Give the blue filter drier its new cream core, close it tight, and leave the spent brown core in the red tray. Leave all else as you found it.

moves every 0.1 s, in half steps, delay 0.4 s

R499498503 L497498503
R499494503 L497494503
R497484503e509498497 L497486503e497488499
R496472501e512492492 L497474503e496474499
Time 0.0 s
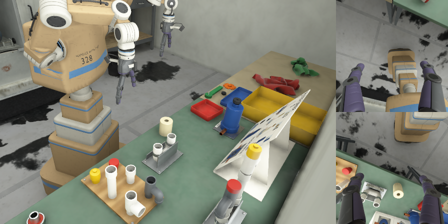C534 R465624465500600500528500596126t500426646i500574647e409550458 L503614566500600500472500404126t500575646i500426647e454547603

R497462503e514482491 L497462503e496462499
R497452503e514472497 L499452503e494458496
R499442503e510464505 L499442503e494456494
R499446503e509460507 L496446501e497460492
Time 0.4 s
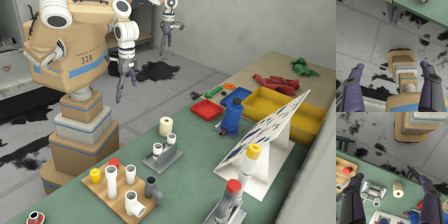C534 R465622465500600500528500596126t500426646i500574647e410549457 L502612566500600501472500404126t500575646i500426647e453546603

R497450503e505458509 L496450501e502462493
R499452503e505456507 L499452503e504462492
R499454503e504458505 L499454503e504462494
R499452503e505456507 L499452503e504462492
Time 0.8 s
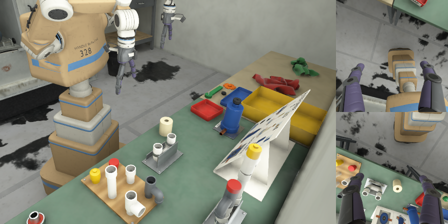C534 R465612465500600500529500596126t500426646i500574647e411543456 L502602566500600500472500404126t500575646i500426647e451537603

R497450503e504456505 L497452503e502460493
R496452501e504458505 L497454503e502462495
R496450501e505456507 L497452503e503464490
R499454503e505458507 L499454503e504464492
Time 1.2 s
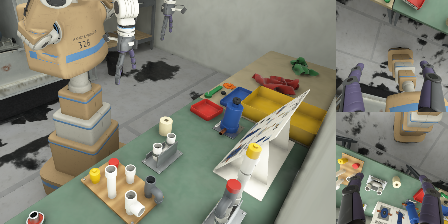C534 R465602465500600500528500596126t500426646i500574647e411534457 L502592566500600500472500404126t500575646i500426647e451528602

R499454503e506458504 L499454503e504462492
R497452503e506456504 L497452503e504462492
R497452503e504456505 L497452503e502462493
R497452503e506458506 L497454503e504464492
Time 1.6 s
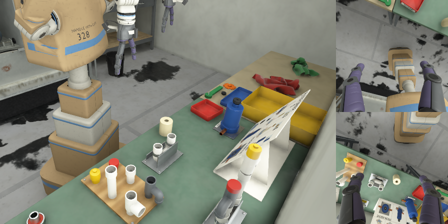C534 R465592465500600500528500596126t500426646i500574647e411524458 L502582566500600500472500404126t500575646i500426647e451519601

R497458503e508462504 L497458503e504464494
R499466503e506464498 L499466503e508464499
R499478503e506476498 L499480503e508476499
hold
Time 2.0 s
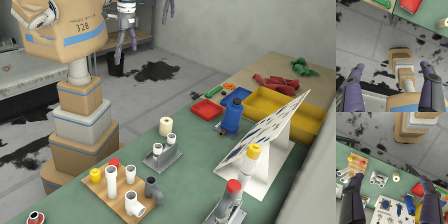C534 R465583465500600500528500596126t500426646i500574647e411514458 L502573566500600500472500404126t500575646i500426647e451510601

hold
hold
hold
hold
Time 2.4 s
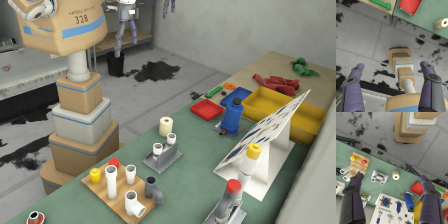C534 R465577465500600500528500596126t500426646i500574647e411507457 L503567566500600501472500404126t500575646i500426647e452502601

B500500499
B503500494
B509500485
B516500475
B521499465
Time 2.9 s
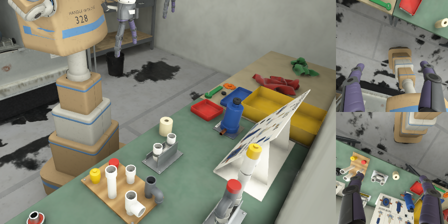C534 R465577465500600500528500596126t500426646i500574647e411507457 L503567566500600500472500404126t500575646i500426647e452502601

B526499456
B531499447
B535498440
B538498435
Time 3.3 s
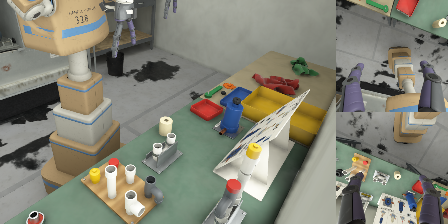C534 R464577461500600500532500595126t500426646i500574647e411507455 L506567561500600500468500405126t500575646i500426647e457502597

B541498431
B542497429
B543497428
B542497429
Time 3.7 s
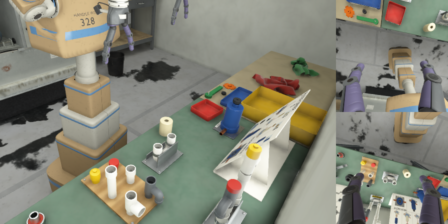C534 R461577446500600500546500589126t500426646i500574647e406507448 L516567539500600500454500411126t500575646i500426647e473502582

B541498431
B538498435
B535498440
B532498445
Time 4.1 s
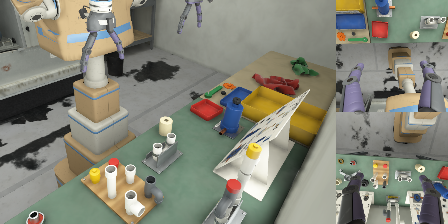C534 R452577426500600500563500578126t500426646i500574647e399507440 L525567505500600501437500422126t500575646i500426647e491502557

B527499455
B521499464
B516499473
B510500484
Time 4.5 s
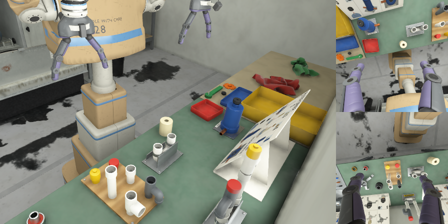C534 R440577409500600500577500564126t500426646i500574647e390506433 L527567473500600501423500436126t500575646i500426647e504501531

B504500493
hold
hold
hold
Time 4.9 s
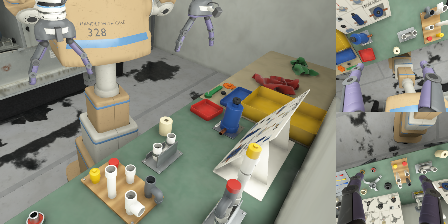C534 R431577401500600500583500555126t500426646i500574647e384506430 L525567454500600501417501445126t500575646i500426647e508501514

hold
hold
L500498504
hold
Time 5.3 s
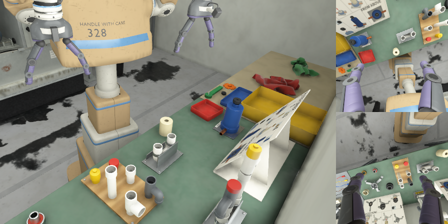C534 R430577400500600500584500554126t500426646i500574647e384506430 L524567453500600500416500446126t500575646i500426647e509501513

hold
hold
L501500505t500499500i500501500
L513506510t500488500i500512500
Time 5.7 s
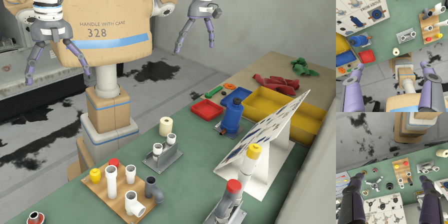C534 R430577400500600500584500554126t500426646i500574647e384507430 L525567452500600501416500446126t500575646i500426647e509502512

L530514520i500512500
L554526534500498500500t500490500i500511500
L574538543t500493500i500511500e570516515
L588546548500496500500t500494500i500511500e582526518
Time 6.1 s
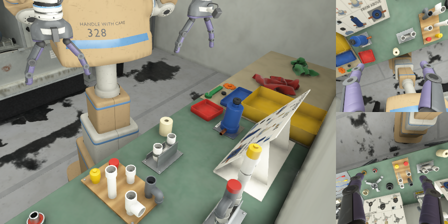C534 R430577400500600500584500554126t500426646i500574647e384506430 L525567453500600500416500446126t500573646i500427647e509502512

L591548550500496500500t500495500i500511500e581530519
L590548552500496500500t500494500i500511500e572530523
L587546550t500493500i500511500e560530523
L587548550499496497500t500492500i500511500e560536521
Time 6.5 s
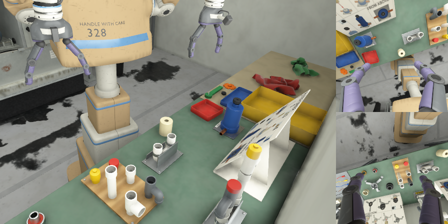C534 R430577400500600500584500554126t500426646i500574647e384506430 L537574459500600500416500445099t500559647i500443647e518502516

L584550546t500492500i500511500
L581556544500496500500t500492500i500505500
L577564542t500492500i500505500e551550511
L566574538t500492500i500504500e550556510
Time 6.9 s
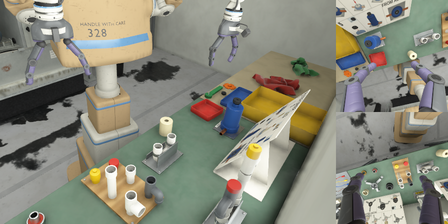C534 R430577400500600500584500554126t500426646i500574647e384507430 L554583468499600500418499443081t500552647i500455647e534508522

L555584532499498497500t500498500i500502500e546564508
L542590524t500492499i500515497e540570502
L530590520t500495500i500502500e535570499
L522570515500498500500t500495500i500499500
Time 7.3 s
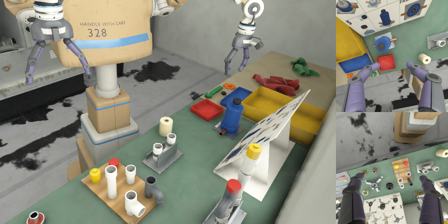C534 R430577400500600500584500554126t500426646i500574647e384506430 L573597478499600500419499441060t500541647i500465647e546516527

L513544510
L503520506
hold
hold
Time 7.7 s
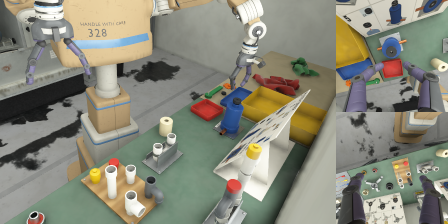C534 R430577400500600500584500554126t500426646i500574647e384506430 L582617483500600500420500441045t500534646i500472646e555530529

hold
hold
hold
L495496501
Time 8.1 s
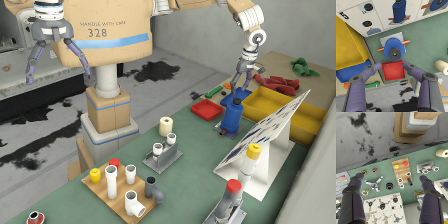C534 R430577400500600500584500554126t500426646i500574647e384506430 L583621484499600500420500440048t500533646i500468647e557534530

L494494503
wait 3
L499506495498510499500
L499518486498522499500
L500530484501532498500e495534469
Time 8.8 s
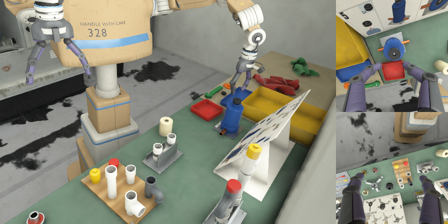C534 R430577400500600500584500554126t500426646i500574647e384506430 L583621484500600500420500440048t500533646i500468647e557533530

L500534484501534498500
L500536493500532500500
L499530497498528499500
L496516502498516499500
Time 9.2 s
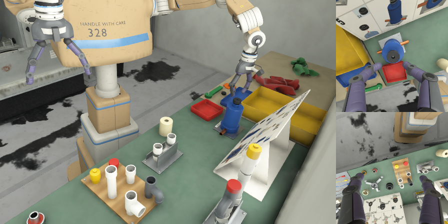C534 R430577400500600500584500554126t500426646i500574647e384506430 L583624482500600500414500449048t500533646i500468647e557534528

hold
hold
L497496501500500500500
hold
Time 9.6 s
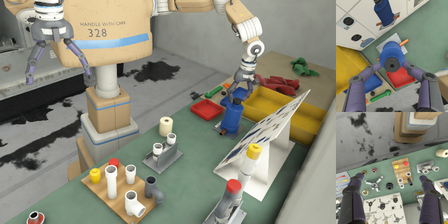C534 R430577400500600500584500554126t500426646i500574647e384506430 L584631480500600500405500468048t500533646i500468647e556540525

hold
Lt500494500i500506500
Lt500487500i500512500
Lt500497500i500502500
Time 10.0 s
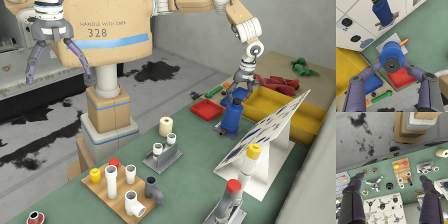C534 R430577400500600500584500554126t500426646i500574647e384506430 L584631480500600500405500469048t500533646i500468647e556540525

Lt500490497i500514496
Lt500479491i500530487
Lt500468485i500545476
L496496502500498500500t500468484i500544475
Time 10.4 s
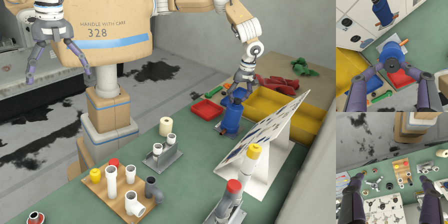C534 R430577400500600500584500554126t500426646i500574647e384506430 L584631480500600500405500469033t500525647i500475647e556540525

L497496501500490500500
L497496501500480500500
L497496501500474500500
L496496502500468500500t500469485
L496496502500456500500t500474489i500537482
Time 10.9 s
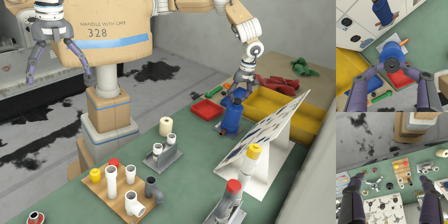C534 R430577400500600500584500554126t500426646i500574647e384506430 L584631480500600500405500469029t500523645i500478646e556540525

L496496502500444500500t500480493i500529488
L496496502500422500500t500486496i500521493
L496496502500402500500
L496496502500390500500t500485495
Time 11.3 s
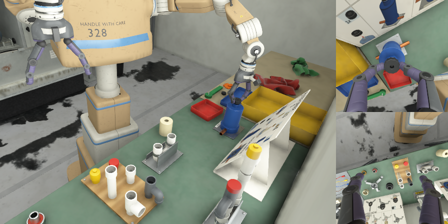C534 R430577400500600500584500554126t500426646i500574647e384506430 L584632480500600500412500453028t500522645i500478645e556541524

L496498502500390500500t500481493i500526490
L496498502500392500500t500478491i500531486
L498496503500390500500t500475489i500535483e499506495
L498496503500390500500t500473487i500539480
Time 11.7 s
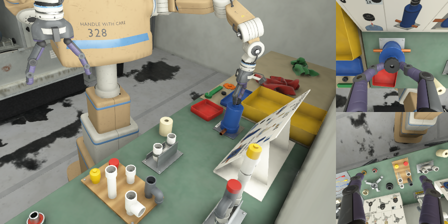C534 R430577400500600500584500554126t500426646i500574647e384506430 L584631480500600500449500414030t500523646i500477646e557544525

L496496502500392500500t500470485i500542476e494502490
L496496502500388500500t500469485i500544475e497498494
L495496504500388500500
L495496504500390500500e497502494
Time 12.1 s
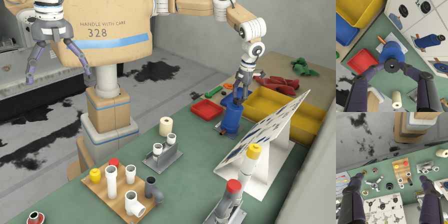C534 R430577400500600500584500554126t500426646i500574647e384507430 L584631479500600500526500403029t500523646i500477646e558547525

L495496504500390500500e493498489
L495496504500390500500
L495496504500390500500e494504490
L495496504500390500500e494500490
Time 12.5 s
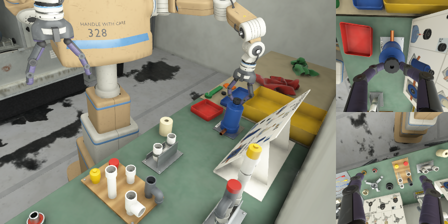C534 R430577400500600500584500554126t500426646i500574647e384506430 L584631479500600500587500450028t500522645i500478646e558547525

L495496504500390500500
L495496504500390500500e494502490
L495496504500392500500
L494496503500392500500e494500490
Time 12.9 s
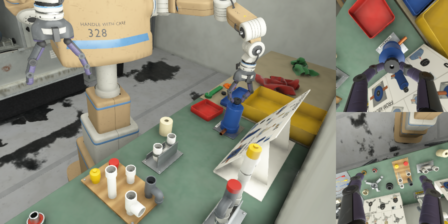C534 R430577400500600500584500554126t500426646i500574647e384507430 L584631479500600500596500527028t500522645i500478646e558546525

L494496503499390502500e493496489
L494496503500388500500t500472487i500540478
L494496503500390500500t500469485i500544475e494502490
L495496501500390500500
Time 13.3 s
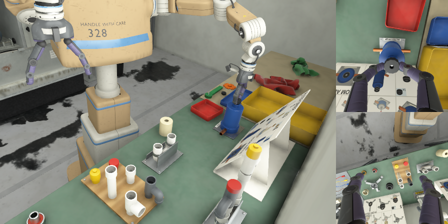C534 R430577400500600500584500554126t500426646i500574647e384507430 L584631479500600500548500588028t500522645i500478646e558547525

L495496501500388500500e496504491
L495496501500390500500
L496496502500390500500e498508492
L495496501500388500500
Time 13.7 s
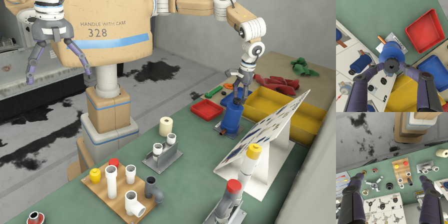C534 R431577400500600500584500554126t500426646i500574647e384506430 L584631480500600500472500596028t500522645i500477646e558546525

L496496502498394499500
L496496502498432499500
L496496502500474500500
Lt500471486i500541477
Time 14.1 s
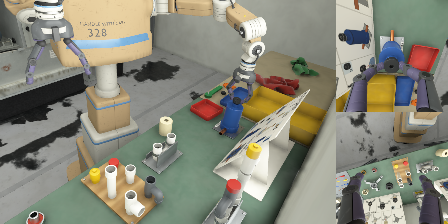C534 R430577400500600500584500554126t500426646i500574647e384507430 L584631480500600500412500548028t500522645i500478646e558547525

Lt500477490i500534484
Lt500485495i500523492
L496496502500506500500t500495499i500508498
L496496502500518500500t500501500i500499500
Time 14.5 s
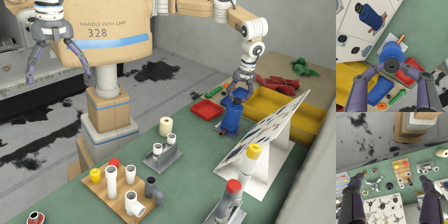C534 R430577400500600500584500554126t500426646i500574647e384507430 L584631480500600500400500500028t500522645i500478646e558549525

L496498502500554500500t500503500i500497500
L496498502500588500500t500503500i500497500
L496496502500606500500e496482495
L496496502500608500500
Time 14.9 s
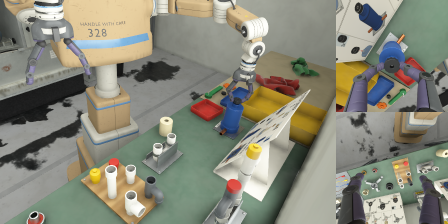C534 R430577400500600500584500554126t500426646i500574647e384507430 L584631480500600500400500501030t500523646i500477646e558549525

L495496504500612500500i500499500
L495498504500610500500t500501500i500499500
L496496502500612500500t500502500i500498500
L496496502500608500500
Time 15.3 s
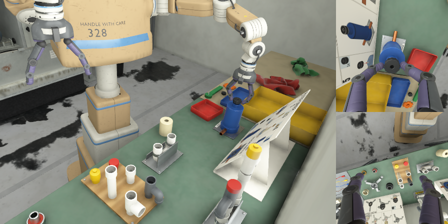C534 R430577400500600500584500554126t500426646i500574647e384506430 L584631479500600500415500552037t500527646i500474646e558547525

L496496502500610500500
L496498502500610500500e497502494
L496498502500612500500
L498498503500612500500e499508495
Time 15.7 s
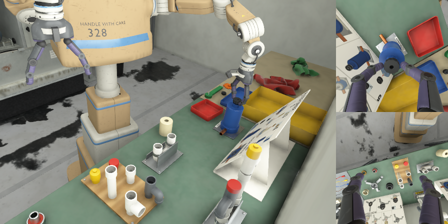C534 R430577400500600500584500554126t500426646i500574647e384506430 L584631479500600500479500598039t500528646i500473646e557543525

L496496502500612500500
L496496502500610500500e499508495
L496496502500612500500
L498498503501610498500e499508495
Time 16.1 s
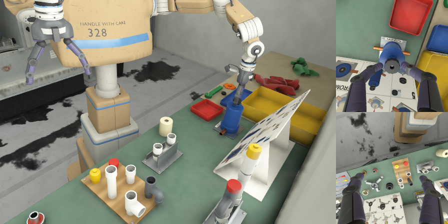C534 R430577400500600500584500554126t500426646i500574647e384506430 L584631479500600500545500589041t500529646i500472646e557542525

L496496502499610497500
L496498502500610500500e497504494
L496496502500612500500
L496496502500610500500e496506491
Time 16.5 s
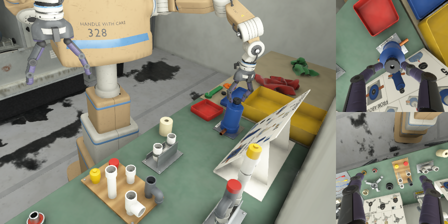C534 R430577400500600500584500554126t500426646i500574647e384506430 L584631480500600500598500519041t500529646i500471646e557542525

L496496502500612500500
L496498502500612500500e498510492
L496496502501612498500
L498498503501610498500e496506491
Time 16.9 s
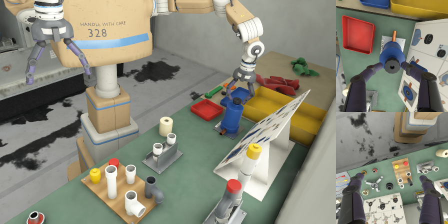C534 R430577400500600500584500554126t500426646i500574647e384507430 L584631480500600500582500443041t500529646i500471646e557542525

L497496501500612500500
L496498502500610500500e499506495
L496496502498612499500e499508495
L498498503500610500500
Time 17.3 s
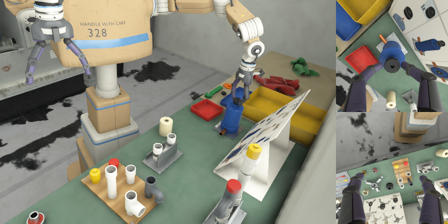C534 R430577400500600500584500554126t500426646i500574647e384506430 L584631480500600500517500401041t500529646i500471646e557542525

L498496503500612500500
L496496502500606500500
L496496502500564500500
L496496502500526500500
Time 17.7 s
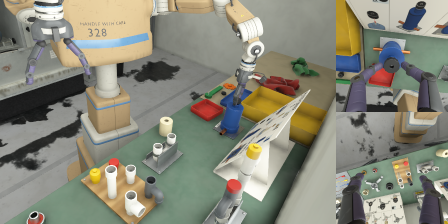C534 R430577400500600500584500554126t500426646i500574647e384506430 L583631479500600500441500419041t500529646i500471646e557543525

hold
hold
L498498503500492500500t500495500i500505500
L498498503500480500500
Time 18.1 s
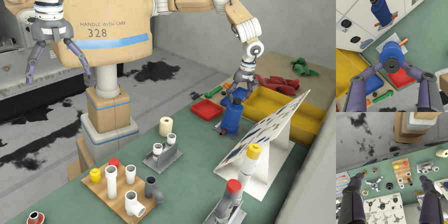C534 R430577400500600500584500554126t500426646i500574647e384507430 L584631479500600500403500474041t500529646i500471646e556540524

L496498502498446499500t500495500
L497496501498412499500t500496499i500505499
L498496503500394500500t500487496i500520494
L498496503500390500500t500479491i500532486
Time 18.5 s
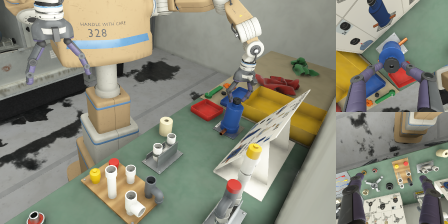C534 R430577400500600500584500554126t500426646i500574647e384507430 L584631480500600500403500475039t500528646i500472646e556540524

L496496502500392500500t500478491i500531486
L496496502500392500500t500480492i500528488
L496496502500390500500t500482494i500525490
L496496502500388500500t500484495i500523492e498510492
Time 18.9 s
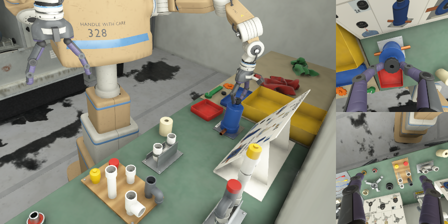C534 R430577400500600500584500554126t500426646i500574647e384507430 L584631479500600500431500428031t500524646i500476646e557542525

L496496502500390500500t500485495i500522492e496504491
L496496502500390500500t500486495i500520493e494498490
L498496503500390500500t500486496i500519494
L498496503500388500500t500487496i500518494e494500490
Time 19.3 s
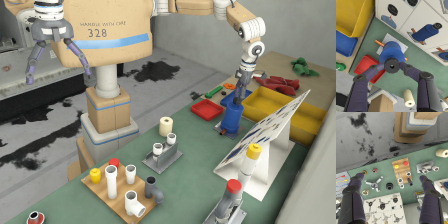C534 R430577400500600500584500554126t500426646i500574647e384507430 L584631479500600500502500400029t500523645i500477646e558546525

L496496502500388500500
L495496504500388500500t500488496i500517494e497500494
L497496505500390500500t500489497i500516495
L495496504500390500500t500490497i500515495e497500494
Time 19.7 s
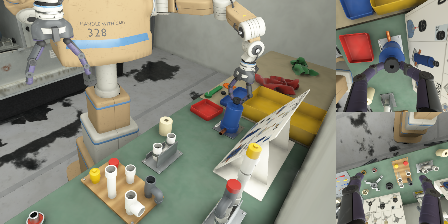C534 R430577400500600500584500554126t500426646i500574647e384506430 L584631479500600500573500431030t500523646i500477646e558546525

L495496504500388500500
L495496504500390500500i500514496e494502490
L495496504500386500500e497498494
L496496502500388500500t500491497e497496494
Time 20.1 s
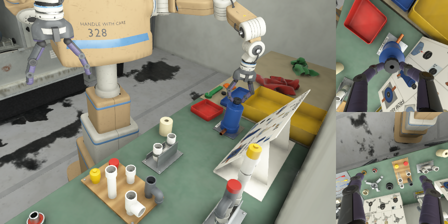C534 R430577400500600500584500554126t500426646i500574647e384506430 L584631479500600500600500504030t500523646i500477646e558546525

L496496502499388502500i500513496
L495496504500388500500e494502490
L495496504500390500500
L496496502500392500500e499504495
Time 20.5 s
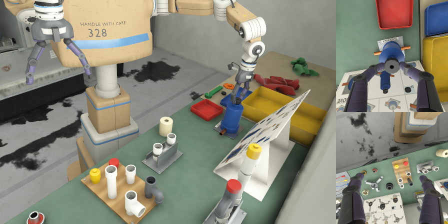C534 R430577400500600500584500554126t500426646i500574647e384506430 L584631479500600500567500574030t500524646i500477647e558546525

L496496502500388500500i500515495e499502495
L496496502500388500500e494500490
L496496502500388500500
L496496502500388500500e498510492
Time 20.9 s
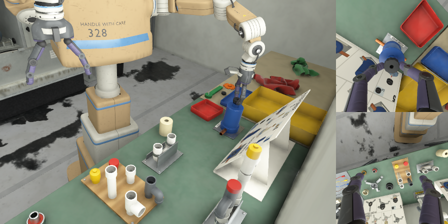C534 R430577400500600500584500554126t500426646i500574647e384507430 L584631480500600500503500600030t500523646i500476647e558546525

L496496502500388500500t500489497i500516495
L496496502500398500500
L496496502500434500500
hold
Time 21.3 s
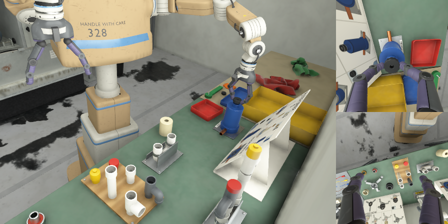C534 R430577400500600500584500554126t500426646i500574647e384506430 L584631479500600500424500565030t500524646i500477646e558546525

Lt500490497i500514495
L496496502498500499500
Lt500491497i500513496
hold
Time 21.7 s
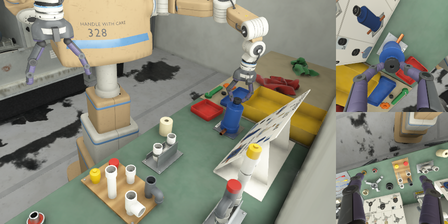C534 R430577400500600500584500554126t500426646i500574647e384506430 L584631479500600500400500506030t500524646i500477646e558549524

Lt500493498i500510497
L496496502500506500500t500498499i500503499
L496496502500518500500t500501500i500499500
L495496501501552498500t500503500i500497500
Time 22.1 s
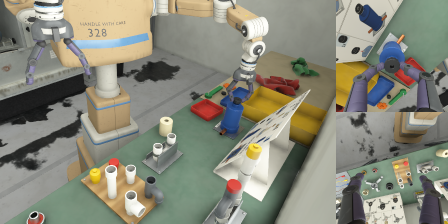C534 R430577400500600500584500554126t500426646i500574647e384506430 L584631479500600500400500501030t500524646i500477646e558549525

L494498503501588498500t500504500i500496500
L495498504500606500500t500503500e492482491
L498496503500612500500
L496496502500612500500i500499500
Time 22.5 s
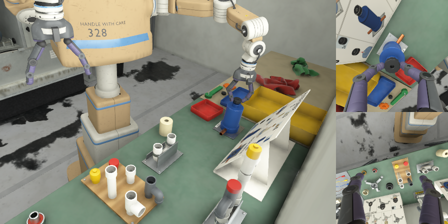C534 R430577400500600500584500554126t500426646i500574647e384506430 L584631479500600500400500504032t500525646i500476646e558549525

L496498502500610500500i500499500
L496496502500612500500
L496496502500610500500
L496496502500610500500e495498493
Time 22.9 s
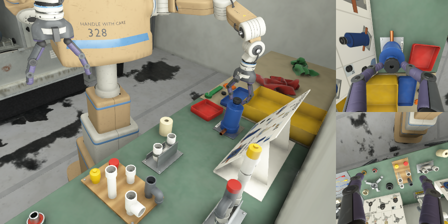C534 R430577400500600500584500554126t500426646i500574647e384506430 L584631479500600500428500569040t500529646i500473647e557545525

L496498502500608500500
L498498503501608498500e497504494
L496496502499610497500e499506495
L496496502500610500500
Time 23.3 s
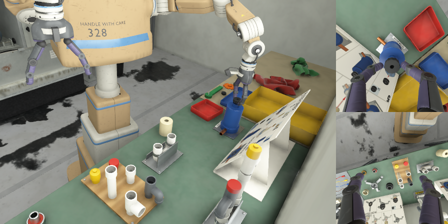C534 R430577400500600500584500554126t500426646i500574647e384506430 L584631479500600500499500600041t500529646i500472647e557542525

L496496502500612500500e496504491
L496496502500610500500
L498498503500608500500e499508495
L496498502501610498500
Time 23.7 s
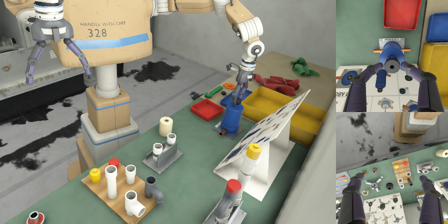C534 R430577400500600500584500554126t500426646i500574647e384507430 L584631479500600500563500578041t500529646i500472647e557542525

L498498503501610498500e499508495
L496496502500612500500
L496496502500612500500e499508495
L496496502500612500500
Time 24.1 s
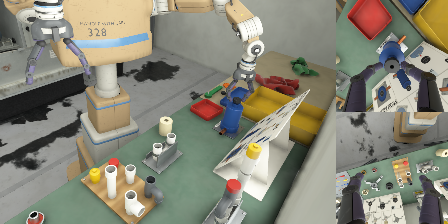C534 R430577400500600500584500554126t500426646i500574647e384506430 L584631479500600500600500499041t500529646i500472647e557542525

L497498505500608500500e497502494
L496496502500610500500e497504494
L496496502501612498500
L496498502501612498500e496506491
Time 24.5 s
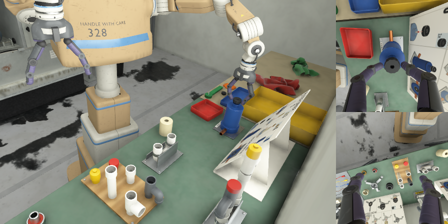C534 R430577400500600500584500554126t500426646i500574647e384506430 L584631479500600500569500427041t500529646i500472647e557542525

L497496501500610500500
L498498503500612500500e499508495
L496496502500612500500
L498496503500610500500
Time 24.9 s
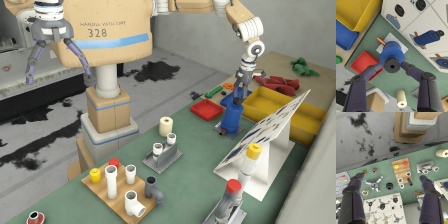C534 R430577400500600500584500554126t500426646i500574647e384507430 L584631480500600500507500400041t500529646i500472647e557542525

L496496502500604500500
L496498502500566500500
hold
hold
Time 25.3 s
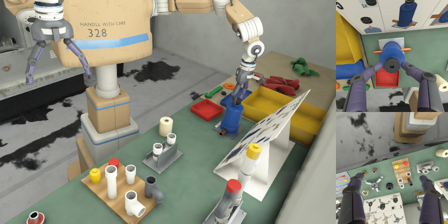C534 R430577400500600500584500554126t500426646i500574647e384507430 L584631480500600500427500432041t500529646i500472647e557542525

hold
L496496502500494500500t500495500i500505500
L496496502500482500500
L496496502500448500500t500495500i500505500
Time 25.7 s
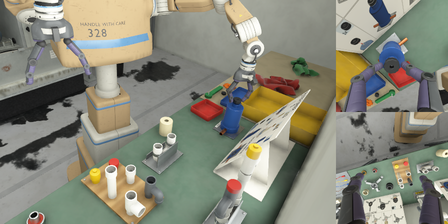C534 R430577400500600500584500554126t500426646i500574647e384507430 L584631479500600500403500476041t500529646i500472647e556540524

L496498502500412500500t500493498i500511497
L498498503498392499500t500486495i500522492
L498498503500390500500t500482493i500528489
L496496502500388500500t500484494i500524491
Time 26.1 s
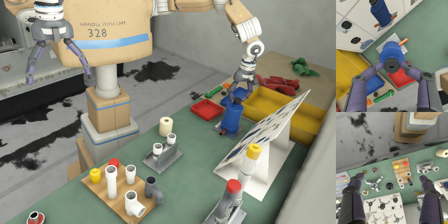C534 R430577400500600500584500554126t500426646i500574647e384507430 L584631479500600500404500471034t500525646i500475647e556540524

L496496502500388500500
L496496502500390500500t500486495i500521492
L496496502500390500500t500487496i500519494e498510492
L495496504500388500500e497502494
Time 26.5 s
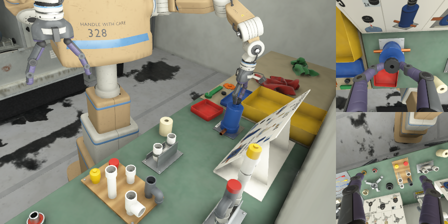C534 R430577400500600500584500554126t500426646i500574647e384507430 L584631479500600500445500417029t500523646i500477646e557543525

L495496504500390500500i500518494
L496496502500388500500t500488496i500517494e494502490
L496496502500388500500t500489497i500516495
L496496502500388500500i500515495e497498494
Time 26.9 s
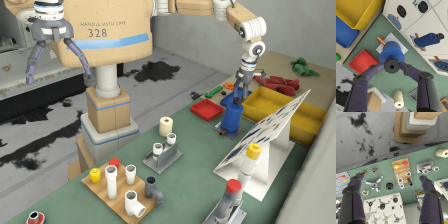C534 R430577400500600500584500554126t500426646i500574647e384507430 L584631479500600500522500402029t500523646i500477646e558546525

L496496502500390500500t500490497
L496496502500388500500i500514496e494500490
L496496502500390500500e497498494
L496496502500390500500t500491497i500513496
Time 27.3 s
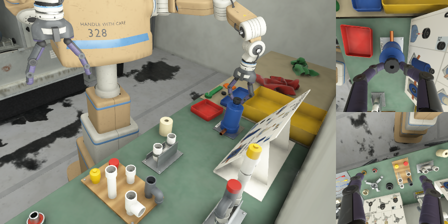C534 R430577400500600500584500554126t500426646i500574647e384507430 L584631479500600500585500447030t500523646i500477646e558546525

L496496502500390500500e496506491
L496496502500388500500i500512496e497500494
L496496502500388500500
L496496502500390500500e499504495
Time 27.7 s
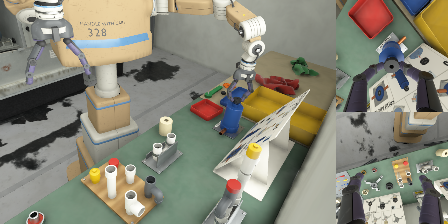C534 R430577400500600500584500554126t500426646i500574647e384506430 L584630479500600500597500524030t500523646i500477646e558546525

L496496502500388500500e497498494
L496496502500386500500t500490497i500514496
L496496502500388500500i500515495e499504495
L496496502498388499500e498498496
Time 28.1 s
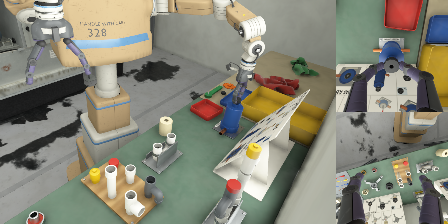C534 R430577400500600500584500554126t500426646i500574647e384507430 L584630479500600500560500580030t500523646i500477646e557546525

L496496502498390499500
L496496502499390502500e497500494
L496496502499390502500
L496496502500388500500
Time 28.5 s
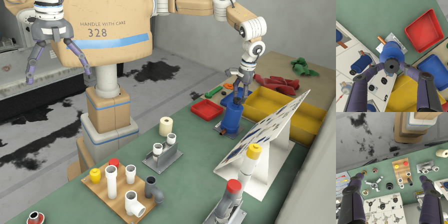C534 R430577400500600500584500554126t500426646i500574647e384507430 L584630479500600500474500596030t500523646i500477646e557546525

L496496502500396500500
L496496502500432500500
hold
hold
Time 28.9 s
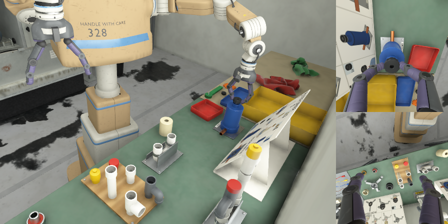C534 R430577400500600500584500554126t500426646i500574647e384507430 L584630479500600500413500549030t500523646i500477646e558546525

hold
L495496504500506500500t500495499i500508498
L495496504500518500500t500501500i500501500
L496496502500552500500t500502500i500498500
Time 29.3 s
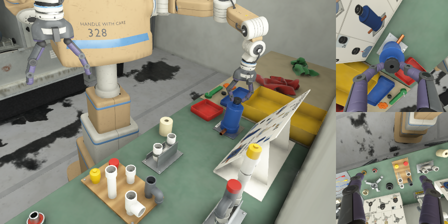C534 R430577400500600500584500554126t500426646i500574647e384507430 L584630479500600500400500501030t500523646i500477646e558548525

L496496502500588500500t500504500i500496500
L496496502498606499500e494484494
L496498502498608499500
L495498504501608498500t500501500
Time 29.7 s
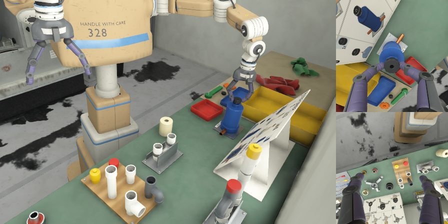C534 R430577400500600500584500554126t500426646i500574647e384507430 L584630479500600500400500507031t500524646i500476647e558548525

L496496502501612498500t500501500i500499500
L496496502500610500500
L496496502500610500500
L496496502500612500500e495498493
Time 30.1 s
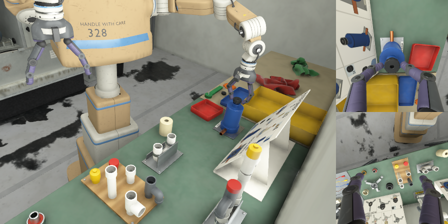C534 R430577400500600500584500554126t500426646i500574647e384507430 L584630479500600500421500562038t500528646i500473647e558545525

L496498502500608500500
L496498502500612500500e496506491
L496496502500610500500
L498496503501612498500e496504491
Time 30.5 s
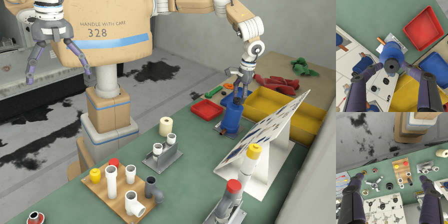C534 R430577400500600500584500554126t500426646i500574647e384507430 L584630479500600500500500600040t500529646i500472647e557542525

L496496502499610497500
L496498502500610500500e499506495
L496498502500612500500
L498498503500612500500e496506491
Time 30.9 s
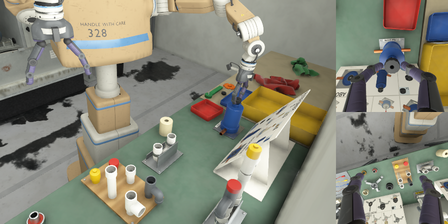C534 R430577400500600500584500554126t500426646i500574647e384507430 L584630479500600500564500577040t500529646i500472647e557542525

L498496503501612498500e496506491
L496496502501612498500
L496496502500610500500e496504491
L496496502500610500500e498510492
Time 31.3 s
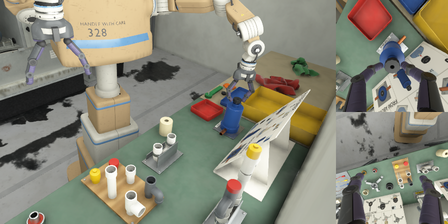C534 R430577400500600500584500554126t500426646i500574647e384506430 L584630479500600500600500499041t500529646i500472647e557542525

L496498502500608500500
L496498502500610500500e497504494
L496496502498610499500
L498496503498610499500e496504491
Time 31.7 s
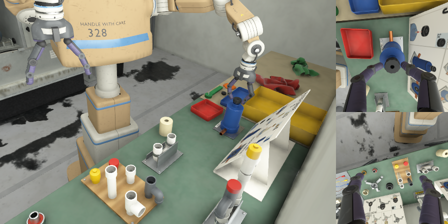C534 R430577400500600500584500554126t500426646i500574647e384506430 L584630479500600500568500427041t500529646i500472647e557541525

L498496503501610498500e496506491
L496498502501610498500e495508488
L496498502500608500500
L497496501500610500500
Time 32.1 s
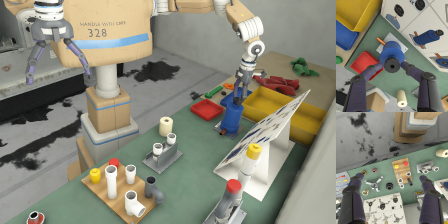C534 R430577400500600500584500554126t500426646i500574647e384507430 L584630479500600500496500400041t500529646i500472647e557542525

L496496502500606500500
L496496502500566500500
hold
hold
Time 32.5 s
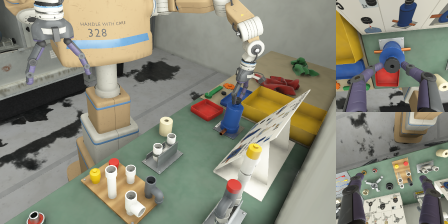C534 R430577400500600500584500554126t500426646i500574647e384507430 L584630479500600500426500432041t500529646i500472647e557541525

L496498502
Lt500495500i500505500
L496498502500494500500
L496496502500482500500t500498500i500502500
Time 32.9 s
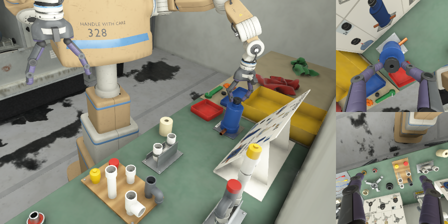C534 R430577400500600500584500554126t500426646i500574647e384507430 L584630479500600500403500476041t500529646i500472647e556539524

L496496502500448500500t500493498i500511497
L496496502500412500500t500486495i500522492
L496498502500392500500t500482493i500527489
L496496502500390500500t500484494i500525490
L496496502500392500500i500524491
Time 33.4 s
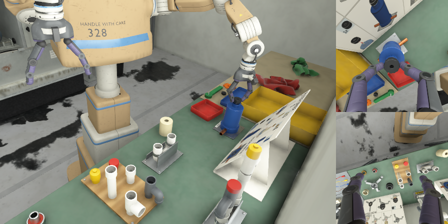C534 R430577400500600500584500554126t500426646i500574647e384507430 L584630479500600500404500471034t500525646i500475647e556539524

L496496502500390500500t500485495i500523492
L496496502500388500500
L496496502500388500500i500522492e499508495
L496496502500388500500t500486495
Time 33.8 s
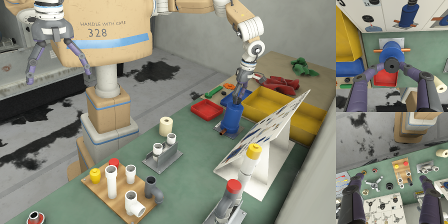C534 R430577400500600500584500554126t500426646i500574647e384507430 L584630479500600500437500422029t500523645i500477646e557543525

L495496504500388500500t500486496i500521493e497502494
L495496504500388500500t500487496i500520493
L496496502500390500500e497500494
L496496502500390500500t500487496i500518494
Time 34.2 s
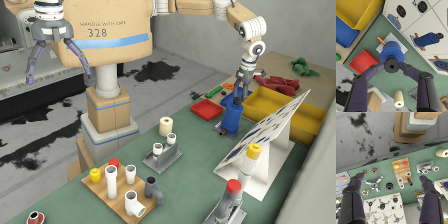C534 R430577400500600500584500554126t500426646i500574647e384507430 L584630479500600500512500401029t500523645i500477646e558545525

L496496502500390500500t500488496i500517494e494500490
L496496502500390500500t500489497i500516495
L496496502500390500500i500515495e494500490
L495496504500388500500t500490497e495496493
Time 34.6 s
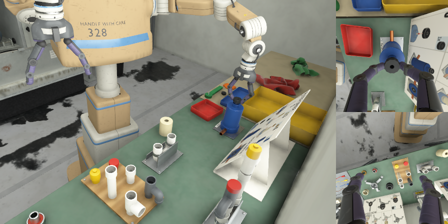C534 R430577400500600500584500554126t500426646i500574647e384507430 L584630479500600500579500439029t500523646i500478646e558546525

L495496504500388500500i500514496
L496496502499388502500i500513496e494502490
L496496502499390502500t500491497
L495496504500388500500e494502490
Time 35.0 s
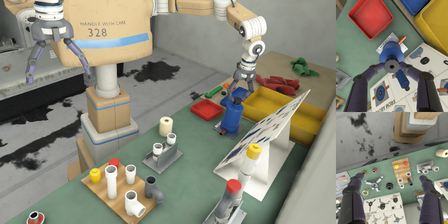C534 R430577400500600500584500554126t500426646i500574647e384506430 L584630479500600500597500523029t500523646i500477646e558546525

L495498504500388500500i500512496e497502494
L496496502500390500500e497500494
L496496502500390500500i500514496
L496496502500388500500e496504491
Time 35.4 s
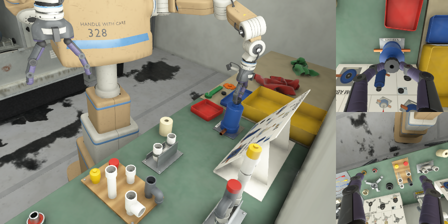C534 R430577400500600500584500554126t500426646i500574647e384507430 L584630479500600500552500586030t500524646i500477646e558545525

L496496502500390500500t500490497i500515495e497498494
L496496502498390499500
L496496502498392499500e497506494
L496496502499390502500
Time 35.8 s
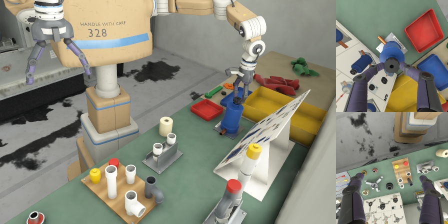C534 R430577400500600500584500554126t500426646i500574647e384507430 L584630479500600500473500596030t500523646i500477646e557546525

L496496502499398502500
L496496502500434500500
L496496502501474498500
hold
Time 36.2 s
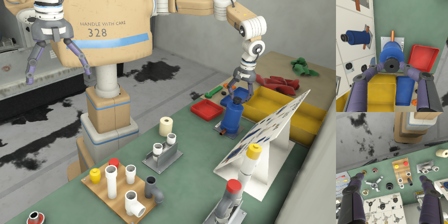C534 R430577400500600500584500554126t500426646i500574647e384507430 L584630480500600500413500549030t500523646i500477646e558546525

hold
L496496502500506500500t500492498i500511497
L496496502500518500500t500497499i500504499
L496496502500554500500t500501500i500499500
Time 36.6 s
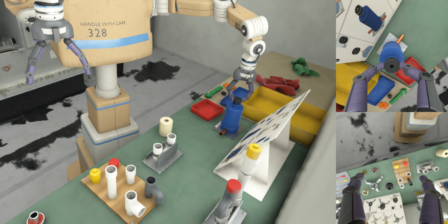C534 R430577400500600500584500554126t500426646i500574647e384507430 L584630479500600500400500502030t500523646i500477646e558548525

L496498502498590499500t500503500i500497500
L496498502500608500500t500504500i500496500
L495498504500610500500e492482491
L496496502500612500500
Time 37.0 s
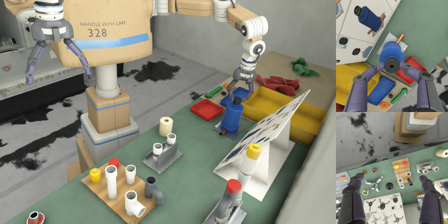C534 R430577400500600500584500554126t500426646i500574647e384507430 L584630479500600500400500507030t500524646i500477646e558548525

L495496504500612500500i500499500
L496496502500610500500
L496498502500612500500
L496498502500610500500t500501500e497502494
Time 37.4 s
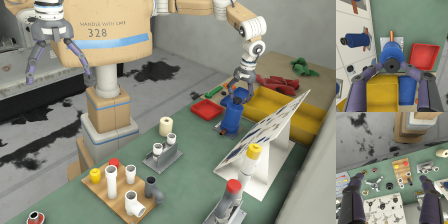C534 R430577400500600500584500554126t500426646i500574647e384507430 L584630479500600500428500570038t500528646i500473647e557545525

L496496502498610499500
L498498503500612500500e499508495
L498498503501612498500
L496498502501610498500e496506491
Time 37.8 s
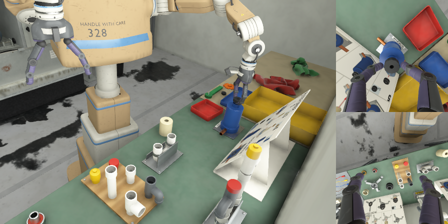C534 R430577400500600500584500554126t500426646i500574647e384507430 L584630479500600500501500600040t500528646i500472647e557541525

L496496502501612498500
L496496502500612500500e496504491
L496496502500610500500e498510492
L496498502500610500500
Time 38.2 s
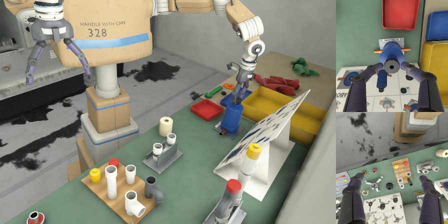C534 R430577400500600500584500554126t500426646i500574647e384507430 L584630480500600500573500568041t500529646i500472647e557542525

L496498502500612500500e496506491
L496496502498612499500
L498498503499606497500e499506495
L498496503501568498500
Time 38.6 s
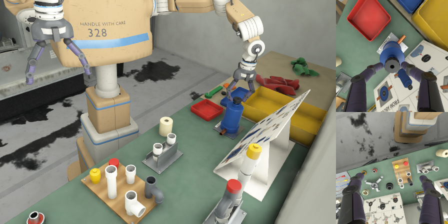C534 R430577400500600500584500554126t500426646i500574647e384507430 L584630479500600500600500495041t500529646i500472647e557542525

hold
L495496501500504500500
hold
hold
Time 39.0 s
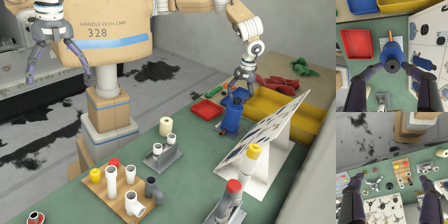C534 R430577400500600500584500554126t500426646i500574647e384507430 L584630479500600500567499426041t500529646i500472647e557542525

L499498502500494500500t500495500i500505500
L499498502500482500500
L496496502500446500500t500495500i500505500
L496496502500408500500t500495500i500501500
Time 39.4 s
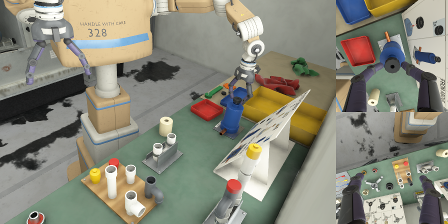C534 R430577400500600500584500554126t500426646i500574647e384507430 L583630479500600500558500418041t500529646i500472647e557542525

L498498503500388500500t500499500i500502500
L498498503500386500500t500493498i500511497
L495498504500386500500t500487495i500522492e499508495
L495498504500386500500t500483493i500527489
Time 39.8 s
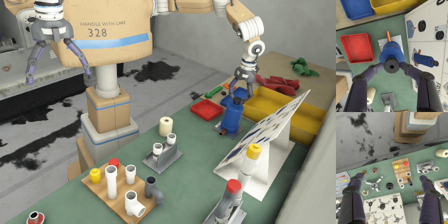C534 R430577400500600500584500554126t500426646i500574647e384507430 L584630479500600500571500430033t500525646i500475647e557543525

L496496502500388500500e497500494
L496496502500384500500t500483494i500526490
L495496504500386500500e497500494
L495496504500384500500e497500494
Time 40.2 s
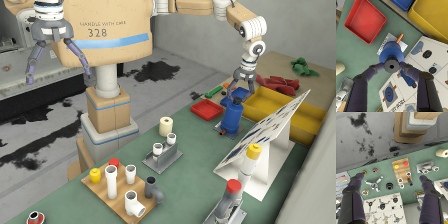C534 R430577400500600500584500554126t500426646i500574647e384507430 L584630479500600500600500493031t500524646i500476647e557546525

L496496502500386500500e494500490
L496496502500384500500
L496494502500384500500e497500494
L496496502499386502500e498494496
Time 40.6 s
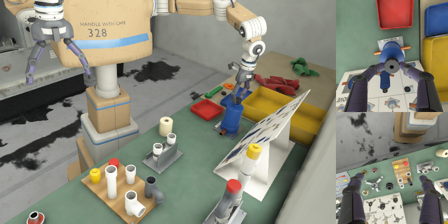C534 R430577400500600500584500554126t500426646i500574647e384507430 L584630479500600500573500568029t500523645i500477646e558546525

L496494502498388499500
L496494502500384500500e499506495
L496496502500386500500e494502490
L496496502500386500500
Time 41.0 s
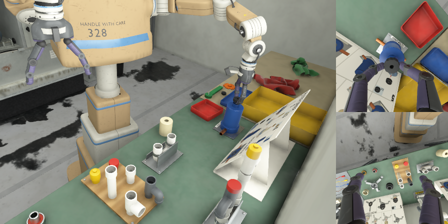C534 R430577400500600500584500554126t500426646i500574647e384507430 L584630479500600500489500599029t500523645i500477646e557546525

L496494502500386500500
L496494502500394500500e498510492
L496496502500432500500
hold
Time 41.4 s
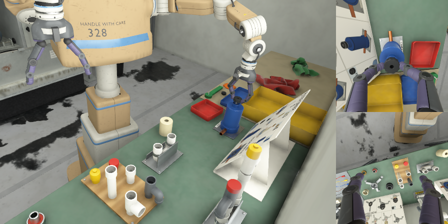C534 R430577400500600500584500554126t500426646i500574647e384507430 L584630479500600500427500568029t500523645i500477646e557545525

L496498502500496500500
hold
L495494504
L495482504498506499500
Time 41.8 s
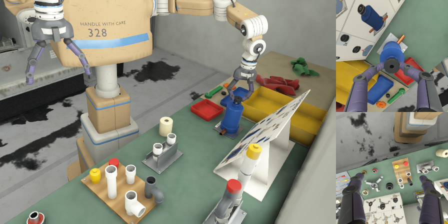C534 R430577400500600500584500554126t500426646i500574647e384507430 L584629479500600500400500495029t500523646i500477646e558547525

L494468503498512499500
L479464504500516500500
L462468506500520500500e500470512
L442482508500524500500e506476522
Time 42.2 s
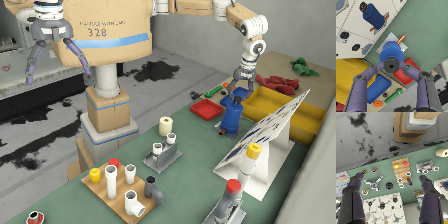C534 R430577400500600500584500554126t500426646i500574647e384507430 L584629479500600500400500493029t500523645i500477646e558547525

L422494510502530501500e509496521
L415502511502536501500e510516515
L436504507501530503500e506518506
L466502503
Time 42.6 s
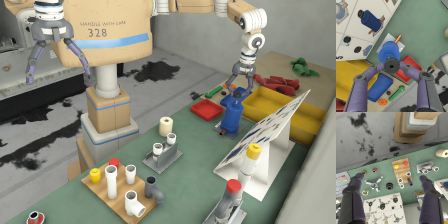C534 R430577400500600500584500554126t500426646i500574647e384507430 L580623480500600500400500504029t500523645i500477646e558542528

hold
hold
hold
L486494504500516500500e498492499
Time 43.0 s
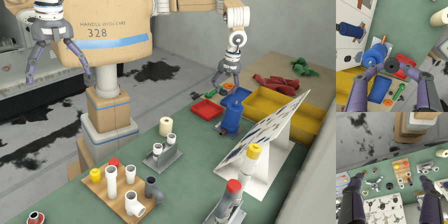C534 R430577400500600500584500554126t500426646i500574647e384507430 L566623481500600500404500526029t500523645i500477646e561543533

L471494506498532499500e496478500
L451494509498540499500e493468500
L437496510500540500500e490468497
L435504509500540500500e490480490
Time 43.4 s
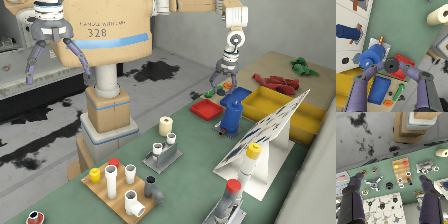C534 R430577400500600500584500554126t500426646i500574647e384507430 L565624481499600500404499527029t500523645i500477646e561543532

L445518507500540500500
L462540506500538500500
L476560505500538500500
L484574504500540500500
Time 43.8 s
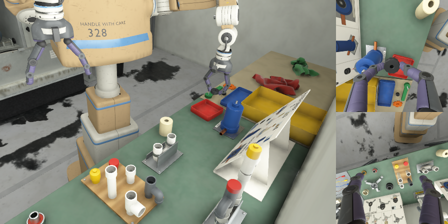C534 R430577400500600500584500554126t500426646i500574647e384507430 L556623482500600500414500551029t500523645i500477646e560537533

L489578503499538502500
L492584502499532502500
L494586503500524500500
L496588502498514499500
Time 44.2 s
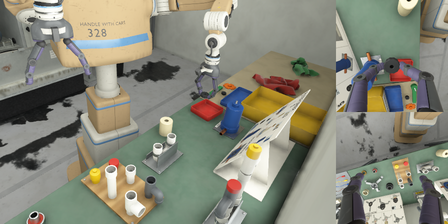C534 R430577400500600500584500554126t500426646i500574647e384507430 L548629483500600500429500571029t500523645i500477646e559540531

L496584502
L498572503e494562490
L499552502e494550494
L499532502
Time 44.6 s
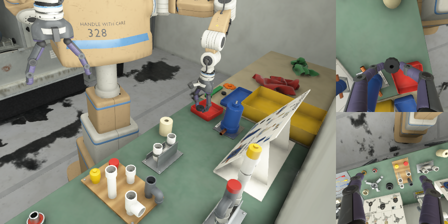C534 R430577400500600500584500554126t500426646i500574647e384507430 L546650483499600500451499587029t500523645i500477646e559551527

L497518501
hold
hold
hold
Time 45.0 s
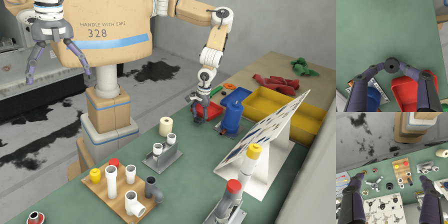C534 R430577400500600500584500554126t500426646i500574647e384507430 L546665483500600500453500588029t500523645i500477646e558562525

L499500502t500487496i500519494
Lt500495499i500507499
Lt500501500i500499500
Lt500503500i500497500
Lt500505500i500495500
Lt500508500i500492500
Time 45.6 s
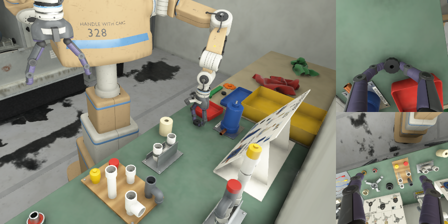C534 R430577400500600500584500554126t500426646i500574647e384507430 L546668483500600499453500588030t500523646i500477646e558564525

hold
Li500493500
L499494502i500497500
L499480502500498500500i500499500
L499462502500494500500i500501500
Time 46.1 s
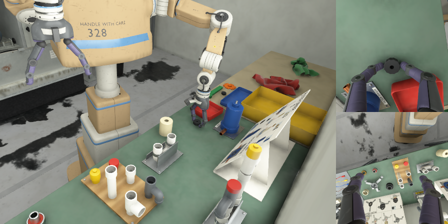C534 R430577400500600500584500554126t500426646i500574647e384507430 L546668483500600500453500588040t500529646i500472646e558564525

L499434502501490498500
L502410501500488500500
L506396501500484500500e507438516
L516390500502482501500
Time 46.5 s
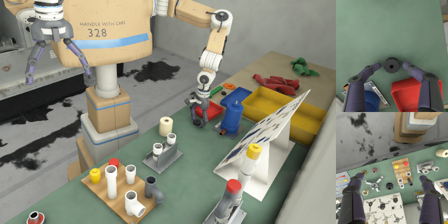C534 R430577400500600500584500554126t500426646i500574647e384507430 L546668483500600500453500588049t500533646i500467646e558564525

L528394500502480501500
L541402496502480501500e497440512
L560416496503478499500e493442505
L578430492501478498500e489452498
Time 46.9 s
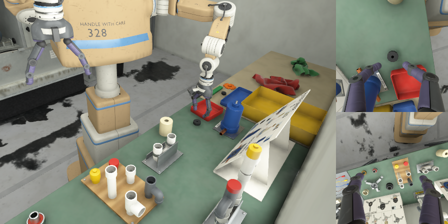C534 R430577400500600500584500554126t500426646i500574647e384507430 L547650483500600499445501583049t500533646i500468646e560554529

L590456492500480500500e491482488
L598476490500482500500e489498475
L597496492501484498500
L587508493499484497500
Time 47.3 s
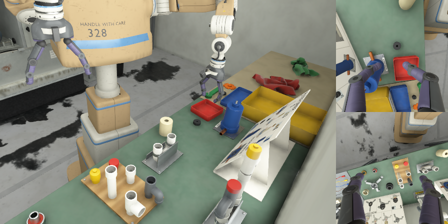C534 R430577400500600500584500554126t500426646i500574647e384507430 L556630482500600500433500574049t500533646i500468646e560541533

L555530497499488497500
L523548500501490498500
L506548501501492498500
L499538502499494497500
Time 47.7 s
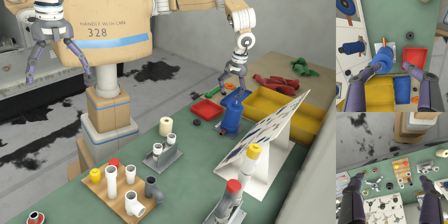C534 R430577400500600500584500554126t500426646i500574647e384507430 L576625480499600500423499564049t500533646i500468646e558539529

L497518501
L496504502
hold
hold
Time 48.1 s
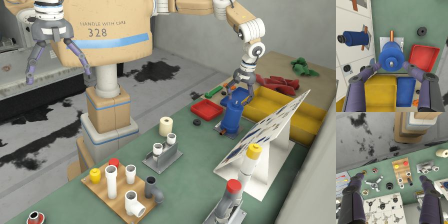C534 R430577400500600500584500554126t500426646i500574647e384507430 L584633480499600500419499558049t500533646i500468646e557546524

Lt500494500i500506500
Lt500488500i500512500
Lt500488500i500512500
Lt500495500i500504500
Lt500496498i500507498
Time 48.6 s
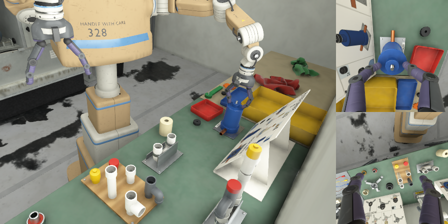C534 R430577400500600500584500554126t500426646i500574647e384507430 L584636479500600500418500557049t500533646i500468646e558547524

Lt500488495i500518493
Lt500480492i500528487
Lt500480492i500528487
L496492502t500479492i500529487
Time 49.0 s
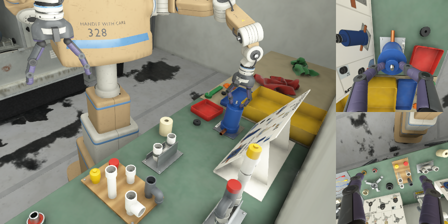C534 R430577400500600500584500554126t500426646i500574647e384507430 L584636479500600500418500557029t500523646i500477647e558547525

L496478502
L496460502500502500500
L496436502500506500500
L496416502500506500500
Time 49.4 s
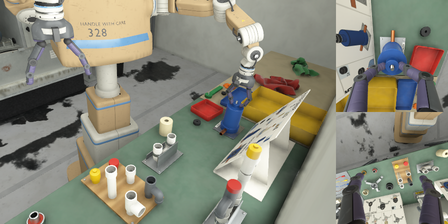C534 R430577400500600500584500554126t500426646i500574647e384507430 L584636479500600500418500557025t500522645i500480645e558547524

L495410501500506500500
L494412503500506500500e479450488
L494416503500506500500e474448485
L493416500500506500500e469450482
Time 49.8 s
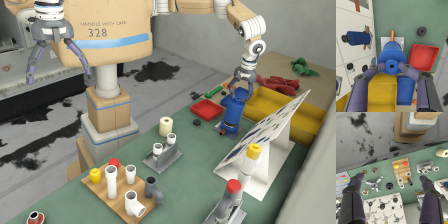C534 R431577400500600500584500554126t500426646i500574647e384507430 L584627479500600500419500559025t500521645i500480646e557544525

L482422494500508500500e467458476
L468434484500508500500e465462473
L440460463500508500500e464472466
L419486448503508499500e464486463
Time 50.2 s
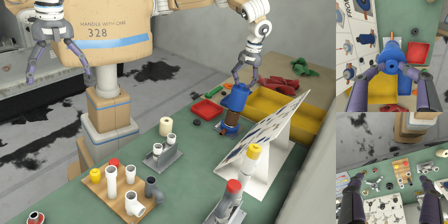C534 R431577400500600500584500554126t500426646i500574647e384507430 L584610479500600499422500563025t500521645i500480646e554533525

L406508439501510498500e468502459
L409528442500512500500e474516457
L422554450499512502500e483532458
L437574461499512502500
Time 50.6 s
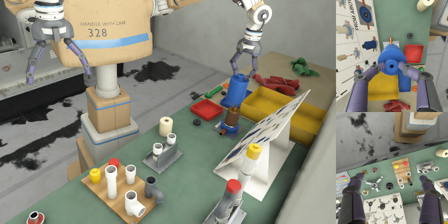C534 R431577400500600500584500554126t500426646i500574647e384507430 L576600474500600499426500567025t500521645i500480646e548524522

L455592474499512502500
L471600483500512500500
L483604490498510499500
L490600497498508499500
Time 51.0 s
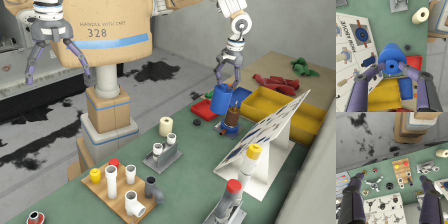C534 R430577400500600500584500554126t500426646i500574647e384507430 L559608461500600500432500573025t500521645i500480646e544526515

L495582501497508501500
L498562503
L500536504498504499500
L498518503
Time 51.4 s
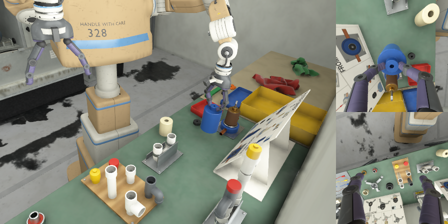C534 R430577400500600500584500554126t500426646i500574647e384507430 L554630457500600500438500578025t500521645i500480646e544539509

L498504503
hold
hold
L498500503t500485494i500522491
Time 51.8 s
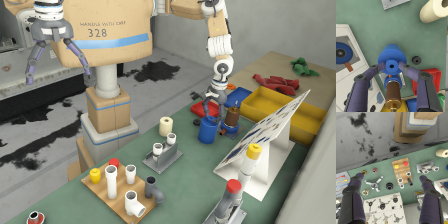C534 R430577400500600500584500554126t500426646i500574647e384507430 L553643457500600500441500580025t500521645i500480646e545549507

Lt500495499i500508498
Lt500501500i500499500
Lt500503500i500497500
Lt500505500i500496500
L498498503t500509500i500492500
Lt500510500i500491500
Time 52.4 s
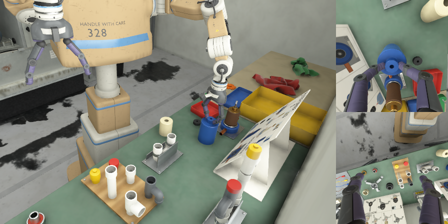C534 R430577400500600500584500554126t500426646i500574647e384507430 L553643457500600500441501580027t500522646i500478646e545549507

Lt500509501i500491501
L498496503
L498484503500498500500t500499501i500496501
L500468504500496500500t500497500
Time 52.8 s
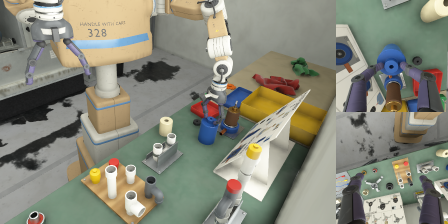C534 R430577400500600500584500554126t500426646i500574647e384507430 L553644457500600500441500581039t500529645i500473646e545549507

L503440506500492500500i500502500
L511420513500486500500i500503500
L532420528500482500500i500503500
L553438544502482501500
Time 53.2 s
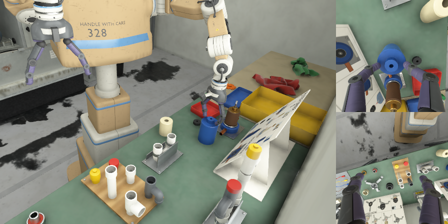C534 R430577400500600500584500554126t500426646i500574647e384507430 L553642457500600500440500580051t500534646i500466647e545549507

L571464557502482501500
L580484562500482500500
L583494564500482500500
L580498562500484500500
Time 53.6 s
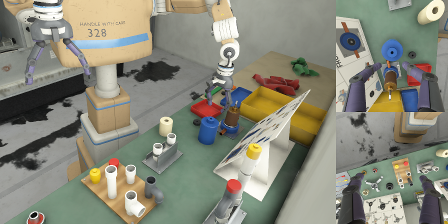C534 R430577400500600500584500554126t500426646i500574647e384507430 L557629459501600499433501575048t500532646i500468647e547541511

L563510550500486500500
L547522539501486498500
L525530524501490498500
L507528508501494498500
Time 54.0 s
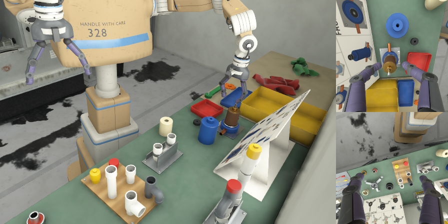C534 R430577400500600500584500554126t500426646i500574647e384507430 L575624473500600499423500564047t500532646i500468647e554539521

L496516502
hold
L496498502
hold
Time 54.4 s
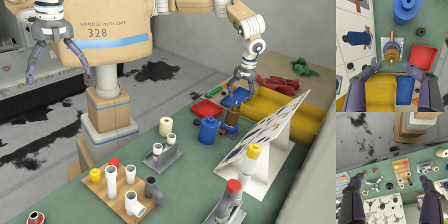C534 R430577400500600500584500554126t500426646i500574647e384507430 L584630480500600500418500558047t500532646i500468647e557543525

hold
L496506502
L496516502
L496528502
L496536502
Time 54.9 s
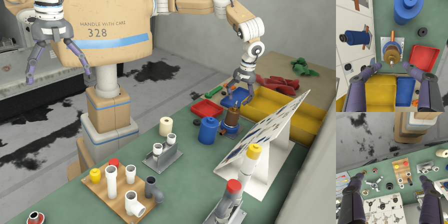C534 R430577400500600500584500554126t500426646i500574647e384507430 L584631479500600500418500557047t500532646i500468647e557544525

L496532502
L496524502
hold
hold
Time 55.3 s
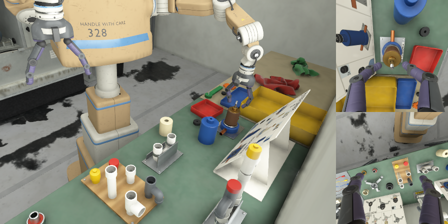C534 R430577400500600500584500554126t500426646i500574647e384507430 L584636479500600500418500557047t500532646i500468647e557546524

hold
Lt500494500i500507500
L498498503t500488500i500513500
Lt500488500i500513500
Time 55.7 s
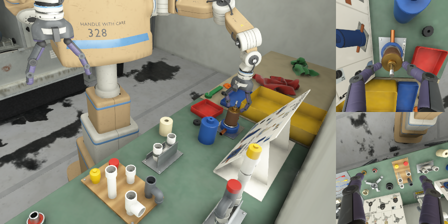C534 R430577400500600500584500554126t500426646i500574647e384507430 L584640479500600500418500557047t500532646i500468647e558550524

Lt500494500i500506500
Lt500495499i500508498
Lt500491497i500514495
Lt500486495i500520492
hold
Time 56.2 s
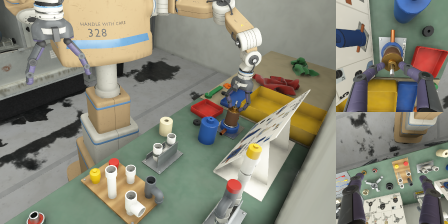C534 R430577400500600500584500554126t500426646i500574647e384507430 L584641479500600500418500557031t500523646i500476647e558550524

Lt500487495
hold
Li500518493
hold
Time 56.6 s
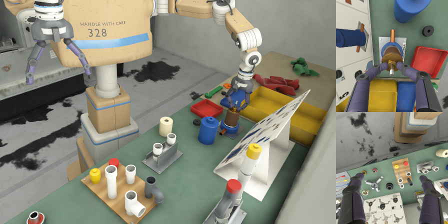C534 R430577400500600500584500554126t500426646i500574647e384507430 L584641480500600500418500557017t500517646i500484646e558550524

hold
L496480502500502500500
L496462502500504500500
L496442502500508500500
L495430501500510500500
L486430501500510500500
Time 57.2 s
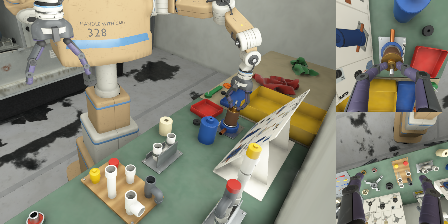C534 R430577400500600500584500554126t500426646i500574647e384507430 L584641480500600500418500557016t500517646i500484646e558550524

L472442500500510500500
L446464497500514500500
L423482493502516501500e497480505
L406496492502518501500e496486500
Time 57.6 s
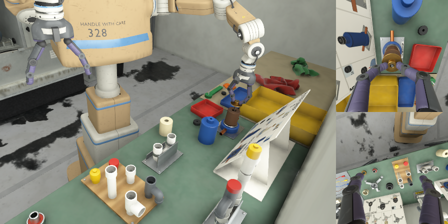C534 R430577400500600500584500554126t500426646i500574647e384507430 L584630479500600500421500561016t500517646i500484646e557544525

L395502490500518500500
L390510490499520502500
L393518489501522503500
L400532489501524503500
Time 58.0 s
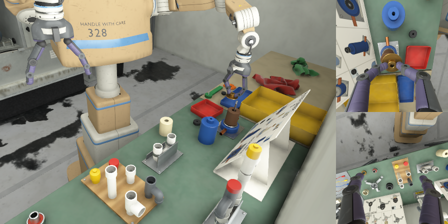C534 R430577400500600500584500554126t500426646i500574647e384507430 L574623478500600500427500569016t500517646i500484646e558538528

L405546489500526500500
L414562492500524500500e481530457
L430574494499522502500
L446586497499520502500
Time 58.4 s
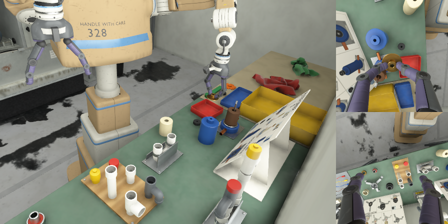C534 R430577400500600500584500554126t500426646i500574647e384507430 L555624476500600500436501577016t500517646i500484646e557538526

L460594498499520502500
L475598499500518500500
L488592500498516499500e483558478
L495574501498514499500
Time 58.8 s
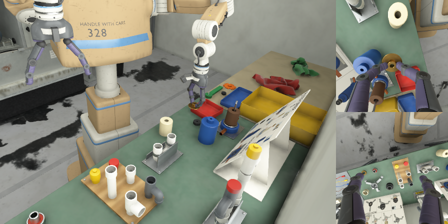C534 R430577400500600500584500554126t500426646i500574647e384507430 L535638473500600500453500588016t500517646i500484646e553544518

L499554502497510501500
L501534503499506502500
L501520503500504500500
L499506502
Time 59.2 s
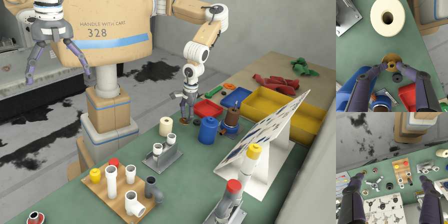C534 R430577400500600500584500554126t500426646i500574647e384507430 L529656472500600501463499593016t500517645i500484646e549558512

L499500502
hold
hold
L499498502
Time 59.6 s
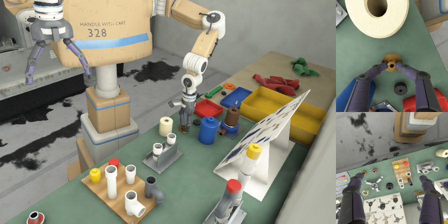C534 R430577400500600500584500554126t500426646i500574647e384507430 L529668472500600500470499595016t500517645i500484646e548563510

hold
hold
hold
L499496502
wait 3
Lt500491497i500513496
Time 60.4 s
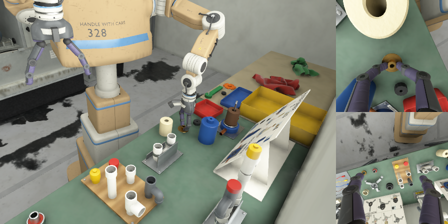C534 R430577400500600500584500554126t500426646i500574647e384507430 L529668472500600500470500595016t500517645i500484646e548563510

Lt500497499i500504499
Lt500501500i500499500
Lt500503500i500497500
Lt500505500i500495500
Lt500519500i500481500
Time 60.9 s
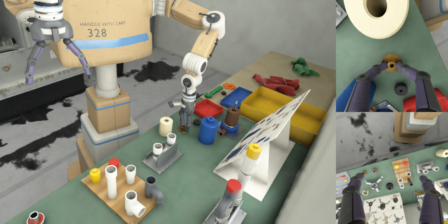C534 R430577400500600500584500554126t500426646i500574647e384507430 L529667472500600500470500595017t500517646i500484646e548563510

Lt500524500i500476500
Lt500518500i500478500
Li500488500
Li500496500
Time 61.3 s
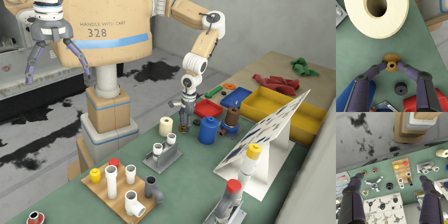C534 R430577400500600500584500554126t500426646i500574647e384507430 L529667472500600500470500595026t500522646i500480646e548563510

L499496502
L499484502500498500500
L499464502500494500500
L501434503500488500500
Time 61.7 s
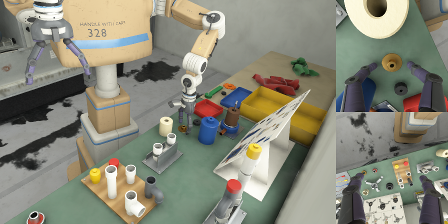C534 R430577400500600500584500554126t500426646i500574647e384507430 L529667472500600500470500595069t500543646i500457647e548563510

L506410506500484500500
L516398505500484500500
L527398506500482500500e514434524
L542400508500480500500
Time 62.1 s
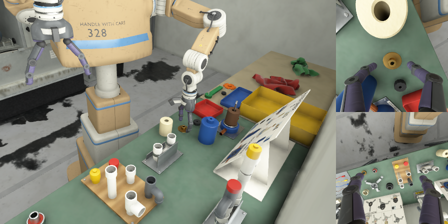C534 R430577400500600500584500554126t500426646i500574647e384507430 L529664472500600500469500595070t500543646i500457647e549561511

L558410511502480501500
L575424511502478501500
L585440512500476500500
L593454515500476500500
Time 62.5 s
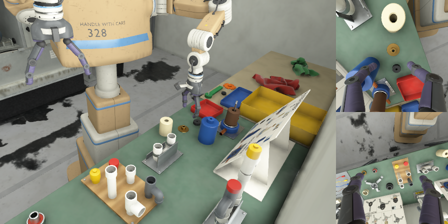C534 R430577400500600500584500554126t500426646i500574647e384507430 L533642473500600499456501590070t500543646i500457647e553549516

L599468516501476498500
L602480515501480498500e501494503
L602488515501482498500e498498496
L599494513501482498500e493504484
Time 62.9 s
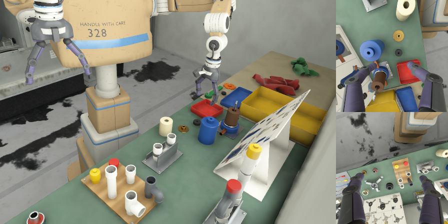C534 R430577400500600500584500554126t500426646i500574647e384507430 L550628475499600499442500581070t500543646i500457647e556540525

L585504512501482498500
L564522509499484497500
L538542506499488497500
L514556504499490497500
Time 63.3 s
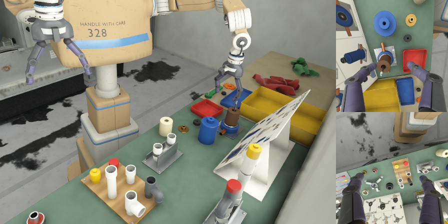C534 R430577400500600500584500554126t500426646i500574647e384507430 L571624478499600500430499572070t500543646i500457647e558539528

L501564503499490497500
L496568502498490499500
L496562502500490500500
L496550502500492500500
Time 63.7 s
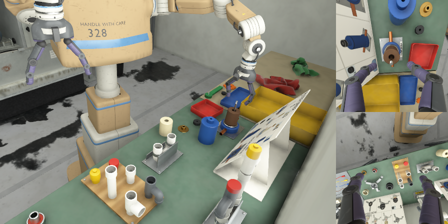C534 R430577400500600500584500554126t500426646i500574647e384507430 L584631479499600500423499564070t500543646i500457647e557543525

L497532501498494499500
L496514502
L496502502
hold
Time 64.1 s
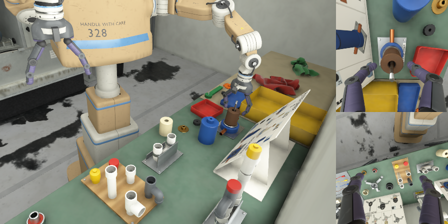C534 R430577400500600500584500554126t500426646i500574647e384507430 L584645480499600500419499558070t500543646i500457647e557552523

hold
Lt500493500i500507500
Lt500488500i500512500
Lt500488500i500512500
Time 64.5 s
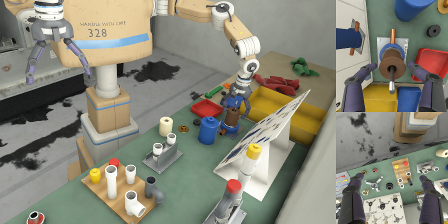C534 R430577400500600500584500554126t500426646i500574647e384507430 L584648479500600500418500557070t500543646i500457647e557556523

Lt500498500i500503500
Lt500494499i500510498
Lt500487497i500520495
L496492502t500483495i500525492
L496478502500502500500i500524493
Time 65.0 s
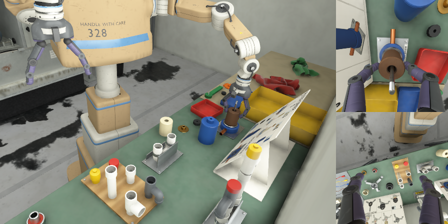C534 R430577400500600500584500554126t500426646i500574647e384507430 L584648479500600500418500557052t500534646i500465647e557556523

L496460502500504500500t500480495i500527492
L496440502500506500500t500481495
L496424502500508500500
L496416502500510500500e492446498
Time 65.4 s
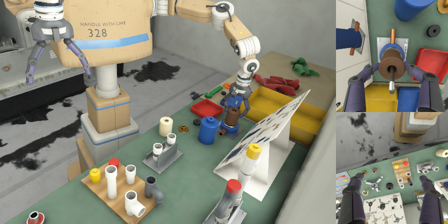C534 R430577400500600500584500554126t500426646i500574647e384507430 L584648479500600500418500557049t500533646i500467646e557556523

L495416504500510500500
L495418504501508498500
L495420504503508499500
L491426508502508501500
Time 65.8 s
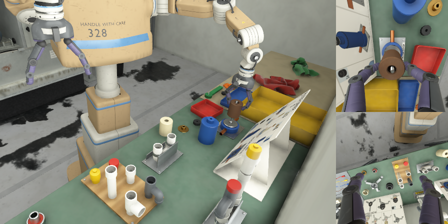C534 R430577400500600500584500554126t500426646i500574647e384507430 L584635479500600499421500561049t500533646i500467646e558549525

L484440520500508500500e495460516
L464462546500510500500e514462556
L446482573500512500500e526474587
L437498584500514500500e525486596
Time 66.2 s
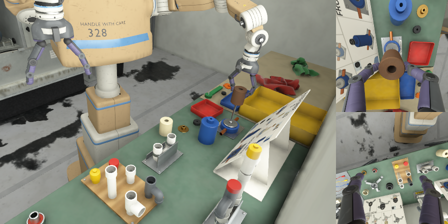C534 R430577400500600500584500554126t500426646i500574647e384507430 L584619480500600500425500566049t500533646i500467646e556538526

L434514589502516501500e521498588
L440538581501516503500e518516573
L446560570501518503500e518534557
L457578554502518501500e518548533
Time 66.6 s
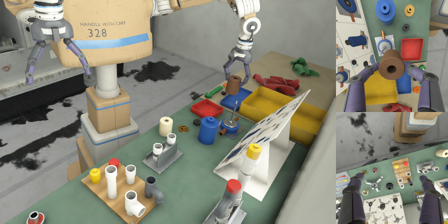C534 R430577400500600500584500554126t500426646i500574647e384507430 L576613490501600500430501572049t500533646i500467646e559531538

L467592541502516501500e515552513
L479598525500514500500e513558501
L487590515500512500500e511560493
L492570509499510502500e506552490
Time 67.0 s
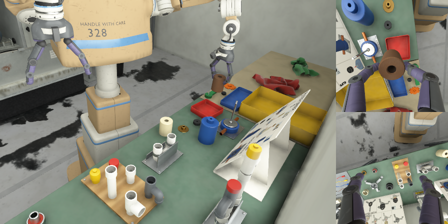C534 R430577400500600500584500554126t500426646i500574647e384507430 L564622506500600500440501580049t500533646i500467646e563533555

L495544504e502538492
L496518502
L497500501
L498494499
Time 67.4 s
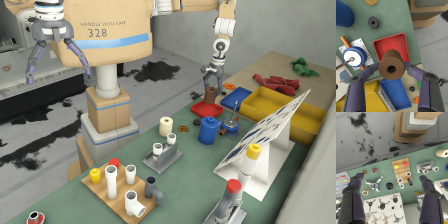C534 R431577400500600500584500554126t500426646i500574647e384507430 L561643511500600501448499585049t500533646i500467646e566545557

hold
hold
L497498501
L497510501
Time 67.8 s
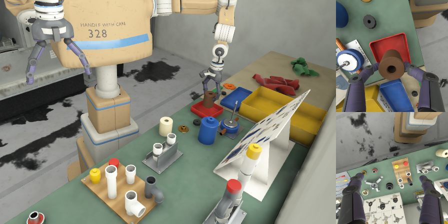C534 R430577400500600500584500554126t500426646i500574647e384507430 L561647511500600500449500586049t500533646i500467646e566550557

L497524501
L497534501
L497536501e503530488
L496528502e503528490
L496518502e501516491
Le500508496
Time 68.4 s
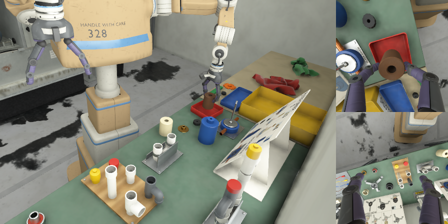C534 R430577400500600500584500554126t500426646i500574647e385507430 L561650511500600500449500586049t500533646i500467646e567552556

hold
hold
hold
L499500502t500486497i500521495
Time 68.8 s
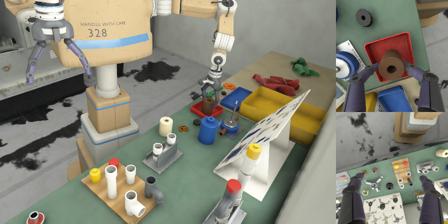C534 R431577400500600500584500554126t500426646i500574647e384507430 L561657511499600500449500586049t500533646i500467646e567556555

Lt500495499i500507499
Lt500501500i500499500
Lt500503500i500497500
Lt500505500i500496500
Lt500510500i500491500
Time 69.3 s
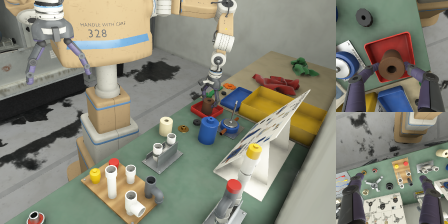C534 R430577400500600500584500554126t500426646i500574647e385507430 L561657510500600500449500586050t500533646i500466646e567557555

Lt500508500
Li500495500
Lt500501500
hold
L497494501501502498500
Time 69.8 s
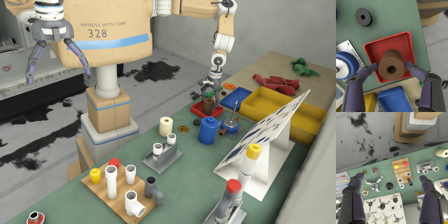C534 R431577400500600500584500554126t500426646i500574647e385507430 L561657511500600500449500586065t500541646i500460646e567557555

L497478501501504498500
L496460500500506500500
L492442498500508500500
L483434490500510500500
L463448472500512500500
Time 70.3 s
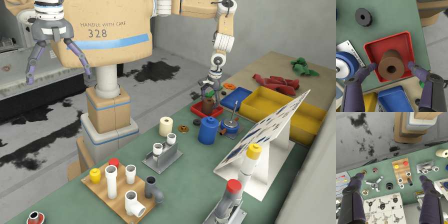C534 R431577400500600500584500554126t500426646i500574647e385507430 L561657511500600500450500586070t500544646i500457646e567557555

L443472451500514500500
L425490434502516501500
L417496429502516501500e478490397
L411498426500516500500
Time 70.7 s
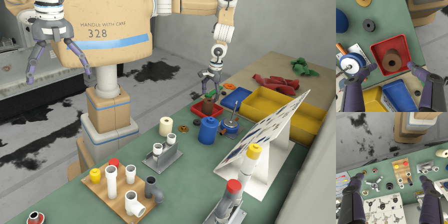C534 R430577400500600500584500554126t500426646i500574647e385507430 L559645509500600499455501589070t500544646i500457646e567552557

L411498426498516499500
L411498426500516500500
L413496427499516502500
L412496424499518502500e438500408
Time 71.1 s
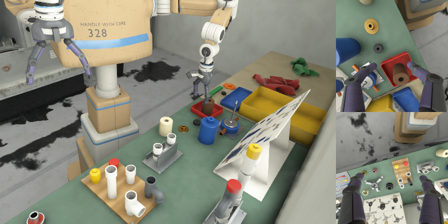C534 R431577400500600500584500554126t500426646i500574647e385507430 L544643495500600501466499594070t500544646i500457646e564550541

L413498427500518500500e433500413
L419498432498516499500e427502423
Re507502500 L428502440497516501500
L451510458497512501500
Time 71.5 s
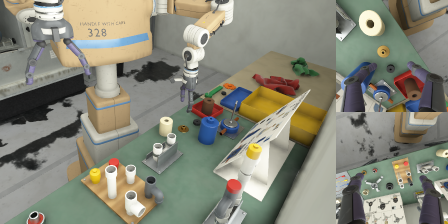C534 R430577400500600500584500554126t500426646i500574647e384507430 L526644479500600500477500597070t500544646i500457646e555550520

L472516477
L488516493500502500500
hold
hold
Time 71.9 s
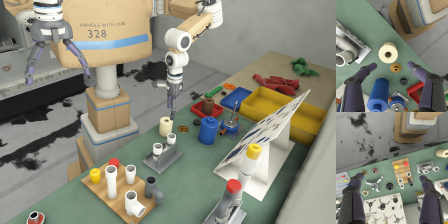C534 R430577400500600500584500554126t500426646i500574647e384507430 L510644465500600500489500599070t500544646i500457646e541550503

hold
hold
hold
L502498504
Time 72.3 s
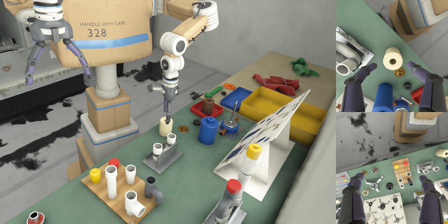C534 R430577400500600500584500554126t500426646i500574647e384507430 L508647462500600501490499600070t500544646i500457646e536552500

hold
L502498504
hold
hold
hold
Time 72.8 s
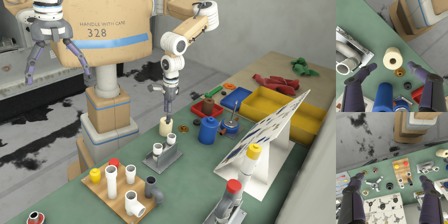C534 R430577400500600500584500554126t500426646i500574647e384507430 L508647462500600500490500600070t500544646i500457646e537552500

L500508504
L500520504
L500532504
L500540504
L500536507
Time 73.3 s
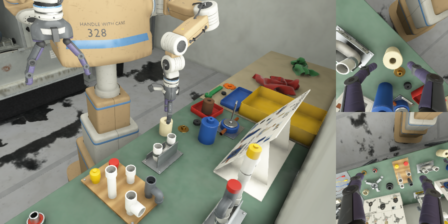C534 R430577400500600500584500554126t500426646i500574647e384507430 L508647462500600500490500600070t500544646i500457646e537552500

L500526507
L500512504
hold
hold
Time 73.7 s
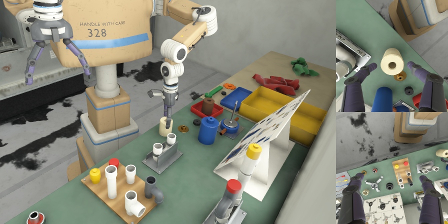C534 R430577400500600500584500554126t500426646i500574647e384507430 L508655463500600501490499600070t500544646i500457646e536557500

hold
Lt500488500i500512500
hold
Lt500488500i500512500
Lt500498500i500504500
Lt500493498i500513497
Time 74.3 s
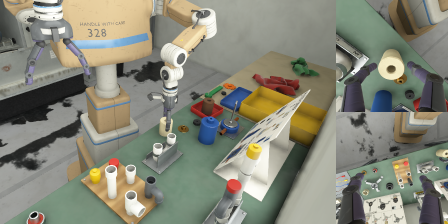C534 R430577400500600500584500554126t500426646i500574647e384507430 L508657463500600500490500600070t500544646i500457646e536559500

Lt500486496i500523494
L501488503t500483496i500526493
L501472503500496500500t500481495i500527492
L501444503500490500500
L503416502497484501500
L511396504500478500500e514432515
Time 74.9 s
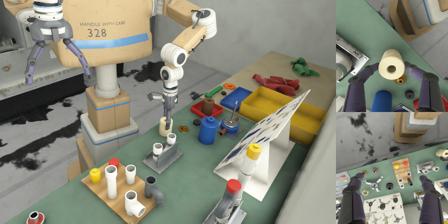C534 R430577400500600500584500554126t500426646i500574647e384507430 L508657463500600500490500600050t500533646i500467646e536559500

L523390509500476500500e511418520
L540394511500476500500e518414533
L556404514500476500500e520422542
L573416517502472501500e525436549
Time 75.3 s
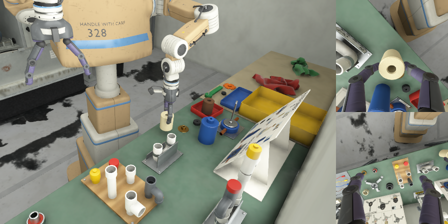C534 R430577400500600500584500554126t500426646i500574647e384507430 L508647463500600500484500599048t500532646i500468646e538554501

L585432521502470501500e527452550
L594448522500468500500e525462549
L600460523500468500500e522472545
L604472523500468500500e524488539
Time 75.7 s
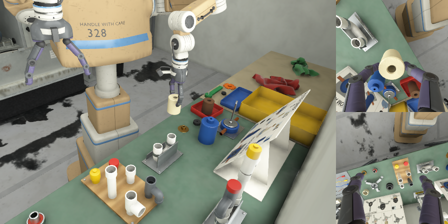C534 R430577400500600500584500554126t500426646i500574647e384507430 L516626465500600499467501594048t500532646i500468646e543536508

L608480525501472498500e522500534
L609488524501474498500e518506524
L609494524501476498500e513510517
L606496524499478497500e511510509
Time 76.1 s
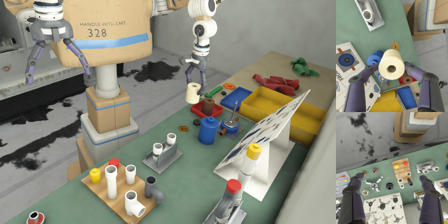C534 R430577400500600500584500554126t500426646i500574647e384507430 L535615469499600500447500585048t500532646i500468646e548528520

L605498526499478497500e505512499
L597498524501478498500
L580500518501482498500
L557508512499486497500
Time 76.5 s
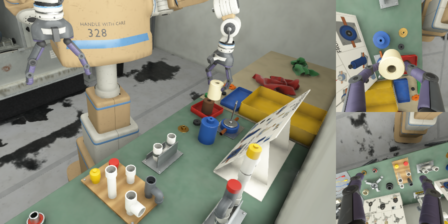C534 R430577400500600500584500554126t500426646i500574647e384507430 L556613473499600500433499574048t500532646i500468646e553528527

L533520507499488497500
L515518506
L502508504
hold
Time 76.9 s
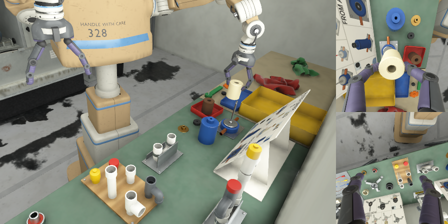C534 R430577400500600500584500554126t500426646i500574647e384507430 L579613479499600500421499561048t500532646i500468646e554531526

L495496501
hold
hold
hold
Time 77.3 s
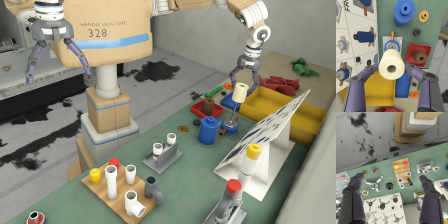C534 R431577400500600500584500554126t500426646i500574647e384507430 L584617480500600500418500557048t500532646i500468646e555534525

L492496502
hold
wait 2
L496508502
L496524502
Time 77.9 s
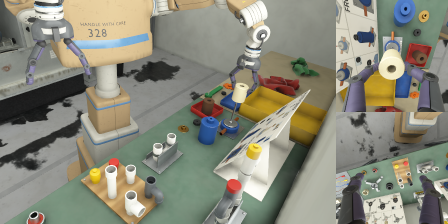C534 R430577400500600500584500554126t500426646i500574647e384507430 L584617479500600500418500557048t500532646i500468646e555534525

L497546505
L498562503
L496576502
L496580502
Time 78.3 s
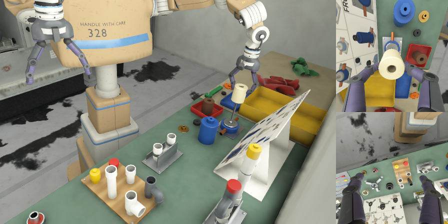C534 R430577400500600500584500554126t500426646i500574647e384507430 L584617479500600500418500557048t500532646i500468646e555534525

L496572502e503562488
L496566502e501564487
L496548502
L496528502
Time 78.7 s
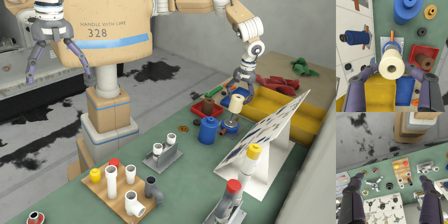C534 R430577400500600500584500554126t500426646i500574647e384507430 L584633480500600500418500557048t500532646i500468646e557542525

L496516502
L496514502
L496508502
hold
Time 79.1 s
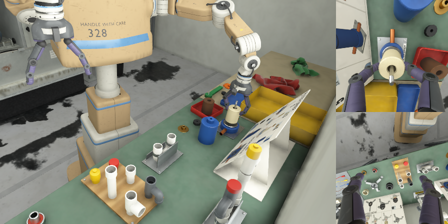C534 R431577400500600500584500554126t500426646i500574647e384507430 L584646480500600500418500557048t500532646i500468646e557553523

hold
L496496502
hold
hold
hold
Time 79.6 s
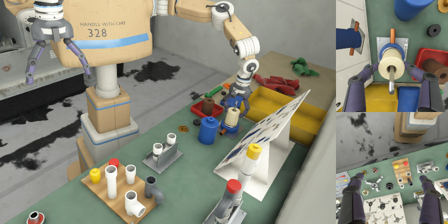C534 R430577400500600500584500554126t500426646i500574647e384507430 L584648479500600500418500557048t500532645i500467646e557556523

L496496502
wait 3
Lt500487497i500519495
Lt500496499i500506499
Lt500501500i500499500
Lt500503500i500497500
Lt500505500i500495500
Lt500511500i500490500
Lt500508500i500492500
Li500496500
hold
hold
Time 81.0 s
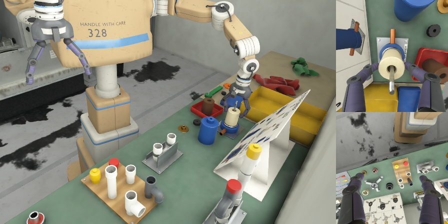C534 R430577400500600500584500554126t500426646i500574647e384507430 L584648479500600500418500557055t500536645i500464646e557556523

L496494502
L496480502500502500500
L496458502500506500500
L496428502500512500500
L495408504500516500500
L486408504500516500500
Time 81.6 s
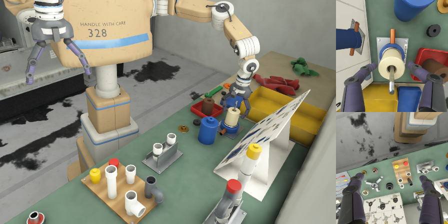C534 R430577400500600500584500554126t500426646i500574647e384507430 L584648479500600500418500557070t500543645i500457646e557555523

L474422501502514501500
L445450496502516501500
L417476491500518500500e496468507
L397494491500518500500e495474501
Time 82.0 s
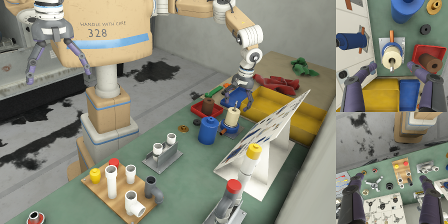C534 R430577400500600500584500554126t500426646i500574647e384507430 L584635479500600499423501563070t500543645i500457646e558548525

L386504489502520501500e492488491
L384514488501522503500e490504478
L387524488501524503500e486510469
L391540488499528502500
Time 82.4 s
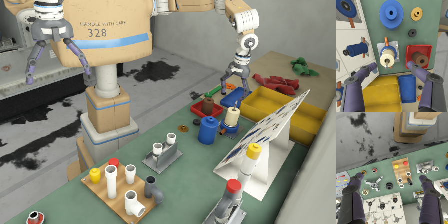C534 R430577400500600500584500554126t500426646i500574647e384507430 L574624478501600499431501572070t500543645i500457646e558539528

L400556489500528500500
L416574493500526500500
L431588495499524502500
L454598496499522502500
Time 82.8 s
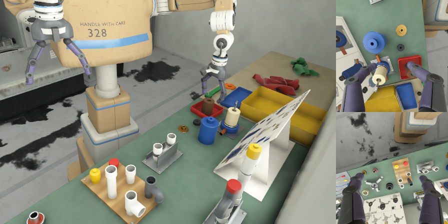C534 R430577400500600500584500554126t500426646i500574647e384507430 L551627475500600500443500582070t500543645i500457646e556538525

L471598497499518502500
L486578501500514500500
L496550502498510499500
L499522502
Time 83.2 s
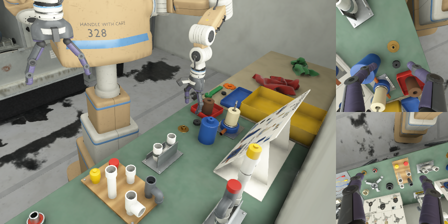C534 R430577400500600500584500554126t500426646i500574647e384507430 L533643473501600500459500591070t500543645i500457646e552547516

hold
L499498502
hold
L501500503t500494500i500505500
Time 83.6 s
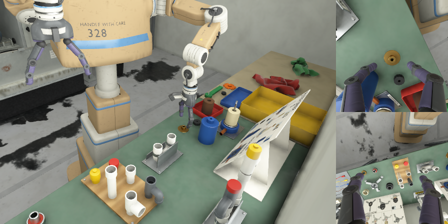C534 R430577400500600500584500554126t500426646i500574647e384507430 L529658472500600501469499595070t500543645i500457646e549558511

L498510503
L498524503i500505500
L498530503t500495500i500505500
L499526502i500505500
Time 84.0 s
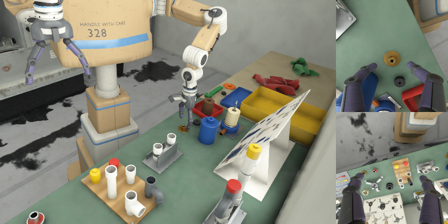C534 R430577400500600500584500554126t500426646i500574647e384507430 L529661472500600500470500595070t500543645i500457646e549559511

L499516502t500496500i500507499
Lt500485497i500522495
Lt500493500i500510499
Lt500504501i500495502
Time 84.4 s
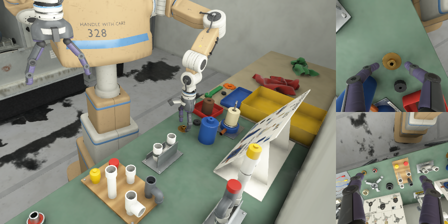C534 R430577400500600500584500554126t500426646i500574647e384507430 L529666472500600500470500595056t500536646i500463646e549562511

Lt500509502i500488503
hold
L501496503
hold
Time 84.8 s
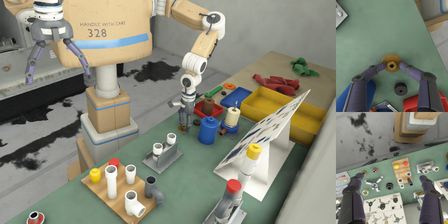C534 R430577400500600500584500554126t500426646i500574647e384507430 L529667472500600500470500595032t500526645i500478644e548564511

L501498503
hold
hold
Lt500499500i500501500
Lt500488500i500512500
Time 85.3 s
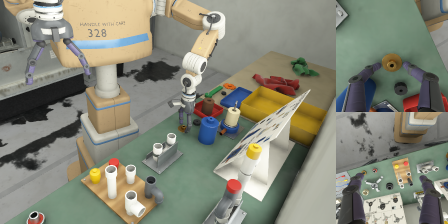C534 R430577400500600500584500554126t500426646i500574647e384507430 L529667472500600500470500595051t500534646i500467647e548564511

hold
Lt500488500i500512500
Lt500497500i500502500
Lt500495499i500507498
Lt500492497i500512496
Lt500495500i500505500
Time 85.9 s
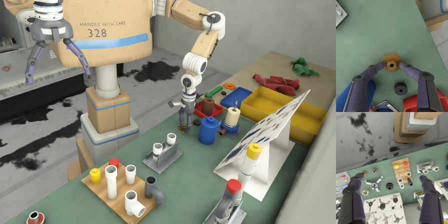C534 R430577400500600500584500554126t500426646i500574647e384507430 L529667472500600500470500595031t500523646i500476647e548564511

Lt500500501i500499500
Lt500496499i500506498
Lt500490496i500515494
Lt500488495i500518493
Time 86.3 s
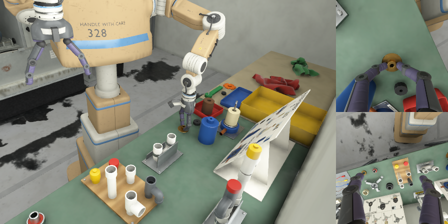C534 R430577400500600500584500554126t500426646i500574647e384507430 L529667472500600500470500595018t500518645i500483645e548564511

L499486502500498500500t500488495i500518493
L499470502500496500500t500488495
L501442503499490502500
L503412502499484502500e515444511
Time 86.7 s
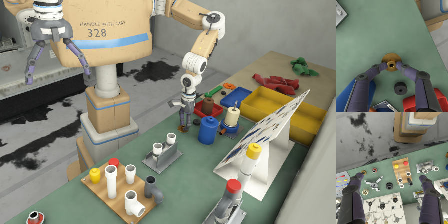C534 R430577400500600500584500554126t500426646i500574647e384507430 L529667472500600500470500595017t500517646i500484645e548564511

L511394504502480501500e514430515
L522388506502476501500e511430520
L537396508502476501500
L553404508500476500500
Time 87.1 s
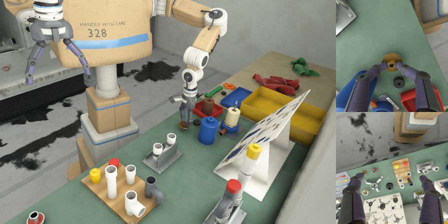C534 R430577400500600500584500554126t500426646i500574647e384507430 L529659472500600499465500594016t500517645i500484645e550561512

L573416510500474500500
L587430513501470498500e509456533
L598448515503470499500e504462525
L602464515500472500500e503478518
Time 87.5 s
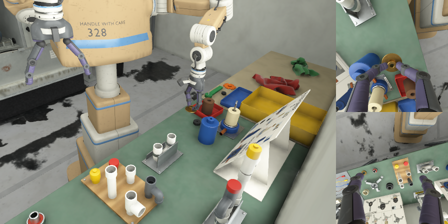C534 R430577400500600500584500554126t500426646i500574647e384506430 L535638473499600500450500587016t500517645i500484645e553546518

L607476515500474500500
L607486515501476498500
L600496514501480498500
L590502513499480497500
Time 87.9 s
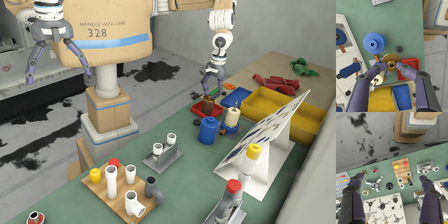C534 R430577400500600500584500554126t500426646i500574647e384507430 L554625476499600500433499575016t500517645i500484645e556537526

L564510509499484497500
L535520507501490498500
L514518504
L502508501499498497500
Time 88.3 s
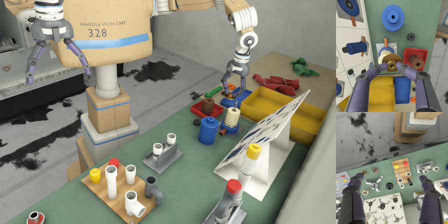C534 R430577400500600500584500554126t500426646i500574647e384507430 L577623479499600500422499562016t500517645i500484645e557537528

hold
hold
hold
hold
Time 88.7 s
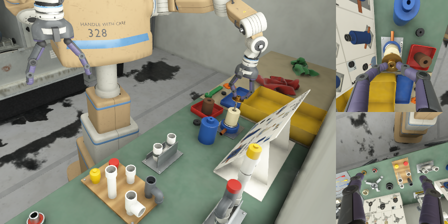C534 R431577400500600500584500554126t500426646i500574647e384507430 L584626479499600500418499557016t500517645i500484645e556542524

hold
L492496502
hold
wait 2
L497504505
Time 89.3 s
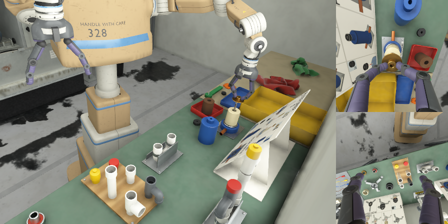C534 R430577400500600500584500554126t500426646i500574647e384507430 L584627479500600500418500557016t500517645i500484645e557542525

L497510505
L497514505
L498516503
L498524503
L496532502
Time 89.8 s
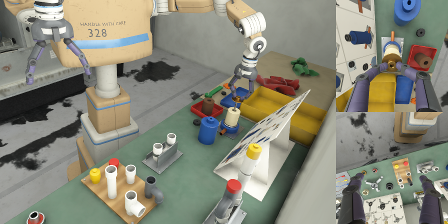C534 R430577400500600500584500554126t500426646i500574647e384507430 L584627479500600500418500557016t500517645i500484645e557542525

L496538502
L496538502
L496530502
L496520502
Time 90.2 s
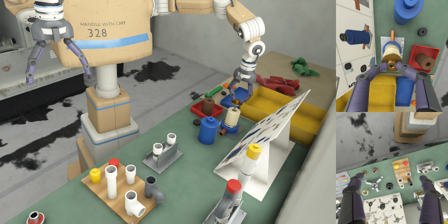C534 R430577400500600500584500554126t500426646i500574647e384507430 L584632480500600500418500557016t500517645i500484645e557544525

L496508502
hold
hold
hold
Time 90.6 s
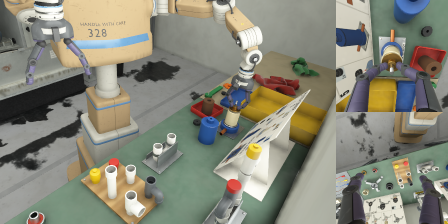C534 R430577400500600500584500554126t500426646i500574647e384507430 L584640480500600500418500557016t500516645i500484645e558550524

L496496502
hold
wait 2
L496496502
hold
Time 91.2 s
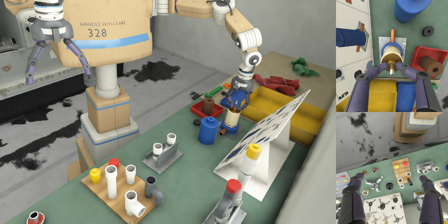C534 R430577400500600500584500554126t500426646i500574647e384507430 L584641480500600500418500557016t500516645i500484645e558550524

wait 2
Lt500492497i500512496
Lt500498499i500504499
Lt500501500i500499500
Lt500503500i500497500
Lt500505500i500495500
Lt500514500i500486500
Lt500512500i500488500
Lt500507500i500492500
hold
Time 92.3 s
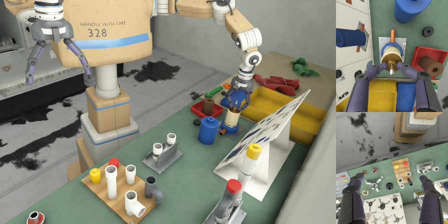C534 R430577400500600500584500554126t500426646i500574647e384507430 L584641480500600500418500557021t500519645i500482646e558550524

Li500499501
L496494502
L498482503500502500500
L498464503500506500500
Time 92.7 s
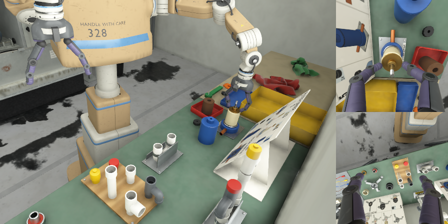C534 R430577400500600500584500554126t500426646i500574647e384507430 L584641480500600500418500557045t500531646i500470646e558550524

L496438502500510500500
L489422498500512500500
L471432486500514500500
L451458469500514500500
L430480453502514501500
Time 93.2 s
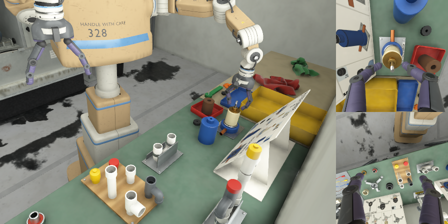C534 R430577400500600500584500554126t500426646i500574647e384507430 L584636480500600500419500559046t500531646i500469647e558548524

L414492441502514501500
L406500439500518500500e460496445
L411508442500518500500
L422528450500518500500
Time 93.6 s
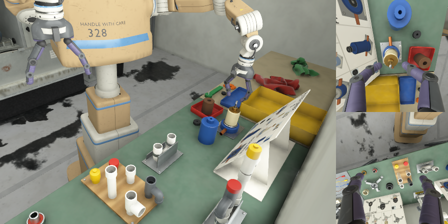C534 R430577400500600500584500554126t500426646i500574647e384507430 L578625475500600499425500567046t500531646i500469647e556541524

L438546459500516500500
L464550479499512502500
L485538494497508501500
L496520502
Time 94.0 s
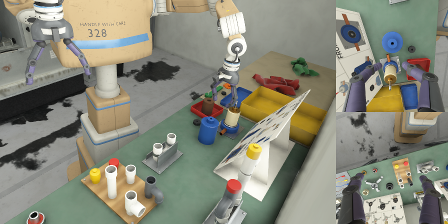C534 R430577400500600500584500554126t500426646i500574647e384507430 L560626462500600501434500575046t500531646i500469647e549540514

hold
L500498504500500500500
hold
hold
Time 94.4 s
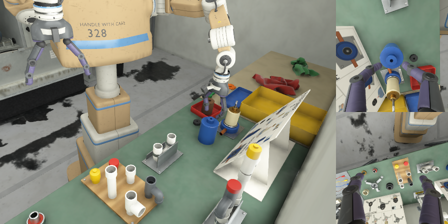C534 R430577400500600500584500554126t500426646i500574647e384507430 L553635457500600500440500580046t500531646i500469647e545546508

L498496503
hold
L500496504
L501496505
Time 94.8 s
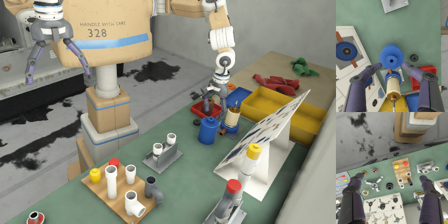C534 R430577400500600500584500554126t500426646i500574647e384507430 L553636457500600500441500580046t500531646i500469647e545546508

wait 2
L498500503
L498512503
L496526502
L496534502
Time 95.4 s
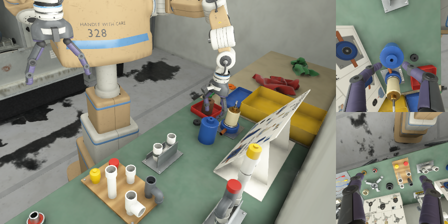C534 R430577400500600500584500554126t500426646i500574647e384507430 L554635457500600500441500580046t500531646i500469647e545546508

L498532503
L498518503
L498504503
hold
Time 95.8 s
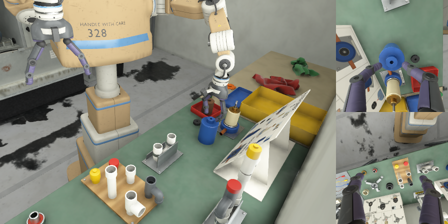C534 R430577400500600500584500554126t500426646i500574647e384507430 L554639457500600500441500580046t500531646i500469647e545548508

hold
Lt500489501i500512500
hold
L498498503t500489500i500512500
Lt500494498i500509497
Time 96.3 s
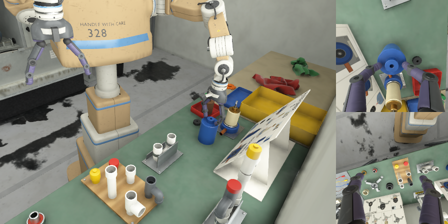C534 R430577400500600500584500554126t500426646i500574647e384507430 L554643457500600500441500580046t500531646i500469647e545551507

Lt500487495i500520492
Lt500479490i500531485
L498488503i500531485
L498470503500498500500t500478491i500532485
L500438504500494500500
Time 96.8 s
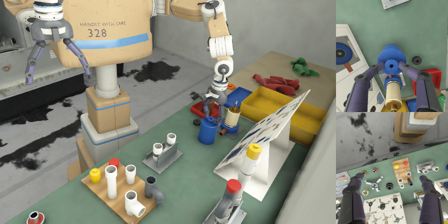C534 R430577400500600500584500554126t500426646i500574647e384507430 L554643457500600500441500580027t500522647i500478647e545551507

L500408504500490500500t500479491
L504384509498488499500e496432511
L511378513500486500500e487424511
L522380522500484500500e485424514
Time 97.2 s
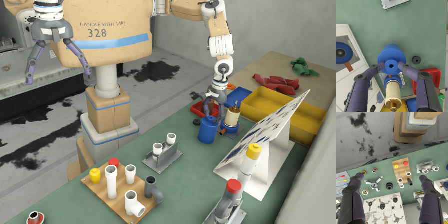C534 R430577400500600500584500554126t500426646i500574647e384507430 L554641457500600500440500580025t500520646i500479646e545550507

L533394531500484500500e485434514
L551408543500484500500e492446521
L569430556502484501500e501466526
L582454566502484501500e510484527
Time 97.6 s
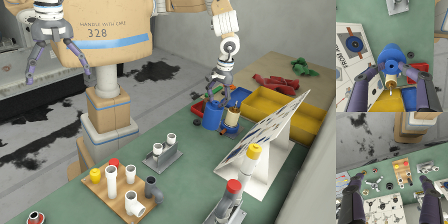C534 R430577400500600500584500554126t500426646i500574647e384507430 L555620458500600500434500575025t500520646i500479646e545537511

L589478570500486500500e518500524
L578504561501488498500e520516516
L558528547501490498500e522526510
L531542530501492498500e519530507
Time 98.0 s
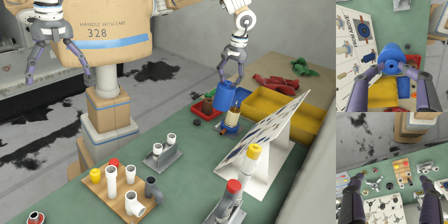C534 R430577400500600500584500554126t500426646i500574647e384507430 L566602466500600500426500567025t500520646i500479646e545525517

L510544515501494498500e515530502
L498530503500496500500e506520497
L495512501
hold
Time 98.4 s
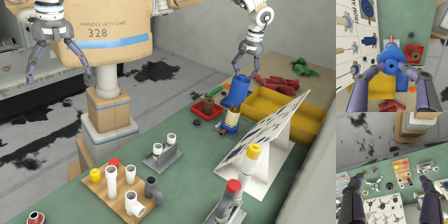C534 R431577400500600500584500554126t500426646i500574647e384507430 L582602478499600500420500560025t500520646i500479646e550526523

hold
hold
hold
hold
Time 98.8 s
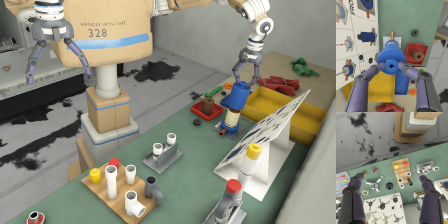C534 R431577400500600500584500554126t500426646i500574647e384507430 L584610480499600500418499557025t500520646i500479646e553530525

L492496502
hold
hold
L496494502
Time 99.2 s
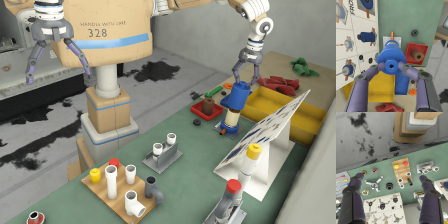C534 R430577400500600500584500554126t500426646i500574647e384507430 L584610480499600500418499557025t500520646i500479646e553530525

hold
L496496502
L495508504
L495524504
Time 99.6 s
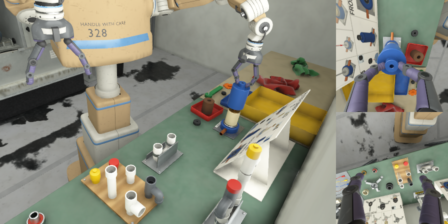C534 R430577400500600500584500554126t500426646i500574647e384507430 L584610480499600500418499557025t500520646i500479646e553530525

L495540504
L496550502
L496552502
L496550502
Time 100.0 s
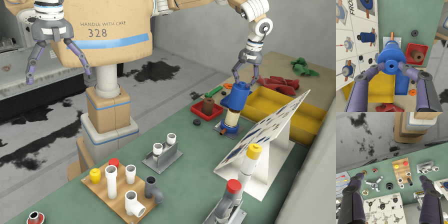C534 R430577400500600500584500554126t500426646i500574647e384507430 L584611479499600500418500557025t500520646i500479646e553531525

L495540504
L496526502
L496518502
L496518502
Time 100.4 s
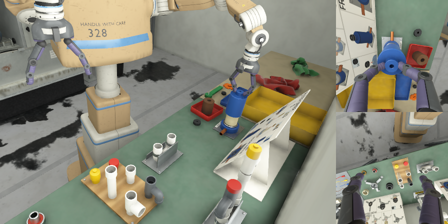C534 R431577400500600500584500554126t500426646i500574647e384507430 L584622480499600500418499557025t500520646i500479646e556537525

L496516502
L496516502
L496518502
L496514502e497522489
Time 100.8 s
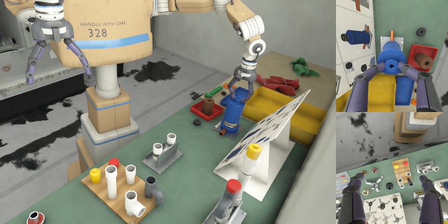C534 R431577400500600500584500554126t500426646i500574647e384507430 L584630480499600500418499557025t500520646i500479646e557542525

Le500520493
L496498502
hold
hold
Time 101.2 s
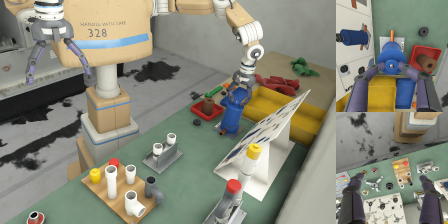C534 R430577400500600500584500554126t500426646i500574647e384507430 L584635480499600500418499557025t500521646i500479646e557545525

L496494502
hold
hold
hold
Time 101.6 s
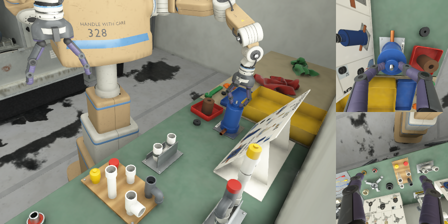C534 R430577400500600500584500554126t500426646i500574647e384507430 L584636480499600500418500557025t500521646i500479646e558547525

L496494502
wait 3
L496496502t500485495i500524491
Lt500496499i500507498
Lt500501500i500499500
Lt500503500i500497500
Lt500505500i500495500
Lt500510500i500489500
Li500491500
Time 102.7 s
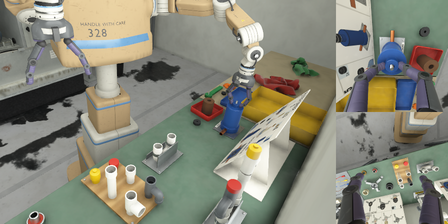C534 R430577400500600500584500554126t500426646i500574647e384507430 L584636480499600500418500557027t500522646i500479647e558547525

Lt500505500i500495500
hold
hold
L496494502
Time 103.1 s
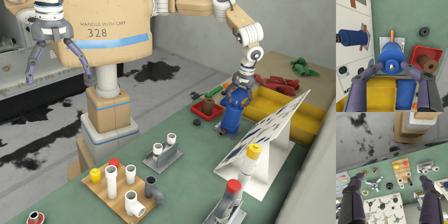C534 R430577400500600500584500554126t500426646i500574647e384507430 L584636480499600500418500557043t500530646i500471647e557547524

L496482502501502498500
L494466503501506498500
L486448504500508500500
L472442505498510499500
L441458510500514500500
L412480512500518500500
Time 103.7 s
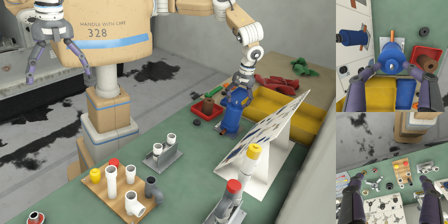C534 R430577400500600500584500554126t500426646i500574647e384507430 L584634480500600500418500557048t500533646i500468647e557546524

L396502512500520500500
L394518512502520501500e503502506
L401540512502522501500e499512490
L414562508501524503500
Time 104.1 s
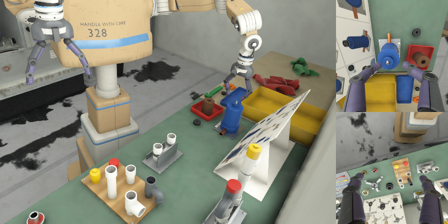C534 R430577400500600500584500554126t500426646i500574647e384507430 L578625480500600500423501564048t500533646i500468647e558539529

L431584507501524503500
L452594507499522502500
L469600505499520502500
L481596505500518500500e491556472
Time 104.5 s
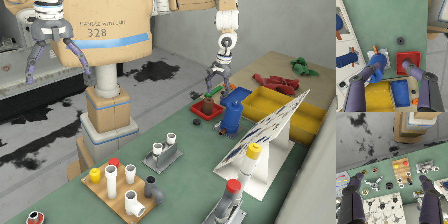C534 R430577400500600500584500554126t500426646i500574647e384507430 L557629482501600500433501574048t500533646i500468647e560539532

L492570502500514500500
L496544502498508499500
L499520502497504501500
hold
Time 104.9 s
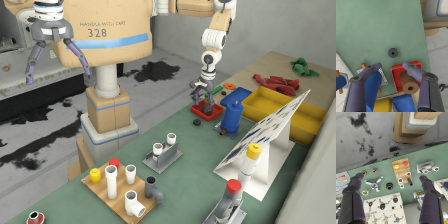C534 R430577400500600500584500554126t500426646i500574647e384507430 L547646483500600500445500583048t500533646i500468647e559551527

hold
hold
hold
hold
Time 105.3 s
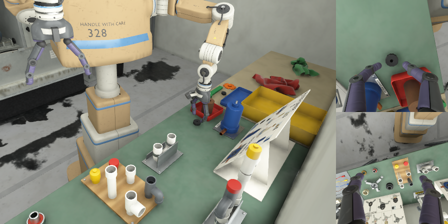C534 R430577400500600500584500554126t500426646i500574647e384507430 L545660483500600500452500588048t500533646i500468647e558557525

L500496500
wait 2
L499500502
L499514502
L498528503
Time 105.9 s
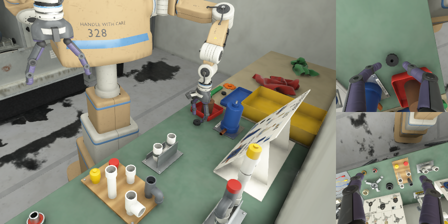C534 R430577400500600500584500554126t500426646i500574647e384507430 L546660483500600500452500588048t500533646i500468647e558557525

L495534504
L496530502
L498520503
L499506502
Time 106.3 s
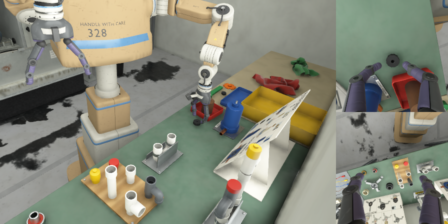C534 R430577400500600500584500554126t500426646i500574647e384507430 L546661483500600500452500588048t500533646i500468647e558558525

hold
hold
Lt500488500i500512500
hold
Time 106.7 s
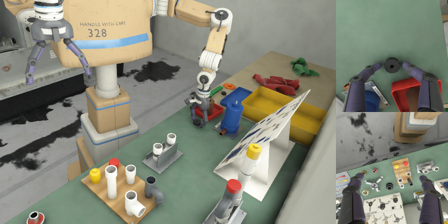C534 R430577400500600500584500554126t500426646i500574647e384507430 L546668483500600500452500588048t500533646i500468647e557562524

Lt500497499i500504499
Lt500492497i500513496
Lt500485495i500522492
Lt500481493i500525490
L499488502t500483494
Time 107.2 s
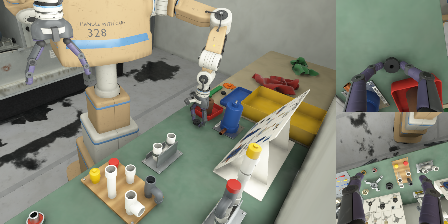C534 R430577400500600500584500554126t500426646i500574647e384507430 L546668483500600500452500588032t500524647i500475647e557563524

L499474502t500483494i500525490
L499450502
L499424502
L502408501501492498500
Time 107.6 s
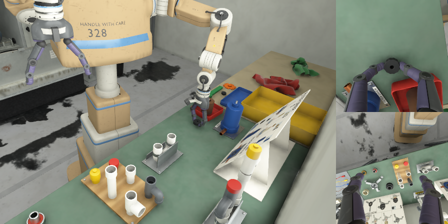C534 R430577400500600500584500554126t500426646i500574647e384507430 L546668483500600500452500588029t500523646i500477646e557563524

L506408501501476498500
L512412500502466501500
L516418500502462501500
L523424500500460500500
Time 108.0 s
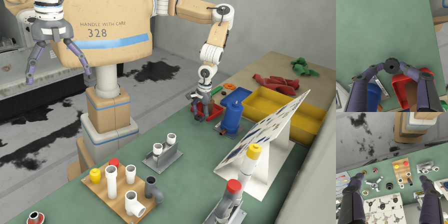C534 R430577400500600500584500554126t500426646i500574647e384507430 L546658483500600499452501588029t500523645i500477646e559557526

L531430499500460500500e498462511
L539438497500460500500
L546446497500460500500e493466500
L554456494500462500500e491472495
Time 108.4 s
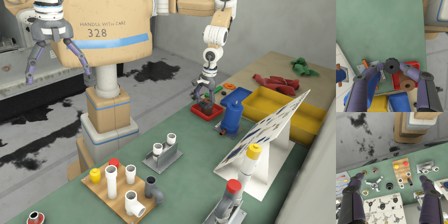C534 R430577400500600500584500554126t500426646i500574647e384507430 L548640483500600500435500576029t500523645i500477646e560548530

L564466493500462500500e492482491
L575478495501462498500e490494481
L585488494501462498500
L580496493501460498500
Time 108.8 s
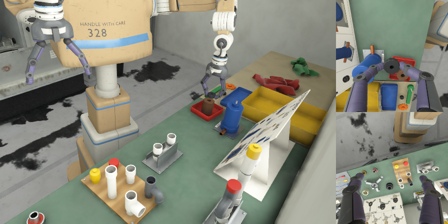C534 R430577400500600500584500554126t500426646i500574647e384507430 L555629482500600499418500557029t500523645i500477646e560540533

L563502495500460500500
L543510497499462497500
L526518499499462497500
L513518501499470497500
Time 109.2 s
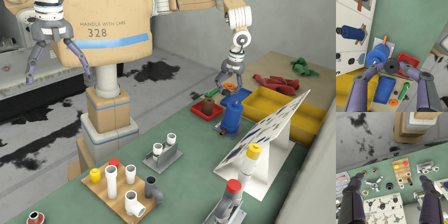C534 R430577400500600500584500554126t500426646i500574647e384507430 L572623481500600500404500528029t500523645i500477646e559538531

L503510502500484500500
hold
L496498502499500497500
hold
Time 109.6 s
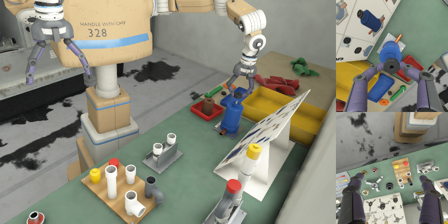C534 R430577400500600500584500554126t500426646i500574647e384507430 L583625479500600500400500504029t500523645i500477646e557542525

hold
hold
hold
L495496504
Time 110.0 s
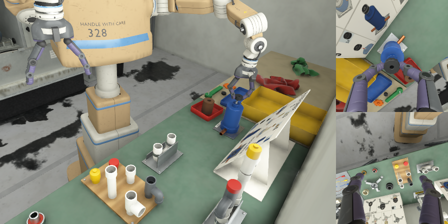C534 R430577400500600500584500554126t500426646i500574647e384507430 L584627479500600500400500493029t500523645i500477646e557543525

L493496505
hold
hold
hold
L496504502
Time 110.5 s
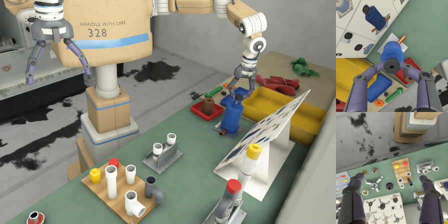C534 R430577400500600500584500554126t500426646i500574647e384507430 L584627479501600500400501493029t500523645i500477646e557543525

L496510502
L496510502
L496508502
L496508502
L496508502
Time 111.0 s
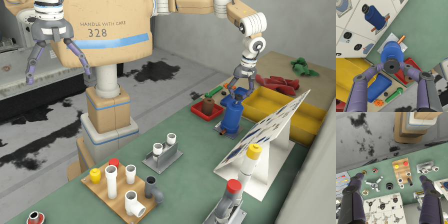C534 R430577400500600500584500554126t500426646i500574647e384507430 L584627480501600500400501493029t500523645i500477646e558544526

L496504502501506503500
L496500502501518503500
L496500502500554500500
L496500502500590500500
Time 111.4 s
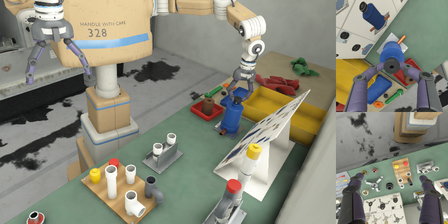C534 R430577400500600500584500554126t500426646i500574647e384507430 L584630480501600500400501493029t500523645i500477646e558546526

L496500502500610500500
L496500502500616500500
L496500502500614500500
L496500502500618500500
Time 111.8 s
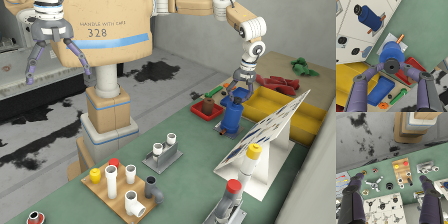C534 R430577400500600500584500554126t500426646i500574647e384507430 L584631479500600500401500510029t500523645i500477646e557546525

L496500502500616500500e497502494
L496500502500616500500
L496500502500616500500e499508495
L496500502500614500500
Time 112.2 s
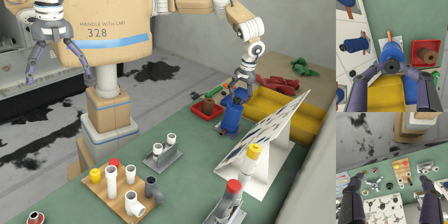C534 R430577400500600500584500554126t500426646i500574647e384507430 L584631479500600500438500578029t500523645i500477646e557543524

L496500502500614500500e499508495
L496500502500614500500
L496500502500616500500e499508495
L496500502500614500500
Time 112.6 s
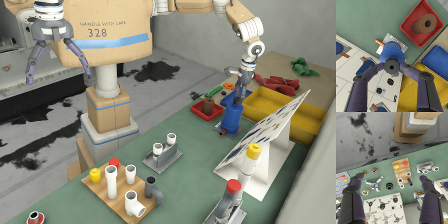C534 R430577400500600500584500554126t500426646i500574647e384507430 L584631479500600500505500600029t500523645i500478646e557543524

L496500502500616500500e499508495
L496500502500616500500
L495502504500616500500e499508495
L495500504500618500500
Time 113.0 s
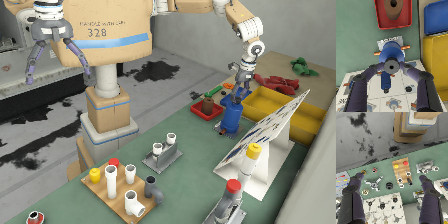C534 R430577400500600500584500554126t500426646i500574647e384507430 L584631479500600500582500557029t500523645i500478646e557543525

L496500502500614500500e497502494
L496500502500616500500e496506491
L495500504500616500500e498510492
L495502504500616500500
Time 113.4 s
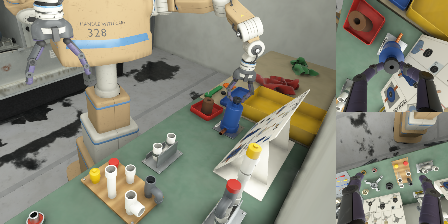C534 R430577400500600500584500554126t500426646i500574647e384507430 L584631479500600500598500478029t500523645i500478646e557543525

L496502502500614500500e497504494
L496500502500616500500e499508495
L495500504500616500500
L496502502500616500500e497502494
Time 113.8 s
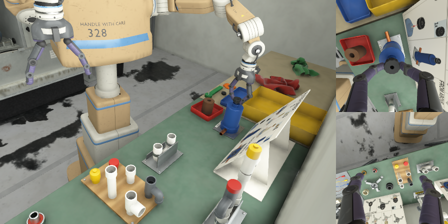C534 R430577400500600500584500554126t500426646i500574647e384507430 L584631479500600500560500420029t500523645i500478646e557543524

L496500502500616500500e499508495
L496500502500616500500
L496502502500614500500
L496500502500610500500
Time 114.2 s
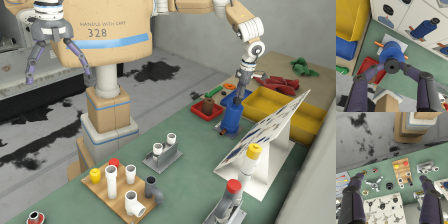C534 R430577400500600500584500554126t500426646i500574647e384507430 L584631479500600500483500402029t500523645i500478646e557542524

L496500502500570500500
hold
hold
hold
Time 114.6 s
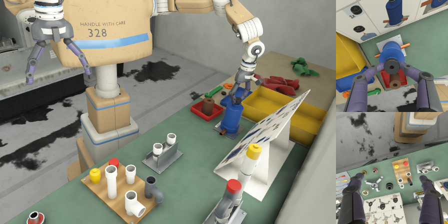C534 R430577400500600500584500554126t500426646i500574647e384507430 L584631479500600500411500454029t500523645i500477646e556541524

L496496502
hold
hold
hold
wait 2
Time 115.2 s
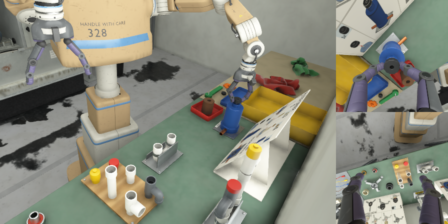C534 R430577400500600500584500554126t500426646i500574647e384507430 L584631479500600500401500483029t500523645i500477646e556540524

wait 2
L496500502500494500500t500488496i500518494
L496502502500482500500t500496499i500505499
L496500502500448500500t500501500i500499500
L498500503500412500500t500504500i500497500
L498500503500392500500t500504500i500497500
L498498503500386500500
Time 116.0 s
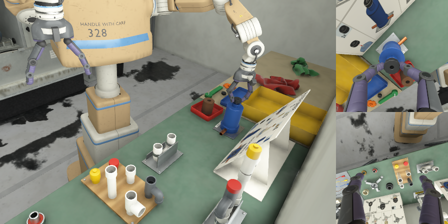C534 R430577400500600500584500554126t500426646i500574647e384507430 L584631479500600500402500480029t500523645i500477646e556540524

L495498504500386500500
L495496504500386500500t500501500i500499500
L495496504500390500500t500501500
L496496502500390500500i500499500e496510491
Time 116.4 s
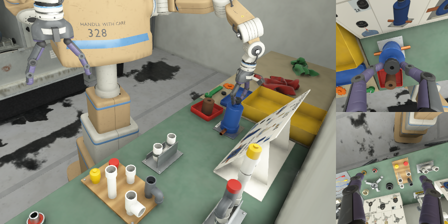C534 R430577400500600500584500554126t500426646i500574647e384507430 L584631479500600500432500427037t500527646i500474646e557543524

L496498502500388500500t500501500e493500489
L497496501501386498500
L496496502500388500500e494502490
L495496504500390500500
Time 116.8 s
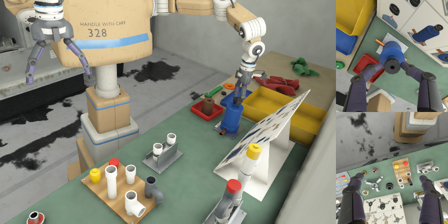C534 R430577400500600500584500554126t500426646i500574647e384507430 L584631480499600500506500400039t500528646i500472646e558546525

L496496502500390500500e494500490
L496498502500386500500
L496496502500388500500e494502490
L495496504500388500500
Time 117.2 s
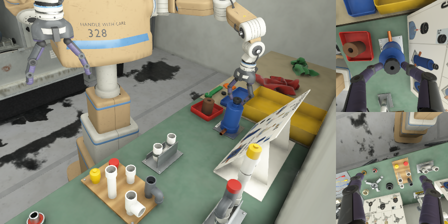C534 R430577400500600500584500554126t500426646i500574647e384507430 L584631480500600500576500435040t500529646i500472646e558546525

L496496502500388500500e494502490
L496498502500388500500e494500490
L496496502500386500500e493494489
L496496502500388500500
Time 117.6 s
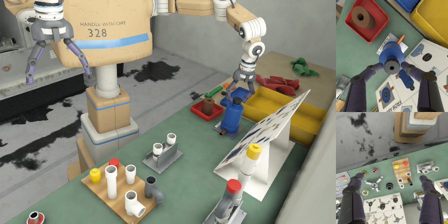C534 R430577400500600500584500554126t500426646i500574647e384507430 L584631480500600500599500511040t500529646i500472646e558547525

L496496502500390500500e496506491
L495498504500388500500e497502494
L496496502500390500500e497498494
L496496502500386500500
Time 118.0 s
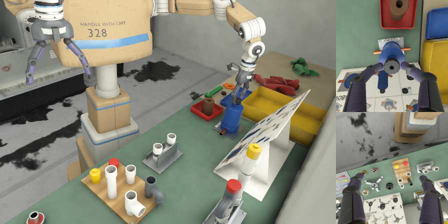C534 R430577400500600500584500554126t500426646i500574647e384507430 L584631479500600500568500573040t500529646i500472646e557546525

L496496502500390500500e499504495
L495498504500388500500e499500497
L498496503500388500500
L496496502500388500500e496506491
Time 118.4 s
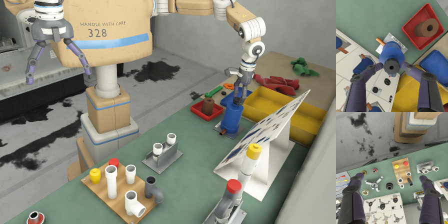C534 R430577400500600500584500554126t500426646i500574647e384507430 L584631479500600500485500599040t500529646i500472646e557546525

L496496502500386500500
L496496502498396499500
L496498502500434500500
L495498504500474500500
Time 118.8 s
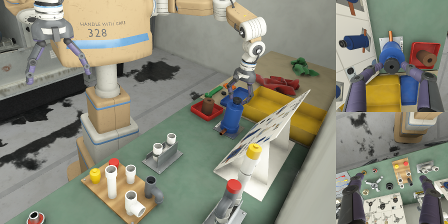C534 R430577400500600500584500554126t500426646i500574647e384507430 L584631480500600500418499558040t500529646i500472646e557546525

L496496502
hold
hold
L496498502500508500500t500496500i500504500e497494494
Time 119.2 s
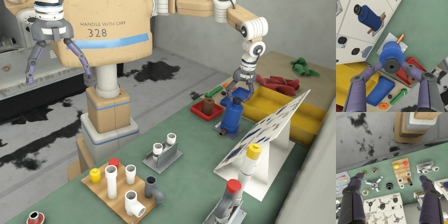C534 R430577400500600500584500554126t500426646i500574647e384507430 L584631479500600500400500501040t500529646i500472646e558548525

L496498502500520500500
L496496502500554500500t500496500i500504500
L496496502500586500500i500504500
L496496502500606500500t500486496i500521493
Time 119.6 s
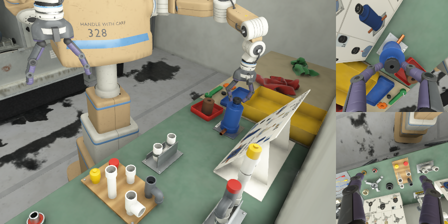C534 R430577400500600500584500554126t500426646i500574647e384507430 L584631479500600500400500501040t500529646i500472646e558548525

L495496504498610499500t500474489i500536482
L495498504498610499500t500472487i500539479
L496496502500614500500t500475490i500535483
L496496502501610498500t500479492i500532486
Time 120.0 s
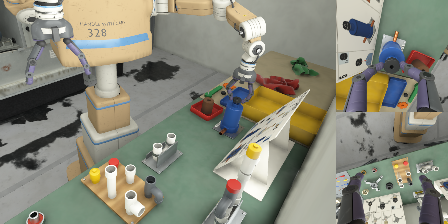C534 R430577400500600500584500554126t500426646i500574647e384507430 L584631479500600500411500545033t500525646i500476646e557546524

L496496502500608500500t500480493i500530488
L496496502500612500500t500481494i500528489e494500490
L496496502500610500500t500483494i500526490e498510492
L496496502500612500500t500484494i500525490
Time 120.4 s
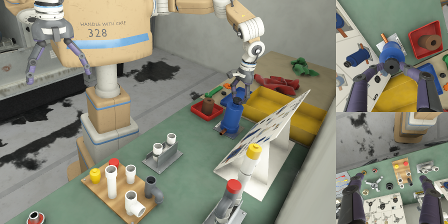C534 R430577400500600500584500554126t500426646i500574647e384507430 L584631479500600500470500595029t500523645i500477646e557543525

L496498502500612500500t500486495i500522492e494502490
L496498502500612500500t500487496i500520493e497504494
L496496502498612499500t500487496i500519494
L496498502501612498500t500488496e497504494
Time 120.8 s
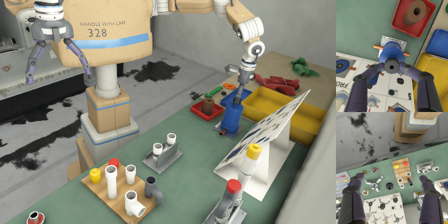C534 R430577400500600500584500554126t500426646i500574647e384507430 L584631479500600500538500593029t500523646i500477646e557543525

L496498502501610498500i500518494
L496498502500612500500t500489496i500517494e498510492
L496496502500610500500
L496498502500610500500t500489497i500516495e499506495
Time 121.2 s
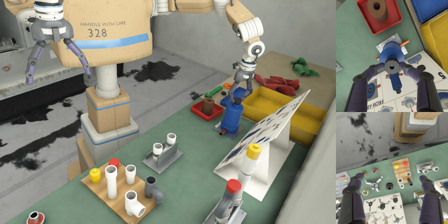C534 R430577400500600500584500554126t500426646i500574647e384507430 L584631479500600500593501537030t500523646i500477646e557542525

L496498502500612500500i500517494
L496498502500612500500t500488496i500518494e499508495
L496498502500610500500
L496498502500610500500e499508495
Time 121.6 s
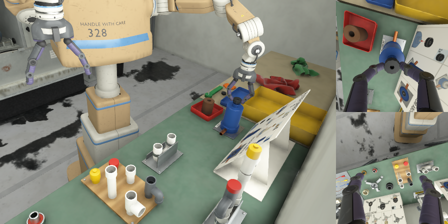C534 R430577400500600500584500554126t500426646i500574647e384507430 L584631479500600500592500460030t500524646i500477646e557542525

L496496502498610499500
L496498502498610499500e499508495
L496498502500612500500
L496498502500614500500e496506491
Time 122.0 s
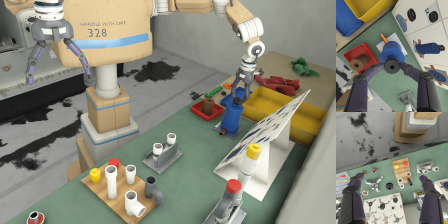C534 R430577400500600500584500554126t500426646i500574647e384507430 L584631479500600500525500403030t500524646i500477646e557542524

L496496502500614500500
L496498502500612500500
L496498502498604499500
L496496502498566499500
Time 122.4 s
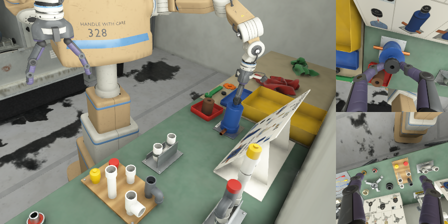C534 R430577400500600500584500554126t500426646i500574647e384507430 L584631479500600500449500414030t500524646i500477646e557542525

Lt500488496
hold
hold
L496498502500494500500t500494498i500510497
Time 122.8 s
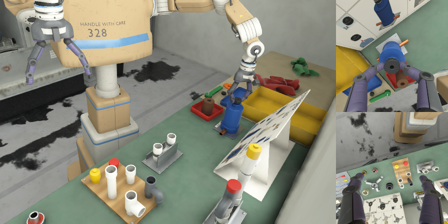C534 R430577400500600500584500554126t500426646i500574647e384507430 L584631479500600500404500472030t500524646i500477646e556540524

L496498502500482500500t500501500i500501500
L496496502500448500500t500502500i500498500
L496496502500412500500t500504500i500496500
L496498502500392500500
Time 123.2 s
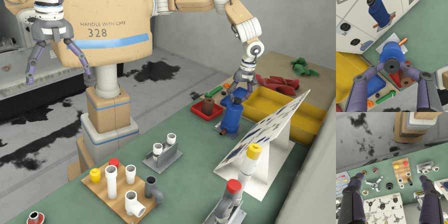C534 R430577400500600500584500554126t500426646i500574647e384507430 L584631479500600500403500477030t500524646i500477646e556540525

L496498502500390500500t500502500
L496498502500388500500
L496496502500388500500i500499500
L497496505500390500500t500501500
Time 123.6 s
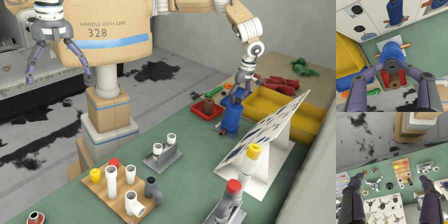C534 R430577400500600500584500554126t500426646i500574647e384507430 L584631479500600500422500437037t500527646i500474646e557541525

L498496503500390500500e498514492
L496498502502388501500e494502487
L495498501500390500500
L496496502500388500500e494502490
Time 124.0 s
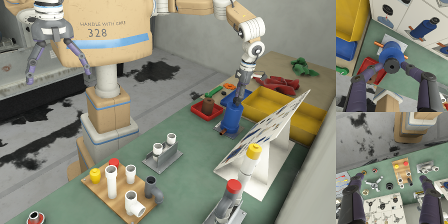C534 R430577400500600500584500554126t500426646i500574647e384507430 L584631479500600500491500400039t500528646i500472646e558545525

L497498505500390500500
L496496502500388500500e494500490
L496498502500390500500
L495496501500392500500e494502490
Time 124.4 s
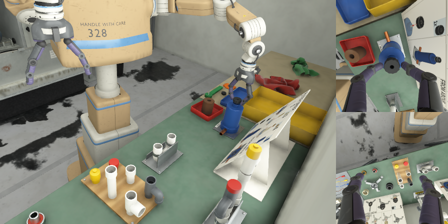C534 R430577400500600500584500554126t500426646i500574647e384507430 L584631479500600500565500424040t500529646i500472646e558546525

L495498504500390500500e493502489
L496496502500390500500e493496489
L496496502500390500500
L496496502500388500500e496504491
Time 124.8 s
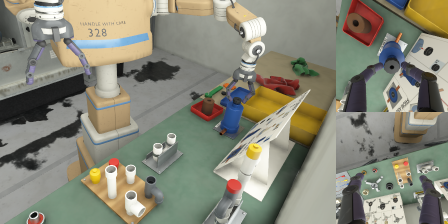C534 R430577400500600500584500554126t500426646i500574647e384507430 L584631479500600500599500484040t500529646i500472646e558546525

L497498505500388500500
L496496502500390500500e497500494
L495498504500390500500e495498493
L496496502500390500500
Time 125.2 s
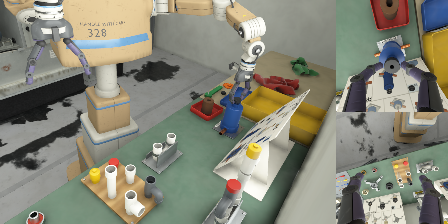C534 R430577400500600500584500554126t500426646i500574647e384507430 L584631479500600500581500559040t500529646i500472646e557546525

L496496502500388500500e499502495
L496498502500388500500e497498494
L498496503500390500500
L496498502500390500500e499504495
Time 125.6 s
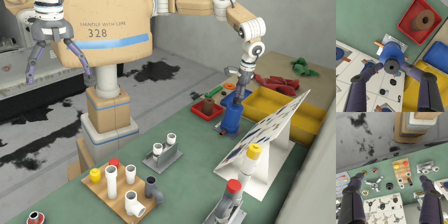C534 R430577400500600500584500554126t500426646i500574647e384507430 L584631479500600500504500600040t500529646i500472646e557546525

L496498502500388500500
L496496502500390500500
L495498504500396500500
L497498505500434500500
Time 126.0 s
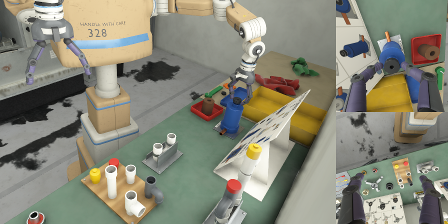C534 R430577400500600500584500554126t500426646i500574647e384507430 L584631479500600500431500573040t500529646i500472646e557546524

hold
hold
hold
L495496501500506500500t500496500i500505500
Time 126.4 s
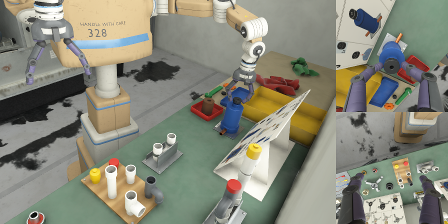C534 R430577400500600500584500554126t500426646i500574647e384507430 L584631479500600500400500506040t500529646i500472646e558548524

L495496501498518499500
L496498502499552497500t500496500
L496498502501588498500i500504499
L495496501500606500500t500489497i500518494e493484492
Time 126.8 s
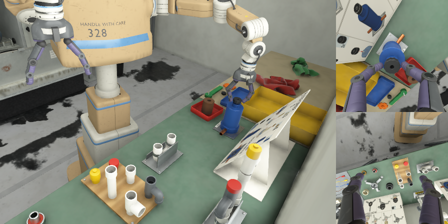C534 R430577400500600500584500554126t500426646i500574647e384507430 L584631480500600500400500502040t500529646i500472646e558549524

L495496501500610500500t500479492i500531487
L495496504500610500500t500477490i500534484
L495496504500612500500t500482493i500527488
L496496502500612500500t500481493i500529488
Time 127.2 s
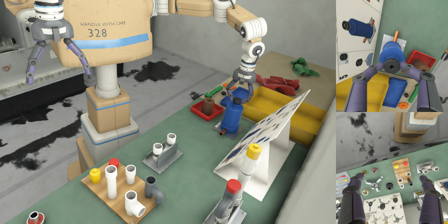C534 R430577400500600500584500554126t500426646i500574647e384507430 L584631479500600500411500545033t500525646i500476646e558548525

L496496502500612500500t500482494i500527489
L496496502500612500500t500483494i500526490
L496496502501612498500t500484495i500524491e497502494
L496496502501610498500t500485495i500523492
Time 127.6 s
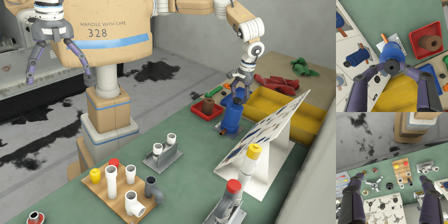C534 R430577400500600500584500554126t500426646i500574647e384507430 L584631479500600500469500595029t500523645i500478646e557544525

L496496502500612500500t500486495i500522492e496506491
L496496502500610500500i500520493
L496496502500610500500t500487496i500519494e496504491
L496496502501612498500i500518494
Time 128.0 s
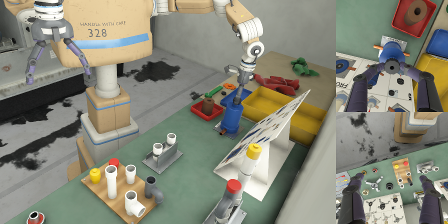C534 R430577400500600500584500554126t500426646i500574647e384507430 L584631479500600500547500588029t500523646i500478646e557542525

L496496502500610500500t500488496e496506491
L496496502500612500500i500517494e498512492
L496498502500610500500t500489497i500516495
L496496502500610500500e497502494
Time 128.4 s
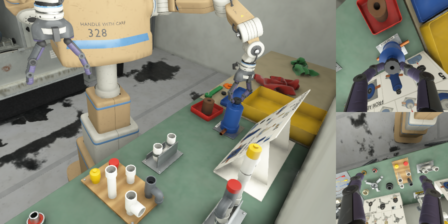C534 R430577400500600500584500554126t500426646i500574647e384507430 L584631480500600500596500529029t500524646i500478646e557542525

L495496501498612499500
L495498501498612499500i500515495e499508495
L496496502501612498500t500490497i500514496
L495496501501610498500e496506491
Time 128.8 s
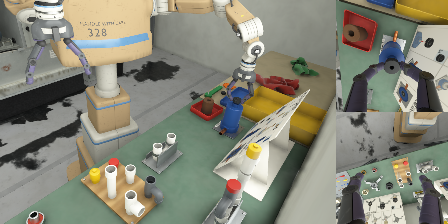C534 R431577400500600500584500554126t500426646i500574647e384507430 L584631480500600500588500452030t500524646i500478646e557543525

L495496501500612500500i500513496
L495498501500610500500t500491497e499508495
L495498501500610500500i500512496
L495498501500610500500e496506491
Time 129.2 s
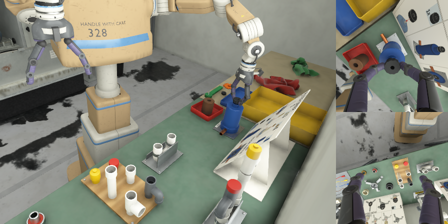C534 R431577400500600500584500554126t500426646i500574647e384507430 L584631480500600500527500404030t500524646i500478646e557543525

L495496501500612500500i500513496
L495496504500610500500t500490497i500516495
L495496504500602500500t500489496i500518494
L495496504500566500500
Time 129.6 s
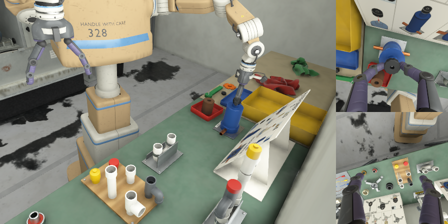C534 R431577400500600500584500554126t500426646i500574647e384507430 L584631479500600500450500414030t500524646i500477646e557543525

L496496502500526500500
Lt500489497
hold
Lt500493498i500512497
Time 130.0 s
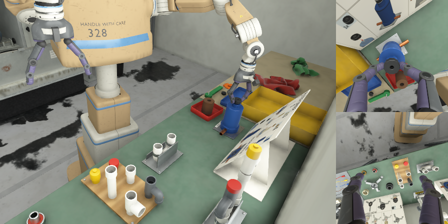C534 R431577400500600500584500554126t500426646i500574647e384507430 L584631479500600500407500464030t500523646i500477646e556540524

L495498504500494500500t500498499i500504499
L495498504500482500500t500501500i500499500
L496496502500448500500t500503500i500497500
L496496502500412500500t500504500i500497500
L498498503500394500500
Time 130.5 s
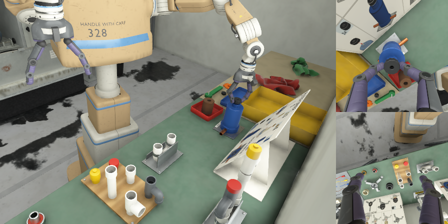C534 R430577400500600500584500554126t500426646i500574647e384507430 L584631479500600500403500475030t500523646i500477646e556540524

L498498503500390500500i500498500
L496498502500390500500
L496496502500390500500t500501500
L496498502500392500500
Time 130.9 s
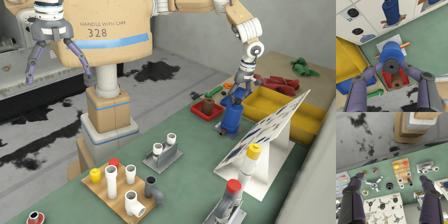C534 R430577400500600500584500554126t500426646i500574647e384507430 L584631479500600500418500443036t500526646i500473647e556542524

L496498502500390500500e496510491
L495498504500388500500
L496494502500388500500e497500494
L496496502500388500500
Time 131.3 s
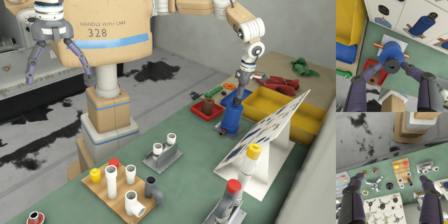C534 R430577400500600500584500554126t500426646i500574647e384507430 L584631479500600500483500401040t500528646i500472647e557545525

L496496502500390500500e494502490
L495498504500390500500e495498493
L496496502500390500500
L496496502500388500500e494502490
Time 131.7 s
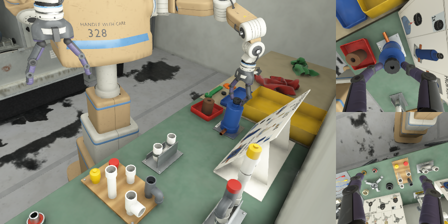C534 R430577400500600500584500554126t500426646i500574647e384507430 L584632480500600500558500419041t500529646i500472647e558547525

L496498502500388500500
L496498502500388500500e494500490
L495498504500390500500
L496496502500390500500e494502490
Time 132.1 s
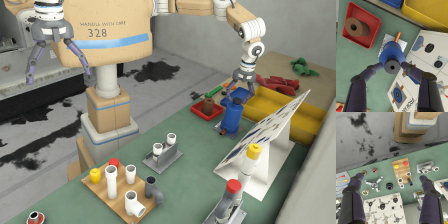C534 R430577400500600500584500554126t500426646i500574647e384507430 L584631479500600500599500484041t500529646i500472647e558547525

L496498502500390500500e494500490
L496496502500390500500
L496496502500392500500e499502495
L497496505499388502500
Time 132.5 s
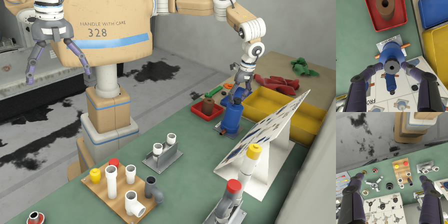C534 R430577400500600500584500554126t500426646i500574647e384507430 L584632479500600500585500552041t500529646i500472647e558547525

L496496502500388500500e494500490
L496498502500388500500e497498494
L496496502500392500500
L496496502500390500500e499502495
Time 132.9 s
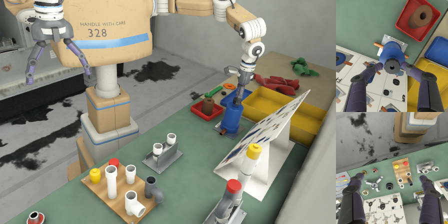C534 R430577400500600500584500554126t500426646i500574647e384507430 L584632479500600500514500599041t500529646i500472647e558547525

L496498502500388500500
L496498502500390500500
L497498505500398500500
L497498505500434500500
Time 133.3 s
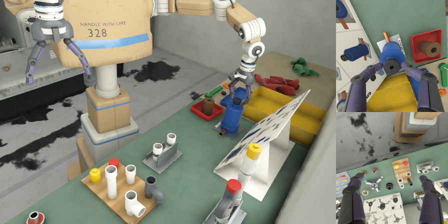C534 R430577400500600500584500554126t500426646i500574647e384507430 L584631479500600500439500579041t500529646i500472647e558547525

L495496504500474500500
hold
hold
L496498502498508499500t500496500i500505500
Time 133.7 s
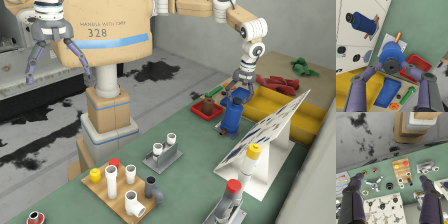C534 R430577400500600500584500554126t500426646i500574647e384507430 L584631479500600500401500512041t500529646i500472647e558549524

L497498501499520497500
L496496502501554498500t500496500i500505500
L496496502500588500500i500505499e493486492
L496498502500606500500t500487496i500520493
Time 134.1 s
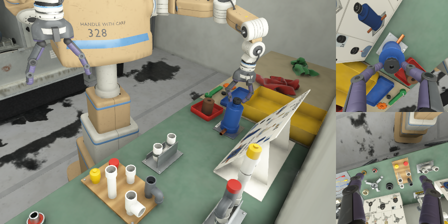C534 R430577400500600500584500554126t500426646i500574647e384507430 L584631480500600500400500501041t500529646i500472647e558549525

L496496502500612500500t500479491i500532485
L495496501500610500500t500479491i500532485
L496496502500610500500t500480492i500530487
L496494502500610500500t500482494i500528489
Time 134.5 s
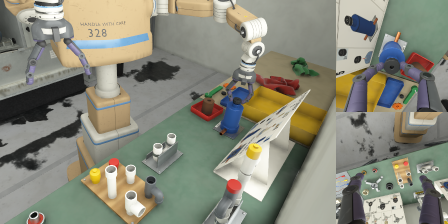C534 R430577400500600500584500554126t500426646i500574647e384507430 L584632479500600500407500536033t500525646i500476647e558548525

L496496502500610500500i500527489
L495496501501610498500t500483494i500526489
L496496502501610498500t500484495i500524491e497500494
L496496502500610500500t500485495i500523492
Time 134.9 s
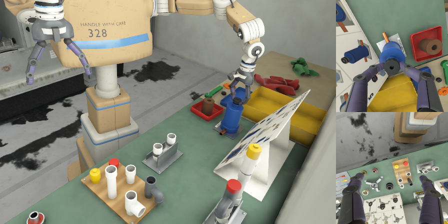C534 R431577400500600500584500554126t500426646i500574647e384507430 L584632479500600500461500592029t500523645i500478646e557545525

L495496504500610500500i500522492e496506491
L496496502500610500500t500486496i500521493e499508495
L496496502500608500500t500487496i500519493
L496496502501610498500t500488496i500518494e496506491
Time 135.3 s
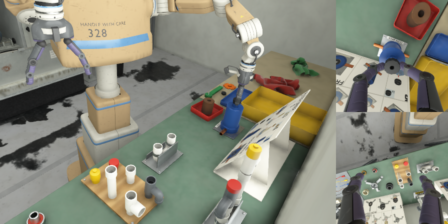C534 R430577400500600500584500554126t500426646i500574647e384507430 L584632479500600500538500592029t500523645i500478646e557543525

L496496502501610498500t500489496i500517494
L496496502500610500500t500489497i500516495e499508495
L496496502500612500500t500490497
L496496502500612500500i500515495e497502494
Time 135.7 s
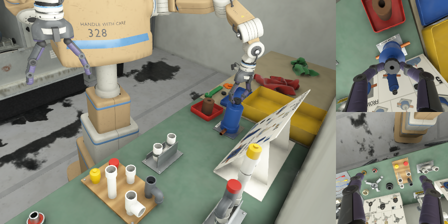C534 R430577400500600500584500554126t500426646i500574647e384507430 L584632479500600500593500537029t500523646i500477646e557543525

L496496502501612498500
L496498502500612500500e496506491
L496496502500612500500i500514496
L496496502500610500500e499506495
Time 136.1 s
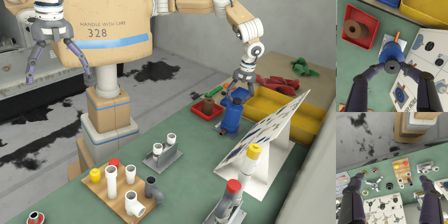C534 R430577400500600500584500554126t500426646i500574647e384507430 L584632479500600500592500460030t500524646i500477646e557543525

L496496502499610497500e499508495
L496498502500610500500
L496496502500612500500t500491498i500514496e494502490
L496496502500612500500i500513496e496506491
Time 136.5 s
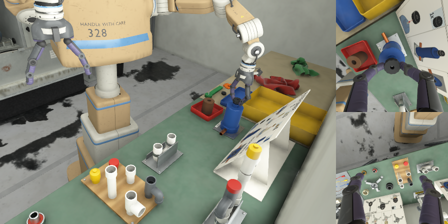C534 R430577400500600500584500554126t500426646i500574647e384507430 L584632479500600500535500406030t500524646i500477646e557543525

L496498502500610500500t500492498
L496498502500612500500t500493498i500512497
L496498502500606500500t500494498i500510497
L496496502498568499500t500495498i500509497
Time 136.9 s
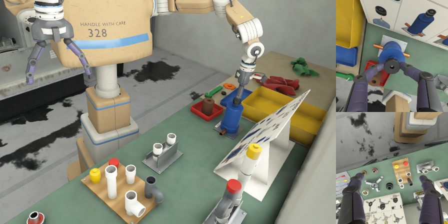C534 R430577400500600500584500554126t500426646i500574647e384507430 L584632479500600500458500409030t500523646i500477647e557543524

Li500508498
L496498502500504500500i500509497
Lt500492498i500514496
Lt500490497i500516495
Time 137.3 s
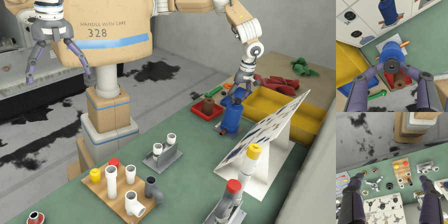C534 R430577400500600500584500554126t500426646i500574647e384507430 L584632479500600500406500466030t500524646i500477647e556541524

Lt500492497i500513496
L496496502500494500500t500498499i500504499
L496496502500482500500t500502500i500499500
L496496502500446500500t500504500i500497500
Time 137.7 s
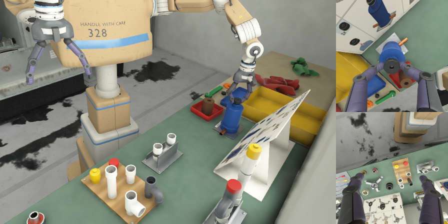C534 R430577400500600500584500554126t500426646i500574647e384507430 L584632479500600500403500476030t500524646i500477647e556540524

L496496502500408500500t500504500i500496500
L496498502500388500500
L496498502498388499500
L498498503500386500500
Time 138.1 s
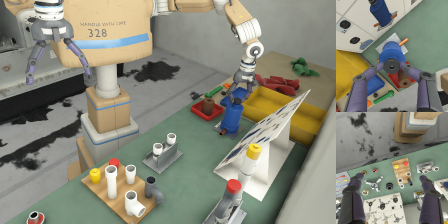C534 R430577400500600500584500554126t500426646i500574647e384507430 L584632479500600500404500471032t500524645i500476647e556540524

L498496503500384500500
L496498502500382500500
L496498502500384500500e498510492
L496496502500386500500
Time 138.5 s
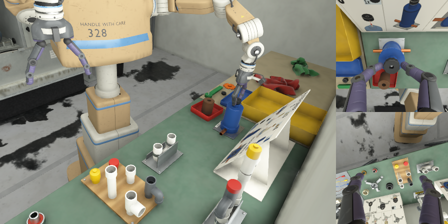C534 R430577400500600500584500554126t500426646i500574647e384507430 L584632479500600500448500415040t500528646i500472647e557544525

L495496501500388500500t500501501e494498490
L495498504500386500500
L496496502500384500500e494502490
L496496502500384500500e494500490
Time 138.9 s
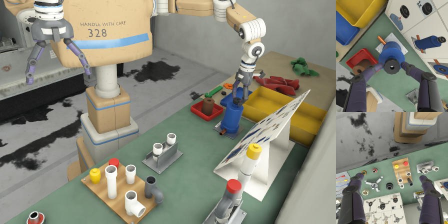C534 R430577400500600500584500554126t500426646i500574647e384507430 L584632479500600500529500404040t500528646i500472647e558547525

L496496502500384500500e497498494
L496496502498382499500
L496498502500384500500e496504491
L496498502499386502500
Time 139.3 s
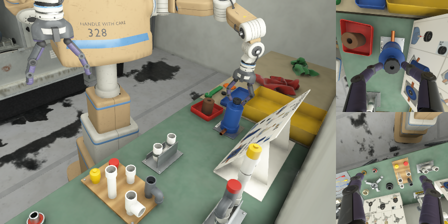C534 R430577400500600500584500554126t500426646i500574647e384507430 L584632479500600500589500455041t500529646i500472647e558547525

L496496502500386500500e494498490
L495498504500382500500
L496496502500384500500e494500490
L498496503499384502500
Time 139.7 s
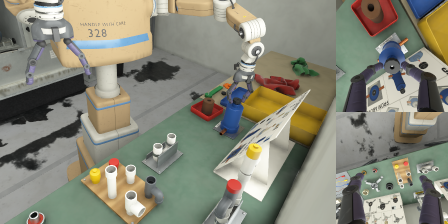C534 R430577400500600500584500554126t500426646i500574647e384507430 L584632479501600500596499527041t500529646i500472647e558547525

L496496502498384499500e495502493
L495498504500382500500e497500494
L495498504500386500500e497498494
L496496502498384499500
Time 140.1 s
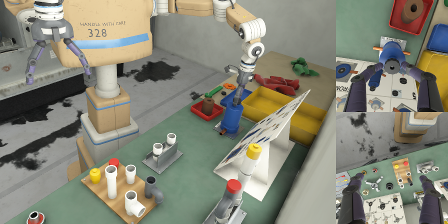C534 R430577400500600500584500554126t500426646i500574647e384507430 L584632479500600500537500593041t500529646i500472647e558547525

L496496502498392499500e495504493
L496498502499430502500
hold
L496496502500496500500
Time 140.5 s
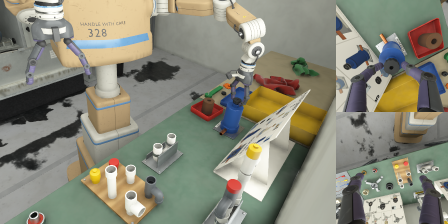C534 R430577400500600500584500554126t500426646i500574647e384507430 L584632480500600500456500590041t500529646i500472647e558547525

hold
Lt500494500i500505500
L496498502500506500500
L496498502500518500500t500494500i500505500
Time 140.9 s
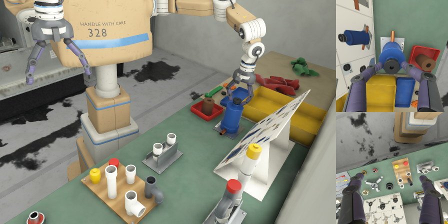C534 R430577400500600500584500554126t500426646i500574647e384507430 L584632479500600500417500556041t500529646i500472647e558547525

L496498502500552500500t500499500i500505500
L498496503500586500500t500487495i500517494
L496496502500606500500t500475489i500534484e492482491
L496496502499610497500t500466483i500545473
L496494502499610497500
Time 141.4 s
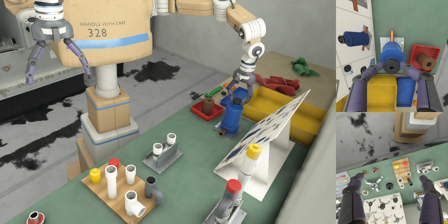C534 R430577400500600500584500554126t500426646i500574647e384507430 L584632479500600500420500561033t500524647i500475647e558547525

L496494502500610500500e497502494
L497494501500610500500
L497494501500608500500e496506491
L496494502501610498500
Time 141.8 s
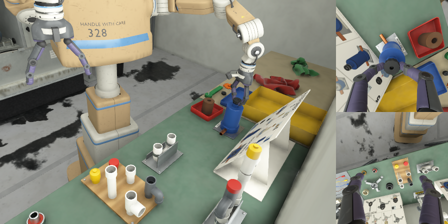C534 R430577400500600500584500554126t500426646i500574647e384507430 L584632479500600500467500594029t500523646i500477646e557543525

L496494502501610498500e496506491
L495494501500608500500
L495494501500608500500e496506491
L495494501500610500500
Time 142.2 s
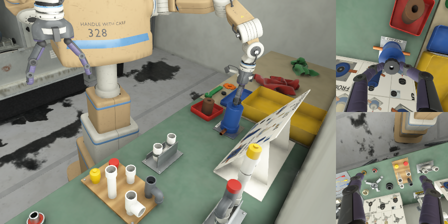C534 R431577400500600500584500554126t500426646i500574647e384507430 L584632480500600500552500585028t500522646i500477646e557543525

L495494501501610498500e496506491
L495494501501610498500
L495494501500608500500e496506491
L495494501500608500500
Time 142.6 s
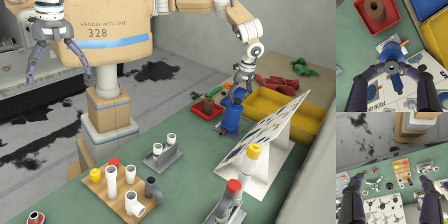C534 R431577400500600500584500554126t500426646i500574647e384507430 L584632480500600500594500533028t500522646i500477646e557543525

L495494501500604500500e497504494
L494494503501590498500
L494494503500564500500
L494494503500544500500e496504491
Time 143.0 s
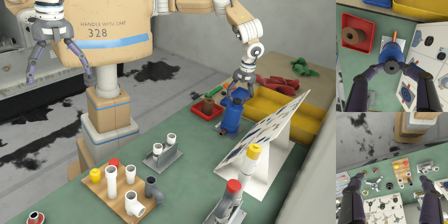C534 R431577400500600500584500554126t500426646i500574647e384507430 L584632479500600500585500448028t500522646i500477646e557543525

L495494504500528500500
L495494504500522500500
L495496501500496500500
hold
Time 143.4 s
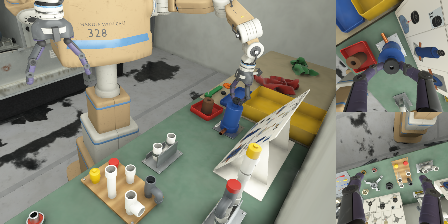C534 R431577400500600500584500554126t500426646i500574647e384507430 L584632479500600500543500410028t500522646i500477646e557543525

R496498502
hold
hold
L494496503500512500500
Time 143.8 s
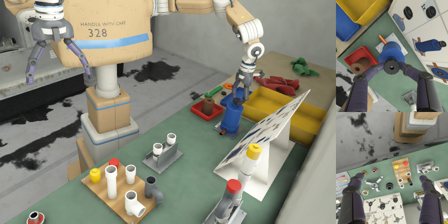C534 R430577400500600500584500554126t500426646i500574647e384507430 L584632479500600500529500404028t500522646i500477646e557543524

L494496503501526498500
L494496503501532498500
L494496503500532500500e499504497
L494496503500524500500
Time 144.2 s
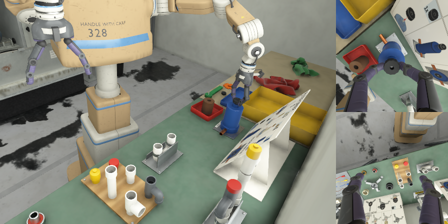C534 R431577400500600500584500554126t500426646i500574647e384507430 L584632479500600500532500405028t500522646i500477646e557543524

L495496504500518500500
L496496502500494500500
hold
hold
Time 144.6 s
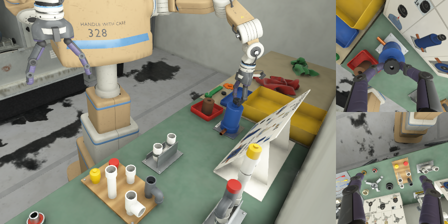C534 R431577400500600500584500554126t500426646i500574647e384507430 L584632479500600500512500401028t500522646i500477646e557543525

hold
hold
Lt500483494i500525490
Lt500499500i500501500
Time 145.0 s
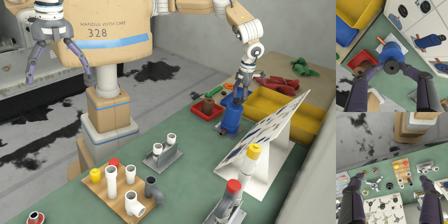C534 R430577400500600500584500554126t500426646i500574647e384507430 L584632479500600500514500401028t500522646i500477646e557543524

Lt500502500i500498500
Lt500504500i500497500
L496496502t500510500i500491500
L496496502t500520500i500481500
Lt500515500i500486500
Lt500507500
Li500498500
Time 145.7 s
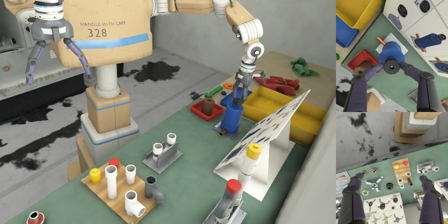C534 R430577400500600500584500554126t500426646i500574647e384507430 L584632479500600500513500401034t500525646i500474646e557543524

hold
L496490502
L496476502
L494458506
L490440513
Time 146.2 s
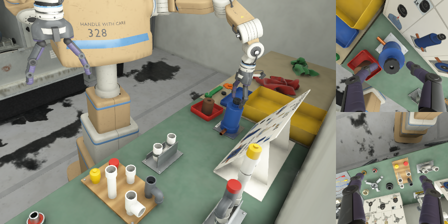C534 R430577400500600500584500554126t500426646i500574647e384507430 L584632479500600500513500401066t500542646i500459647e557543524

L482434531
L470446556
L459464578
L455478590
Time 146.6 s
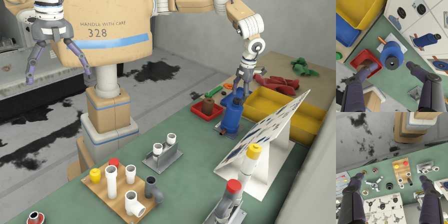C534 R430577400500600500584500554126t500426646i500574647e384507430 L583626480501600500513500401066t500541646i500459647e557541525

L451486592e518492593
L452488588e507490583
L459490575e502490568
L469492554e500496544
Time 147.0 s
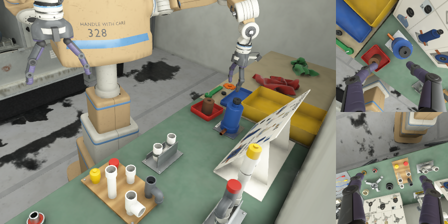C534 R430577400500600500584500554126t500426646i500574647e384507430 L577617492501600500513499401066t500541646i500459647e560534539

L481494528
L490498513
hold
hold
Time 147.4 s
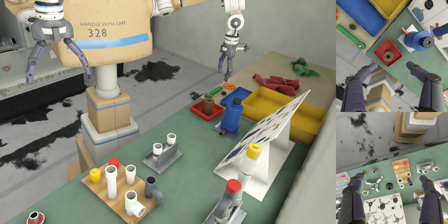C534 R430577400500600500584500554126t500426646i500574647e384507430 L569615507501600499513499401066t500541646i500459647e563532559

hold
hold
L497496501
hold
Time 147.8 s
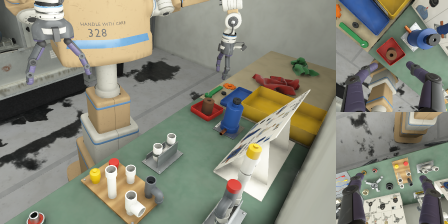C534 R431577400500600500584500554126t500426646i500574647e385507430 L567615510500600500513500401066t500541646i500459647e563532562

hold
hold
hold
hold
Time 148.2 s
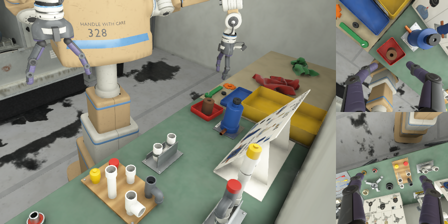C534 R430577400500600500584500554126t500426646i500574647e384507430 L567615510500600500513500401066t500541646i500459647e563532562

hold
hold
hold
hold
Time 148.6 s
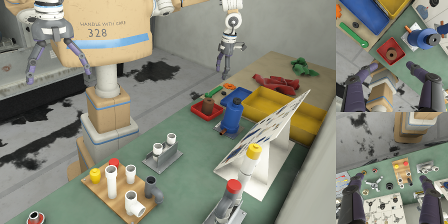C534 R430577400500600500584500554126t500426646i500574647e384507430 L567615510500600500513500401066t500541646i500459647e563532562

done
